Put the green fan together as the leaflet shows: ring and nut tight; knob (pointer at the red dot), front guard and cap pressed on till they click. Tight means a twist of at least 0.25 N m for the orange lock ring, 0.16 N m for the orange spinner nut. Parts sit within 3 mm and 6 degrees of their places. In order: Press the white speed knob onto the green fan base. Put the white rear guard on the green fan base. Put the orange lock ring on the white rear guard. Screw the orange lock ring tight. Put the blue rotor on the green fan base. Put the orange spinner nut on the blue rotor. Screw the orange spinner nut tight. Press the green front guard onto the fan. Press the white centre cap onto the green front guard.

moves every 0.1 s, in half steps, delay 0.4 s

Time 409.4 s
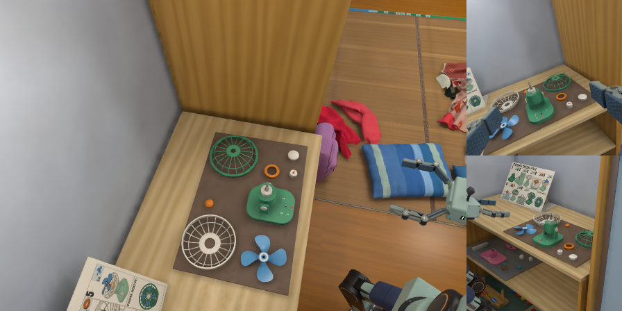C559 R596693342413523544545502589138e624604277

hold
R484504504499494496500
R463510511497486492500
R433518524494478486500
R407524534493470479500
R407524534494474477500
R428518529496486482500
R452510522497494486500
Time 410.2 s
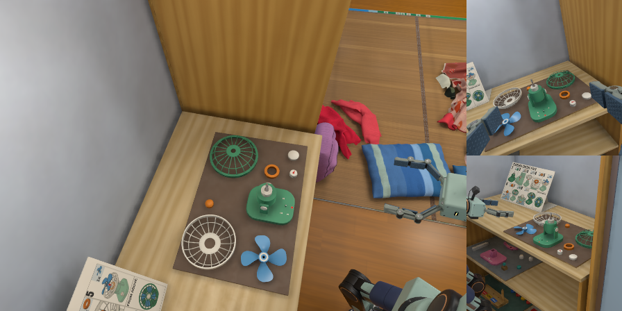C559 R591695343411528537539502592138e623604278

R463508517499498490500
R450512527499502487500
R422516544497506480500
R401520556494516475500
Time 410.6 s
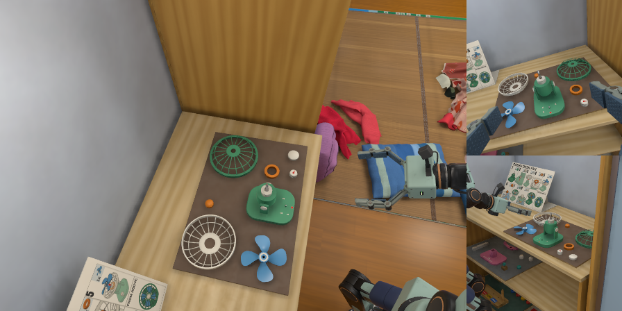C559 R573700350411542520523502597138e618604282

R397520561494526475500
R401518559493538476500
R405518558490546476500
R425512544492542480500
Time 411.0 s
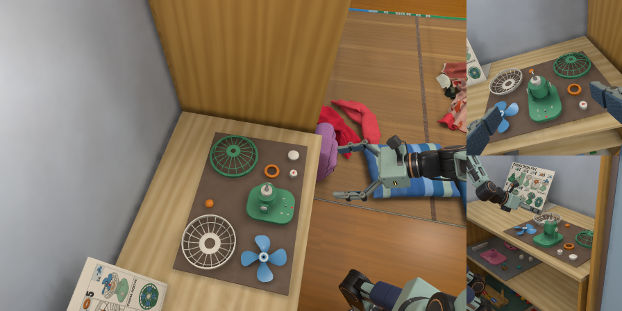C559 R559703358418553520525501597138e614603282

R450506530496532487500
R477500517499520493500
R491498508
hold
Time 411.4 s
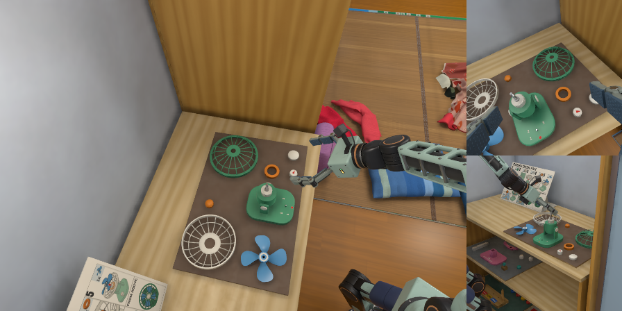C559 R536708371439570537553501585138e605603282

hold
R501502501501498499460
R504512504503492492460
R506526509504482479460
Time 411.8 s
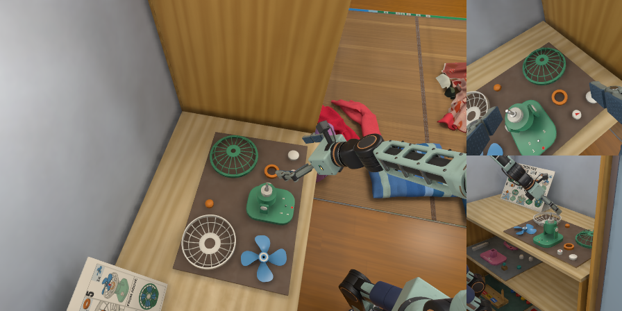C559 R532708373445572542560500580138e603603282

R507544516507466465460
R510558521509454455460
R514568525506448452460
R514568525503446452460e459534566
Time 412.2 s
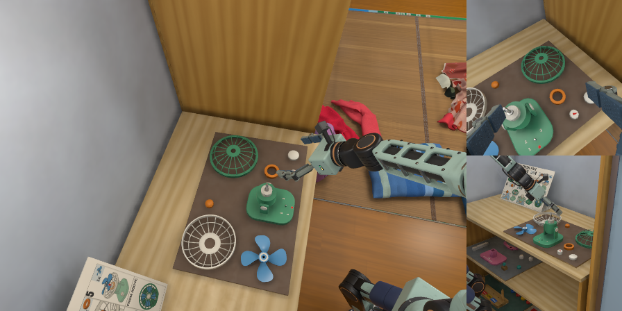C559 R533710373446574540556496583124e603604283

R517568526502444453469
R517566526499442456500
R514566523496440459500
R513564524493440462500
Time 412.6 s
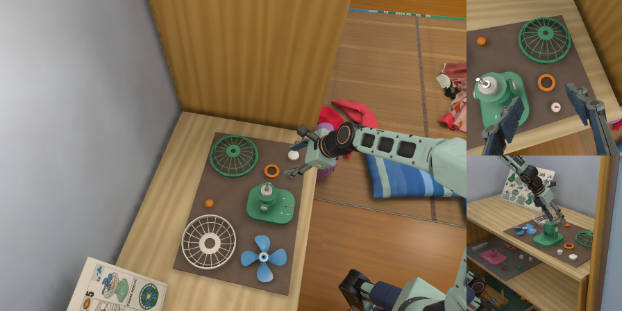C559 R535722378461588528520479596067e596608294

R513560521489442466500
R511554520489448472500
R508542514490462482500
R506524509494476489500
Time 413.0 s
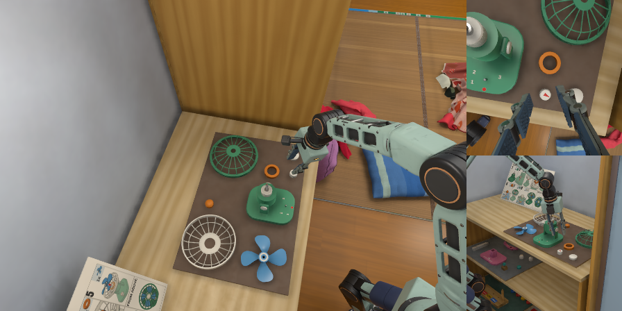C559 R539737383482598512469483593043e587618309

R504510504497488494500
hold
hold
hold
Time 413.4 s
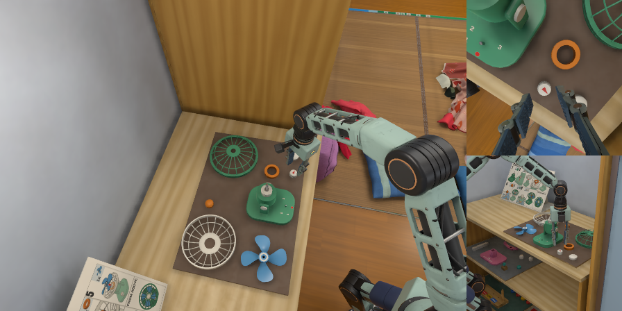C559 R541747387498600501437498578043e579631321

R497514500
R499530501
R499542501
R500546500
R499538501
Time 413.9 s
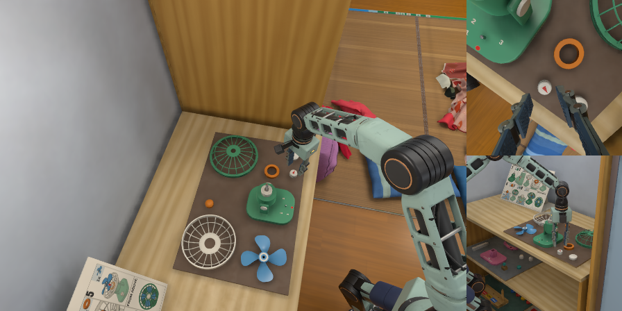C559 R541748388500600500434500575043e578633322

R500526500
R500510500
hold
hold
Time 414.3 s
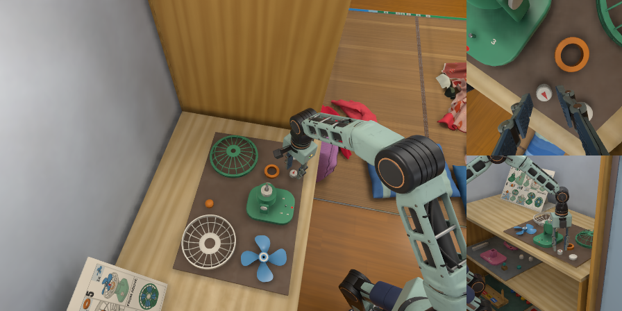C559 R541756388500600500434500575043e577637325

hold
R500500500500500500460
R500500500500500500460
R500500500500500500460
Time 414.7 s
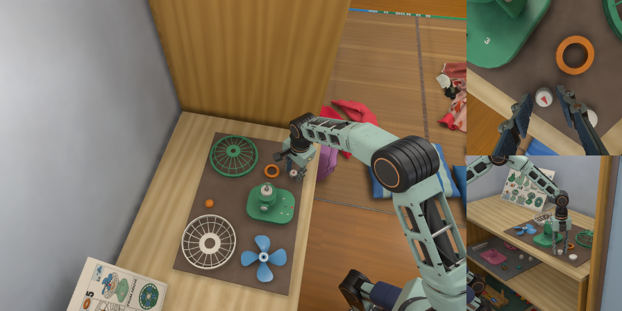C559 R541760388500600500434500575043e576638326

R500500500500500500463
hold
hold
hold
hold
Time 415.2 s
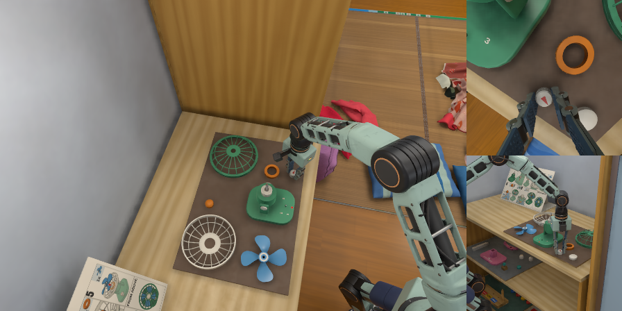C559 R541760388500600500434500575026e576638326

R500474500500502500500e511486494
R499450493500510500500
R487448462500540500500
R476464428500572500500
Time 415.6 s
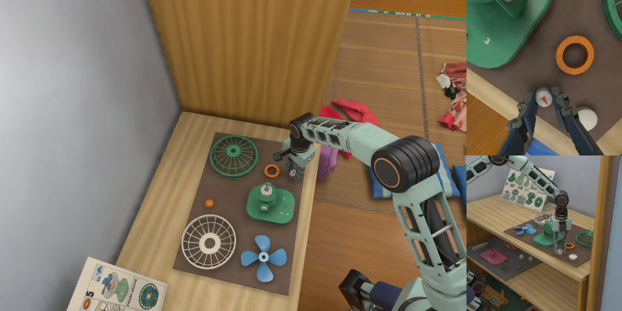C559 R541760388500600500434500575026e576638326

R471478408500592500500
R472490404499600501500
R472496407497598500500
R473496414497590500500
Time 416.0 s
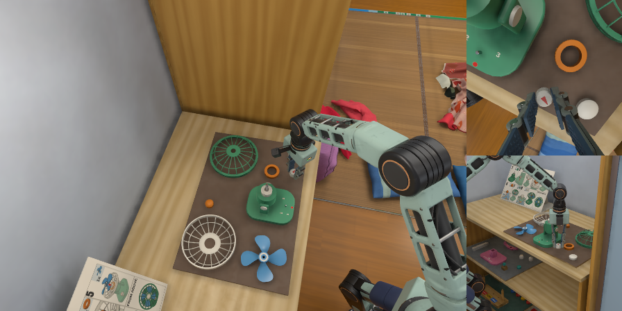C559 R539751382500600500452499588026e577633322

R479498436499568499500e482484456
R487500462499544499500
R496500482497520500500
R499498493499506501500
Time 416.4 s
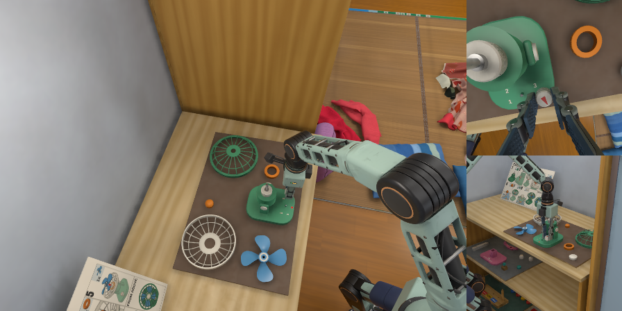C559 R532748359499600501531500595026e568622302

hold
hold
R501512501500496500500
R501520501500494500500
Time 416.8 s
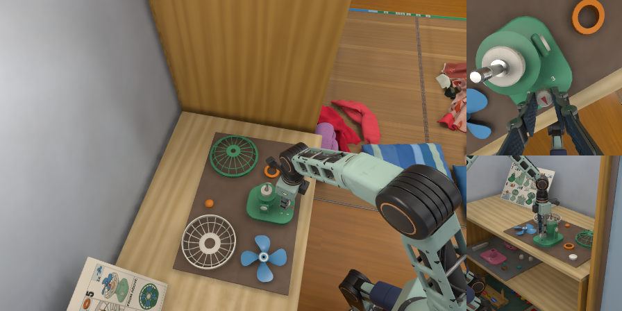C559 R531748354500600500549500587026e567620299

R501520501
R499514501
R500508500
hold
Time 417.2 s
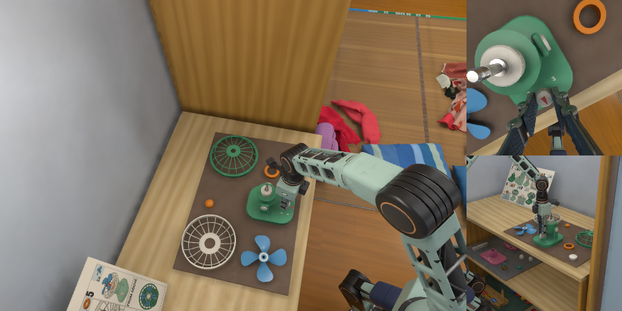C559 R531750354500600500548500588026e567621299

hold
R500504500
R500506500
hold
hold
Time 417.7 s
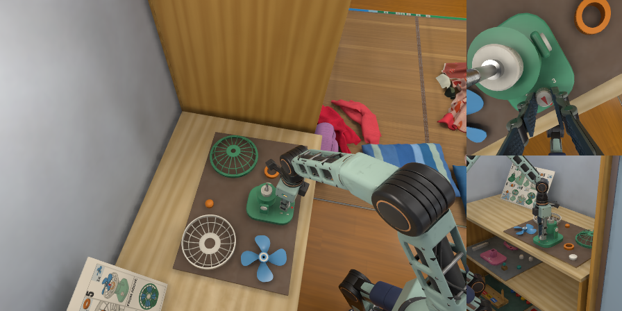C559 R531752354499600500547500588026e566622301

hold
R501506499
R499506499
R497506500
R500502503
R501500501
R501502501501500499500
R500504500
R500506500
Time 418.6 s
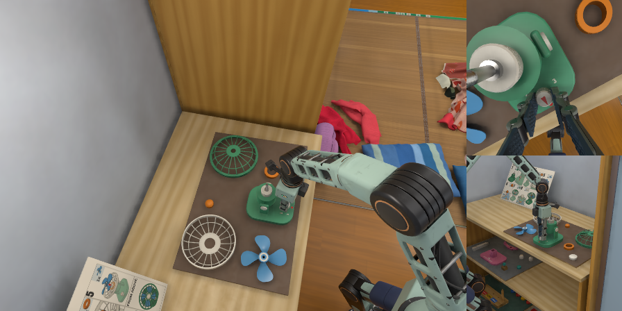C559 R531753354500600500547500588026e565622301

R501506501
R501506501
R500506500
R500508500
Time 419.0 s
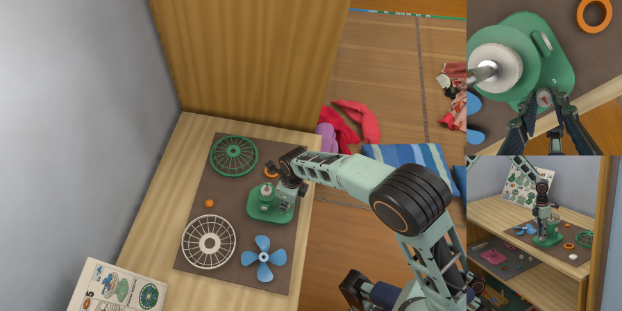C559 R531753354501600500547499588026e565623301

R500510500500500500500
hold
R500508500
R500506500
R501506499
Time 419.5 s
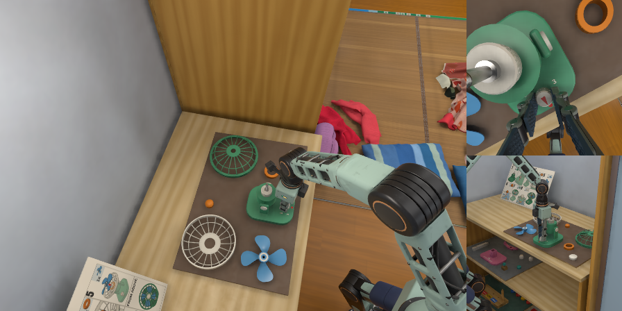C559 R531754354500600500547500588026e565623301

R500500500
hold
hold
hold
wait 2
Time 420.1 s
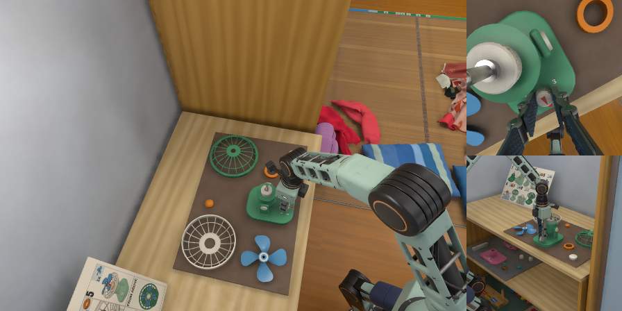C559 R531754354500600500547500588026e565623301

hold
hold
R500504500
R500508500499500501500
R500512500
R500518500500500500500
R500522500
R499502501
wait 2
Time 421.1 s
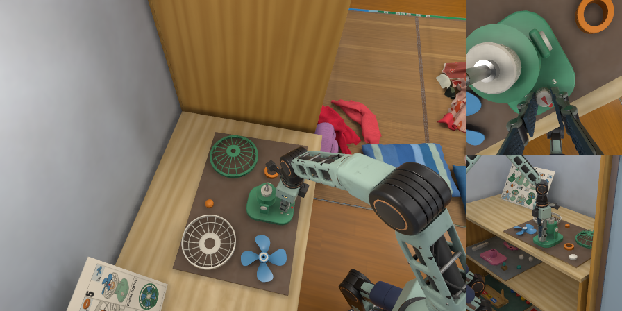C559 R531754354499600500547500588026e565623302

hold
hold
hold
R499496501
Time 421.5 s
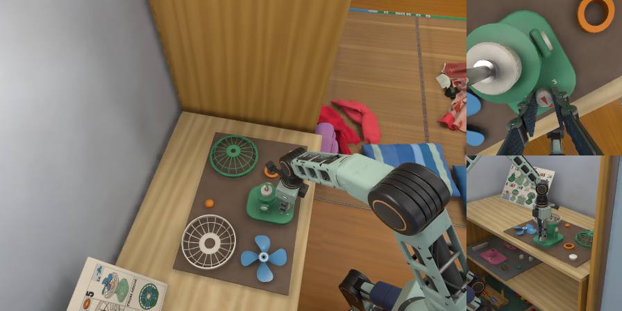C559 R531754354500600500547500588026e565623301

R499494501
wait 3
R500496500500500500511
R500498500
hold
hold
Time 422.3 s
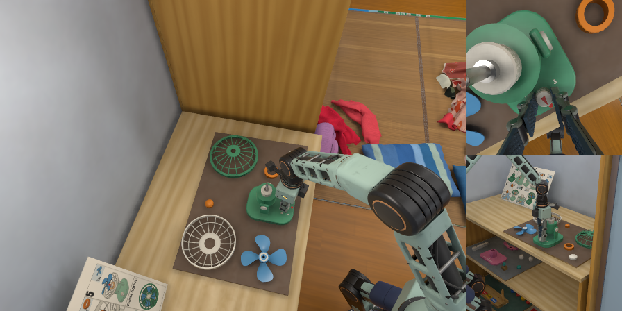C559 R531754354500600500547500588026e565623301

R501504499
hold
hold
hold
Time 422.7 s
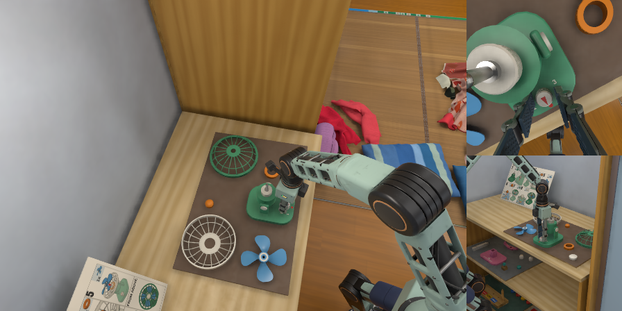C559 R531754354500600500547500588037e565623301

R500476500
R500448500500500500487
R500418500
R500402500
R500386500500498503500
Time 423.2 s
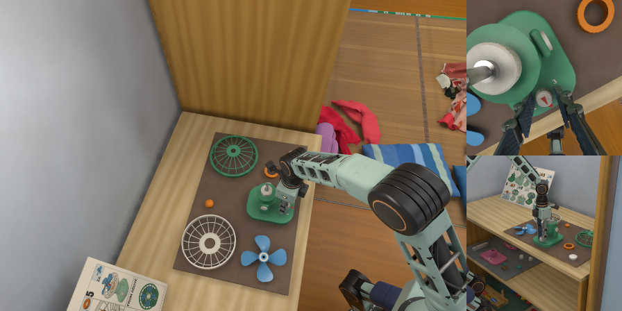C559 R531754354500600500547500588037e565623301

R496384499500498506500
R473392496503496511500
R446404491506494520500
R415434483510490533500
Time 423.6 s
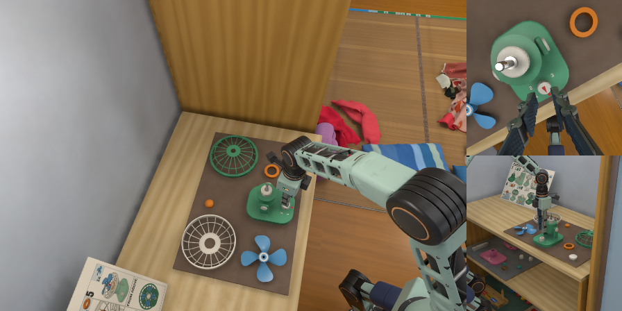C559 R531738354499600500547500588024e570616294

R391468478514488540500
R380494478515486541500
R380508478515486544500
R388530478517488542500
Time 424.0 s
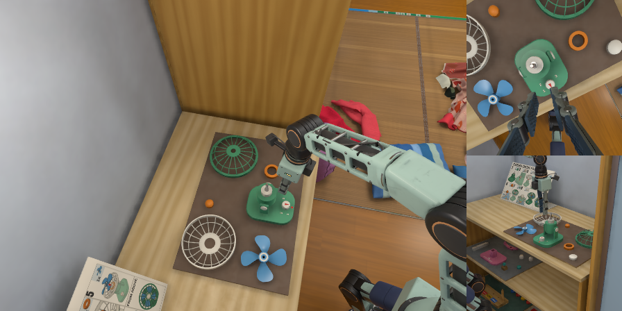C559 R525714353490599503544502590024e579609286

R397550481517490540500
R425560487513494530500e496522558
R452562491508496520500e504526572
R465562493507496516500e512536589
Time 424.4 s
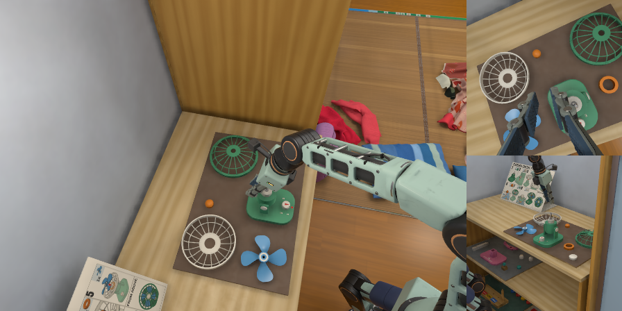C559 R500710348459591511534504594024e582607283

R469572494506498511500e531556619
R477578497503500508500e549580643
R480566500504498510500e551592636
R486552500503498508500
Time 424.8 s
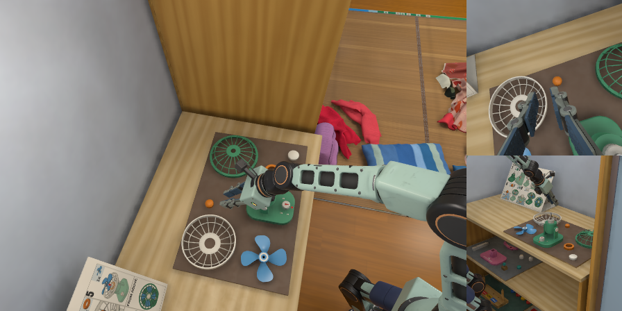C559 R483722344440578516528502596024e580612293

R489536500501500507500
R496520499
R499508499
hold
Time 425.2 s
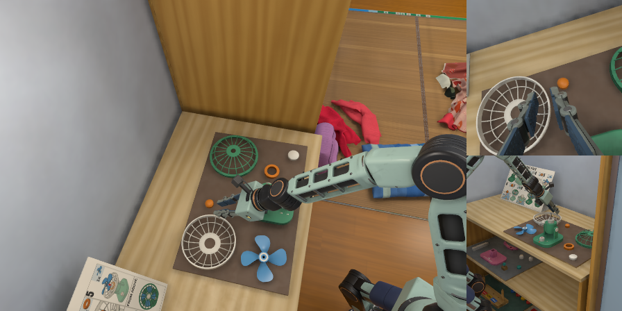C559 R477738343435574518526500597024e587627319

hold
R496514501
R492532503
R490546504
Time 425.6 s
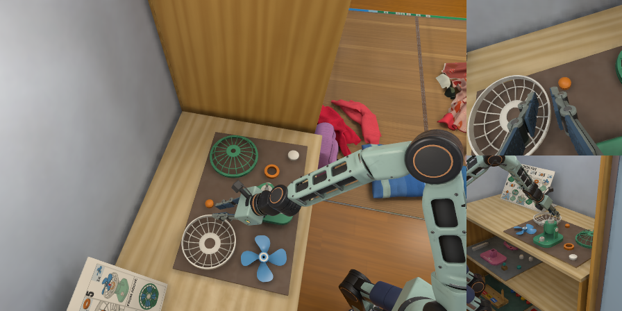C559 R476743343433572518526500597024e589635328

R490548504
R492540503
R494528500
R499514501
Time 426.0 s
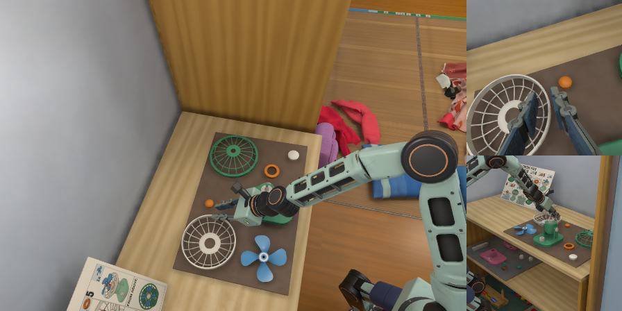C559 R475746343433572518526500597024e589638330

hold
hold
hold
R501500499500500500476
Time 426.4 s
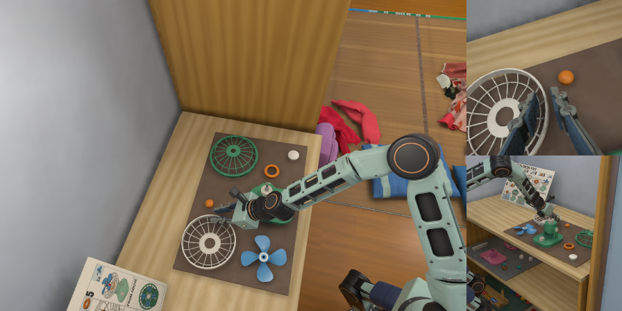C559 R473755344432572518526500597024e587647336

hold
hold
hold
hold
hold
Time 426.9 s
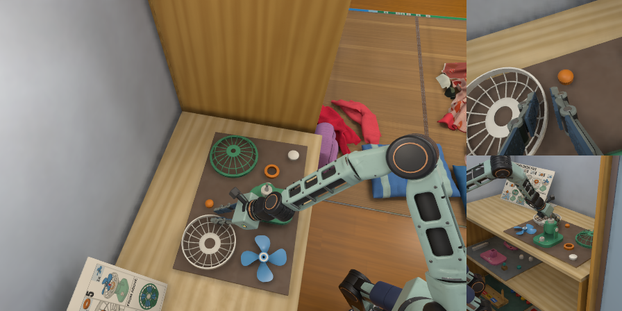C559 R473755344432571518526500597021e587648336

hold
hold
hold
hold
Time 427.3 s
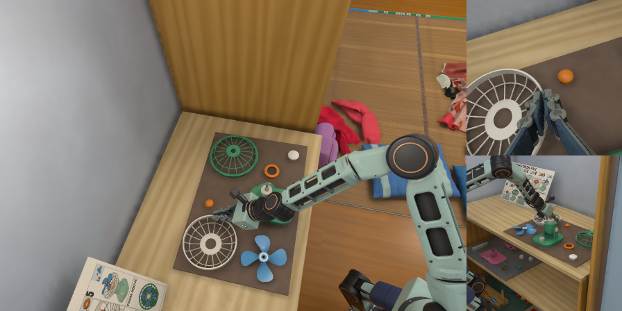C559 R473755344432571518526500597003e587648336

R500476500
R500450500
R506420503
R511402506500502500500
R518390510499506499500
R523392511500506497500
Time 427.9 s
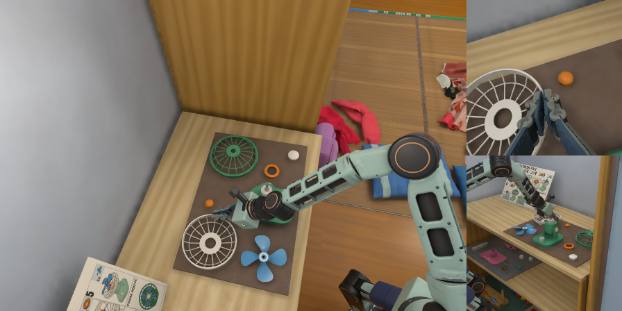C559 R473752344432571518526500597002e587646335

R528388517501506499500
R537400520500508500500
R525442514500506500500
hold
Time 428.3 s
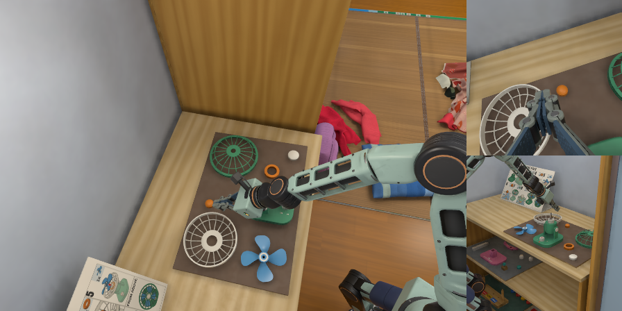C559 R476730346433572520528500596000e588626319

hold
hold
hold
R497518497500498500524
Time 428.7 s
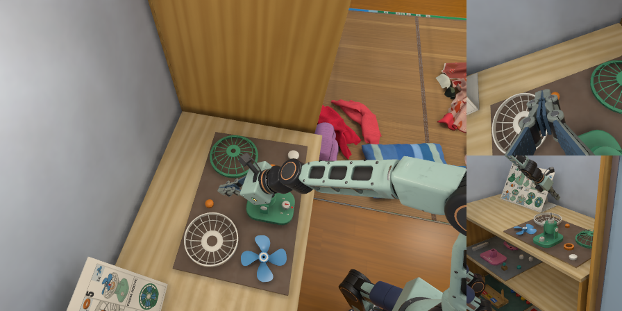C559 R482713349434571523532500595000e586610294

R494542494
R492576494500496500500
R490594490500494500500
R489592491500494500500
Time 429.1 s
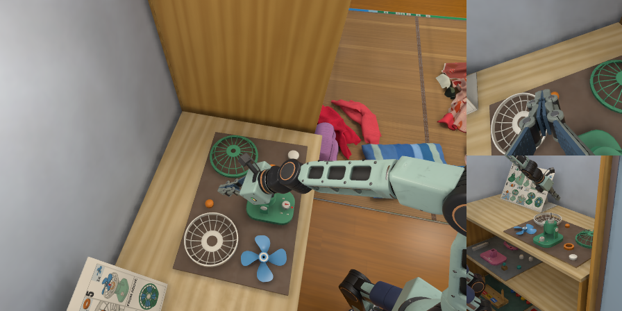C559 R482714349434572523532500595000e586610294

R486576491500494503500
R489558491
R496538499500498500500
R500518497500498500500
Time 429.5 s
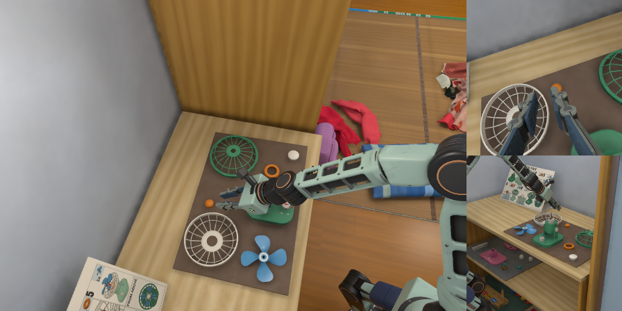C559 R479734347434572520529500596024e592626321

hold
R500500500
hold
R499502499
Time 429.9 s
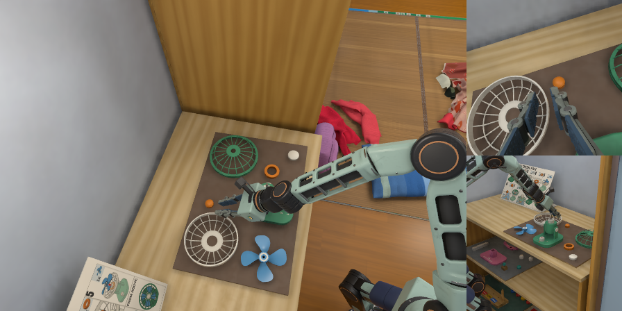C559 R478743345433572519526500596024e593636330

R496514501
R490530501
R487542501
R487546501
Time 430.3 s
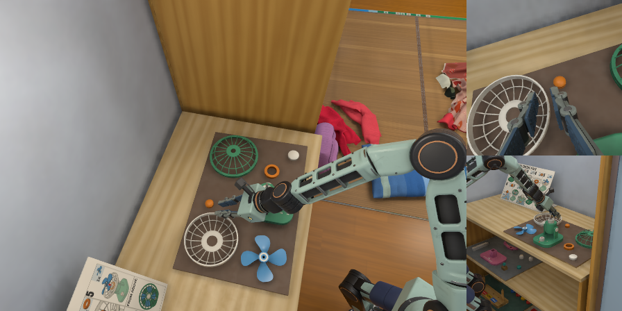C559 R478743345433572518526500597024e594637331

R492538503
R496526501
R499512501
hold
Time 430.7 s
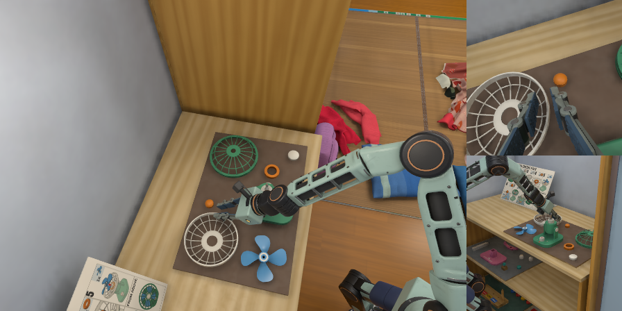C559 R476750345433572518526500597024e592644335

R500500500
hold
R500500500500500500476
hold
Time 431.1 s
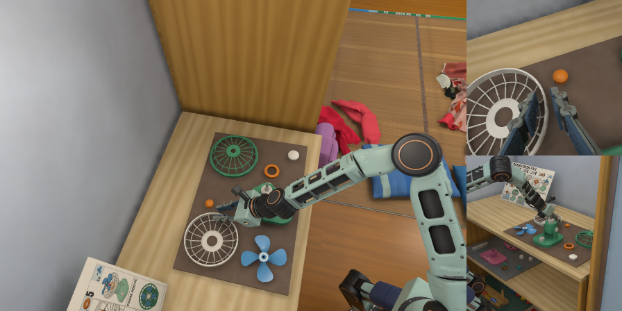C559 R475755346433572518526500597024e591650338

hold
hold
hold
hold
hold
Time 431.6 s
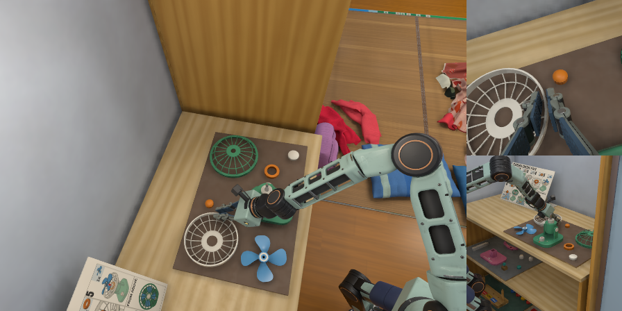C559 R475755346433572518526500597005e591650338

hold
R500478500
R501454499
R507424501
R511406506499502499500
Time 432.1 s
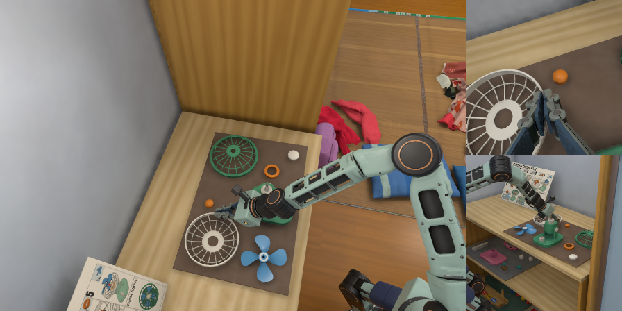C559 R475755346433572518526500597002e591650338

R517396509499504499500
R518398507501506499500
R525396514501508499500e459394343
R534392520500510500500e472416350
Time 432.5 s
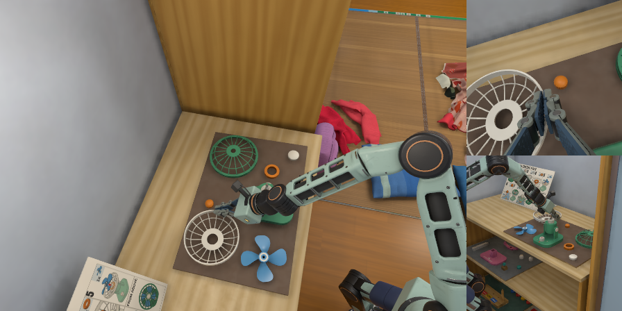C559 R475746346432571518526500597002e592641333

R555404530500512500500e505442388
R578428541500516500500
R592456550500518500500
R602480554499520499500
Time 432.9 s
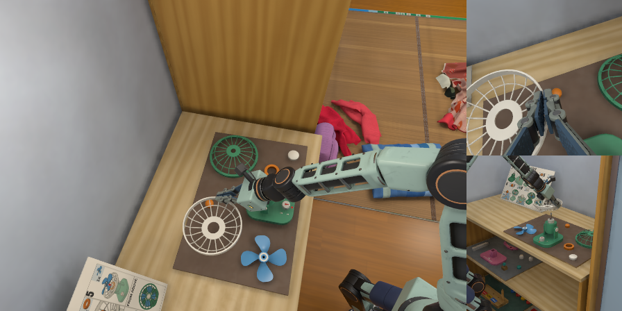C559 R480723349434572521530500595002e586616305

R603496555499520499500
R602502554501518499500
R599510551501518499500
R589516547499518499500
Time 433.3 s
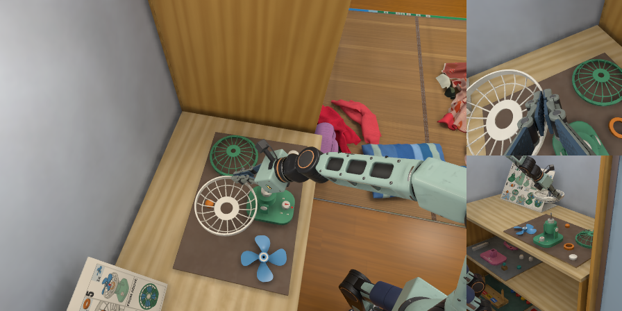C559 R495706357436571529541500591002e591606287

R568518537499514499500
R544516521500508500500
R521510510501506499500
hold
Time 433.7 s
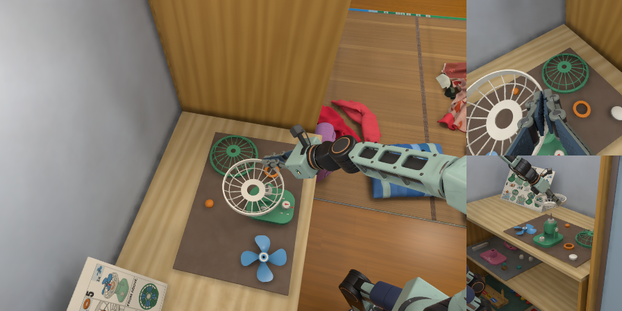C559 R517706369441571537553500585002e597604284

hold
hold
R500514500499500501500
R501528499497502503500
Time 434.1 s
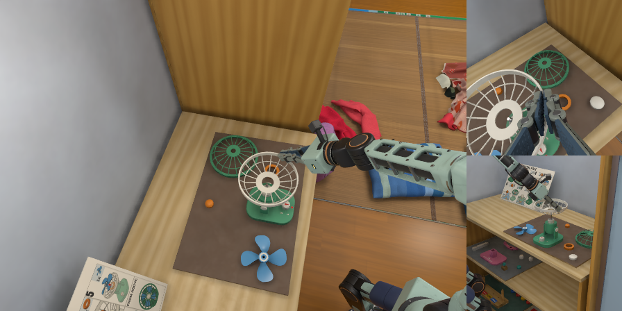C559 R528709375444572542560500580002e599604285

R501540499499504504500
R500544497500504503500
R501538499
R501528499497502500500
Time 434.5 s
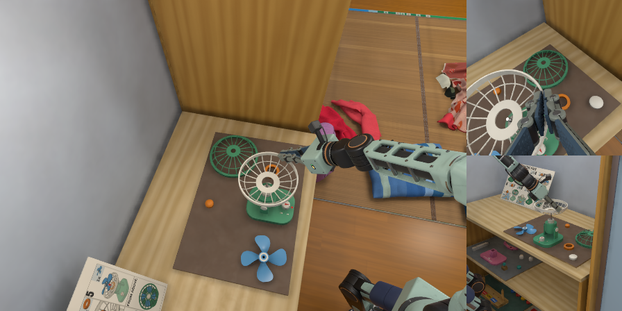C559 R528710374444572542560500580002e599604286

R503512500
hold
hold
hold
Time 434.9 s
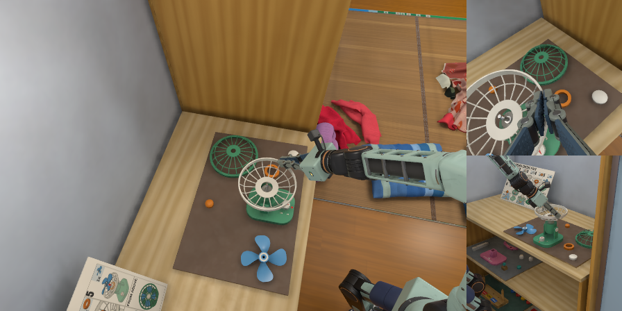C559 R528719374444571543562501578002e599607292

R497502500
R497504500
R500506500
R500506500
R499506501
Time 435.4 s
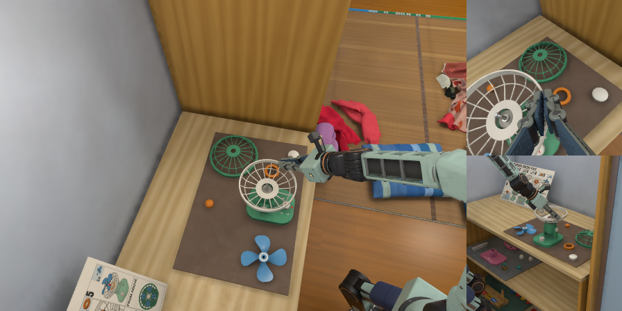C559 R528721374445571543563502578002e599607293

R500508500
R500510500
R500512500
R500512500
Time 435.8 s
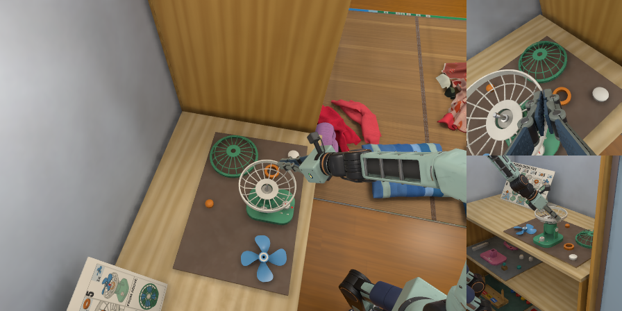C559 R528722374444571543563502578002e598607294

R501512499
R501510499
R499510499
R499510499
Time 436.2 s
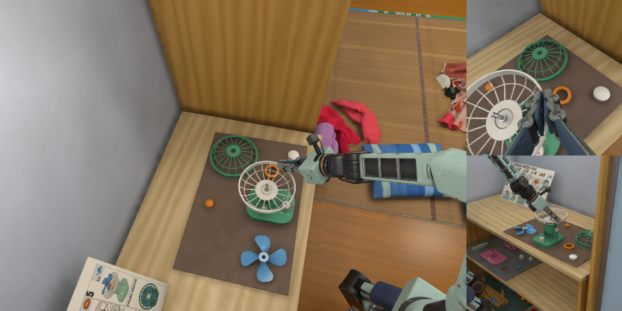C559 R528724375444571543563502578002e597608295

R500512500
R500510500
R500500500
hold
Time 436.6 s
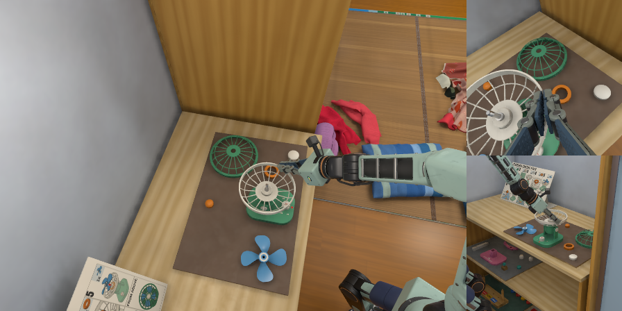C559 R528726374444571543563502578002e596609297

hold
hold
hold
hold
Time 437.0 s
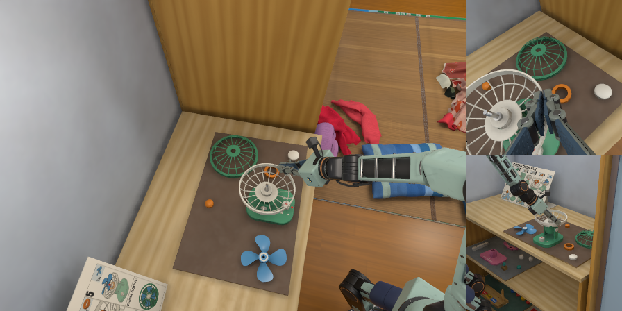C559 R528727375444571543563503578002e596609297

R500500500500500500510
hold
hold
hold
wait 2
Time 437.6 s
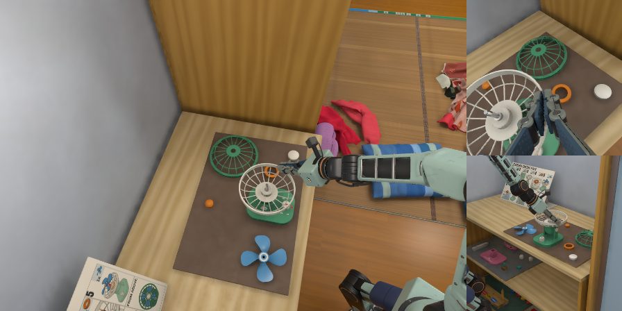C559 R528727375445571543563502578002e596609297

R500474500
R499452501500496500540
R497456506499488496540
R497480511496480493540
R496492513494478491540e484506507
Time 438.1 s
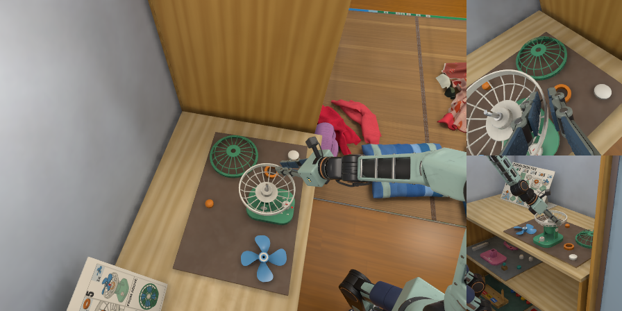C559 R528727375444571543563502578016e596609297

R497492508496476490531e476506507
R497490508496476490500e479508513
R494494517494464486500
R491500525494444477500
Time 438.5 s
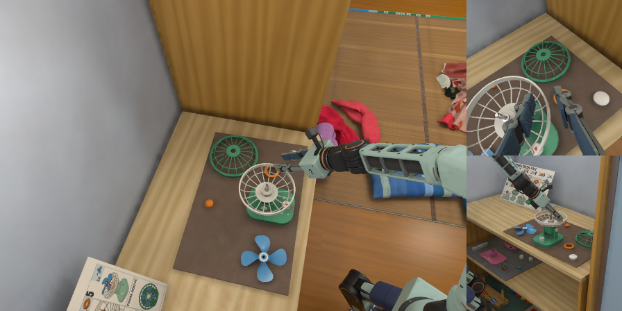C559 R527719376443573537556502583041e599608295

R491504531494434472500
R493504533497432469500
R491504531503432469500
R490502532507430470500
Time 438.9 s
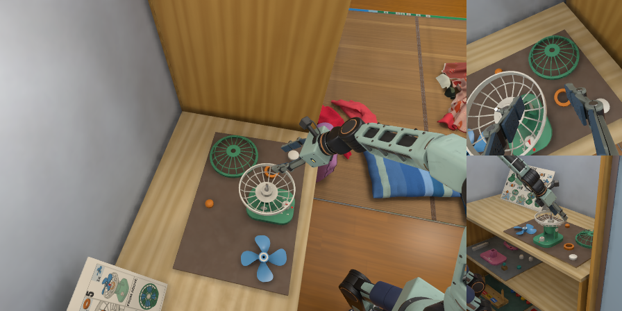C559 R526717378443579522536501593072e594610298

R491504534510428470500
R490510535514428472500
R489540528516432476500
R489578517517442480500
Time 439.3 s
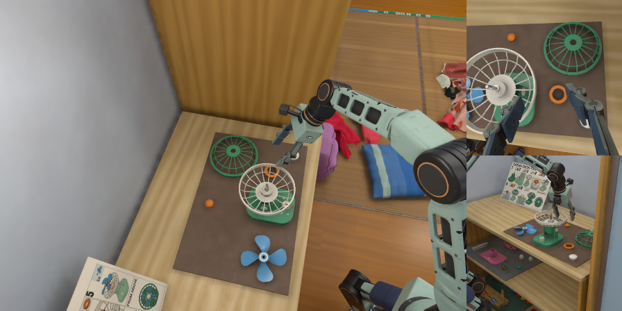C559 R525718385460591494486500599072e585622314

R490604504513462487500
R493610493507482496500
R496586490503494500500
R497554492503498500500
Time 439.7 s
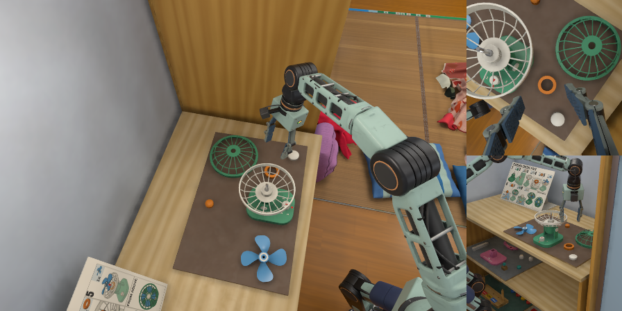C559 R523722392486598488436500577072e573638324

R497526494
R500508497
hold
hold
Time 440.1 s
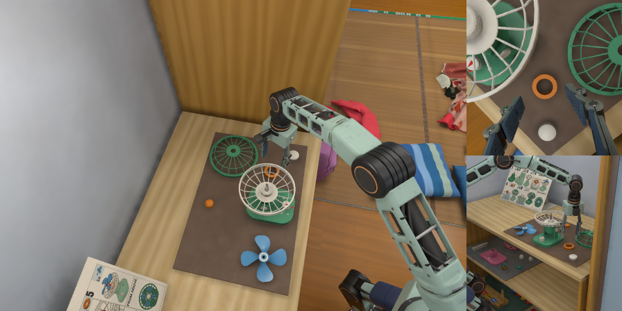C559 R522744392494599491423501564072e568645327

R500514500
R499530499
R499544499499500501500
R497546500
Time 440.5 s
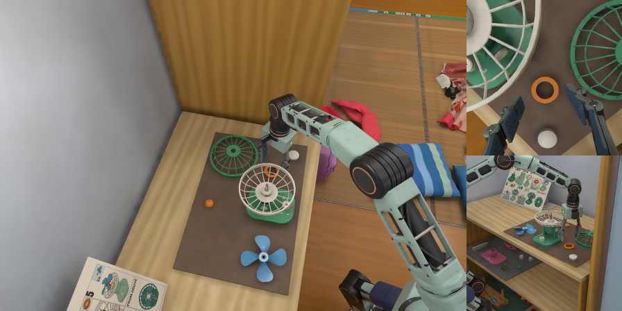C559 R521747391494600492423500563072e567645326

R500538500
R499526499
R500512500
R500504500
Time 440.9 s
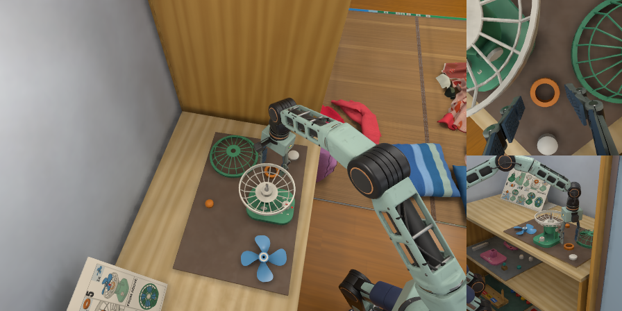C559 R521753391493599492423500563072e567648328

hold
hold
R500500500500498500460
R500500500500498500460
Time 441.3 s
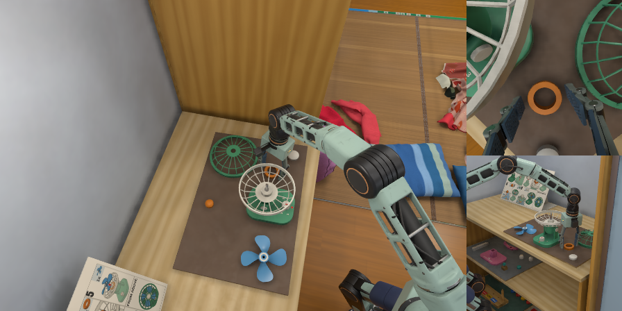C559 R521759391493599492423500563072e566651329

R500500500500500500460
R500500500500500500460
R500500500500500500460
R500500500500500500490
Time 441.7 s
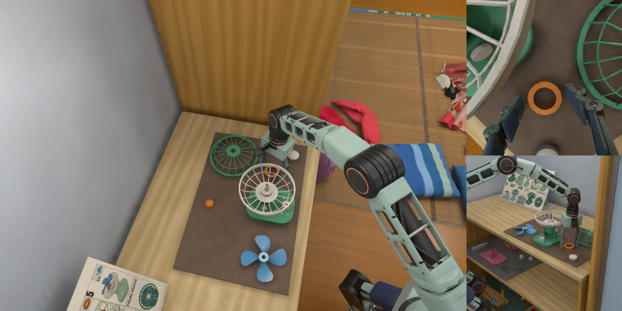C559 R521759391493599492422500563071e566651329

R500500500500500500490
R500500500500500500490
hold
hold
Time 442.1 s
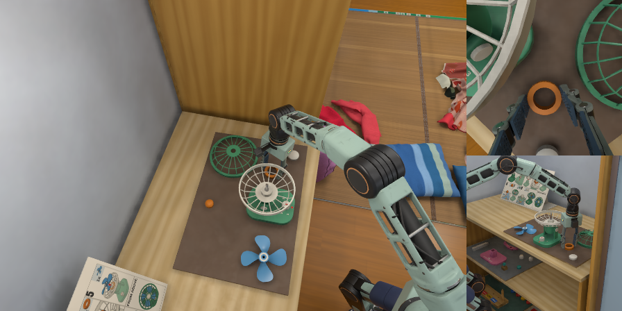C559 R521759391493599492422500563054e566651329

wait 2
R500474503
R501444504
R501410507500496500500
R503392508500492500500
R501378510501488501500
R503378508501482501500
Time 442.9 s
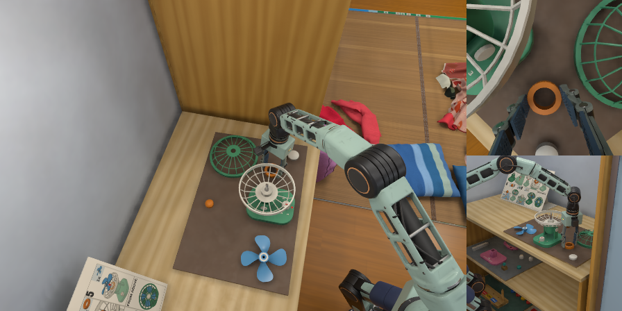C559 R521755391493599492422499563054e566650329

R500380503503464503500
R499388496506444506500
R497426483510424507500e528462483
R493470470513410507500e530460479
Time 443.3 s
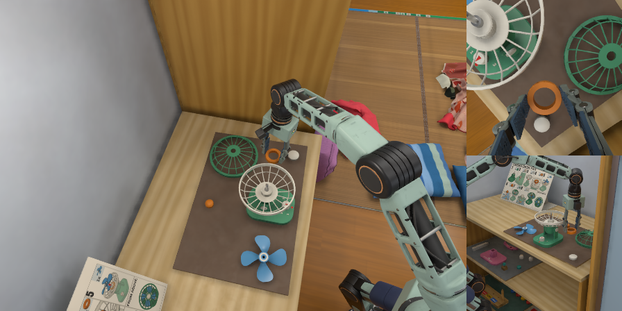C559 R521731393492599493418498557054e569642325

R492494466514402506500
R492498466516400504500
R492500466517400503500
R492500466516402501500
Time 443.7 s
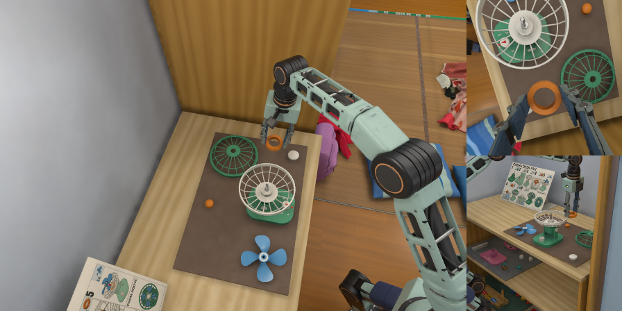C559 R521711391491599495401491512054e574634321

R493500465516402499500
R492500466516402496500
R490500465517400494500
R492500466516402493500
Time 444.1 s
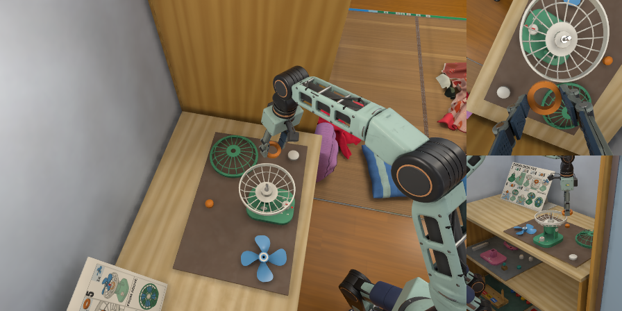C559 R519711383489599500421491440054e579626316

R493500465514400492500
R494498466513402490500
R492500466511404489500
R492502466510402487500e511496500
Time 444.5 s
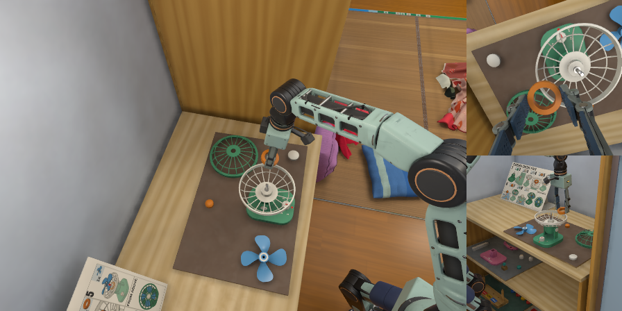C559 R517711375491599505483503401054e583621312

R493506465507402484500e511498503
R493508465507402484500e507500501
R492510466506406486500e506502503
R492512469503414486500
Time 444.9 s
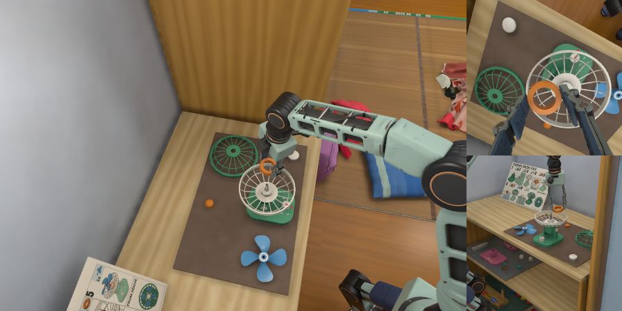C559 R516711367494599509563511423054e587618309

R496512479503436489500
R497508486501460493500
R500502492500482497500
R500502497499494499500
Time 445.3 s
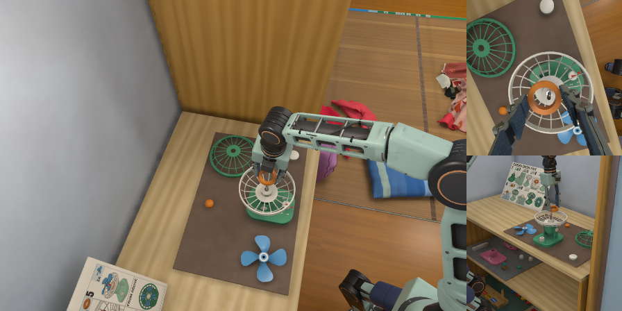C559 R514713360498599510597504477054e588618309

R500500500
hold
R500504500
R500522500
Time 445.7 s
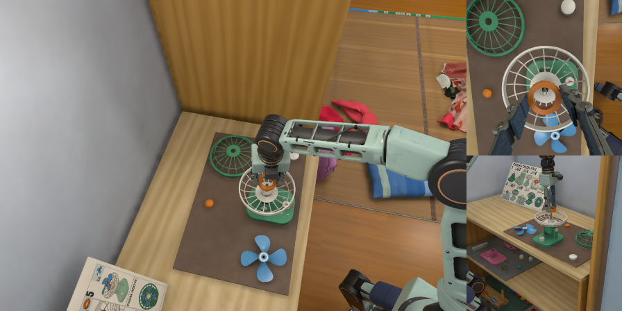C559 R514715357500599511600500503054e588618310

R500542500
R500552500
R500552500
R500540500
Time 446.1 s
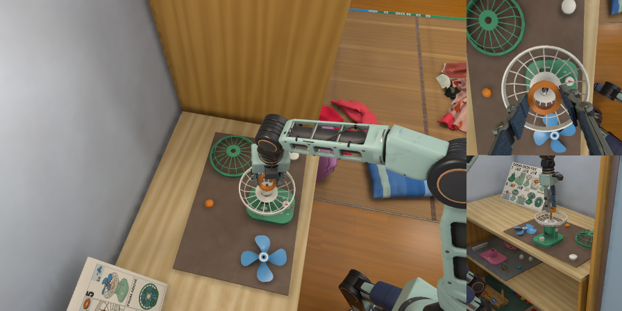C559 R514716357500599510600500503054e588619310

R500524500
R500514500
R500514500
hold
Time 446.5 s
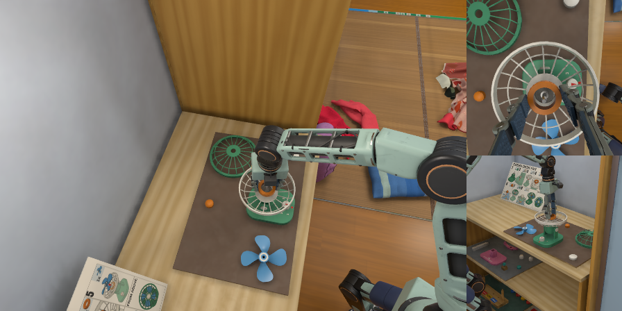C559 R514726357500599510600500503054e586621313

hold
R500502497500546500500
R501502499499592501500
R501502499499606501500
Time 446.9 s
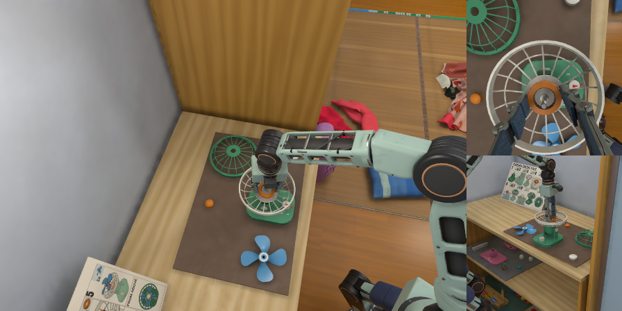C559 R514729358500599510600500503054e585623314

R501502499500610500500
R501502499500610500500
R501502499500612500500
R501502499500610500500e479508499
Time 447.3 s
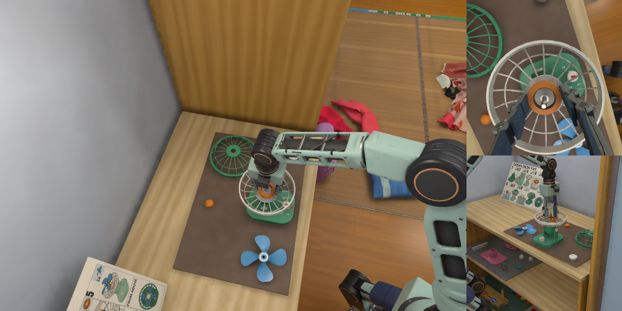C559 R514729358504599509592500461054e582623313

R501502499500608500500
R503502497500608500500
R503502497500610500500
R503502497500612500500
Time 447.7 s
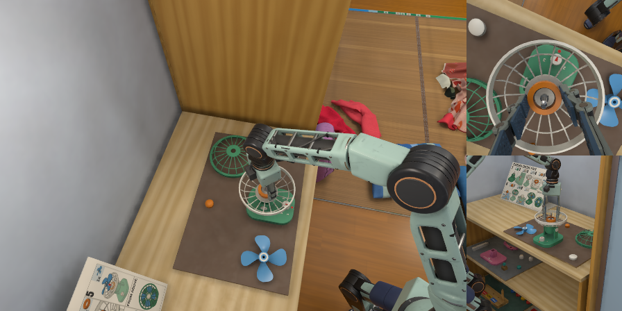C559 R514729358510599503533500405054e574624311

R503502497500610500500
R503502497499610501500
R503502497499610501500
R501502496499608501500
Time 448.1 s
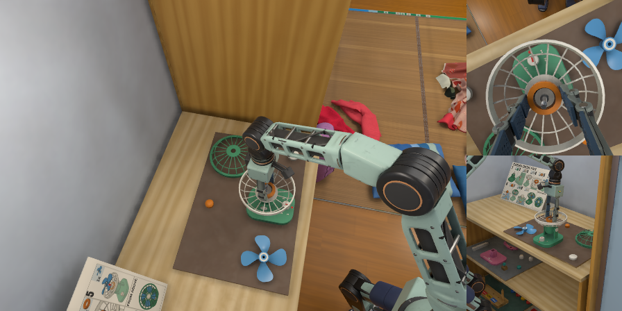C559 R514729358509599495453500412054e571625310

R501502496499608501500
R501502496499606501500
R501502496499610501500
R501502496499610501500e503484477
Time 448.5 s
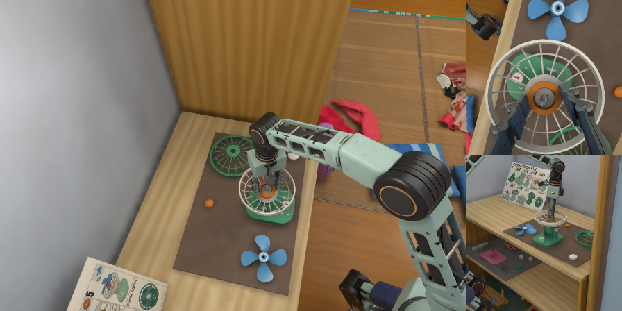C559 R514729358502600491403500476054e569625308

R501502496500610503500
R501502496500608503500
R500502497501602501500
R500502497500562500500
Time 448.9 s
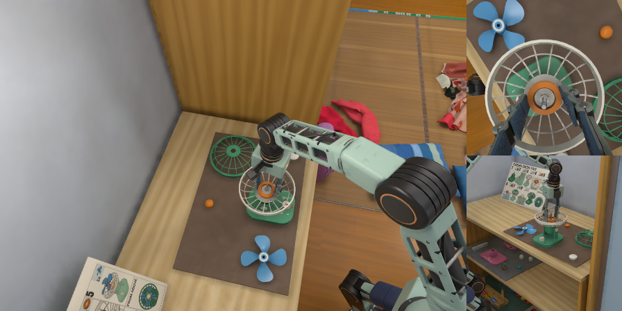C559 R514729358495600492417500555054e568622303

hold
hold
hold
R500502497500500500510
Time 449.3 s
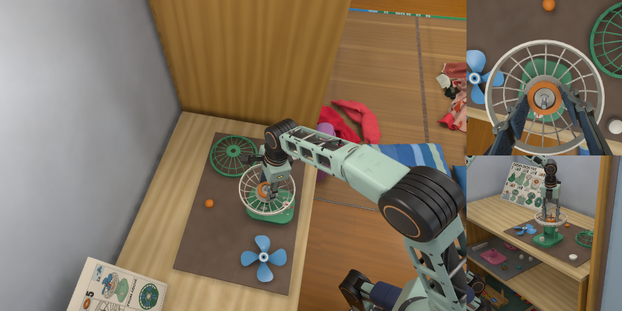C559 R514730358490599498478500597054e567619297

hold
hold
hold
R500500500501476499500
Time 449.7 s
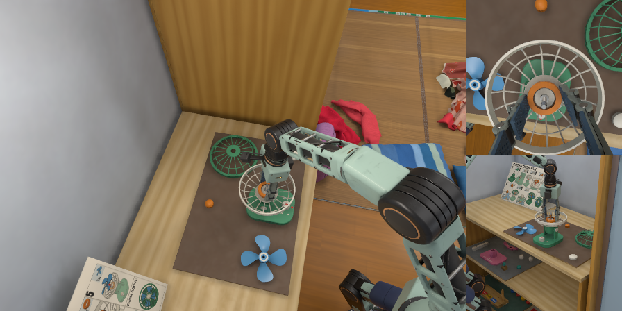C559 R514730358490599498481500598054e567619297

R500500500503432497500
R500500500501404496500
R501500501501396496500
R500502500503396497500
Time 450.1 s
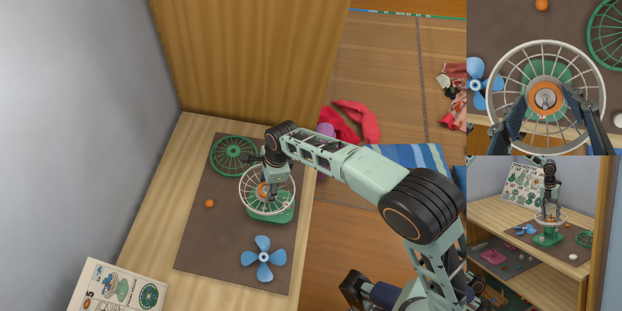C559 R514730357490599498479500598065e566619296

R500500500504396499500
R500500500504394499500
R500500500504394499500
R500500500504394499500
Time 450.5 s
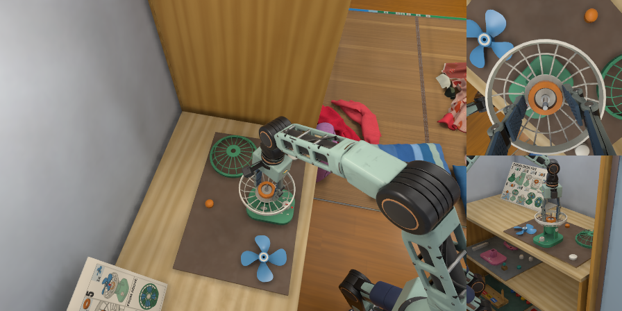C559 R514730357495600494421500561064e567621301

R500500500503394500500
R500500500504394501500e521500516
R500500500503394503500
R500500500503394503500
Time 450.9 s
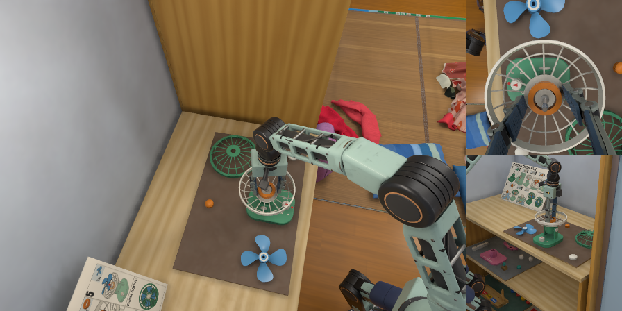C559 R514730357500600496401500485064e569622304

R500500500503394503500
R500500500501396501500
R500500500500398500500
R499502501500396500500
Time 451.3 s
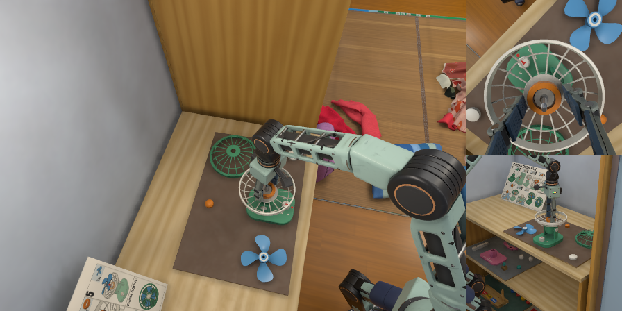C559 R514730357501600499443500418065e573622307

R500500500500394500500
R500500500500394500500
R500500500500396500500
R500500500501420499460
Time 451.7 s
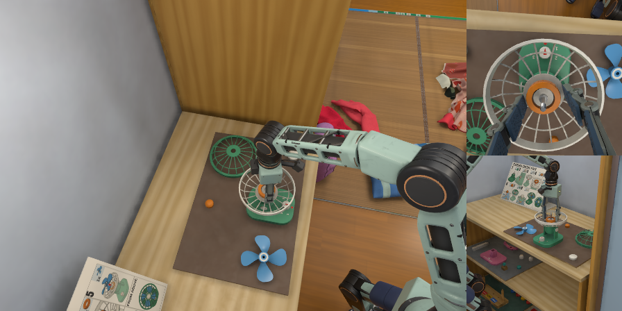C559 R514730357500600500519500402065e578622310

R500500500501462499460
R499500499500492500460
R501500501500500500460
R503500500500500500490
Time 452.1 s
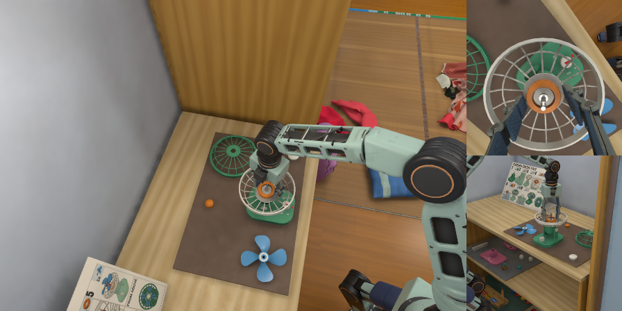C559 R514730358500600500583500444064e582624315

R503500500500500500490
R503500500500526500490
R501500499500570500500e492496491
R501500499499600501500
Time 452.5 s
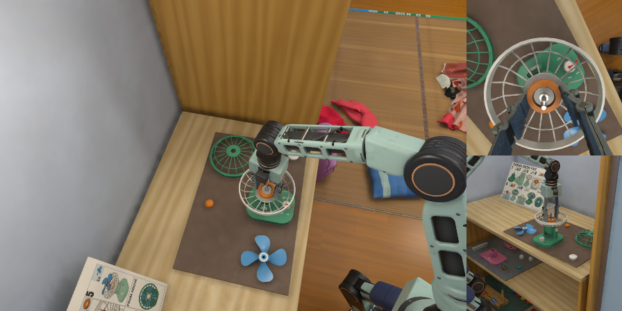C559 R514730357500600500588500452054e583624315

R503502500499608501500
R503502500500608500500
R501502499500610500500
R503502497500610500500
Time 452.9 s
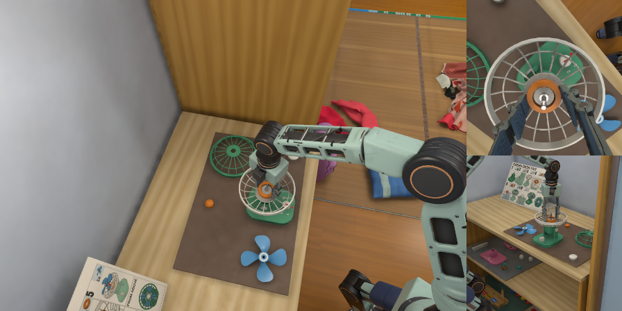C559 R514730357500600500567500426054e582624315

R503502497499610499500
R503502497499610499500
R503502497500610500500
R503502497499610501500
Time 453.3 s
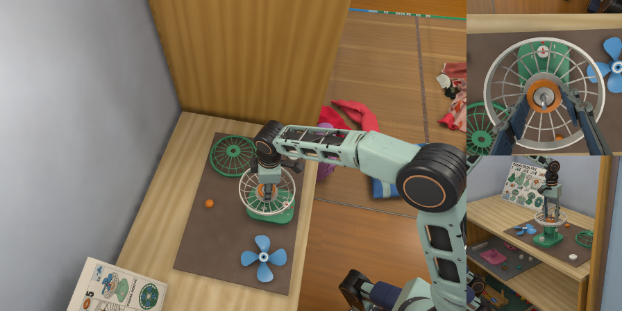C559 R514730358499600500491500400054e578622310

R501502496497612500500
R501502496497610500500
R501502496499610501500
R501502496499610501500
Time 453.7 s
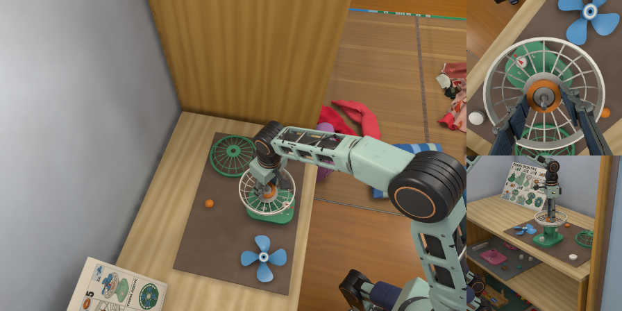C559 R514730358500600501422500438054e573621306

R501502496499610501500
R500502494500610503500e489498486
R500502494500610503500
R499502496500610503500
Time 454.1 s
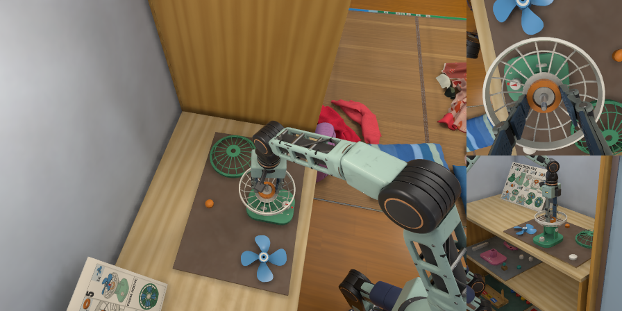C559 R514730358501600501401500516054e568621301

R499502496500612503500
R499502496501610501500
R500502497501610501500
R500502497500608500500
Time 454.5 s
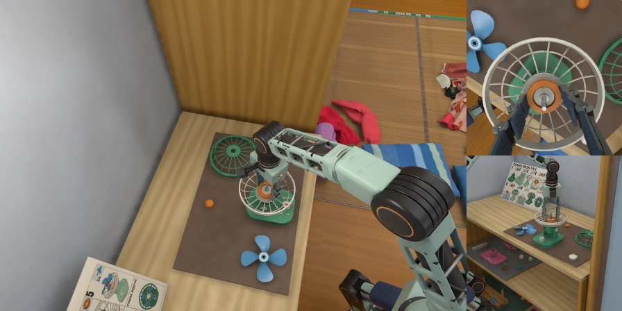C559 R514730358500600500445500583054e565621298

R500502497500608500500
R499502499500586500500
R499502499500542500500
hold
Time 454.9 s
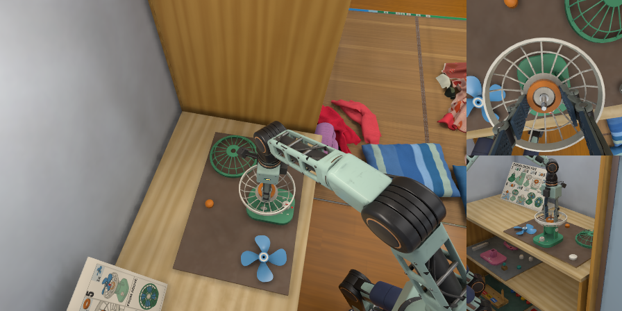C559 R514730358500600500524500597054e560622294

hold
R499502499500500500511
hold
hold
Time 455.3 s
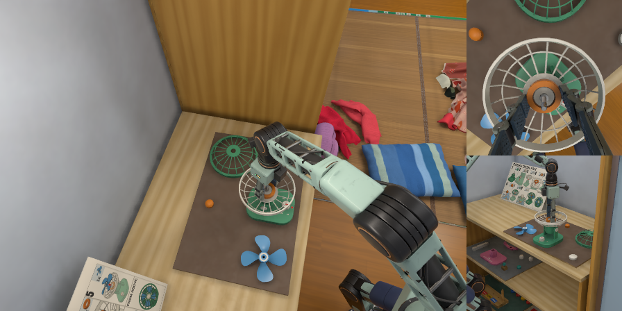C559 R514730358500600500567500574054e557623291

hold
R501500501500492500500
R501500501501454499500
R500500500501414499500
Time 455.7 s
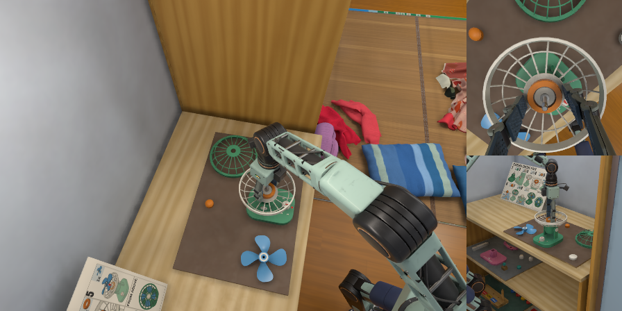C559 R514731357500600500567500574065e557623291

R500498500500396500500
R500498500500392500500
R500500500500392500500
R500500500500392500500
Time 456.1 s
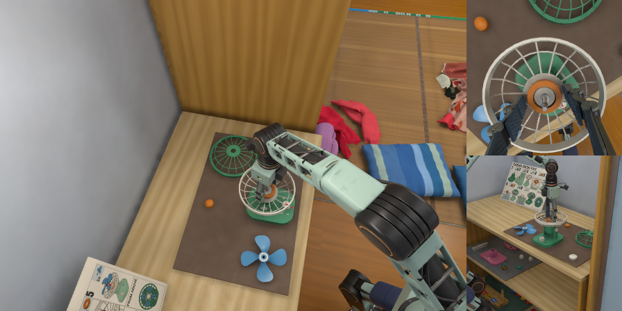C559 R514731357500600500548500588065e557623292

R500500503500392500500
R500500500500394500500
R500500500500394500500
R500500500501392499500
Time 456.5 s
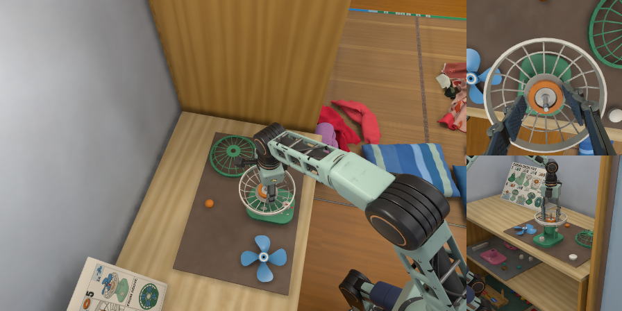C559 R514731357500600500468500595065e562621295

R500500500501392499500e523500523
R500500500499394499500
R501498501499392499500
R500500500500392500500
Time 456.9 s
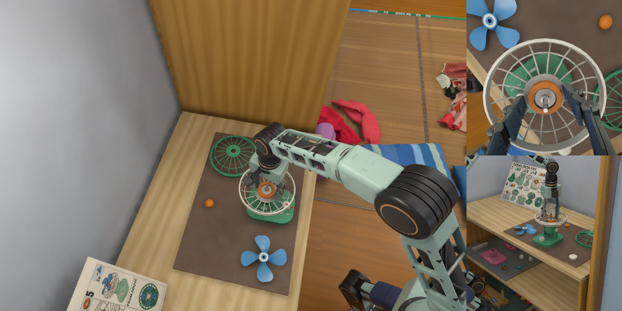C559 R514731357500600500409500541065e566621299

R499500499500394500500
R500500500500392500500
R500500500500392500500
R500500500500392500500
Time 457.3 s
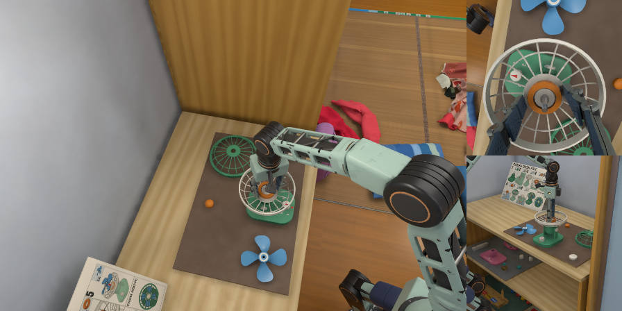C559 R514730358500600500408500461065e571621304

R500502500500392500500
R500502500501394499500
R500500500501394499500
R500498500500394500500
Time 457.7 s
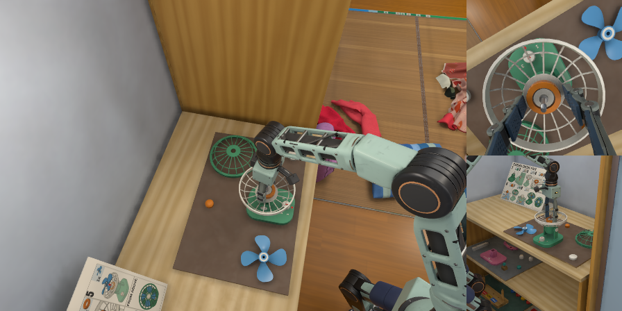C559 R514730357500600500466500406065e575621308

R500500500500394500500e524512527
R500500500500400500460
R500500500500436500460
R500500500500478500460
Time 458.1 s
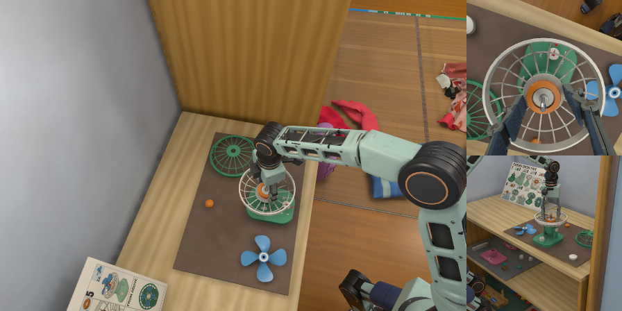C559 R514730357500600500545500411065e579623312

R500502497500498500460
R500502497500502500490
R500502497500500500490
R501502499500508500490
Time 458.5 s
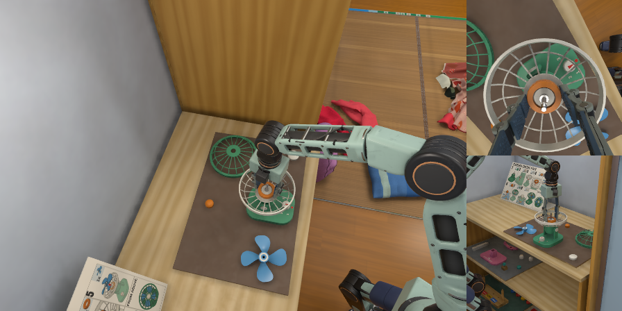C559 R514730358500600500587500451055e583625316

R501502499499546499500
R500502497500588500500
R500502497500608500500
R501502499499610501500
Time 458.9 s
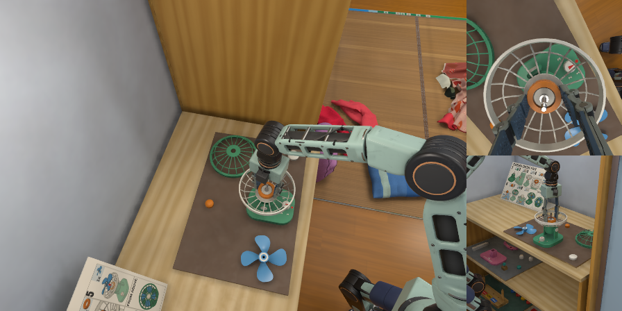C559 R514730358500600500587500451054e583625316

R501502499499606501500
R501502499497608500500
R500502497499610499500
R500502497497610500500
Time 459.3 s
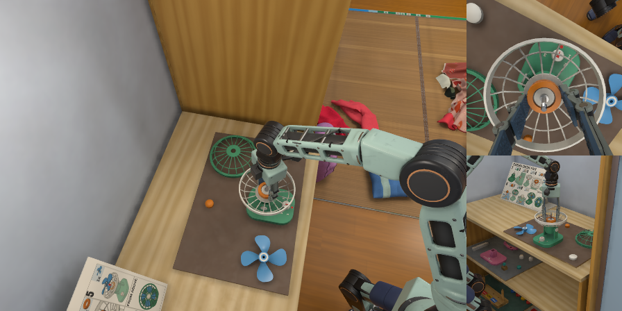C559 R514730358500600501530501405054e579623312

R500502497499608501500
R501502499499608501500
R501502499499606501500
R500504497499608501500e486500489
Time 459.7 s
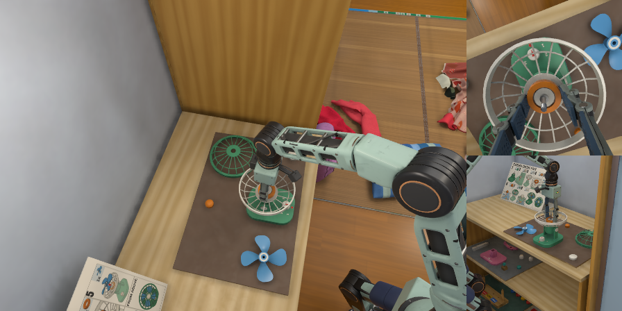C559 R514730358500600501460501409054e575621308

R500504497497610503500
R501504499497610503500
R500504497500610503500
R500504497500610503500
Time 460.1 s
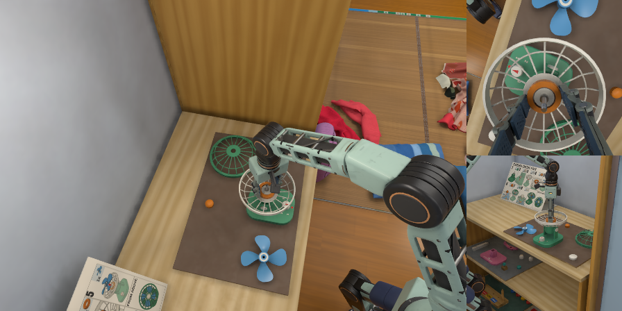C559 R514730358501600501406501467054e571621303

R500504497500608503500
R500504497501606501500
R500504497501608501500
R500504497501610501500
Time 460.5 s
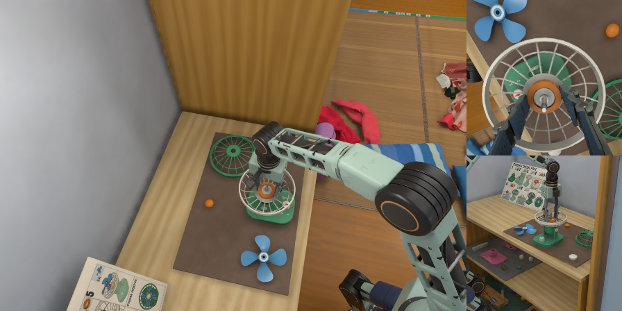C559 R514731358501600500412500548054e567621300

R500504497501608501500
R500504497500610500500
R500504497500610500500
R500504497500600500500
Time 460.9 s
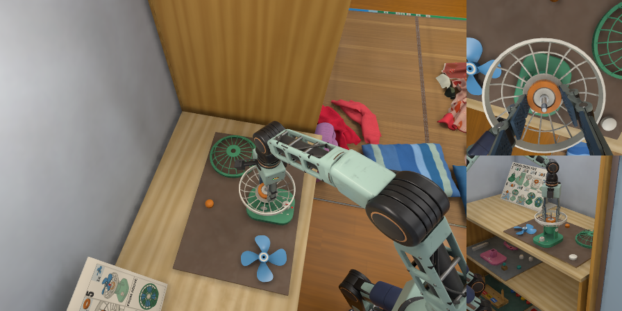C559 R514731358500600500474500597054e562622297

R500504497500562500500
R500504497499522499500
hold
hold
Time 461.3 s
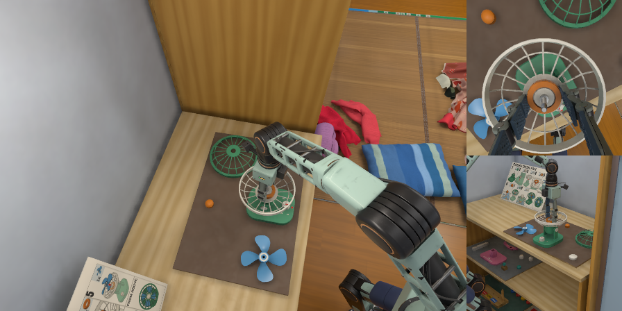C559 R514731358499600500553500585054e558623292

R500500500500500500500
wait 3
R500500500500500500510
hold
hold
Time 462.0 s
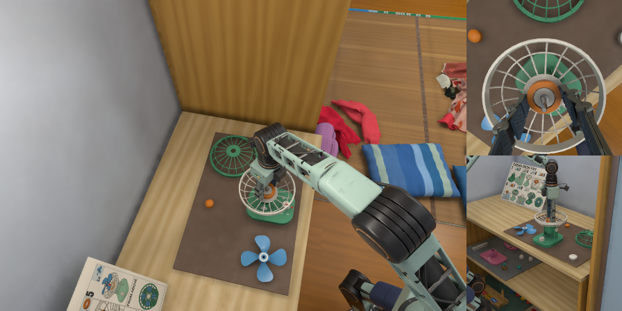C559 R514731358499600500568500573054e556623291

hold
R500500500500496500500
R500502500500462500500
R501502499501420499500
R501502499501398499500
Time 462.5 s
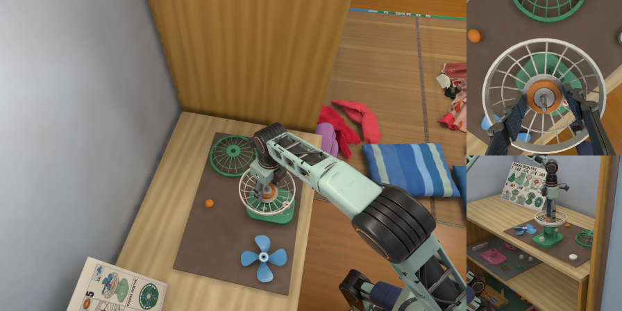C559 R514731358499600500568500573064e556623291

R500500500500392500500
R500500500499392499500
R500498500500394500500
R499500499500394500500
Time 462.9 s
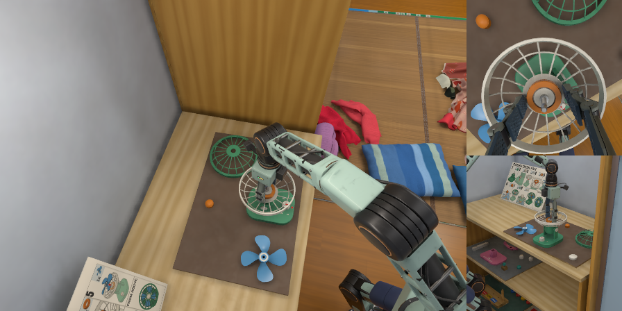C559 R514731357500600500544500590064e558623292

R500500500500394500500
R499500501500392500500
R500500500500394500500
R500500500501394499500
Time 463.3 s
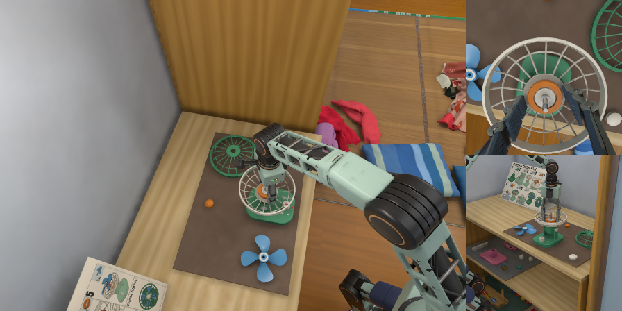C559 R514731357500600500463500593064e562621296

R500500500501392499500
R500500500500392500500
R500500500499392499500
R500500500499392499500
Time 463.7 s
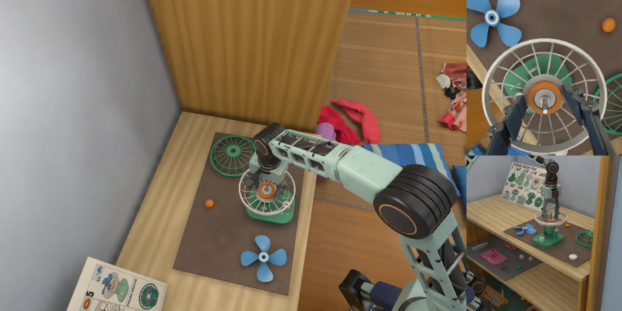C559 R514731357500600500407500537064e566621300

R500500500500392500500
R500500500500392500500e527504524
R500500500500394500500
R500500500500392500500
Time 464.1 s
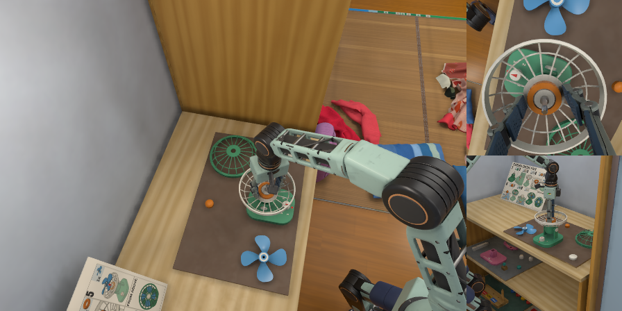C559 R514731357500600500410500457064e570621303

R500500500500394500500
R500500500501394499500
R500500500501392499500
R500500500500394500500
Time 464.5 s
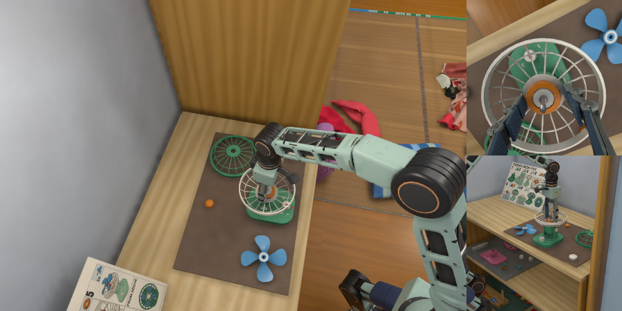C559 R514731357500600500470500404064e575622308

R501500501500398500460
R501500501500430500460
R500500500500472500460
R499502499500496500460
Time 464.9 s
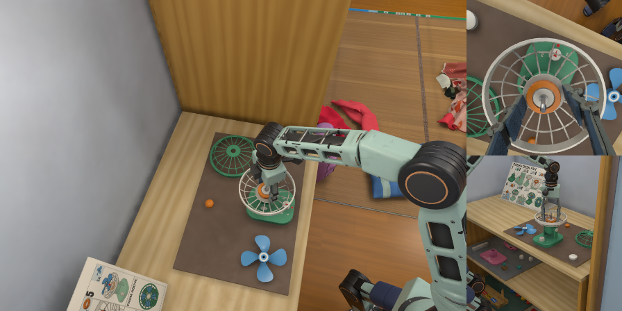C559 R514731357500600501550500413064e579623312

R500502497500500500490
R501502499500500500490
R501502499500504500490
R501502499500538500500
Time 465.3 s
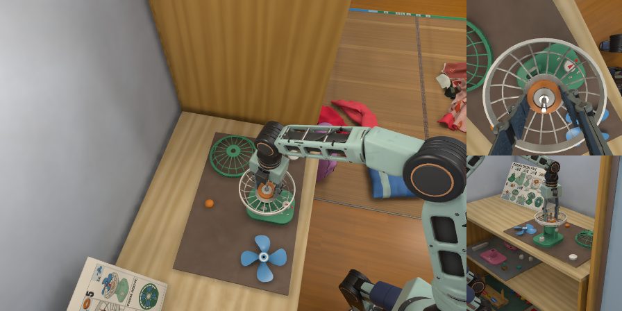C559 R514731358500600500586500450053e582624315

R500502497500582500500
R500502497500606500500
R500502497499612501500
R501502499499612501500
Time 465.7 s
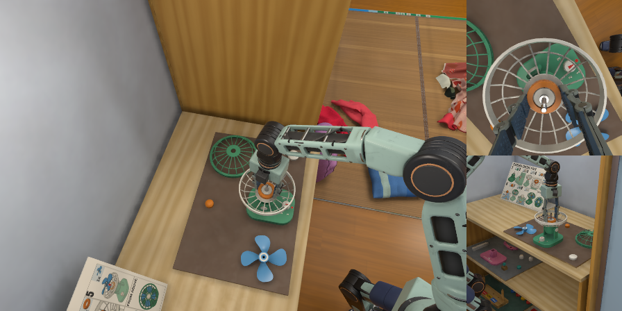C559 R514731358500600500586501449053e582624315

R501502499499610501500
R500502497500610500500
R500502497499612501500e483498486
R500502497499610501500
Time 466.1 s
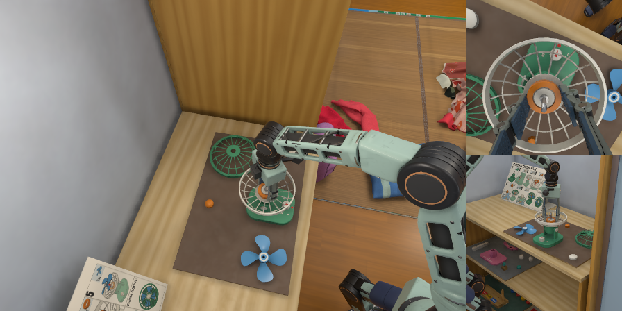C559 R514731358500600501532501405053e578623311

R501502499499612501500
R501502499499610501500
R500502497499610501500
R500504497499610501500
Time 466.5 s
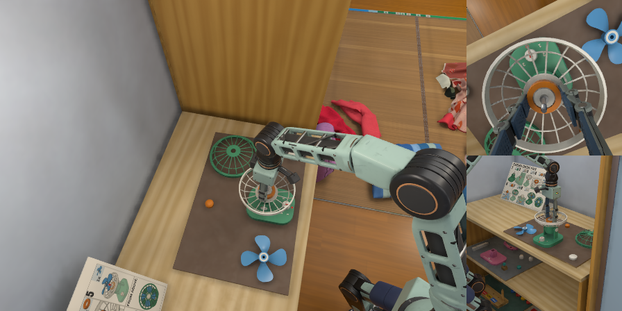C559 R514731358500600501442501418053e573621306

R500504497499608501500
R501504499500610503500
R500504497500612503500
R500504497500612503500
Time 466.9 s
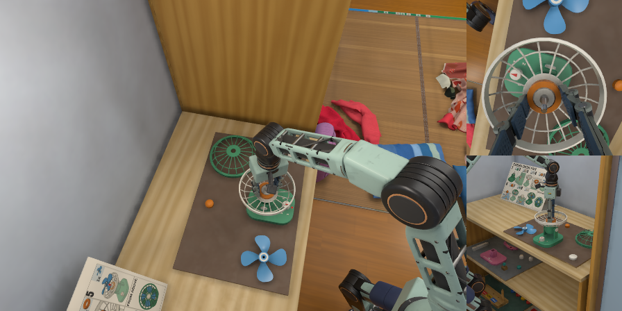C559 R514731358501600501402501478053e569621303

R500504497500610503500
R500504497500612503500
R500504497501610501500
R500504497501610501500e484500482
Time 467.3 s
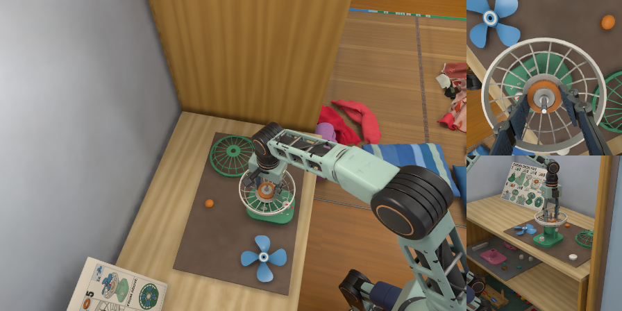C559 R514731358501600500418501557053e564622299

R500504497501606501500
R500504497503574500500
R500504497503530500500
hold
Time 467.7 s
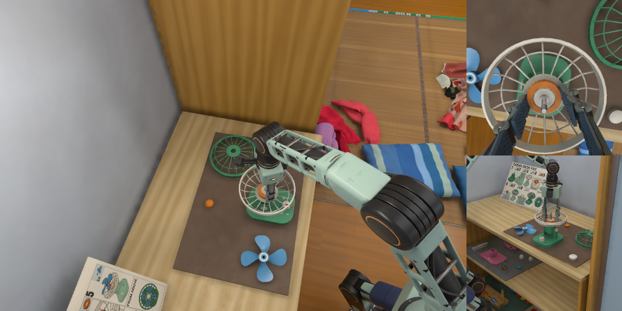C559 R514731358500600499488501599053e560623295

hold
R500500500500500500500
hold
hold
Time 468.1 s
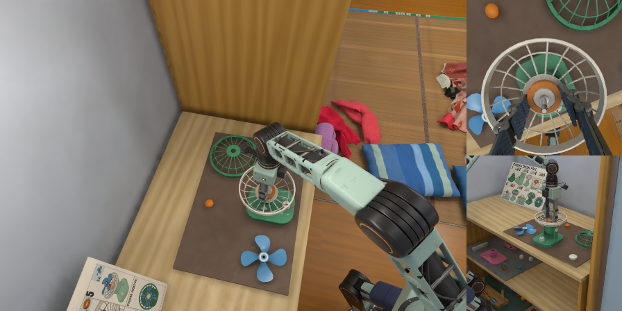C559 R514731358500600500538500592053e558623293

hold
R500500500500500500512
hold
hold
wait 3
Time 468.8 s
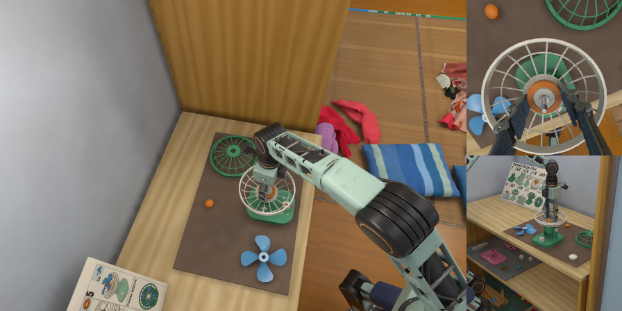C559 R514731358500600500539500592059e558623293

R500478500501502499500
R501456496501502499480
R500438486503502503500
R499436482504504504500
R500454477503504506500
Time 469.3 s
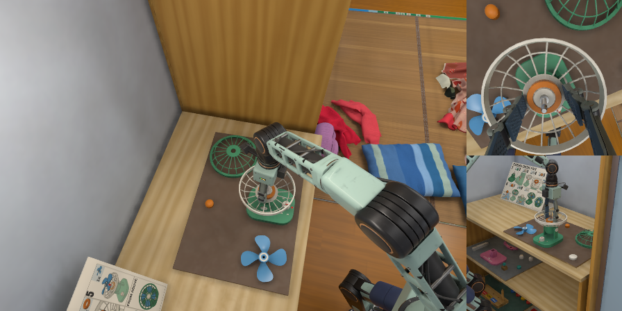C559 R514731358500600500539500592065e558623293

R499478473503504506500
R497486455506506509500
R495486429510510516500
R496490405514512520500
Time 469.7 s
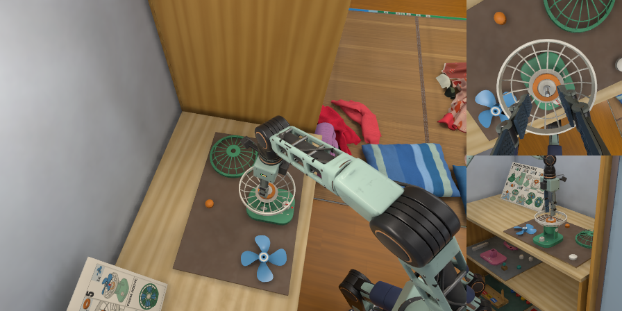C559 R514719355498600502541499591045e562617287

R497498395514514523500
R497506421508510517500
R499510453504506510500
R497512469503504506500
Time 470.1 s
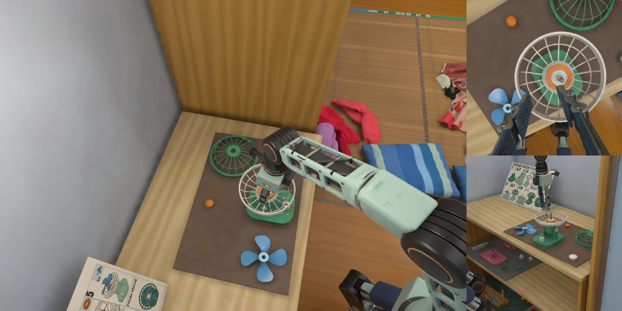C559 R513715345490599507546498589045e571610278

R497512469501504504500
R497512469503504506500
R499512470504504507500
R499520465503504508500
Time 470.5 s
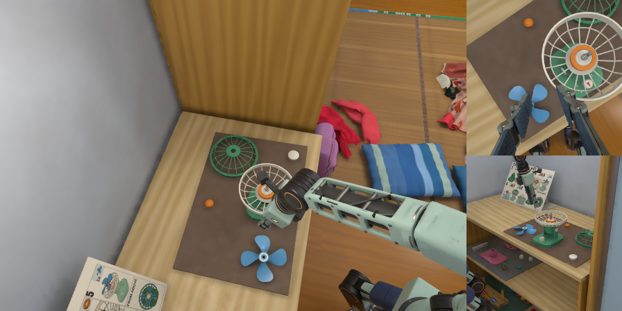C559 R513716328478596517553497585045e585603267

R497554458503504508500e475506466
R496588450504504510500e448514464
R496600456506504509500e434520481
R501592473503504506500e439520513
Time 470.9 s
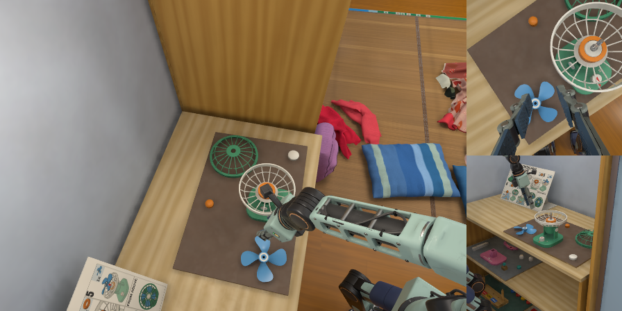C559 R513719321475595520556498583045e587603263

R504570484
R503544489500502503500
R500516492
R500504497
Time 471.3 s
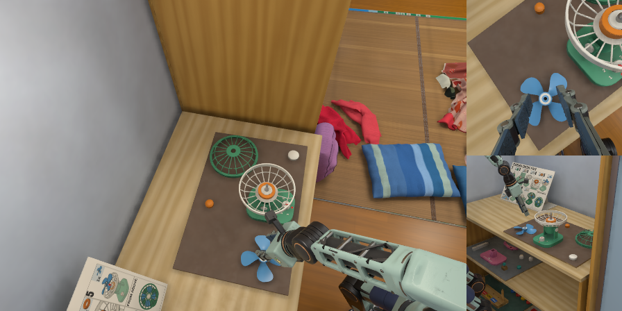C559 R512735311469592524558499581045e577605256

hold
hold
R497514503
R494530506499498499500
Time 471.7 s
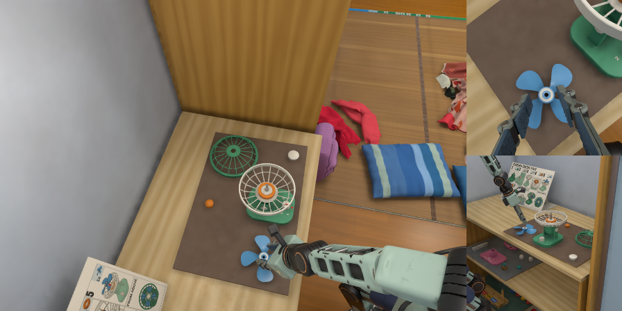C559 R513746309468591525560499580045e572608263

R493542510
R493542507
R496534504499500501500
R496522501
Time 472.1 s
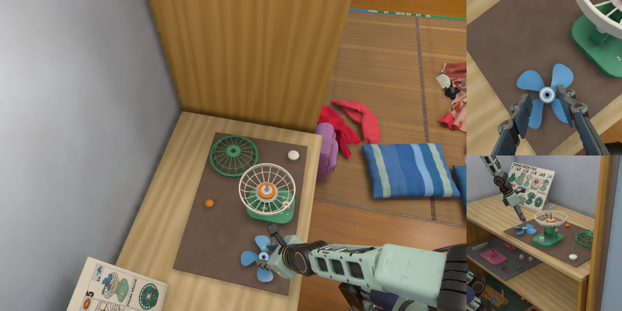C559 R512747309467591525560499580045e571608265

R497510500
R499504499
hold
hold
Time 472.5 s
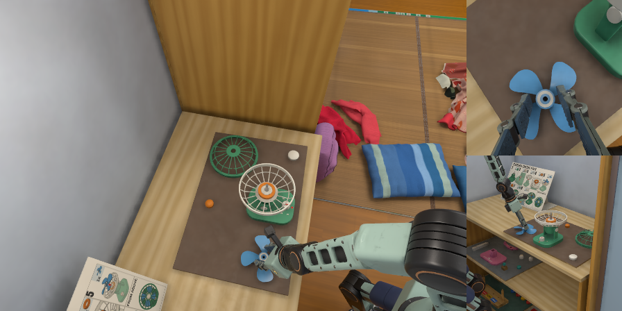C559 R511756311468592524559499581045e567612278

R500500500500500500460
R500500500500500500460
R500500500500500500460
hold
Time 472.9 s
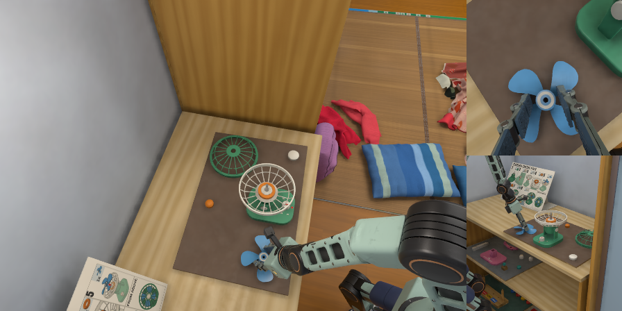C559 R511757311468592524559500581045e566613281

hold
hold
R500500500500500500464
hold
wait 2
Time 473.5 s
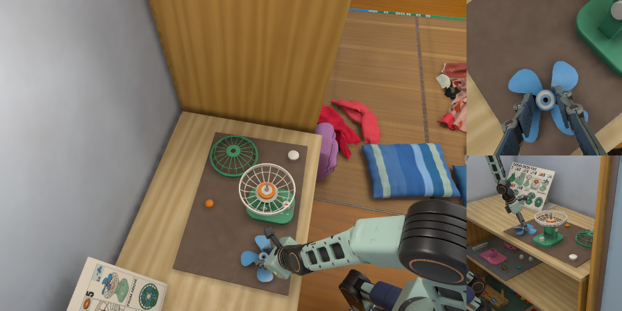C559 R511757311468592524559500581031e566613281

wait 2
Re506500511
hold
Re514502525
Re517502534
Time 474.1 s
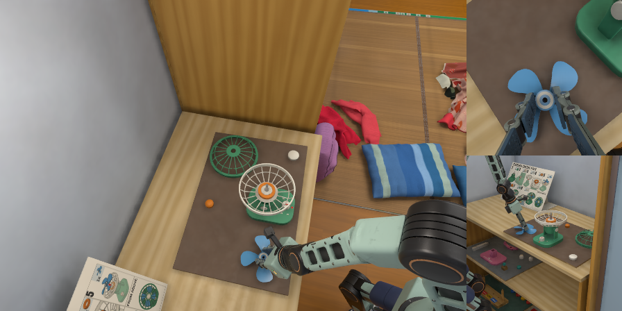C559 R511757311468592524559500581030e566613281

Re518504535
Re518504535
Re520506540
Re521508544
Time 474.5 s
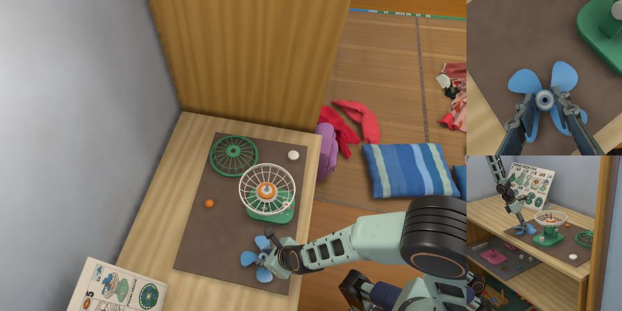C559 R511757310468592524559500581030e568613283

Re524510547
Re525514551
Re528516554
R500500500499500501500e530520555
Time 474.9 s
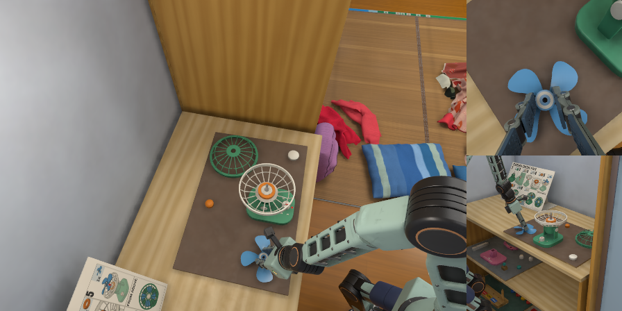C559 R511757311468592524559499581030e571614291

Re530526558
Re532532564
Re534538565
Re535544567
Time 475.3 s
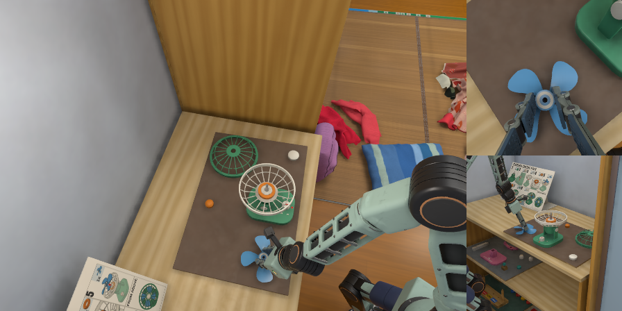C559 R511757311468592524559500581030e577617302

R499488501e530524538
R499462499
R500432494
R500404492e551432427
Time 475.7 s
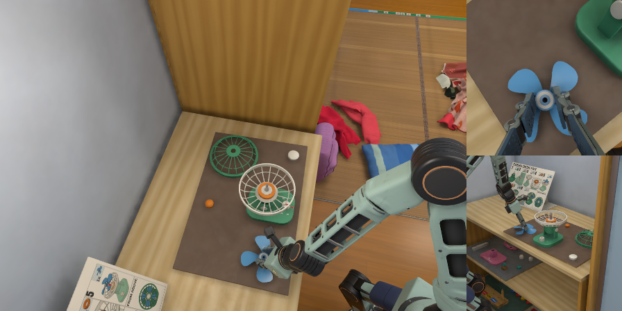C559 R511757310468592524559500581030e584624315

R500384492e567436425
R500374489e577452438
R500378500e579476466
R501384524500502500500e578500496
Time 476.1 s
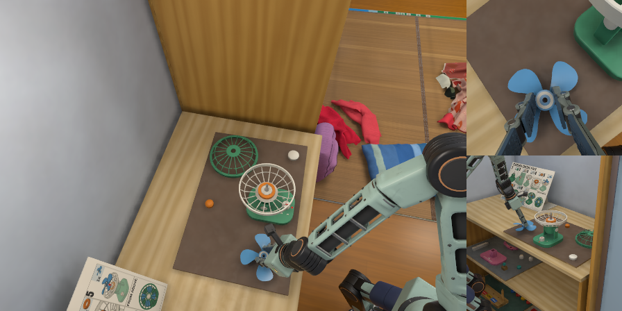C559 R511749310467591524559500581030e590621315

R505404557e565516523
R508444593500502500500e545526540
R508476619500504500500e530532547
R508494627e520536548
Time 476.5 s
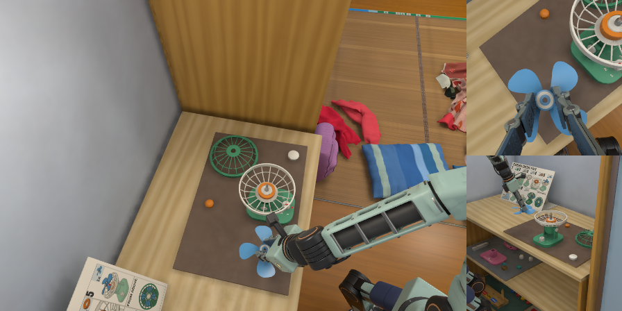C559 R511723309467591524559500581030e607611302

R511502630501504501500
R511512622501504501500
R510516603503504500500
R505518571
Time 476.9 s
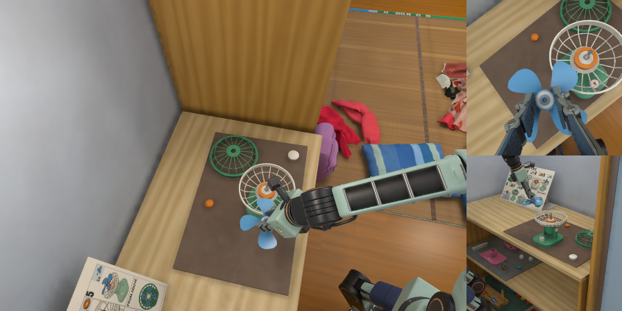C559 R512709327468592524560500580030e618616309

R503512540503502500500
R501506516
hold
hold
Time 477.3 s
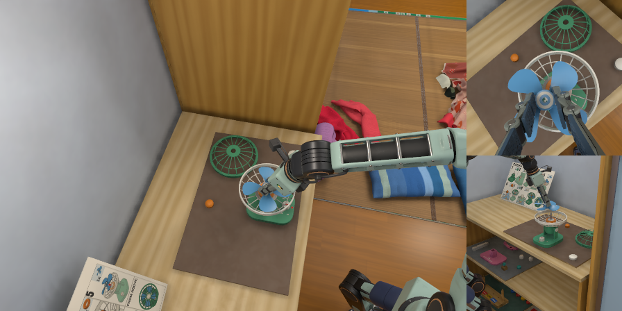C559 R514711352468592524562501579030e620624320

R500500500
hold
R500504500
R500508500
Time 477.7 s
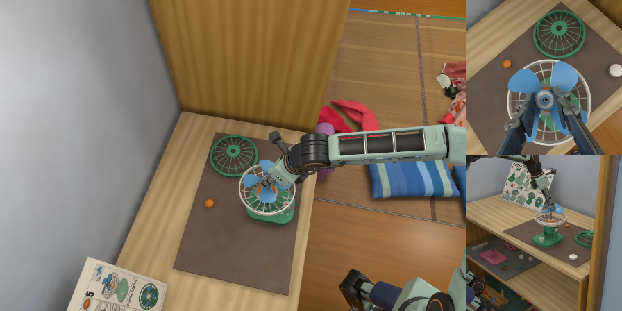C559 R514712357468591525563500578030e620626321

R500508500
R500508500
R500508500
R497508500
R500508500
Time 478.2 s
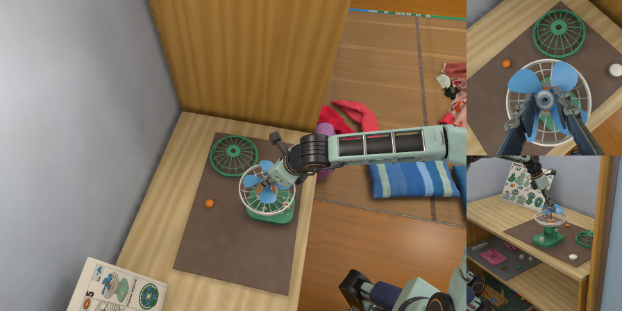C559 R514713357468591525563500578030e620626322

R500510500
R500510500
R500510500
R500510500
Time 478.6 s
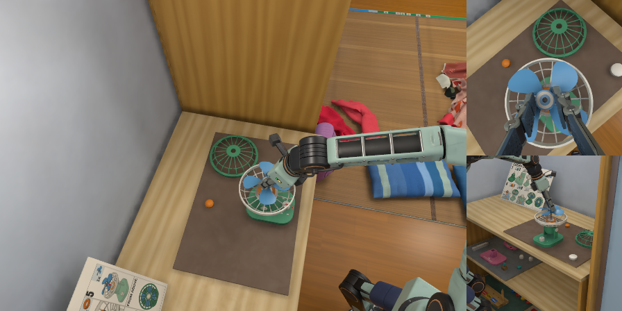C559 R514715357468591525563500578030e619627322

R500510500
R500510500
R500510500
R500510500
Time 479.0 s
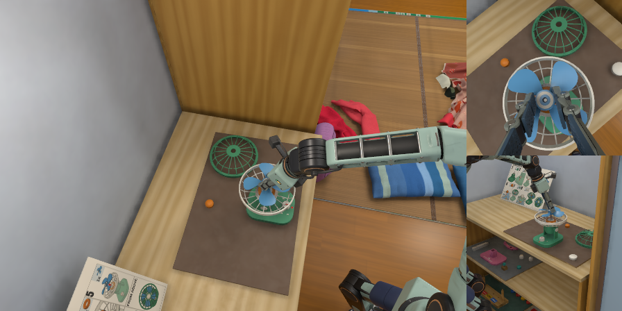C559 R514717357468591525563500578030e619627322

R500514500
R500518500
R499502501
hold
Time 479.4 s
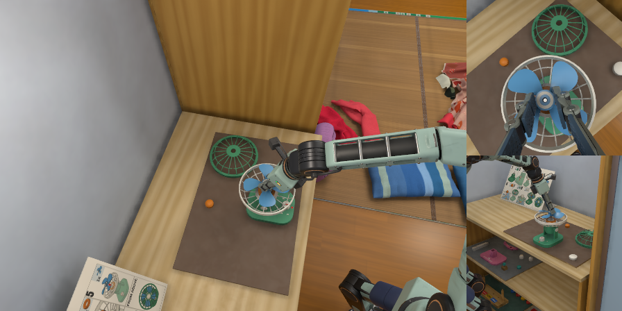C559 R514719357468591526563500578030e618627323

R500502500
hold
hold
hold
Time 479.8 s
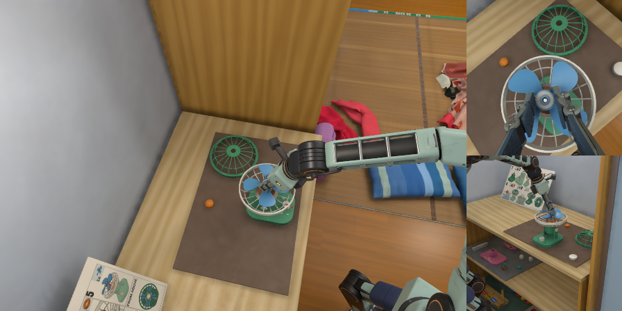C559 R514719357468591525563500578030e618627323

hold
R500508500
R500512500
R500516500
R500522500
R499502501500500500500
R499486501500500500500
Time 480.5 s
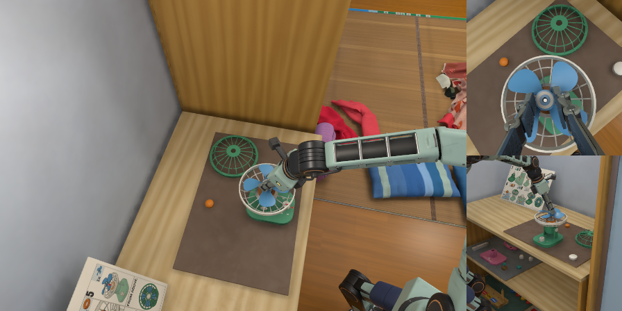C559 R514719357468591526563500578030e618627323

hold
hold
hold
hold
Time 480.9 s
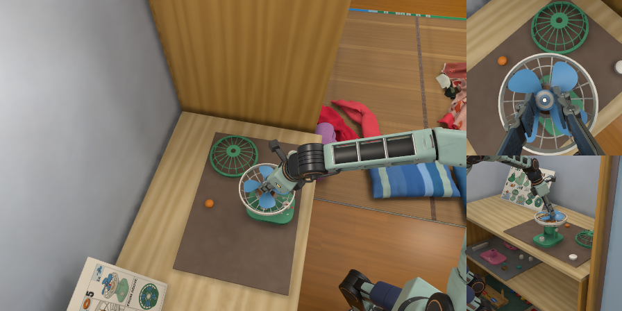C559 R514721357468591525563500578030e618627323

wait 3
R500504497
R500508497
R500510500
R500510500499500499500
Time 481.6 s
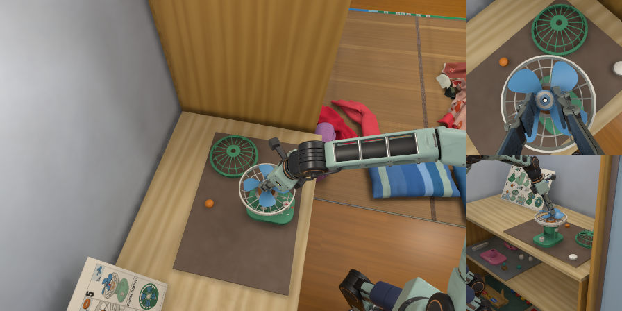C559 R514719357468591526563500578030e618627323

R500510500
R500510500
R500510500
R500510500
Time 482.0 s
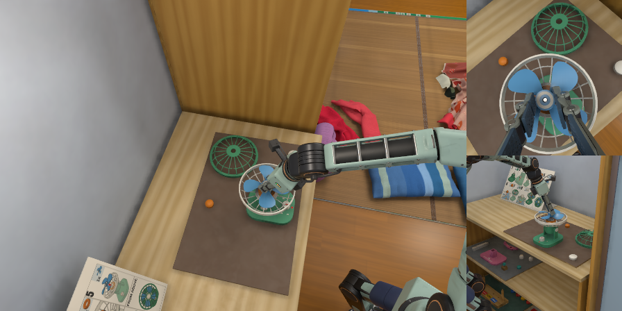C559 R514721357468591526563500578030e618627323

R500506500
hold
R500500500
hold
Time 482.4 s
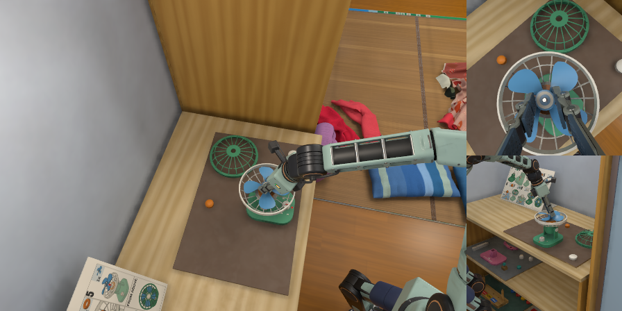C559 R514723357469592525563500578030e617628324

R500500500500500500511
hold
hold
hold
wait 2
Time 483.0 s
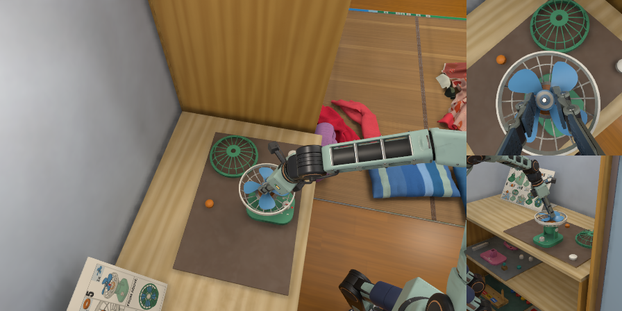C559 R514724357469592525563500578030e617628324

R497476500500502500500
R486454500499506499504
R448456501496522496500
R407476503492538491500
R381492502490548490500
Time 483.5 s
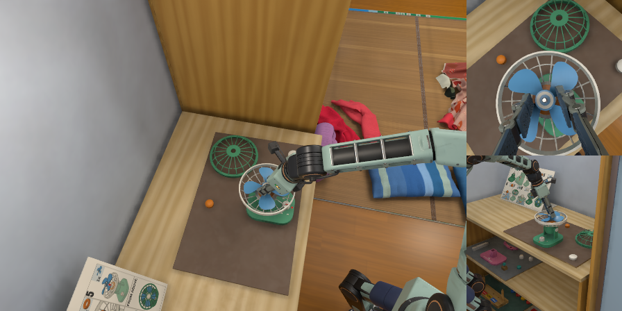C559 R514724357469592525563500578041e617628324

R380506501489550491500e344550514
R383524501489548494500e347570511
R393548503492544494500
R407574503493538496500
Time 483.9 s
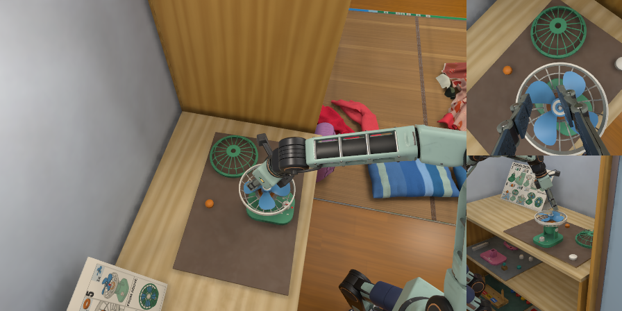C559 R503716358476593526574501567045e604627324

R425596501494528497500
R449606503497520500500
R467604501499512501500
R479580501500508503500
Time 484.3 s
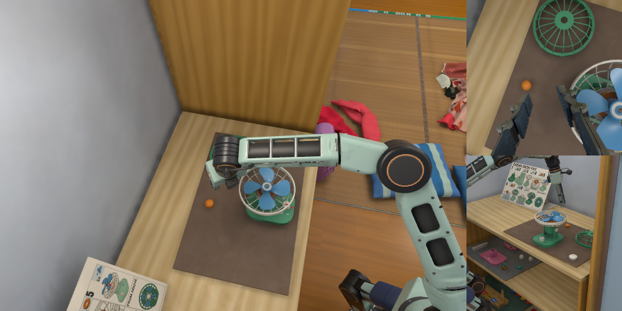C559 R478720358491597523593500536045e570641325

R487550501
R494522500501502501500
R499508501
hold
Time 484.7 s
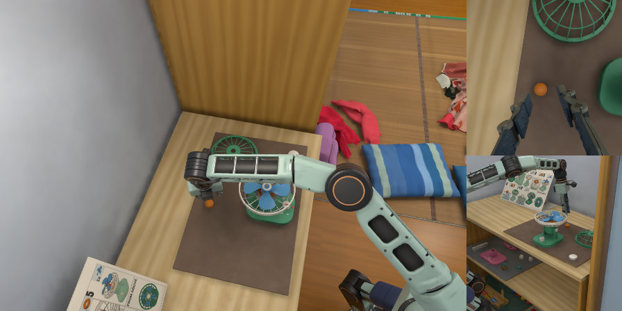C559 R465741357497598520598499521045e553659324

hold
R499514501
R497530503
R497542503
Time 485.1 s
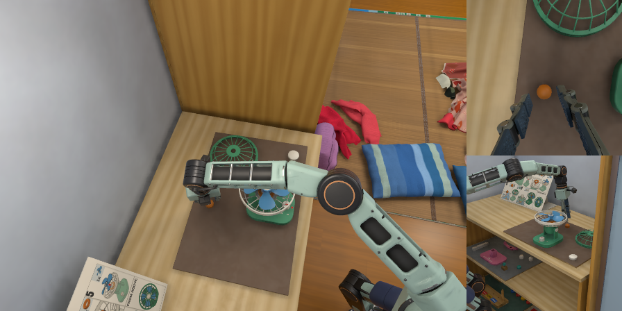C559 R464748358496598520598500518045e551663324

R496544504
R497536503
R500526503500498500500
R501510501
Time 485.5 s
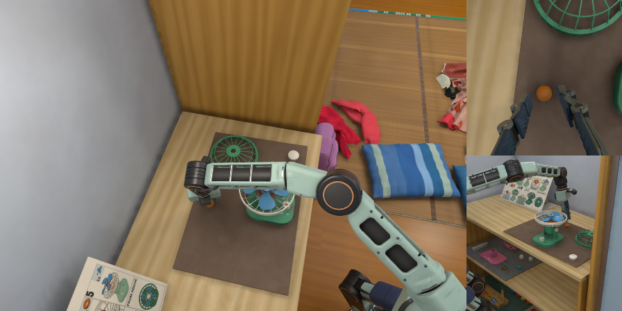C559 R463751358496598520598500518045e550665324

R500504500
hold
R500500500
R500500500500500500460
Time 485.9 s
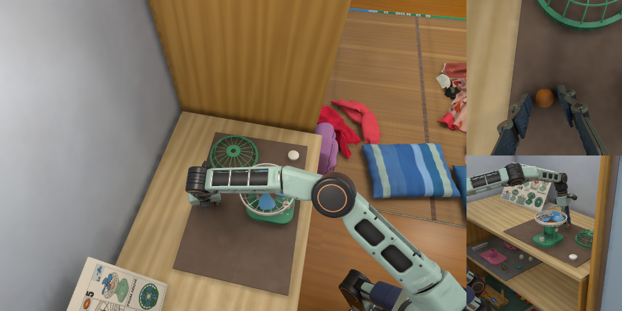C559 R463759359496598520598500519045e549669325

R500500500500500500460
R500500500500500500460
R500500500500500500467
hold
hold
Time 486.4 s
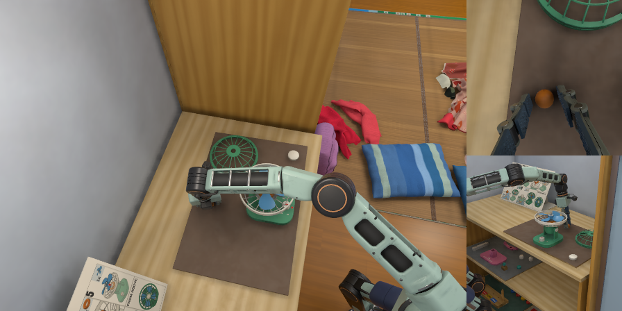C559 R463760359496598520598500519039e549669325

hold
hold
R500476500
R503450500
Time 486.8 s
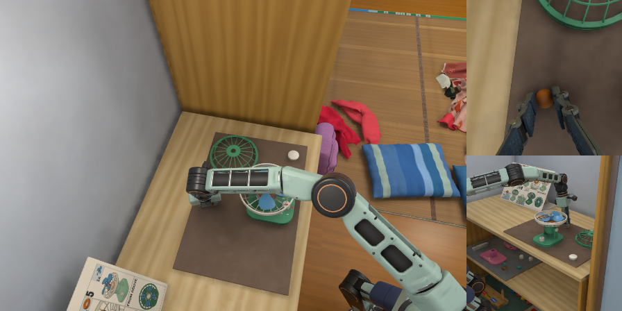C559 R463760359496598520598500519027e549669325

R508420500500496500500
R514398500500492500500
R520384500500488500500
R527384499499484499500
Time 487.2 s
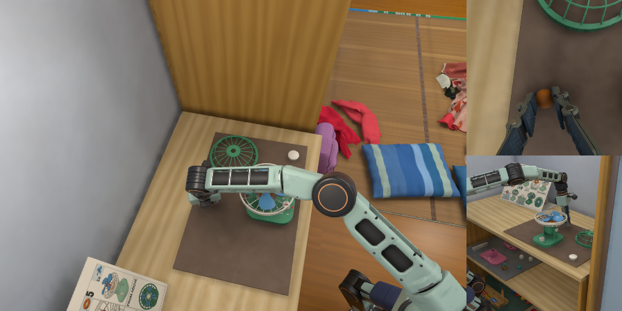C559 R463756359496598520598500519027e549668324

R538388499499478499500
R551396500499472499500
R576418497499460499500e595438519
R596446497499450499500e620444524
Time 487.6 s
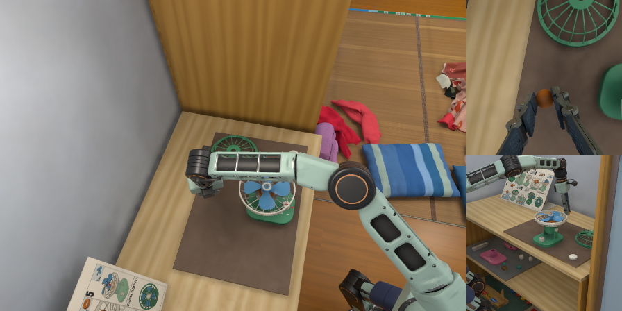C559 R467734359494598521596500526027e555656324

R612472499497444500500e634454522
R616492495497442500500e636470517
R610508495499444499500
R603516496499450499500
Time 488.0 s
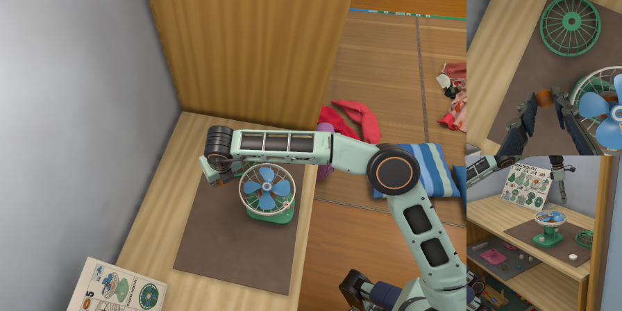C559 R480714358489598519586500550027e570642326

R574516497499464499500
R547516499499478499500
R518510499499490499500
hold
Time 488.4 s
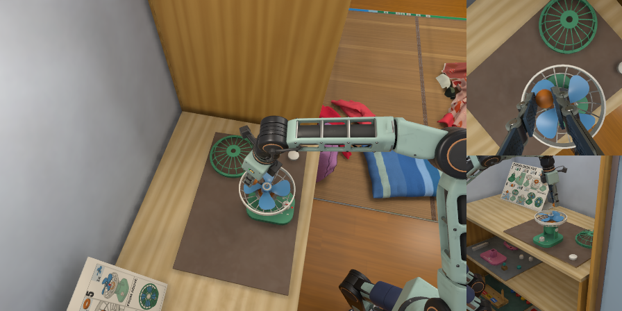C559 R505713358482598513558499581027e600633329

R500500500499500499500
hold
hold
R499508501
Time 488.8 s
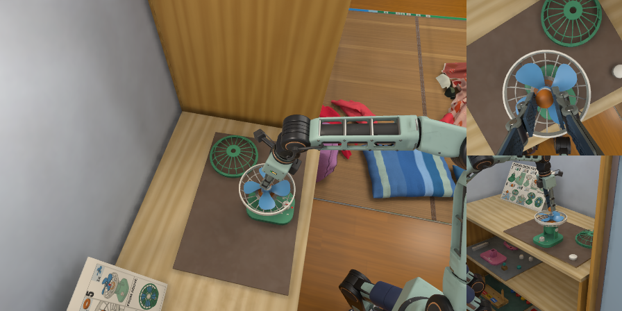C559 R514715357481598510546500589027e612634330

R499518501
R499520501
R500516500
R500512500
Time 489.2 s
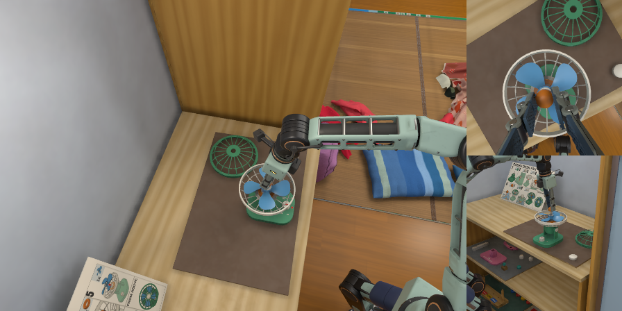C559 R514715357482598509546500589027e612634330

R500508500
R500504500
hold
hold
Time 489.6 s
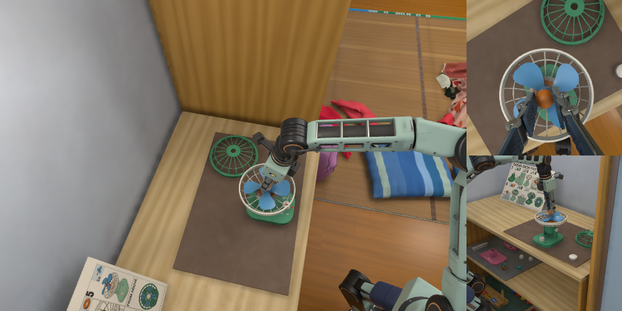C559 R513719358482598509546500589027e611635331

R500500500
hold
hold
hold
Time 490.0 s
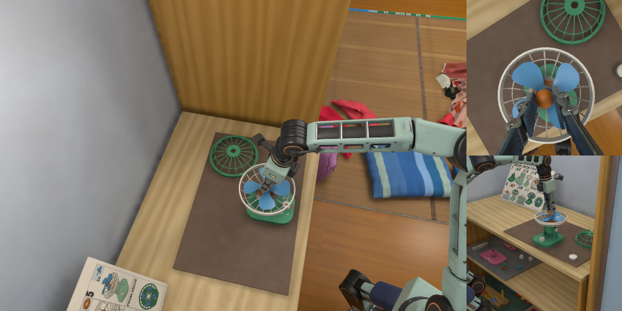C559 R514720358482598510546500589027e611636331

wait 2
R499500501499544501500
R499502501499590501500
R499502501500606500500
R499502501500608500500
R499502501500608500500e441480472
R500502500500606500500
R500502500499606501500
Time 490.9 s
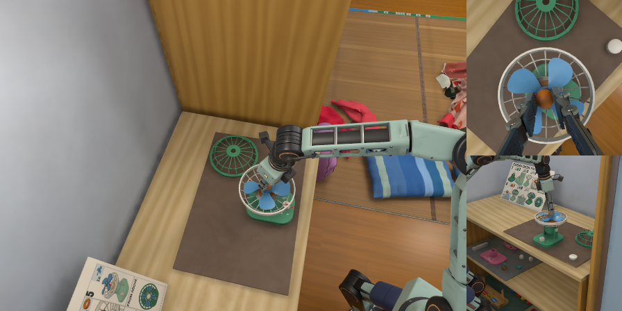C559 R514720358487598516579500561027e607631327

R501502501500606500500
R501502501500606500500
R501502499500598500500e459516504
R501502499500560500500
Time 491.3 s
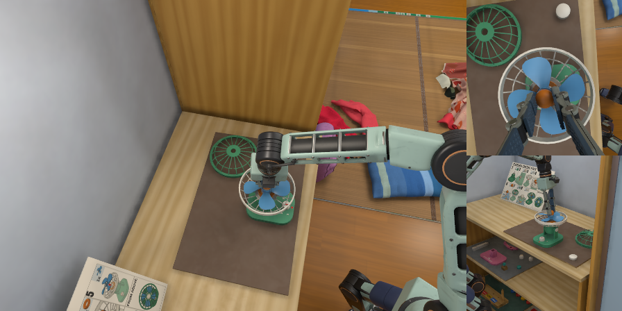C559 R513720358503598520599500484027e594625320

R501502499500522500500
hold
hold
R501502499500498500512
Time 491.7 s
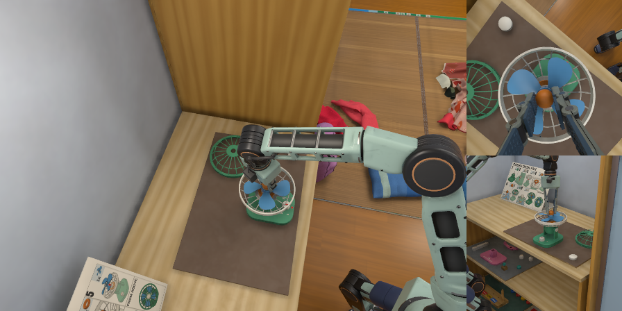C559 R513720358516598512562500422027e583627319

hold
hold
hold
R500500500500492500500
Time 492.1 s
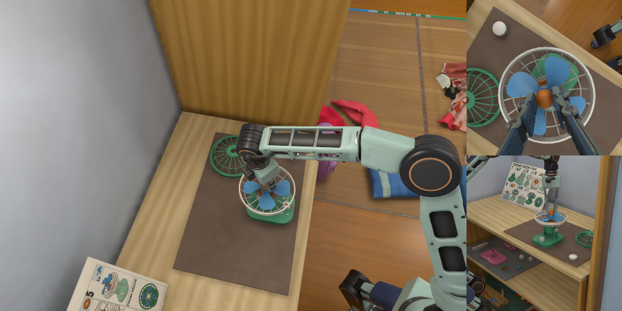C559 R513720358516598512559500419027e581628319

R501500501497456503500
R500500503496416504500
R500498500494396506500
R499500499493390504500e558506521
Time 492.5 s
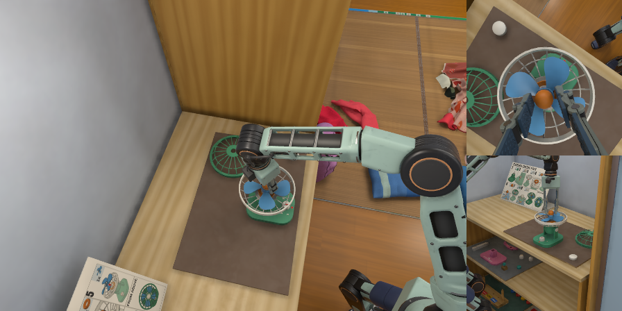C559 R514720358516598512560500420039e582628319

R500500500493392501500
R500500503492392500500
R499500501492392497500
R500502500493390496500
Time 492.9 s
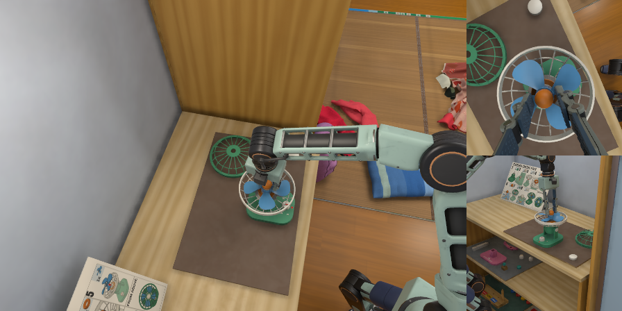C559 R514720358504599515596500471039e589626320

R500502500493392496500e521548541
R501500501494394494500
R500502500496392493500
R499502499499392493500
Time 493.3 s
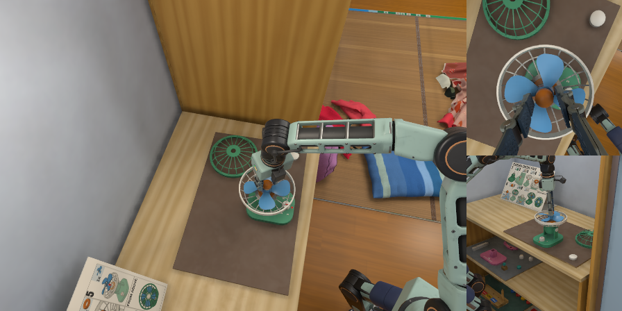C559 R514720358495600509586500551039e599631327

R500502500501390493500
R500500500500392494500e491536520
R499500499501392496500
R500502500501392499500
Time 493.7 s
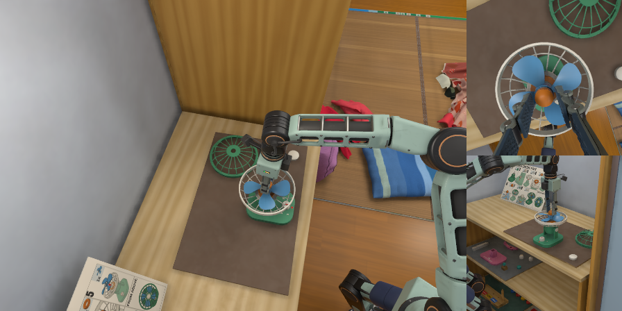C559 R513720358496600501521500598039e602641335

R500500500500394500500
R501500501500394500500
R500500500500392500500e503530514
R500502500500398500461
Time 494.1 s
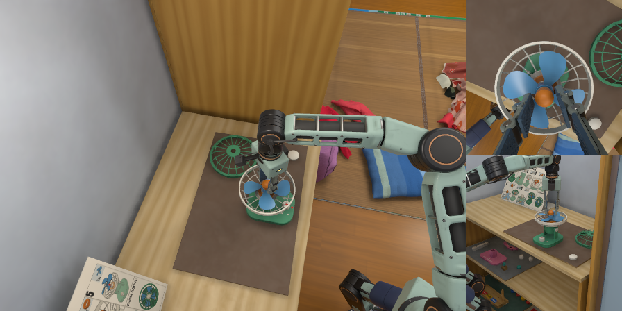C559 R513721358500600500442500582039e600648339

R500502500500438500500
R500500500500478500500
hold
hold
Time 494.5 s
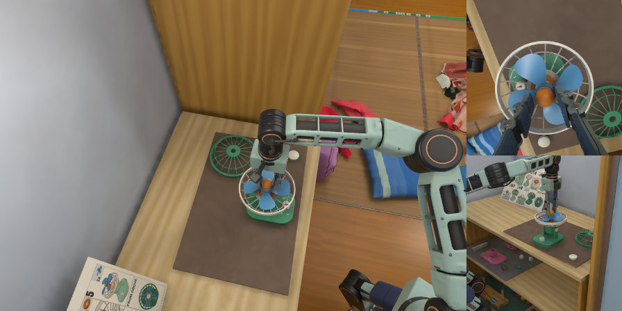C559 R513720358499600500401499515039e601654342

hold
R500500500501508499500
R500500500501548499500
R500500500500590500500
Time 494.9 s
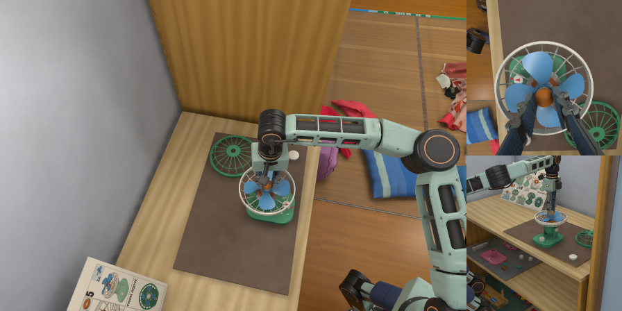C559 R513721358499600499400499496028e601656343

R500500500500608500500e499478490
R500500500500614500500
R500500500500612500500
R500500500500612500500
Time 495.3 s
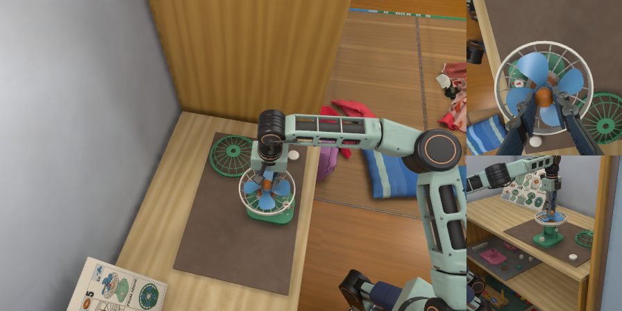C559 R513721358500600500402500521028e601655342

R500500500500614500500
R501500499500612500500e496474484
R501500499499614499500
R501500499497612500500
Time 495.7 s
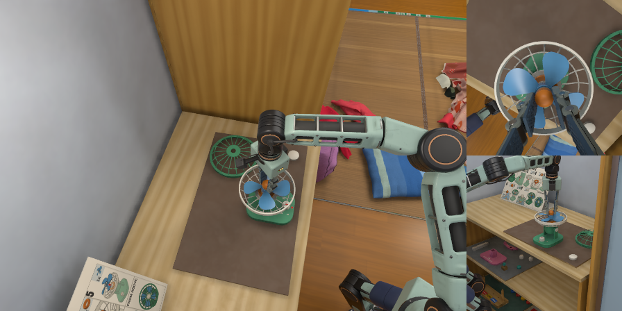C559 R513721358499600500451500587028e600649339

R500500500500612500500
R500500500500614500500
R500500500500614500500
R500500500499612499500e487476479
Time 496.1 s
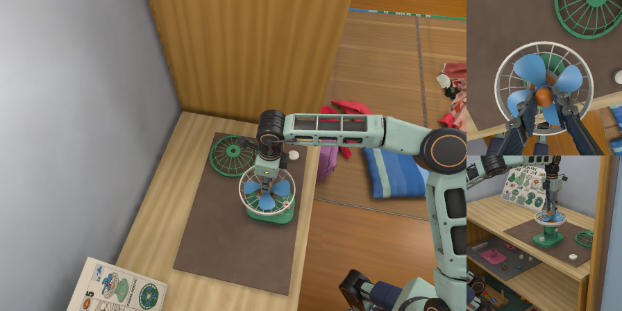C559 R513721358500600500534500594028e599643336

R500500500499612499500
R500500500500612500500
R500500500500612500500
R500500500500612500500
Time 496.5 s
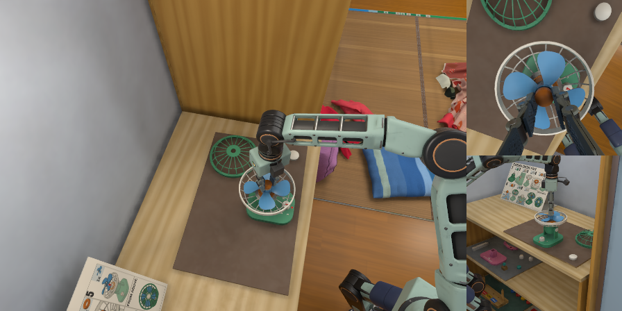C559 R513721358499600500594501535027e597636330

R500500500500612500500e483480477
R500500500499612499500
R500500500499614499500
R501500499500604500500
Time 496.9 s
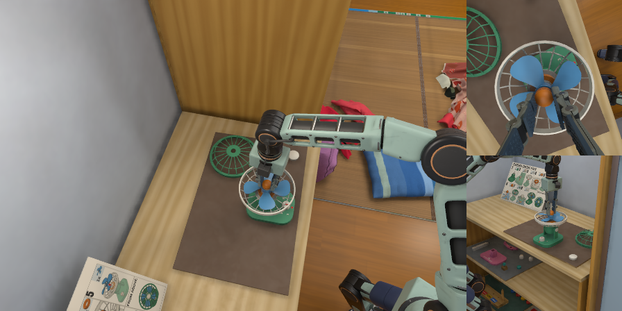C559 R513721358499600500588501452027e593630325

R501500499500564500500
R501500499499522499500
hold
hold
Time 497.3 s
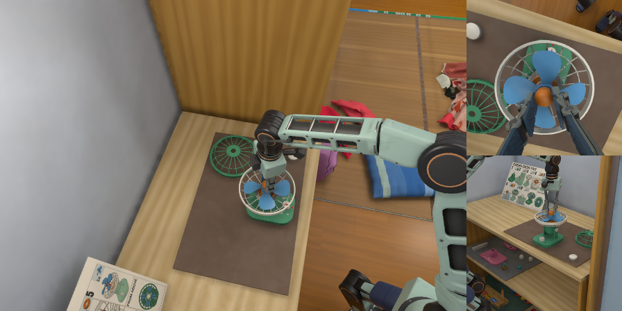C559 R513721358499600500522500402027e589626320

R501500499500498500512
hold
hold
R499500501499500499500
R500500500499476499500
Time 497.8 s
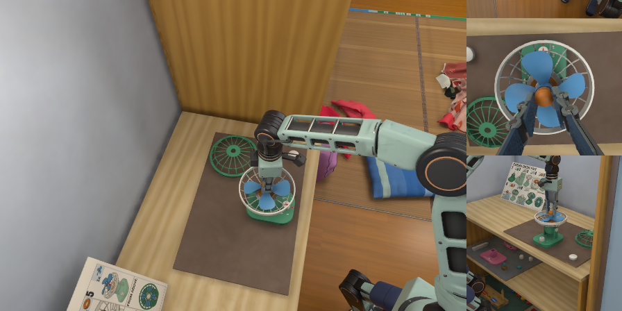C559 R513721358499600500503500400027e588624318

R500500500500432500500
R500500500500402500500e520518526
R500500500500394500500
R500500503501394501500
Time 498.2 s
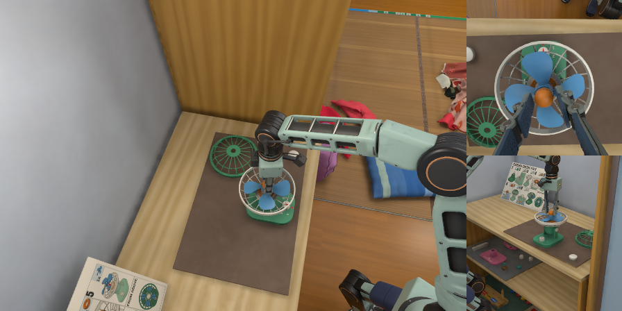C559 R514721358499600500503500400039e588624318

R500500500501394501500
R500500500500392500500
R500500500501392499500e515528527
R500500500500390500500
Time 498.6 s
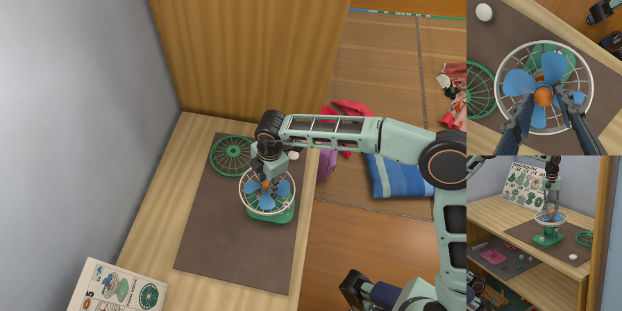C559 R513721358500600500563500422039e591628322

R501500501500392500500
R500500500500392500500
R500502500501394501500
R500502500501392501500
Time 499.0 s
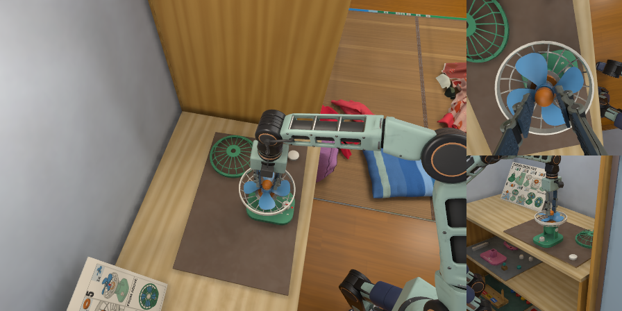C559 R513721358500600500600500493039e595633328

R500500500500390500500e510532524
R500500500501392499500
R500502500500394500500
R500500497500390500500
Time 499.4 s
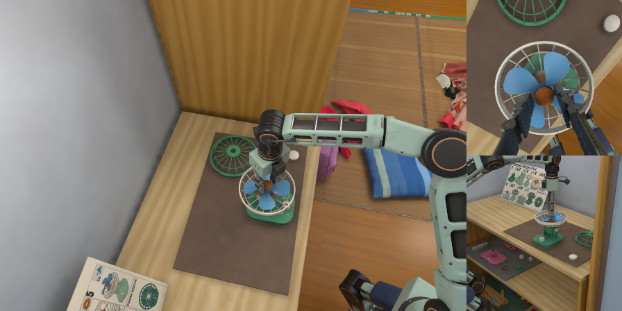C559 R513721358499600500573500568039e598638332

R500500500500392500500e506532517
R500500500500394500500
R501502501500394500500
R500500500500392500500
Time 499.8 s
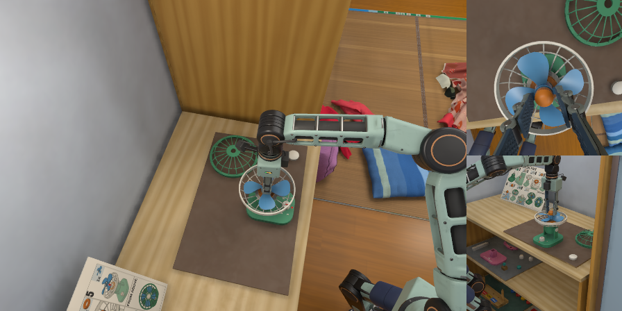C559 R513721358499600500499500600039e600644337

R500500500500392500500e500530514
R500500500503416500461
R500502500500462500500
R499500499500490500500
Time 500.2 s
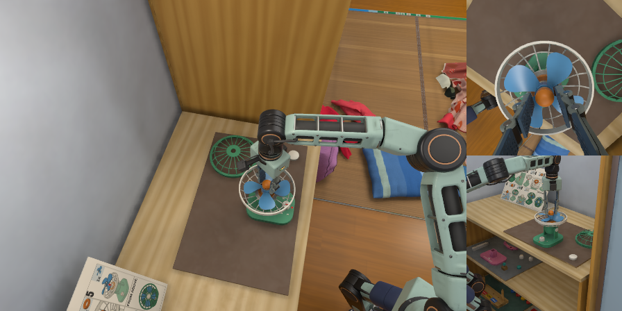C559 R514721358499600500426500568039e601651340

hold
hold
hold
R501500499500528500500
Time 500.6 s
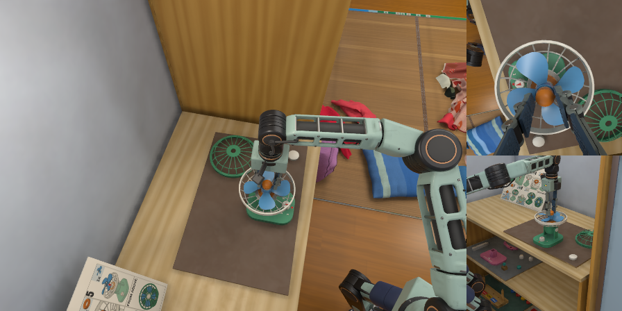C559 R514721358499600500401499516031e601655342

R501500499500572500500
R500500500499602499500
R500500500499612499500e497478489
R500500500500614500500
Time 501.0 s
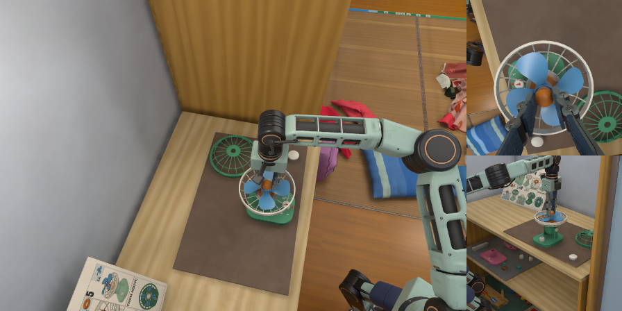C559 R513721358499600500401499515028e601655342

R500500500500612500500
R500500500500614500500
R500500500500612500500
R500500500500612500500e494474483
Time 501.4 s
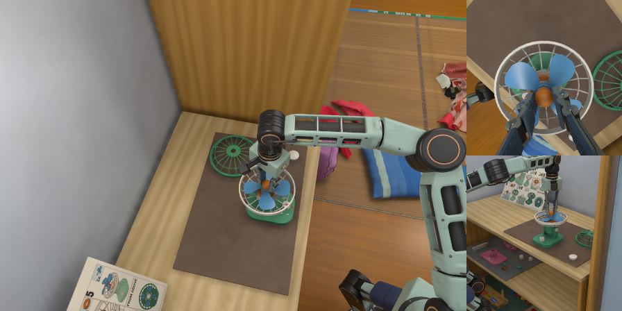C559 R513721358500600500432500574028e600650340

R500500500499612501500
R500500500499614501500
R500500500500612500500
R500500500499612499500
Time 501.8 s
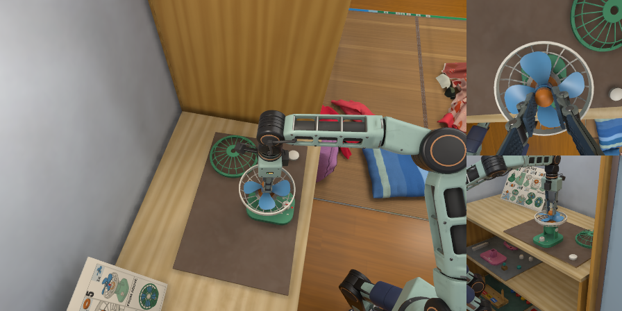C559 R513721358500600500511500599028e599643336

R500500500497614500500
R500500500500612500500e487476479
R500500500500614500500
R500500500500614500500
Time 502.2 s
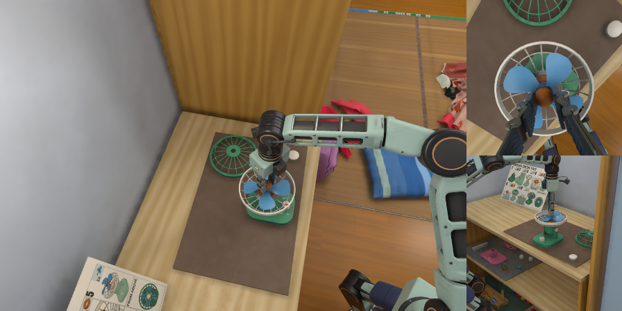C559 R513721358499600500582500557028e597637332

R500500500500612500500
R499500499500610500500
R499500499499610499500
R499500499499614499500e482484479
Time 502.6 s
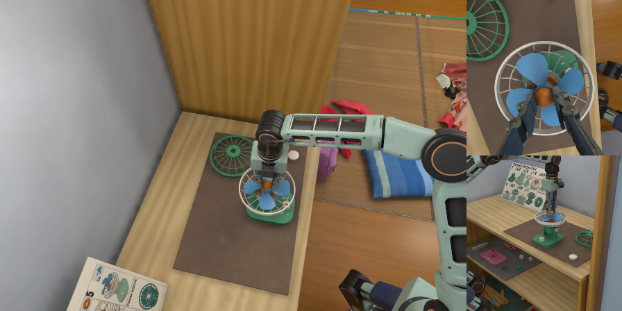C559 R513721358499600500597501474028e594632327

R500500500499612499500
R501500499500586500500
R501500499500542500500
hold
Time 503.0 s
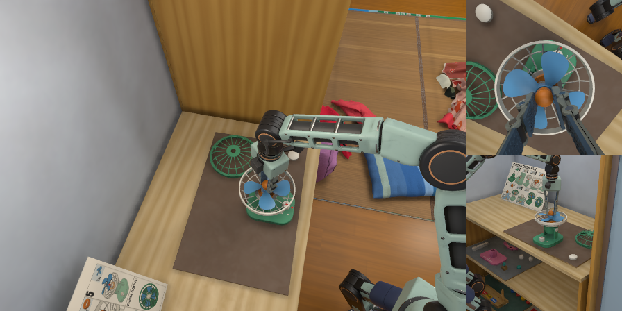C559 R513721358499600500544500410028e590626321

hold
R499500499499500499511
hold
hold
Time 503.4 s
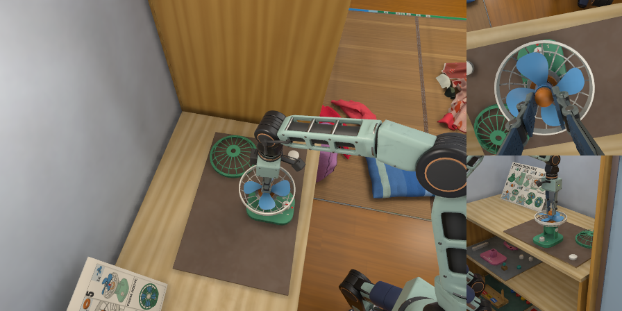C559 R513721358499600500484500401027e587624317

hold
R501500501501492501500
R501500501501452501500
R501500501500410500500
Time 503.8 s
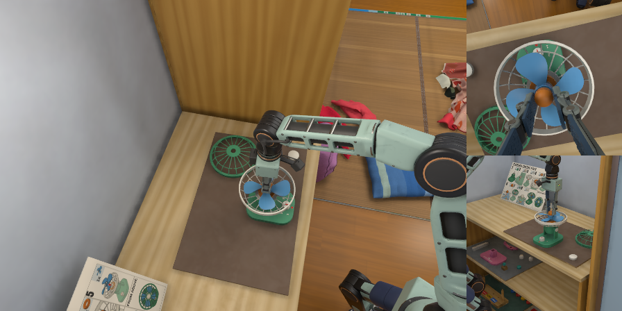C559 R513721358500600500484500401034e587624317

R500500500500392500500
R500500500500388500500e523522528
R500500500500388500500
R500500500500388500500
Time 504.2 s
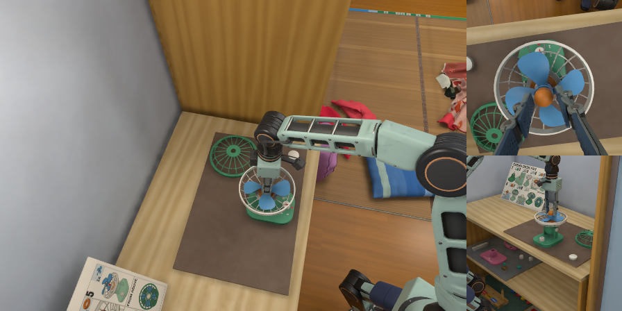C559 R513721358499600500499500400039e588624318

R500500500500386500500
R501500501501388499500
R499502501501388501500e517528526
R500500500500390500500
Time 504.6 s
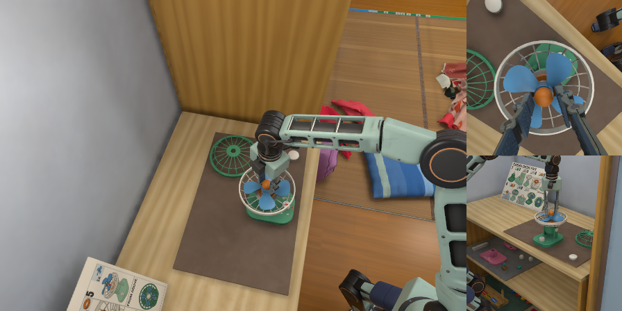C559 R514721358499600500574500432039e592629324

R500500500500390500500
R500500500500390500500
R501502499500388500500e514532525
R500500500501388501500
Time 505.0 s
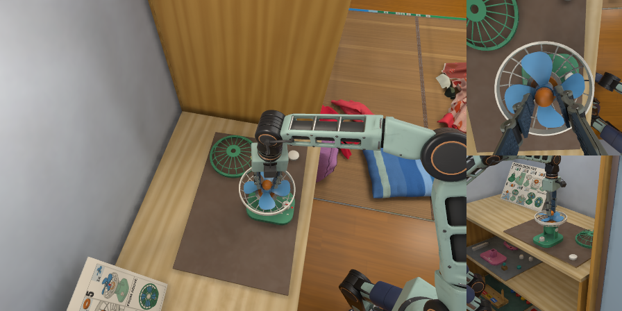C559 R513721358500600500599500513039e595634329

R500500500501388501500
R500500500500388500500
R500502500500388500500
R500502500501388499500e504534518
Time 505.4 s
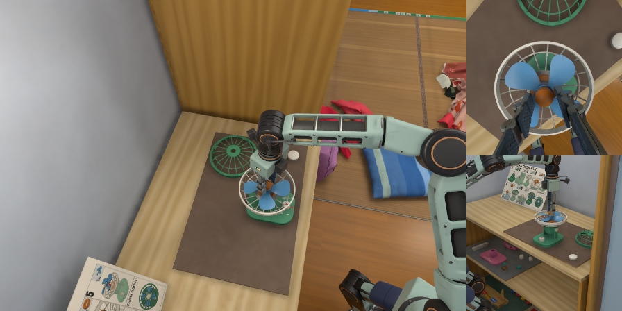C559 R513721358500600500556500583039e598640334

R500500500501388499500
R500500500500386500500
R500500500500388500500
R500502500500396500461
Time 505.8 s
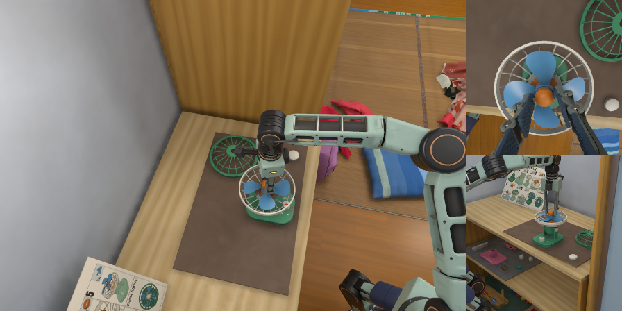C559 R513721358499600500474500597039e600647338

R499502499500436500500e500520508
R500500500
hold
hold
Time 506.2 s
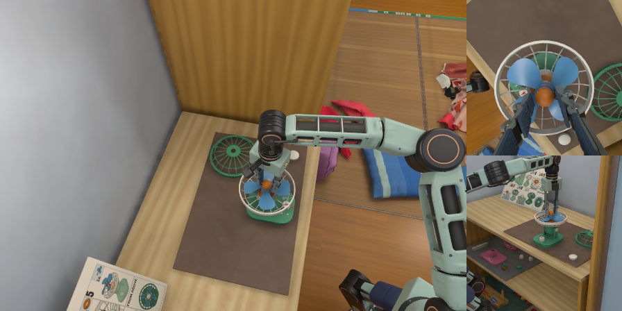C559 R514721358499600500410499543039e601653341

hold
R501498499500508500500
R501498499500548500500
R500500500500590500500
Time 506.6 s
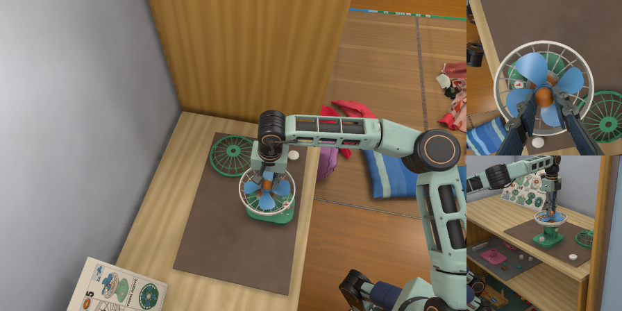C559 R513721358499600500401499516028e601656342

R500500500499608499500
R500498500499612499500e499476487
R500498500500612500500
R500498500500612500500
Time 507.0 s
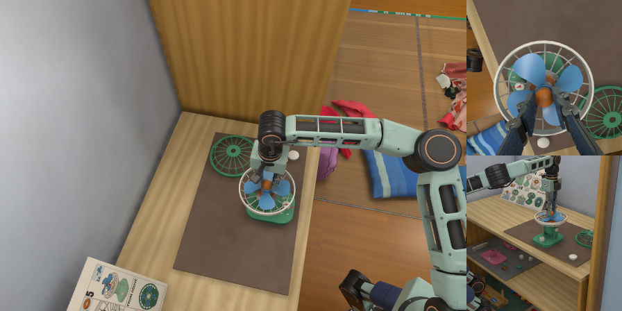C559 R513721358499600500405499532028e601654342

R500498500500612500500
R500498500500614500500
R500498500500612500500e493476484
R500498500499612501500
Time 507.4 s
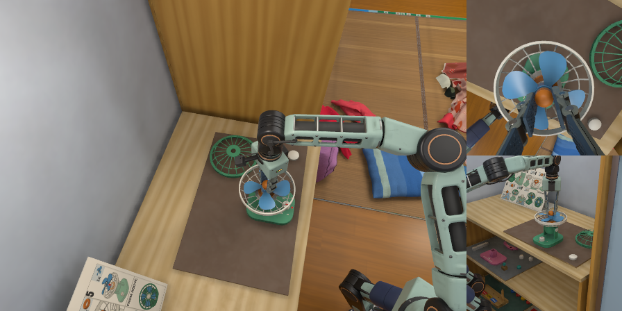C559 R513721358499600500460500592027e600648339

R500498500499612501500
R500498500500612500500
R500498500500612500500
R500498500500614500500
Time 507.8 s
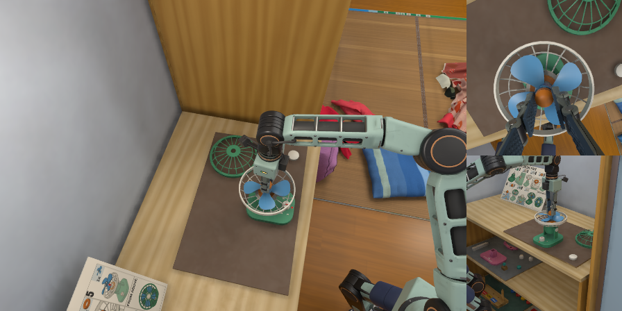C559 R513721358500600500543500590027e599642335

R500498500500612500500
R500498500500612500500
R500498500500612500500e487480479
R500498500500612500500
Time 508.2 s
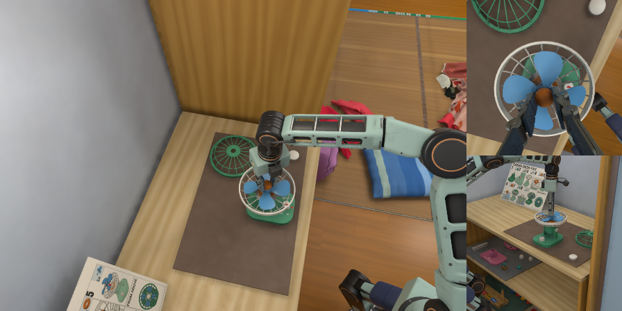C559 R513721358500600500596500527027e596635330

R500498500499612501500
R499500499500612500500
R499500499499612499500
R499500499499606499500
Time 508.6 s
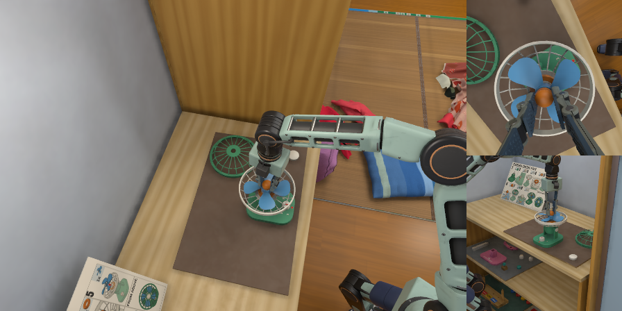C559 R513722358500600500583500445027e593630325

R501498499500566500500
hold
hold
R499498499500500500500
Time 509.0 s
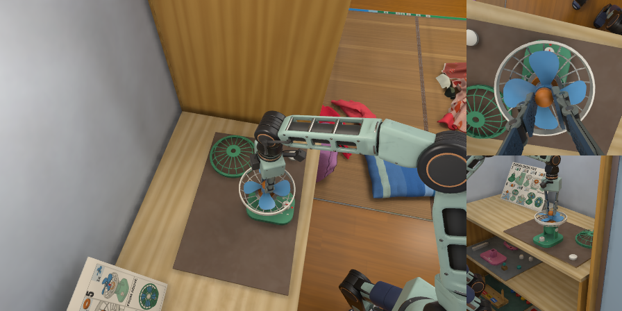C559 R513722358500600500513500401027e588625319

hold
R500498500500500500511
hold
hold
hold
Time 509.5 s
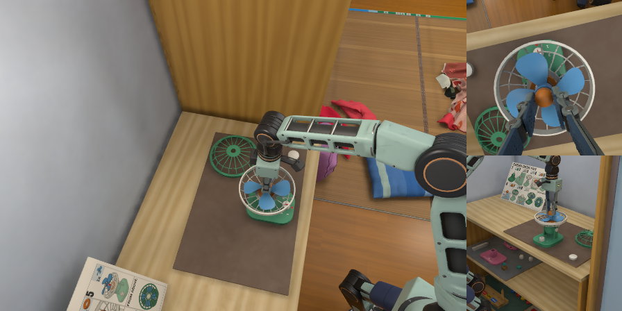C559 R513722358500600500484500401027e587624317

R500502500500492500500
R500502500500452500500
R501500499500410500500e518516524
R501500501500392500500
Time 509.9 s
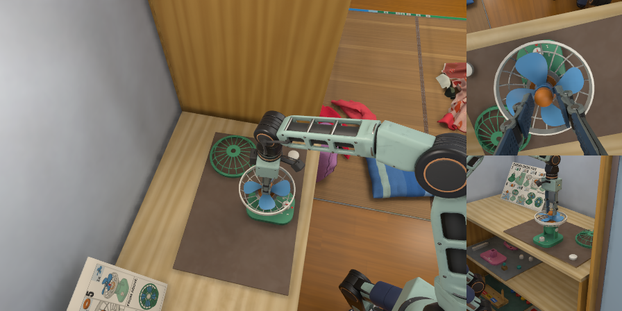C559 R513721358500600500484500401039e587624317

R501500501500388500500
R500500500500388500500
R500500500500388500500
R500500500500388500500
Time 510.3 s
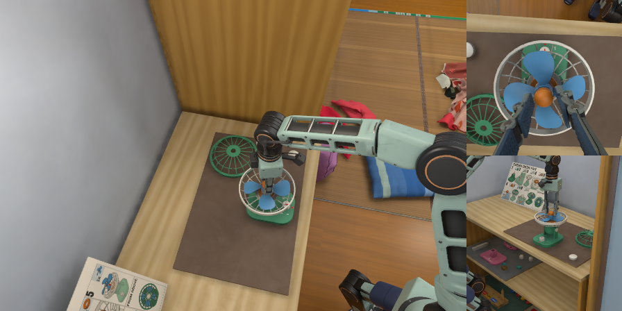C559 R513721358500600500529500404039e590627321

R500500500500388500500e520528528
R500500500501388501500
R501502501501386501500
R500500500500388500500
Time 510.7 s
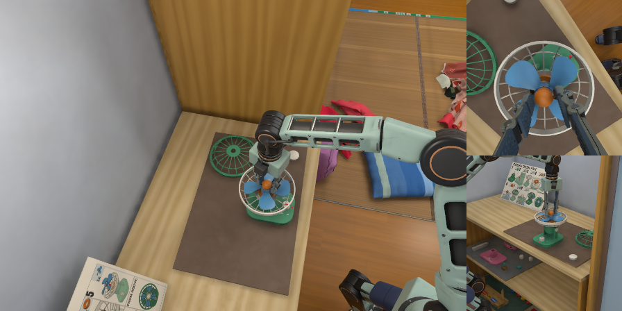C559 R513721358500600500586500450039e593630325

R500500500501388499500
R500502500501390499500e511532523
R500502500500388500500
R499500501500388500500
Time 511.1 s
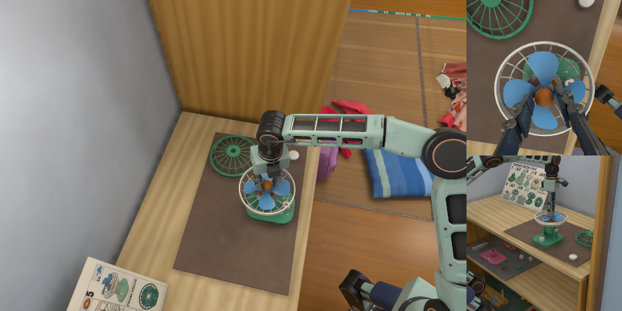C559 R514721358499600500594501533039e597636331

R500500500500386500500
R500500500500388500500
R500502500500388500500e507534518
R500500500500386500500
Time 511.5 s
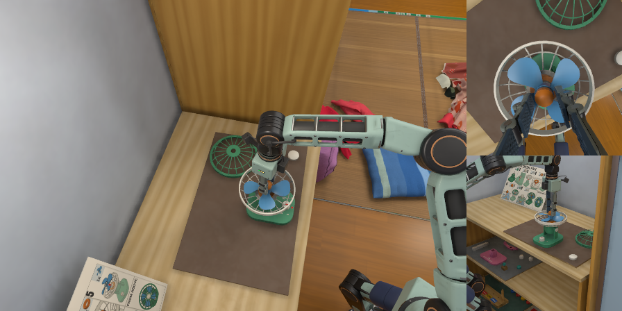C559 R513722358500600500538500593039e599643335

R500500500500386500500
R500500500500388500500
R500502500500394500461e501528513
R500500500500434500500
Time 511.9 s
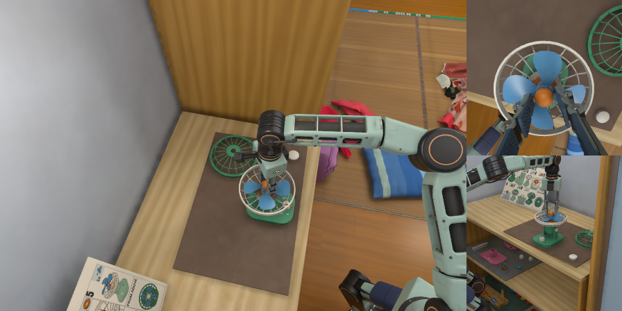C559 R513721358500600500455500589039e600649339

hold
hold
R501500499500500500500
hold
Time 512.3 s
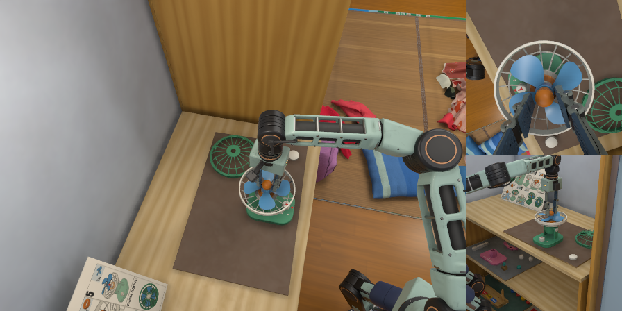C559 R513721358499600500403500526037e601655342

R501500499500508500500
R501500499500548500500
R501500499500590500500
R500500497500610500500e497476489
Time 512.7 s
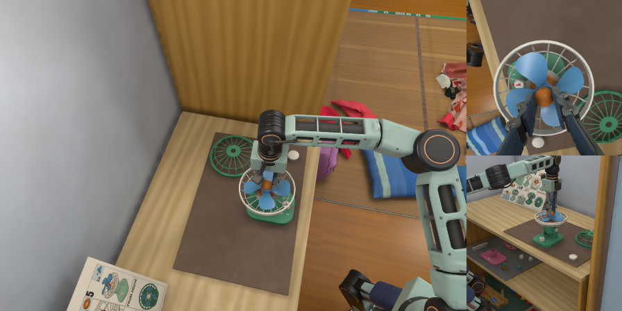C559 R513721358499600500401499516027e601656343

R500500497500614500500
R499500499500612500500
R499500499500612500500
R500500500499612501500
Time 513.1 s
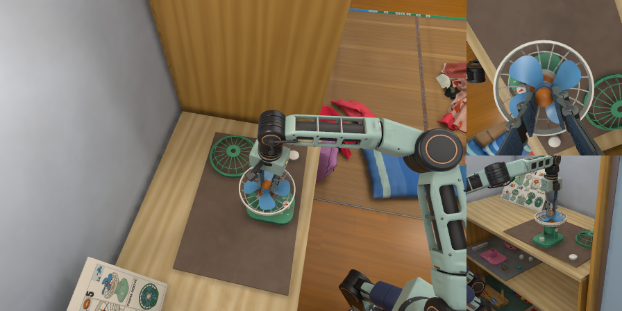C559 R513721358499600500413499548027e601653341

R500500500499612501500e494476486
R500500500499612499500
R500500500499612499500
R500500500500612500500
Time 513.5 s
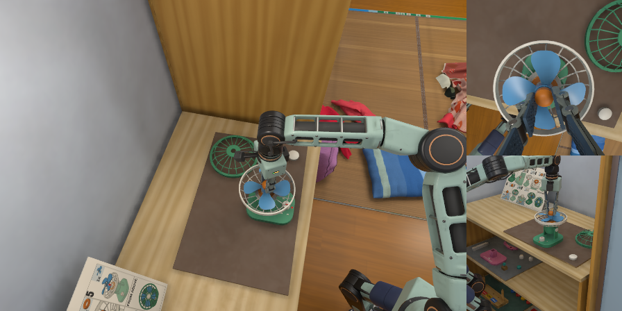C559 R514722358500600500480500598027e600647338

R500500500500612500500
R500500500500614500500e489474480
R500500500500614500500
R500500500500610500500
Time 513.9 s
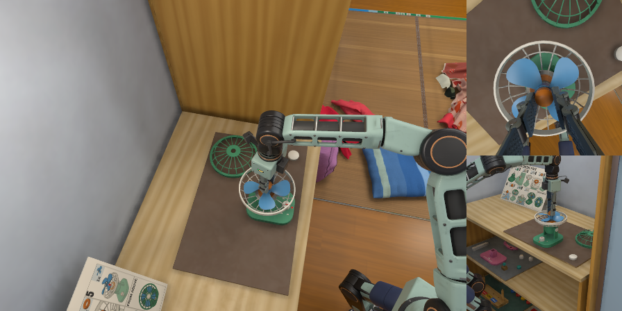C559 R514722358500600500561500579027e598641334

R500500500500612500500
R500500500500612500500
R500500500500612500500
R500500500499612499500e483482477
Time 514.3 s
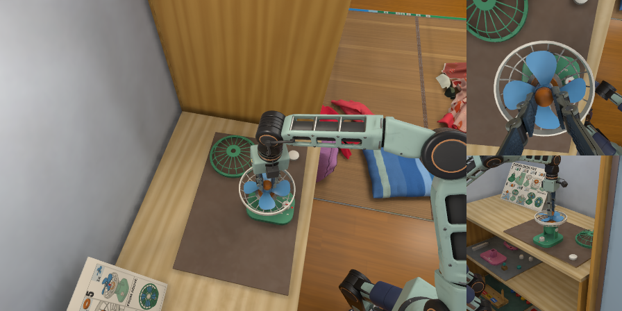C559 R513722358500600500600501506027e596634329

R500500500499612499500
R501500499500612500500
R501500499500604500500
R501500499499564499500
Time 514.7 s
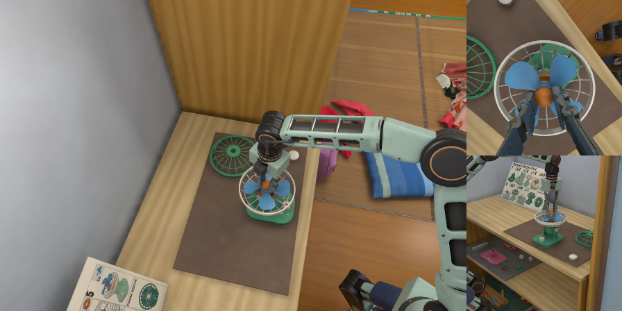C559 R513722358499600500570501428027e592628323

R501500499499522499500
hold
hold
R501500499500498500512
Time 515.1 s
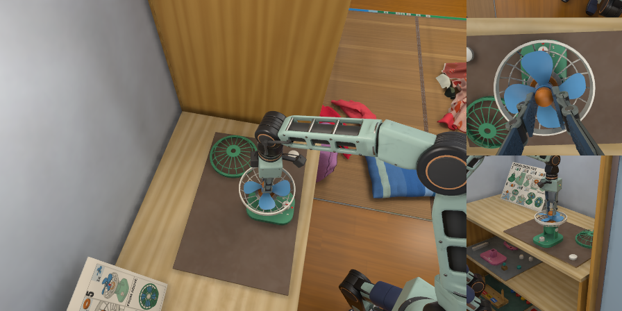C559 R513722358499600500493500400027e588624318

hold
hold
hold
R500500500500492500500
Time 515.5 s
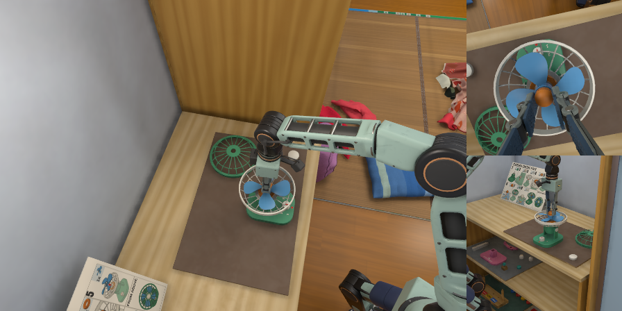C559 R513722358499600500483500401027e587624317

R500500500500452500500
R500500500500410500500e517518526
R499500501500394500500
R500500500500390500500
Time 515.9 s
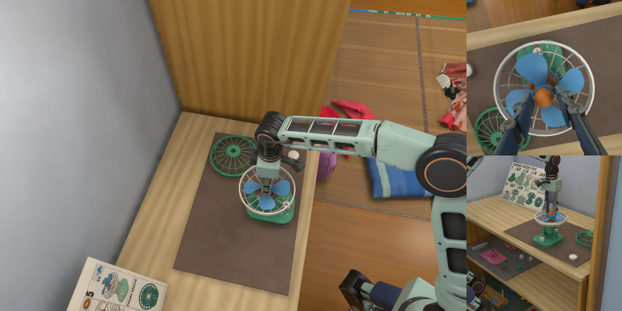C559 R514722358499600500484500401039e587624317

R500500500500386500500
R501500501501386499500
R499500501501388501500e520526528
R500500500500390500500
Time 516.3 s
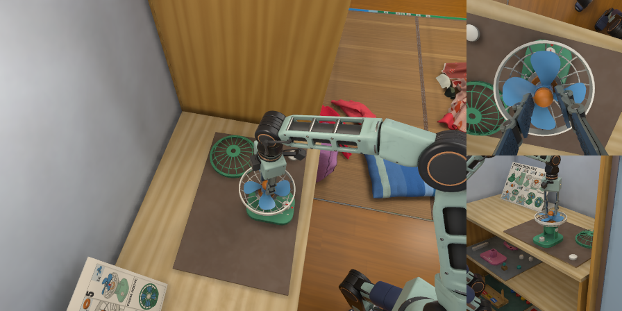C559 R514722358499600500539500408039e590627321

R500502500500388500500
R499500499500388500500
R500500500501388501500
R501500501501388501500e515530524
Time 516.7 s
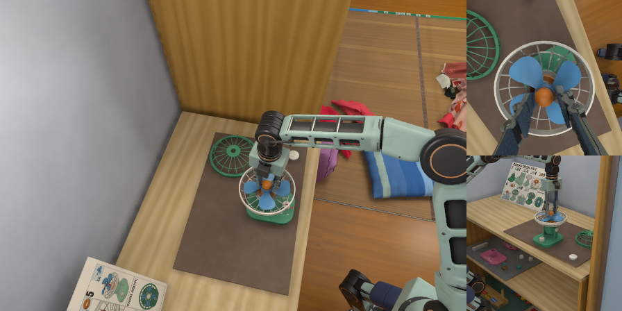C559 R513722358500600500595500469039e594632327

R500502500500386500500
R500502500500390500500
R500500500500388500500
R500500500501388499500e507536521
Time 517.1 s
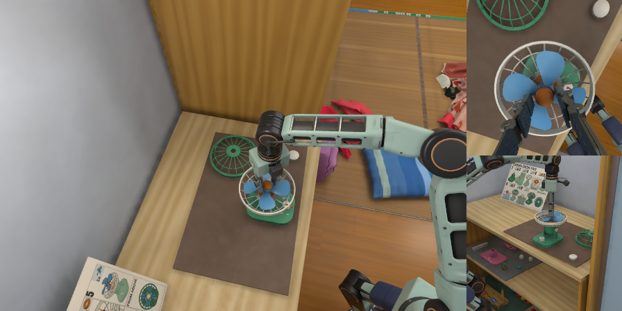C559 R513722358499600500586501551039e597637332

R500500500501388501500
R500502500500388500500
R501500501501388499500
R499500499500388500500
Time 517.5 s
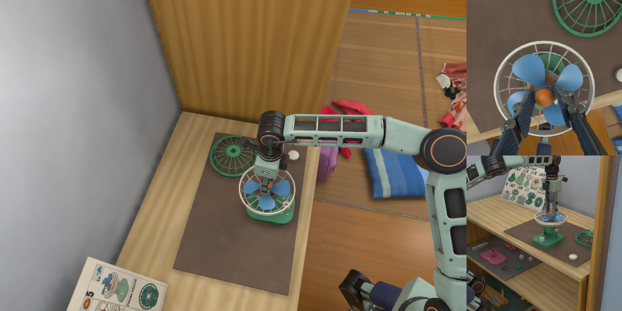C559 R513722358500600500517500599039e599644337

R500500500500388500500
R500502500500396500461e501528513
R499502499500436500500
R500500500500478500500
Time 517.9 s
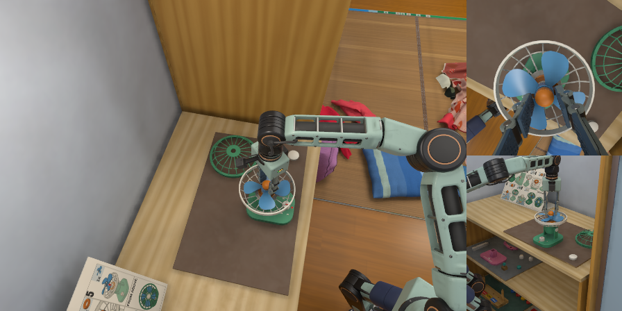C559 R513722358500600500436500577039e601651340

hold
hold
hold
R500500500500510500500
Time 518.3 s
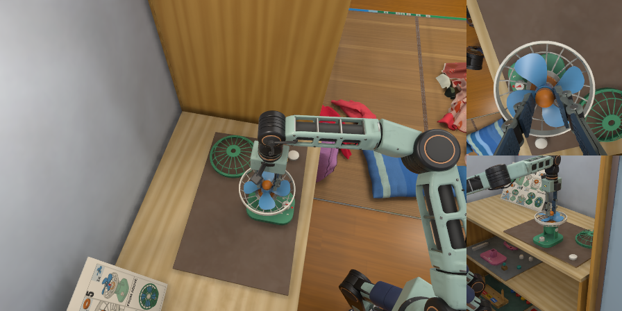C559 R513722358499600500402500518031e601656343

R500500500500550500500
R500500500500592500500
R500500500500608500500e497476489
R500500500500612500500
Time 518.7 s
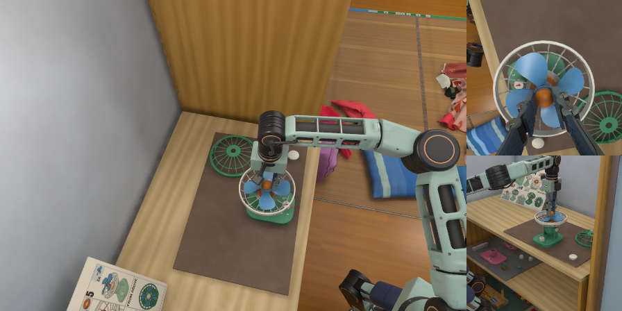C559 R513722358499600500401499516027e601656343

R500498500499616499500
R500498500499614499500
R500500500500616500500e496472484
R500498500500614500500
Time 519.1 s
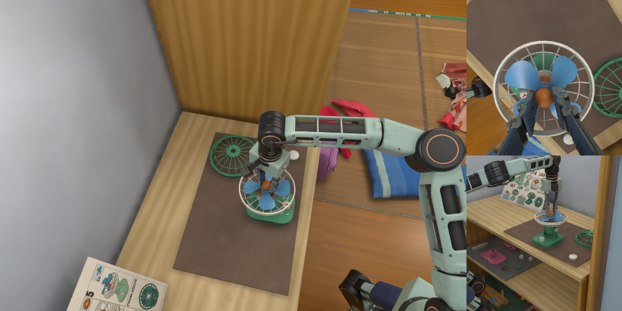C559 R513722358499600500426499567027e601652341

R500498500500614500500
R500498500500616500500
R500498500500616500500
R500498500500614500500e492474480
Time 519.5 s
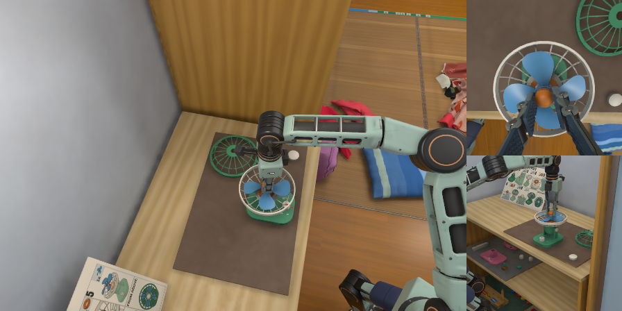C559 R513722358500600500504500600027e600646337

R500498500500616500500
R500498500500614500500
R500498500499616501500
R500500500499614501500
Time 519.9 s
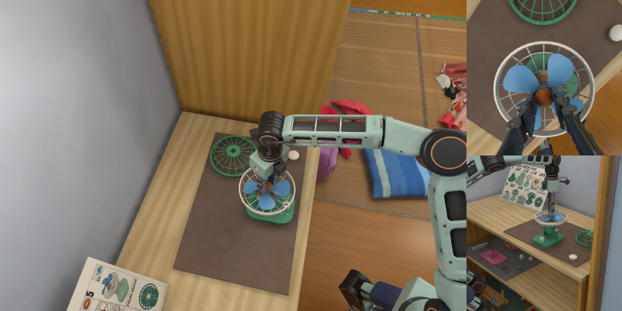C559 R513722358500600500585500552027e597637332

R499500499500614500500
R499500499500614500500e485478476
R499500499500616500500
R499500499500606500500
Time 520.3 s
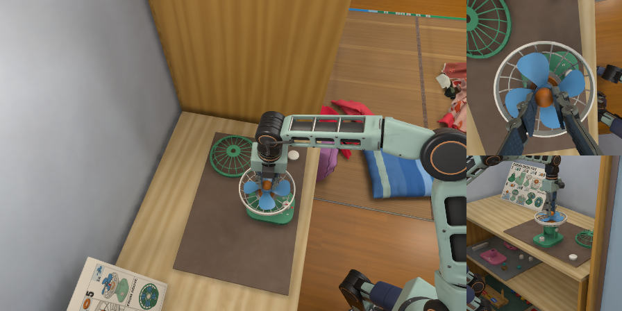C559 R513722358500600500598500478027e594633328

R500498500500566500500
R500498500500524500500
hold
hold
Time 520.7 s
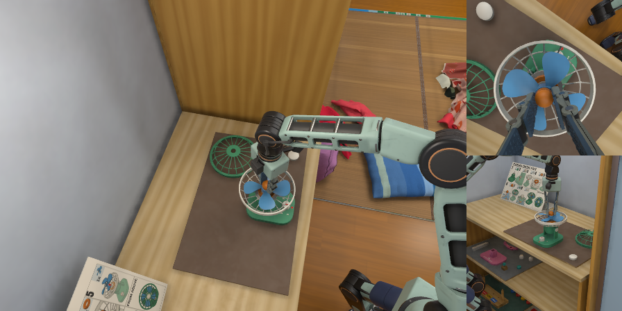C559 R513722358500600500547500412027e591628322

hold
hold
R501498499
hold
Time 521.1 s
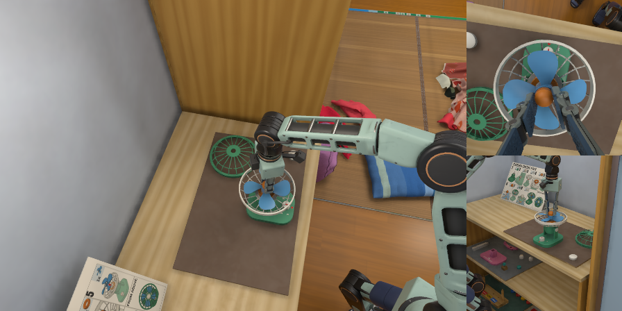C559 R513722358499600500520500402028e589626320

hold
R503498500500504500511
hold
hold
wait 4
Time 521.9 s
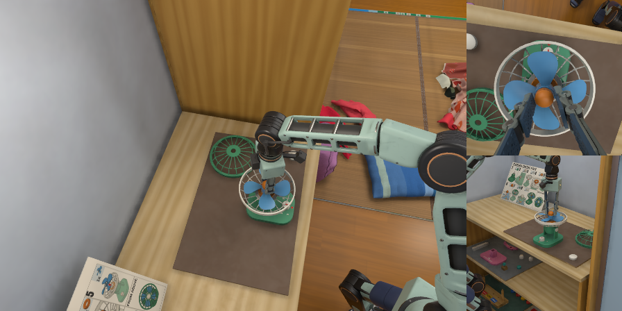C559 R514722358499600500519501402039e589626320

hold
R499502499
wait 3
R500476500
R497452503500494500522
R489440520508472503500
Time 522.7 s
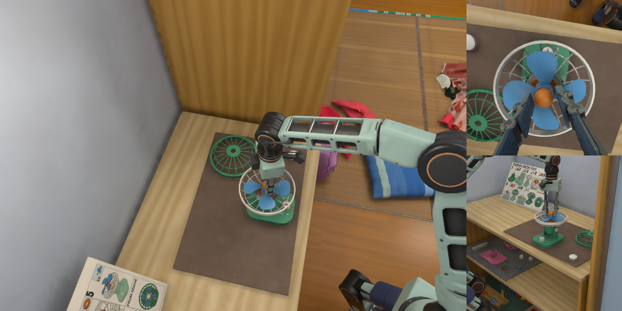C559 R513722358499600500518501402039e589626320

R480444540518450504500
R472460554525436506500
R464478564530426504500e508510514
R462492569534422500500
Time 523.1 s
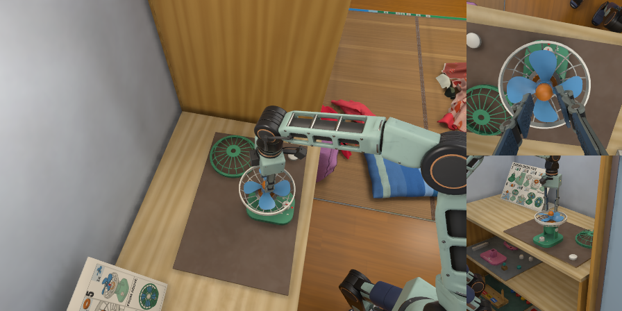C559 R513715358499600501523501403044e590624319

R459498572537424497500
R457500573538424493500
R457506573540426489500
R457520573542428486500
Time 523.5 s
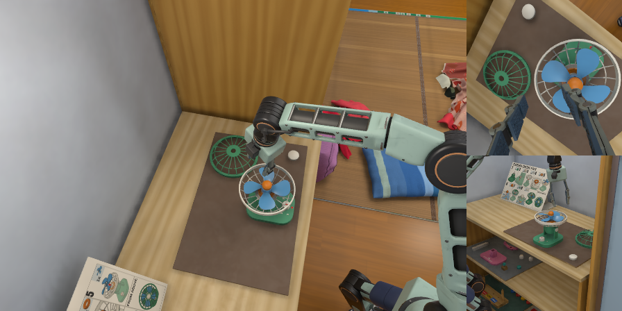C559 R506708371491598518567520428061e591625319

R459538572542432483500
R462562569542438480500
R464586564541442482500
R469596548534454483500
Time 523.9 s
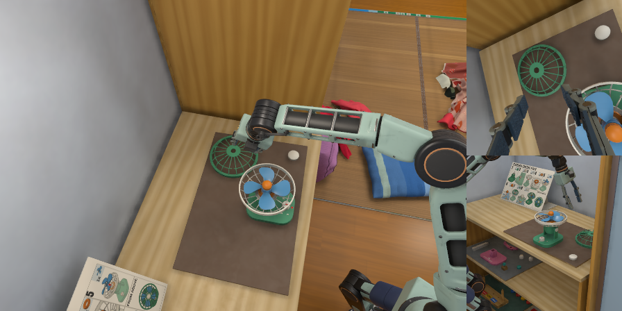C559 R497709387481591537595527484061e589629324

R479592535525468486500e474546523
R484574521517480492500
R494548511508490497500
R497520503506496500500
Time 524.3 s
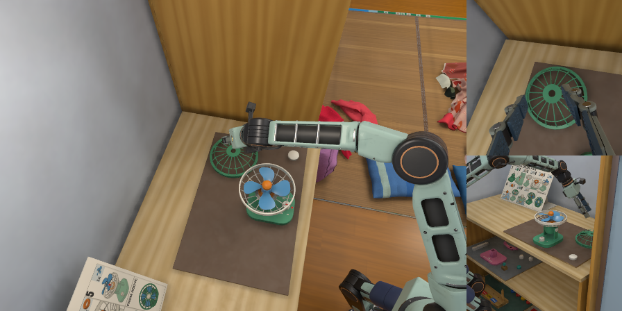C559 R489723401473581552594510534061e585638329

hold
hold
hold
R500518503
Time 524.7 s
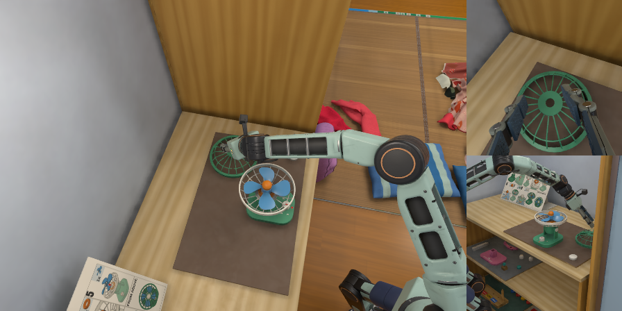C559 R486737405470577557588500547061e580646333

R500534506
R500548508
R499548507500498500500
R499542504
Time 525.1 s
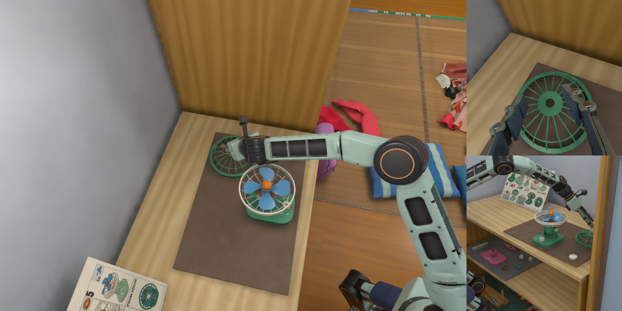C559 R486737405470576558588500547061e580646333

R500528503
R499512501
hold
R500502500
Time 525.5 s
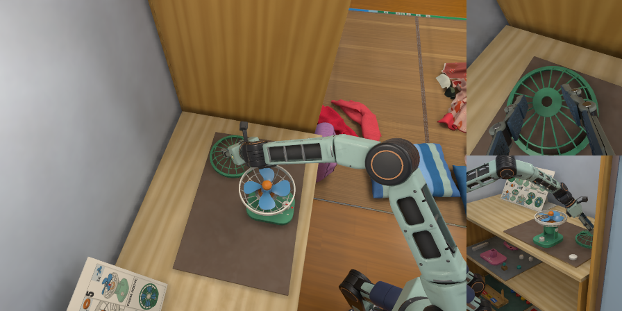C559 R485747407470576557588500547061e577651335

hold
R500500500500500500460
R500500500500500500460
R500502500499500501490
R501502499499500501460
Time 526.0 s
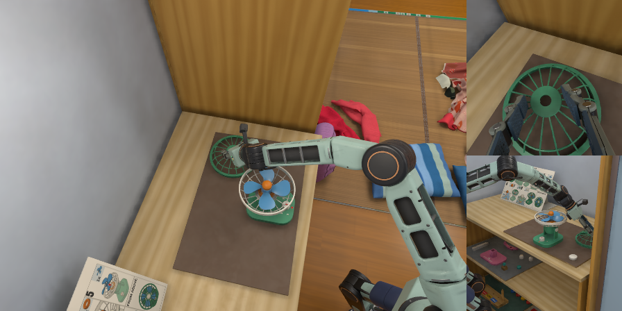C559 R485750407469576557588500547061e577653336

R501502499499500499490
R500502500499502499490
R500504500499502501490
hold
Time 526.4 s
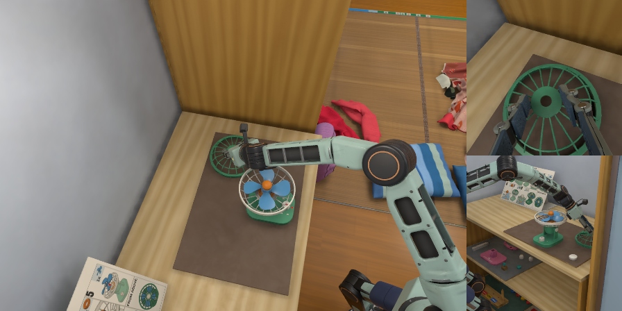C559 R485750407469576557588500547052e577653336

hold
R500510503499500499490
R497508503500500500490
R499510501500500500463
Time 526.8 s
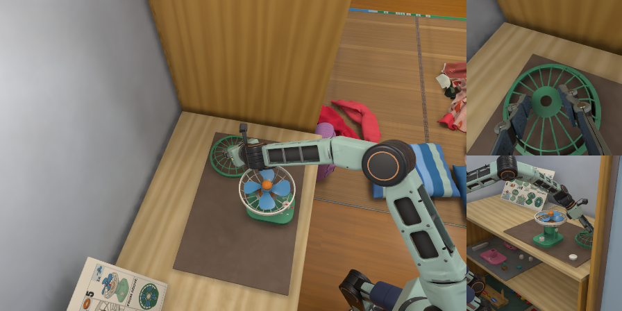C559 R485749407470576557588500547050e576653336

hold
R497508500
hold
hold
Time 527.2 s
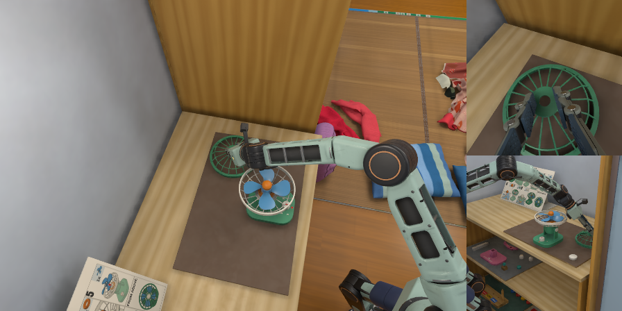C559 R486749407470576557588500547031e577653336

R499498501500500500540
R500494503500500500540
R499494501500500500540
R500496500500500500540
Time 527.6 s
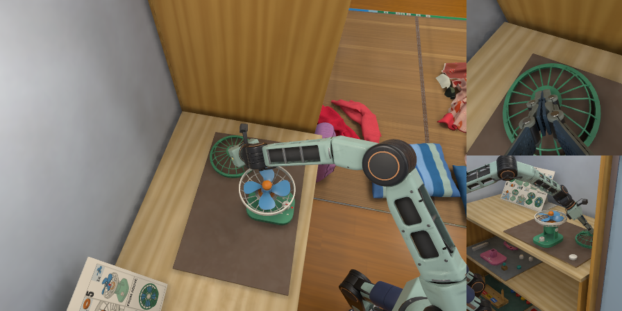C559 R485750407469576557588500547000e577653336

R500498500500500500540
R500500500500500500528
hold
hold
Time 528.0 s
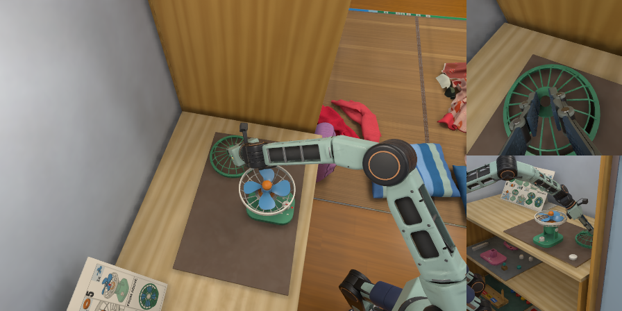C559 R485749407470576557588500547026e577653335

hold
R500504500
R500508500
R500510500
R500508500
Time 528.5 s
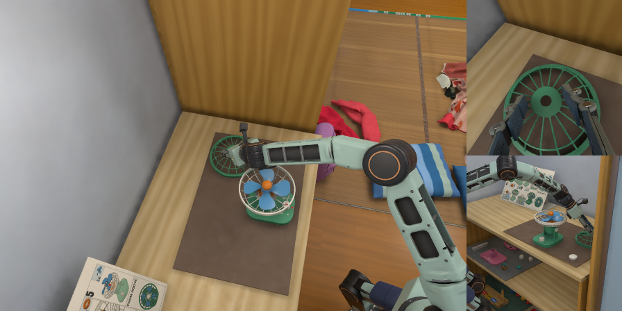C559 R485749407470576557588500547061e577652335

R500500500
hold
hold
hold
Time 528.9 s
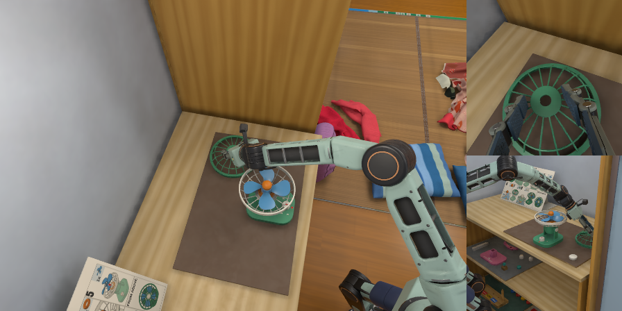C559 R485750407469576557588500547061e576653336

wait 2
R499500501
R499502504
R497504503
R499504501
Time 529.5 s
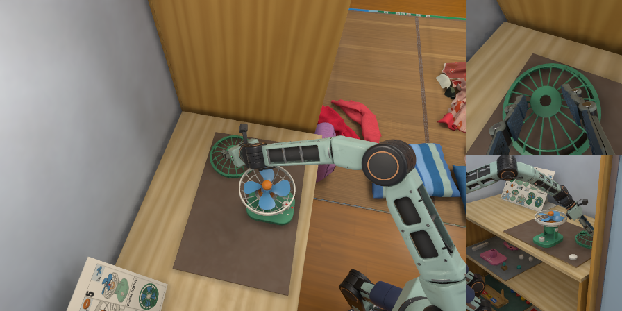C559 R485750407470576557588500547061e576653336

R500504500
hold
hold
R500500500500500500486
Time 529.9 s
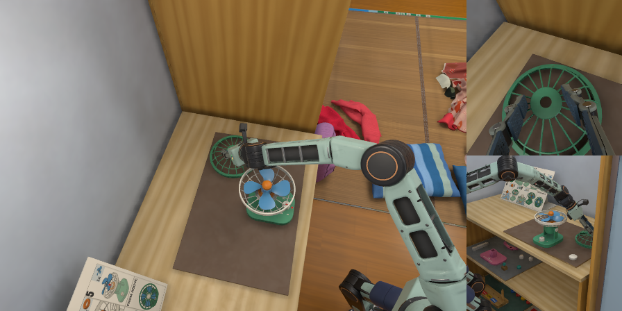C559 R485750408470576557588500547061e576654336

hold
hold
hold
hold
hold
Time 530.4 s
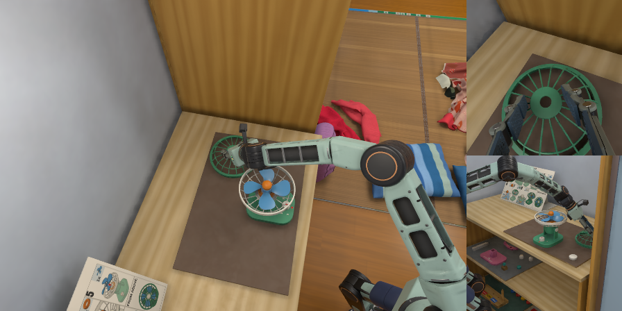C559 R485751408470576557588500547060e576654336

R500504500500500500494
hold
hold
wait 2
R500480500
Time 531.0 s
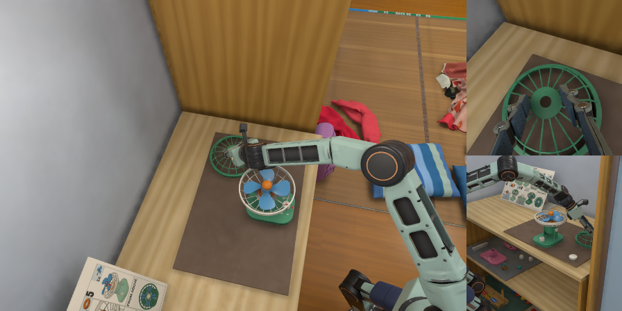C559 R485750408469576557588500547052e576654336

R500452500
R503414494
R506392489500498500500
R510382484500496500500
R511380480499494501500
R516380473500492500500
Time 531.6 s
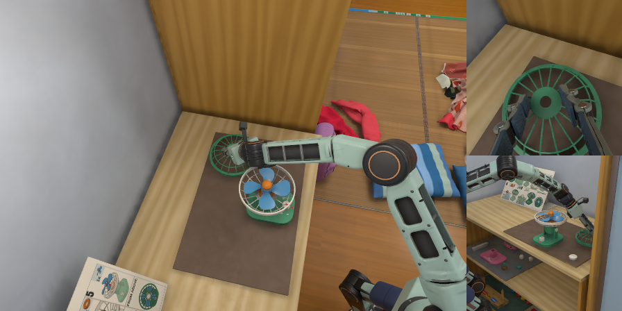C559 R485746408470576557588500547052e577651335

R521386465499492499500e550446470
R530400445500490500500
R543422427500486500500
R551448407500482500500
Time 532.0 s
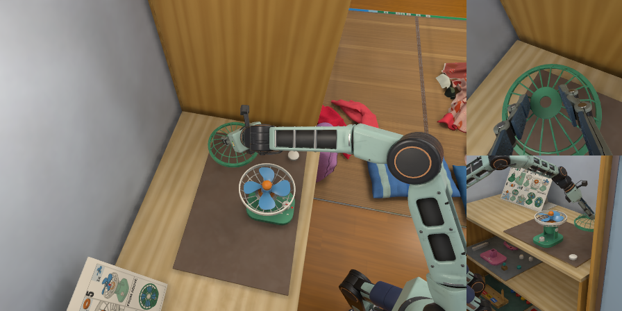C559 R487721404467576556587501550052e585638330

R555474397499480499500
R558498394499480499500
R558512397499480499500
R553534405499482499500e545468438
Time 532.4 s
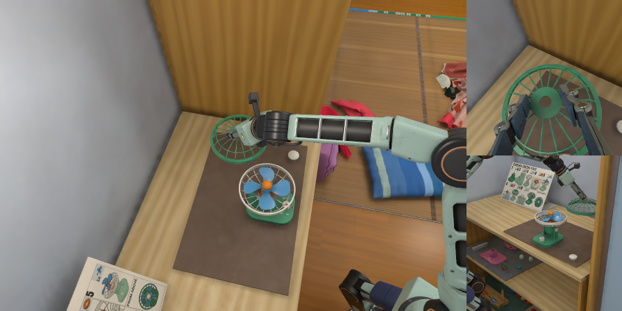C559 R494700393463576554583500556052e597624320

R543550418499484499500e527478451
R527548445497490500500e509484466
R517534466497494500500e499492482
R509518486e499498496
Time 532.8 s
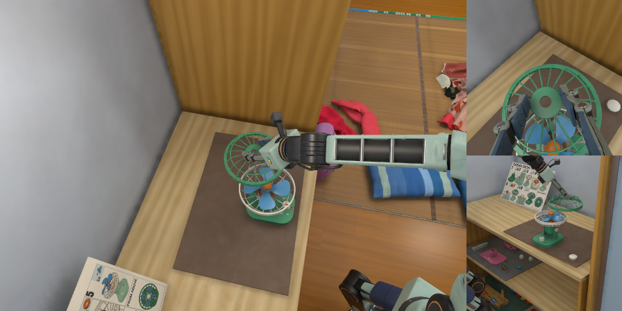C559 R507698370455575548573500568052e612611302

Re501502501
hold
hold
hold
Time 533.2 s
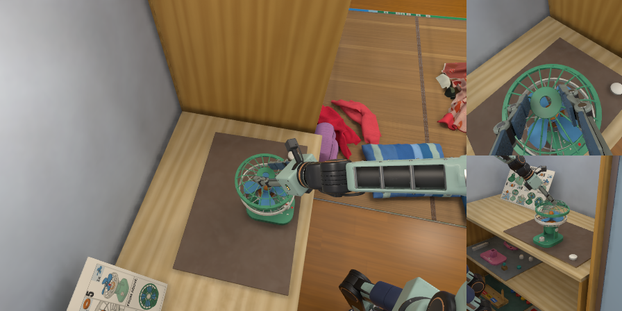C559 R514707357452576544567500574052e614607293

R500504500
R501508499
R501510499
R503508500
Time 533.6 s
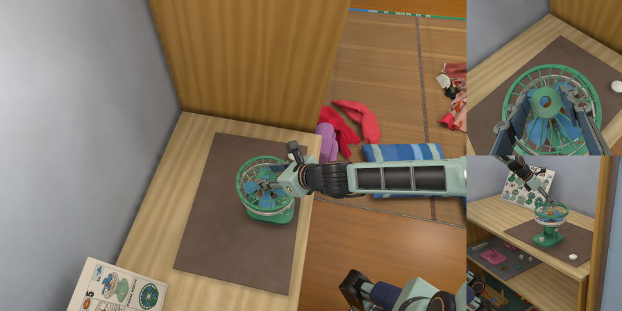C559 R514708357452576543567501574052e614607294

R503508500
R501510499
R501510499
R501508499
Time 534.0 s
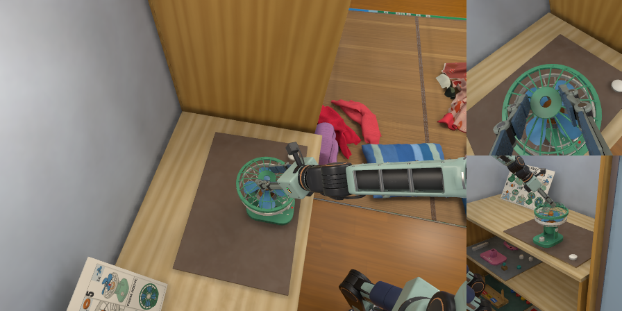C559 R514709357452576543567501574052e613607293

R501508499
R501510499
R501510499
R500510500
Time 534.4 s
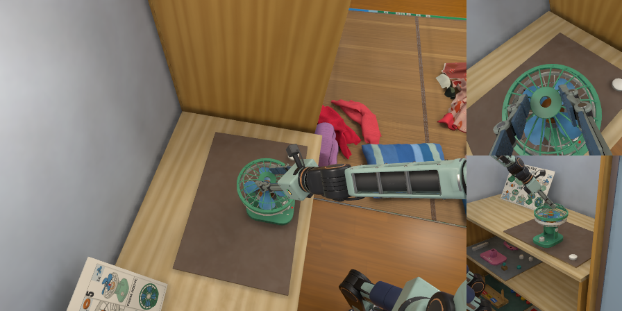C559 R515711357452576543567501574052e612606293

R500510500
R500510500
R500510500
R500512500
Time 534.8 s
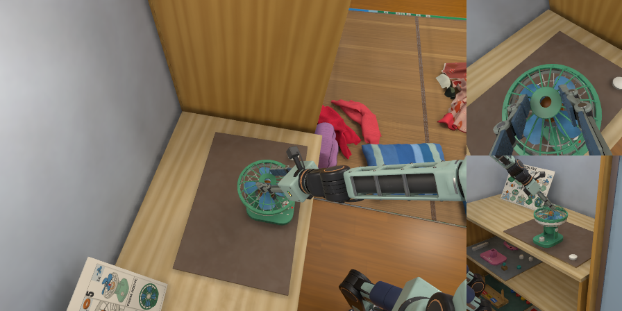C559 R515713357452576543567500574052e610606293

R501512499
R501518499499500499500
R500522500
R500526500
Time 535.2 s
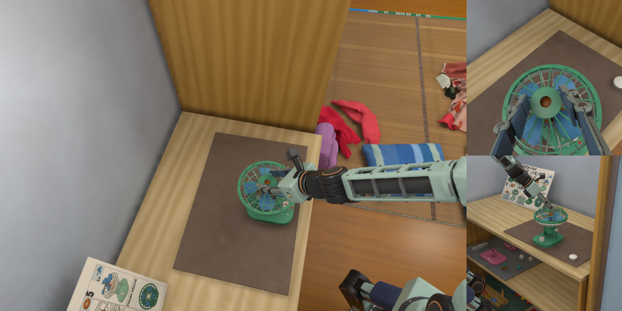C559 R515715357452576544567500574052e608606293

R500530500
R499502501499500499500
hold
R500502500
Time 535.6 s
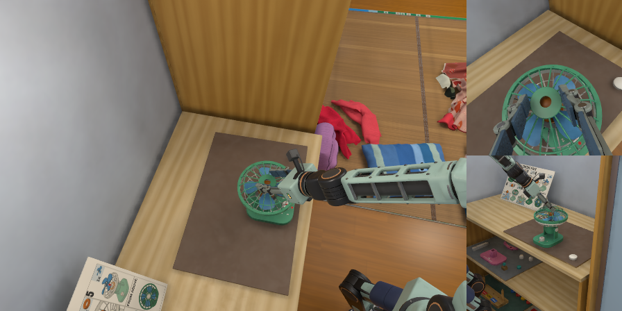C559 R515716357451575545567500574052e607606293

hold
hold
hold
R501498499499498499500
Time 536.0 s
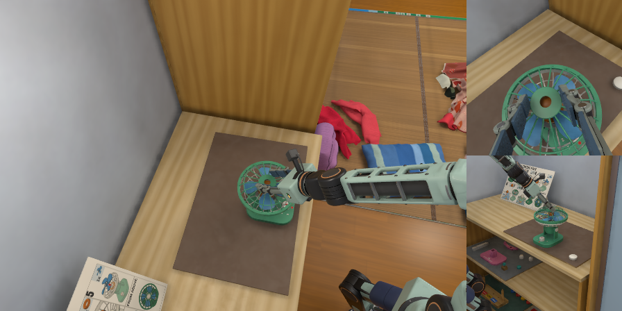C559 R515716357452575544567500574052e607606292

R501496499
R501494499
hold
R501494499500500500500
hold
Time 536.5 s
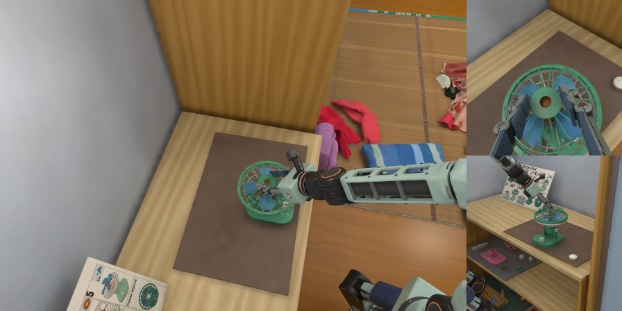C559 R515716357452576544567500574052e607606292

hold
R500498500500500500510
R500500500500500500508
R500502500
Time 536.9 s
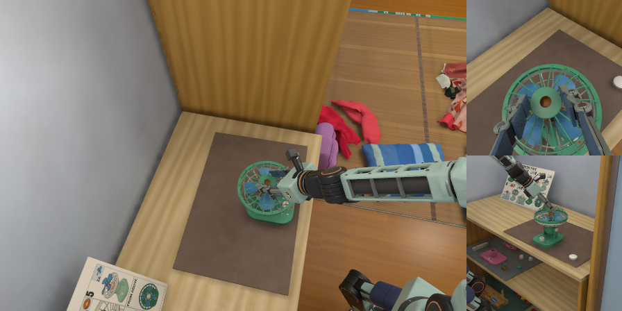C559 R515715357452576544567500574052e607606292

hold
hold
hold
hold
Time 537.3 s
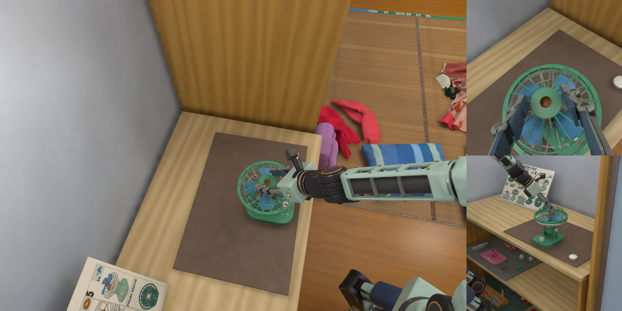C559 R515715357452576543567500574062e607606293

hold
R501478504
R508458511501502501496
R531460543501510501500
R549476575503516503500
R562488596503520503500
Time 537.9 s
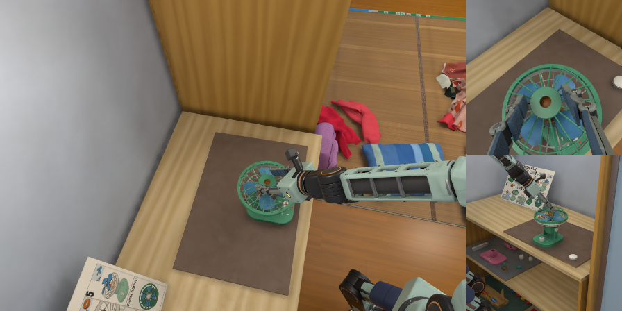C559 R515715357452576543567500574060e607606293

R563498595504522504500
R565512599504522504500
R562526594504522504500
R552540578504518501500e477514534
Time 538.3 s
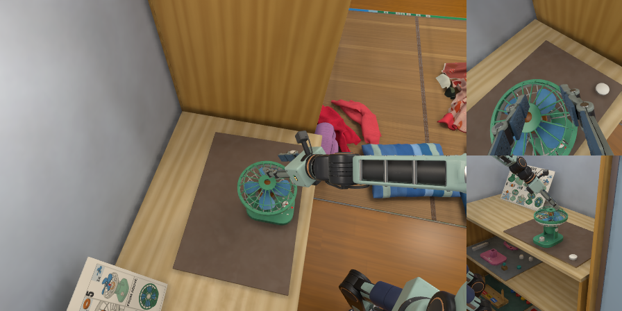C559 R522708369455575549573500568056e613606292

R538550558503514500500e490522547
R532566550503512500500e517540568
R528586543504510501500e546566592
R521600535503508503500e558588601
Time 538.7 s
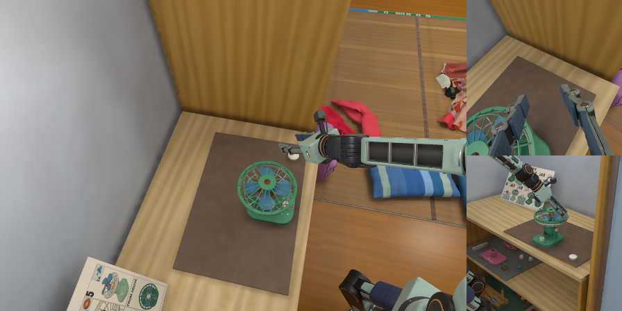C559 R536712390462573557583501555056e613609298

R515602527503506503500e552594592
R510590518503506500500e537586574
R504562510e522562548
R504538504e513536527
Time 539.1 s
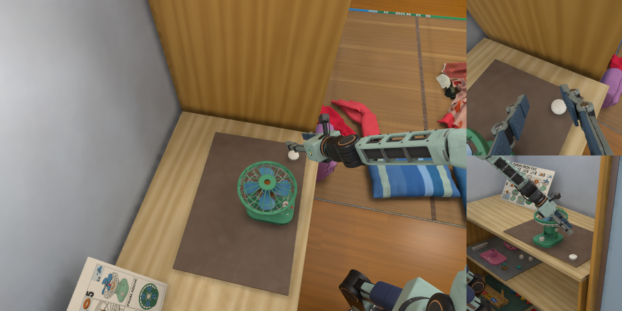C559 R543729400466572561587500548056e616618313

hold
R500504500
hold
hold
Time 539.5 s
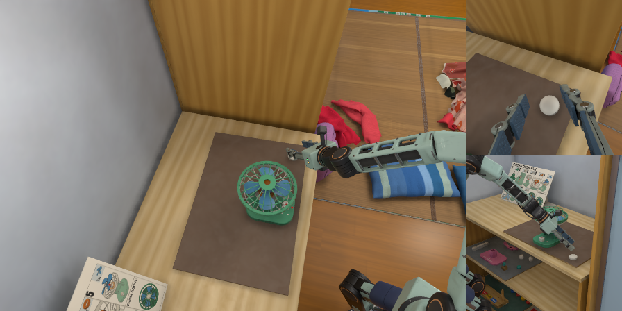C559 R544746404468571563589500546056e624635329

R499514501
R496530504
R494544506
R494546506
R496540504
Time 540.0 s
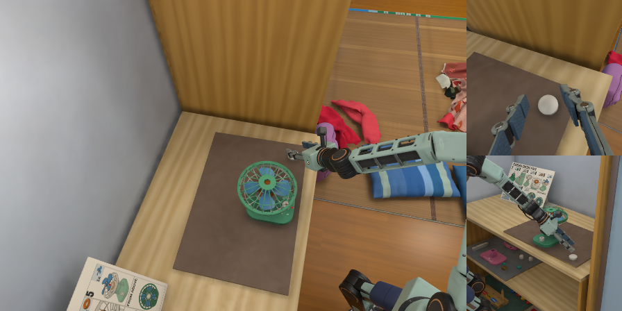C559 R545747404468571563589500546056e625637330

R497528503
R499512501
hold
hold
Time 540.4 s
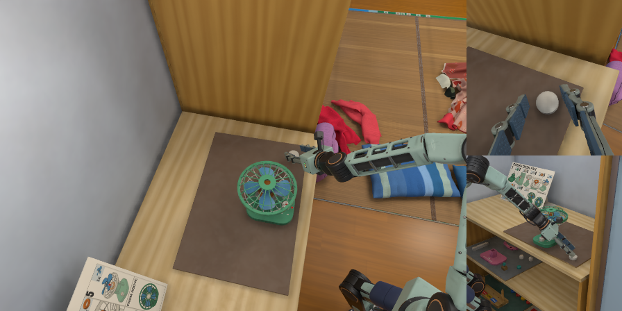C559 R543755405468571563589500546056e625645336

hold
hold
R500500500500500500460
R500500500500500500460
R500500500500500500460
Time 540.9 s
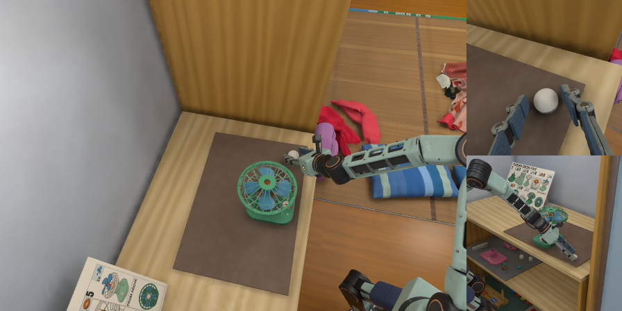C559 R543759405468571563589500546056e625649337

R500500500500500500460
R500500500500500500490
R500500500500500500490
R500500500500500500490
hold
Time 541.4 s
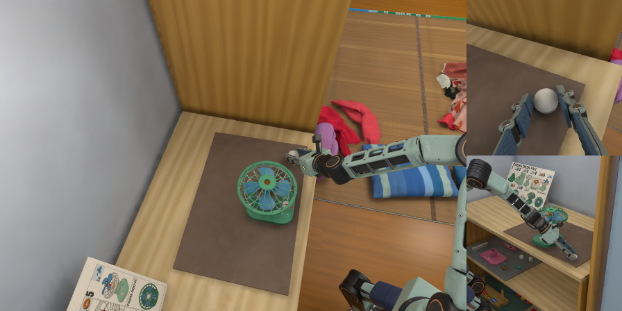C559 R543759405468571563589500546041e625649337

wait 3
R500478500
R499452499
R497424494
R493406490500496500500
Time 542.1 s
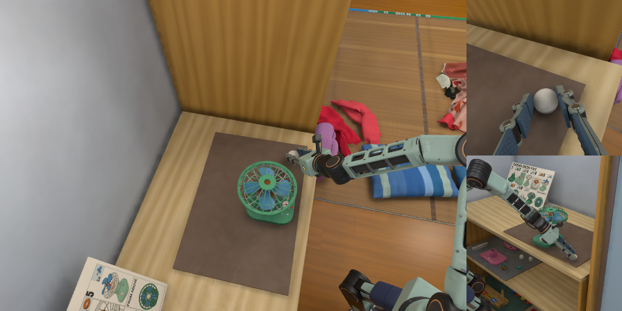C559 R543759405468571563589500546040e625649337

R492394486500494500500
R490392482499492499500
R489400477499490499500
R487410476499490499500
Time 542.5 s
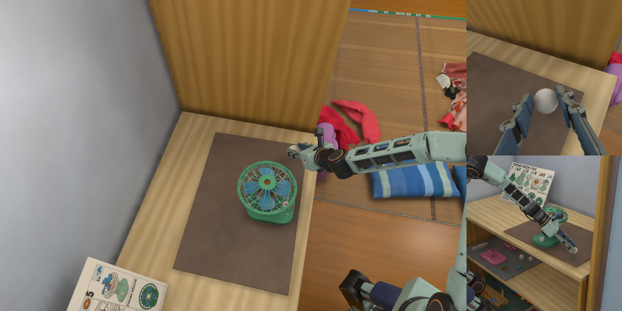C559 R543746405467571563589500546040e624640332

R485426476500492500500
R480442474500492500500e462460436
R482462473500490500500e503482466
R485466473500490500500e531492483
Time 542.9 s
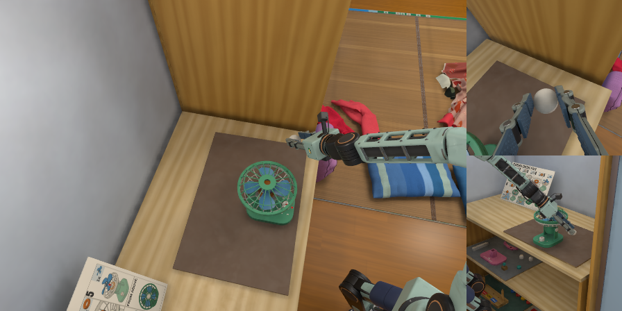C559 R541724400464571560586500552040e617619314

R485466470499490501500e541496487
R468472445499482501500e547498487
R452478418500472500500
R445486402500470500500
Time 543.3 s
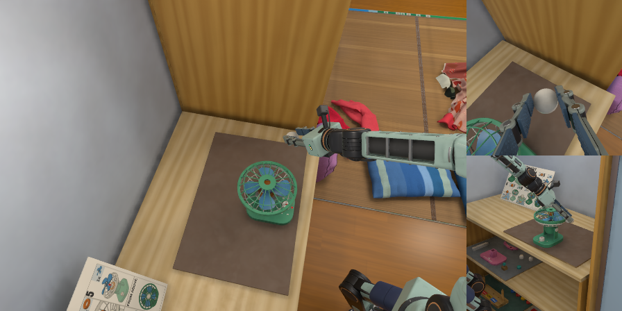C559 R537712394460571558582500557040e610610300

R439496399500468500500
R441508404499468501500
R448516411499470501500
R462518433499478501500
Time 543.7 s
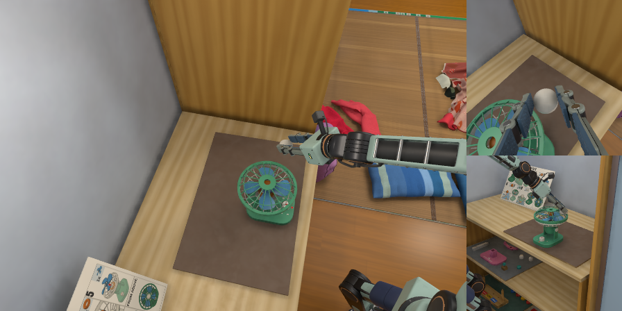C559 R529705380451571551572500569040e618609297

R475516457500486500500
R487510479
hold
hold
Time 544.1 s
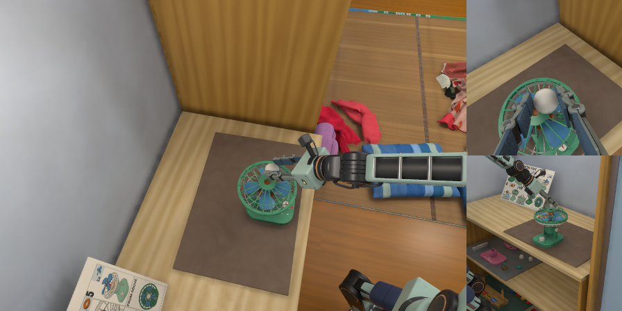C559 R518707360441570539555500583040e621608295

hold
hold
hold
R500504500
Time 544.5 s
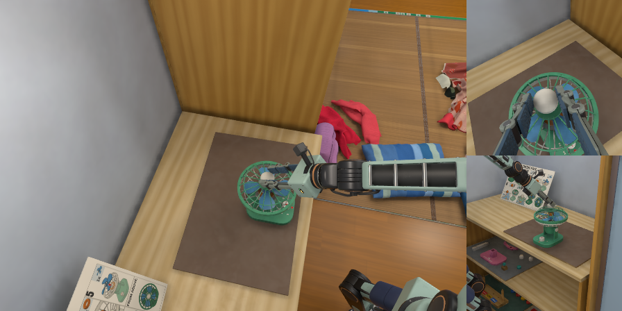C559 R516709356440571537552500585040e619607294

R499508501
R497508500
R499508499
R500510500
R499510501
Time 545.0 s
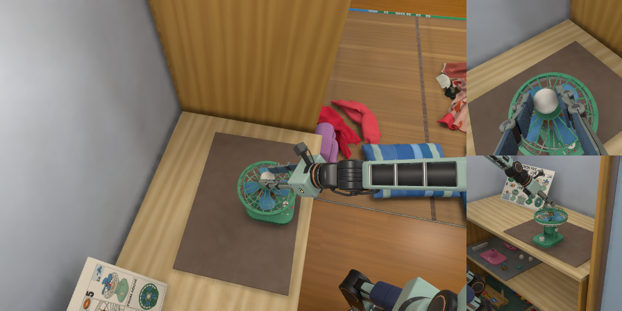C559 R516709356440571537552500585040e619607294

R500510500499500499500
R500510500
R500510500
R499512499
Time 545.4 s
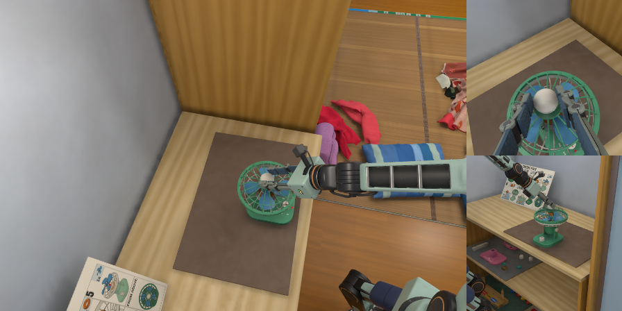C559 R515711356439570537552500585040e615606293

R497512500
R497516500
R496520501
R499502501499500499500
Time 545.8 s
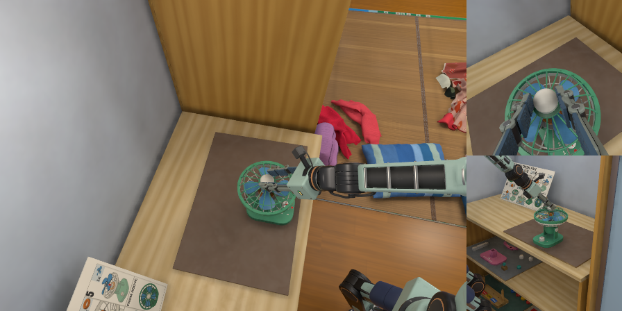C559 R516713356440571537552500585040e612606293

hold
hold
R496502501
hold
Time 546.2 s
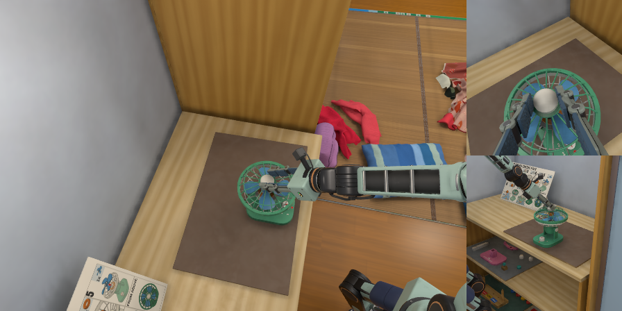C559 R516713356439570538552499585040e608605290

hold
R496498501497500503500
R496494501
hold
R497494500
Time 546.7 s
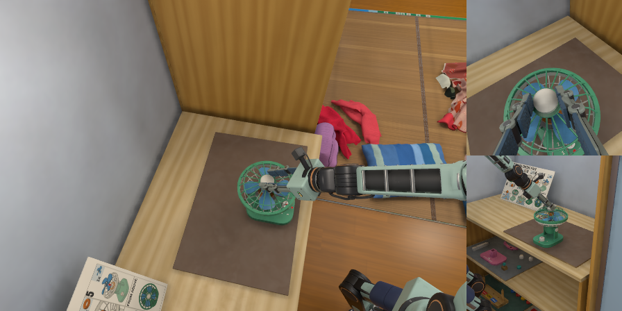C559 R516713356440571538552499585040e610605291

R497494500
hold
hold
hold
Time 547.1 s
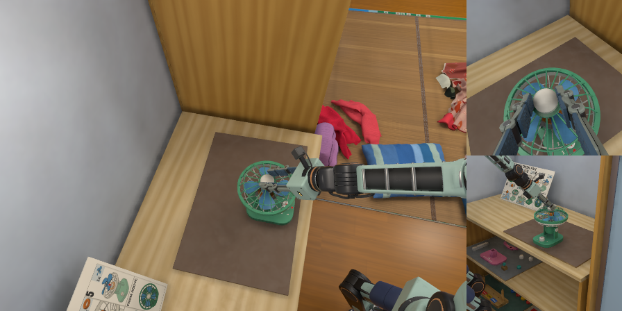C559 R516713356441571537552499585040e612606292

R499500499500498503511
hold
R503486500
R506468500
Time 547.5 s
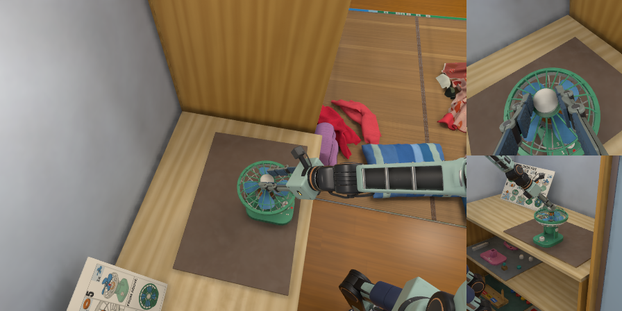C559 R515713357441571537553499585040e612606292

R506442503499500501540e590528531
R503414500499500501540e595534527
R501406499500500500540e582532520
R503428500500500500532e549524513
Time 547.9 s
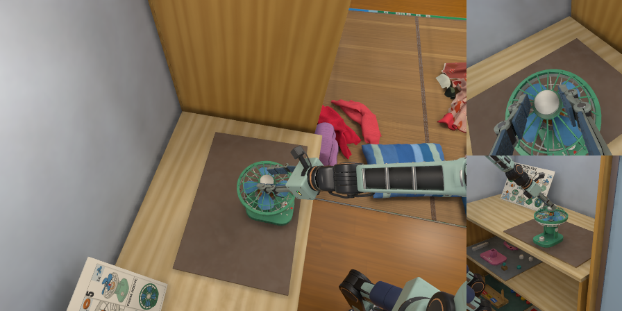C559 R515711356440571537552500586051e619608295

R499460499
R499486499
R499498499
hold
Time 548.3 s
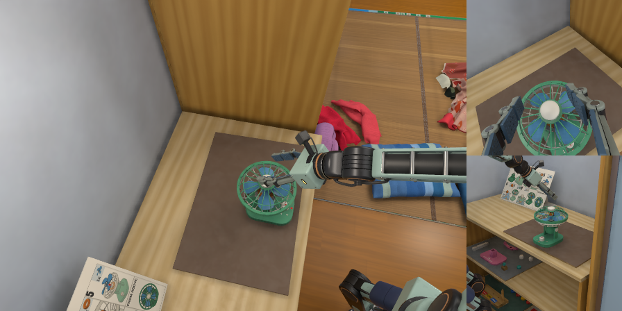C559 R516695357440571537552500585082e633613299

hold
hold
hold
hold
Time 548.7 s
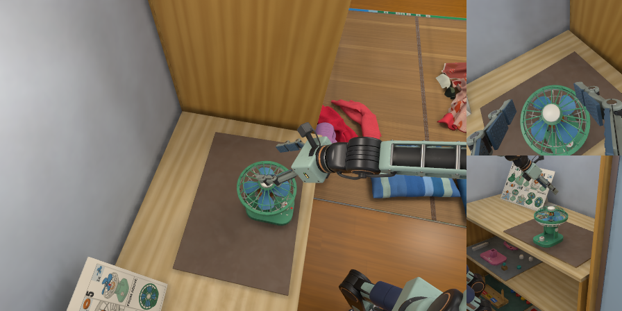C559 R516690357440571537552500585100e637615299

hold
hold
hold
hold
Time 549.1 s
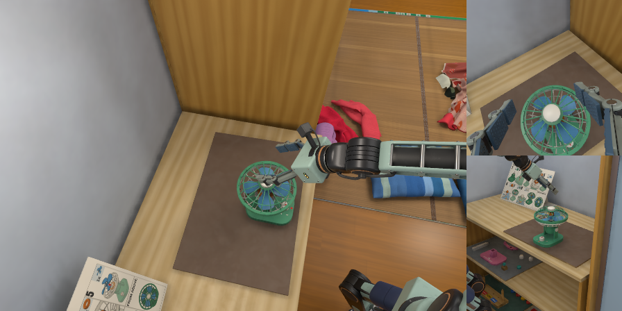C559 R516690356440571537552500585100e637615299

hold
hold
hold
hold
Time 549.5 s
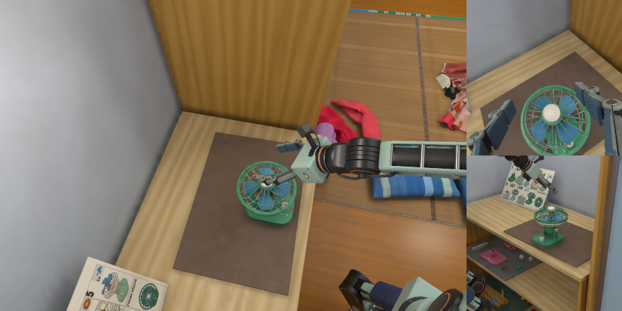C559 R516690356440571537552500585100e637615299

done
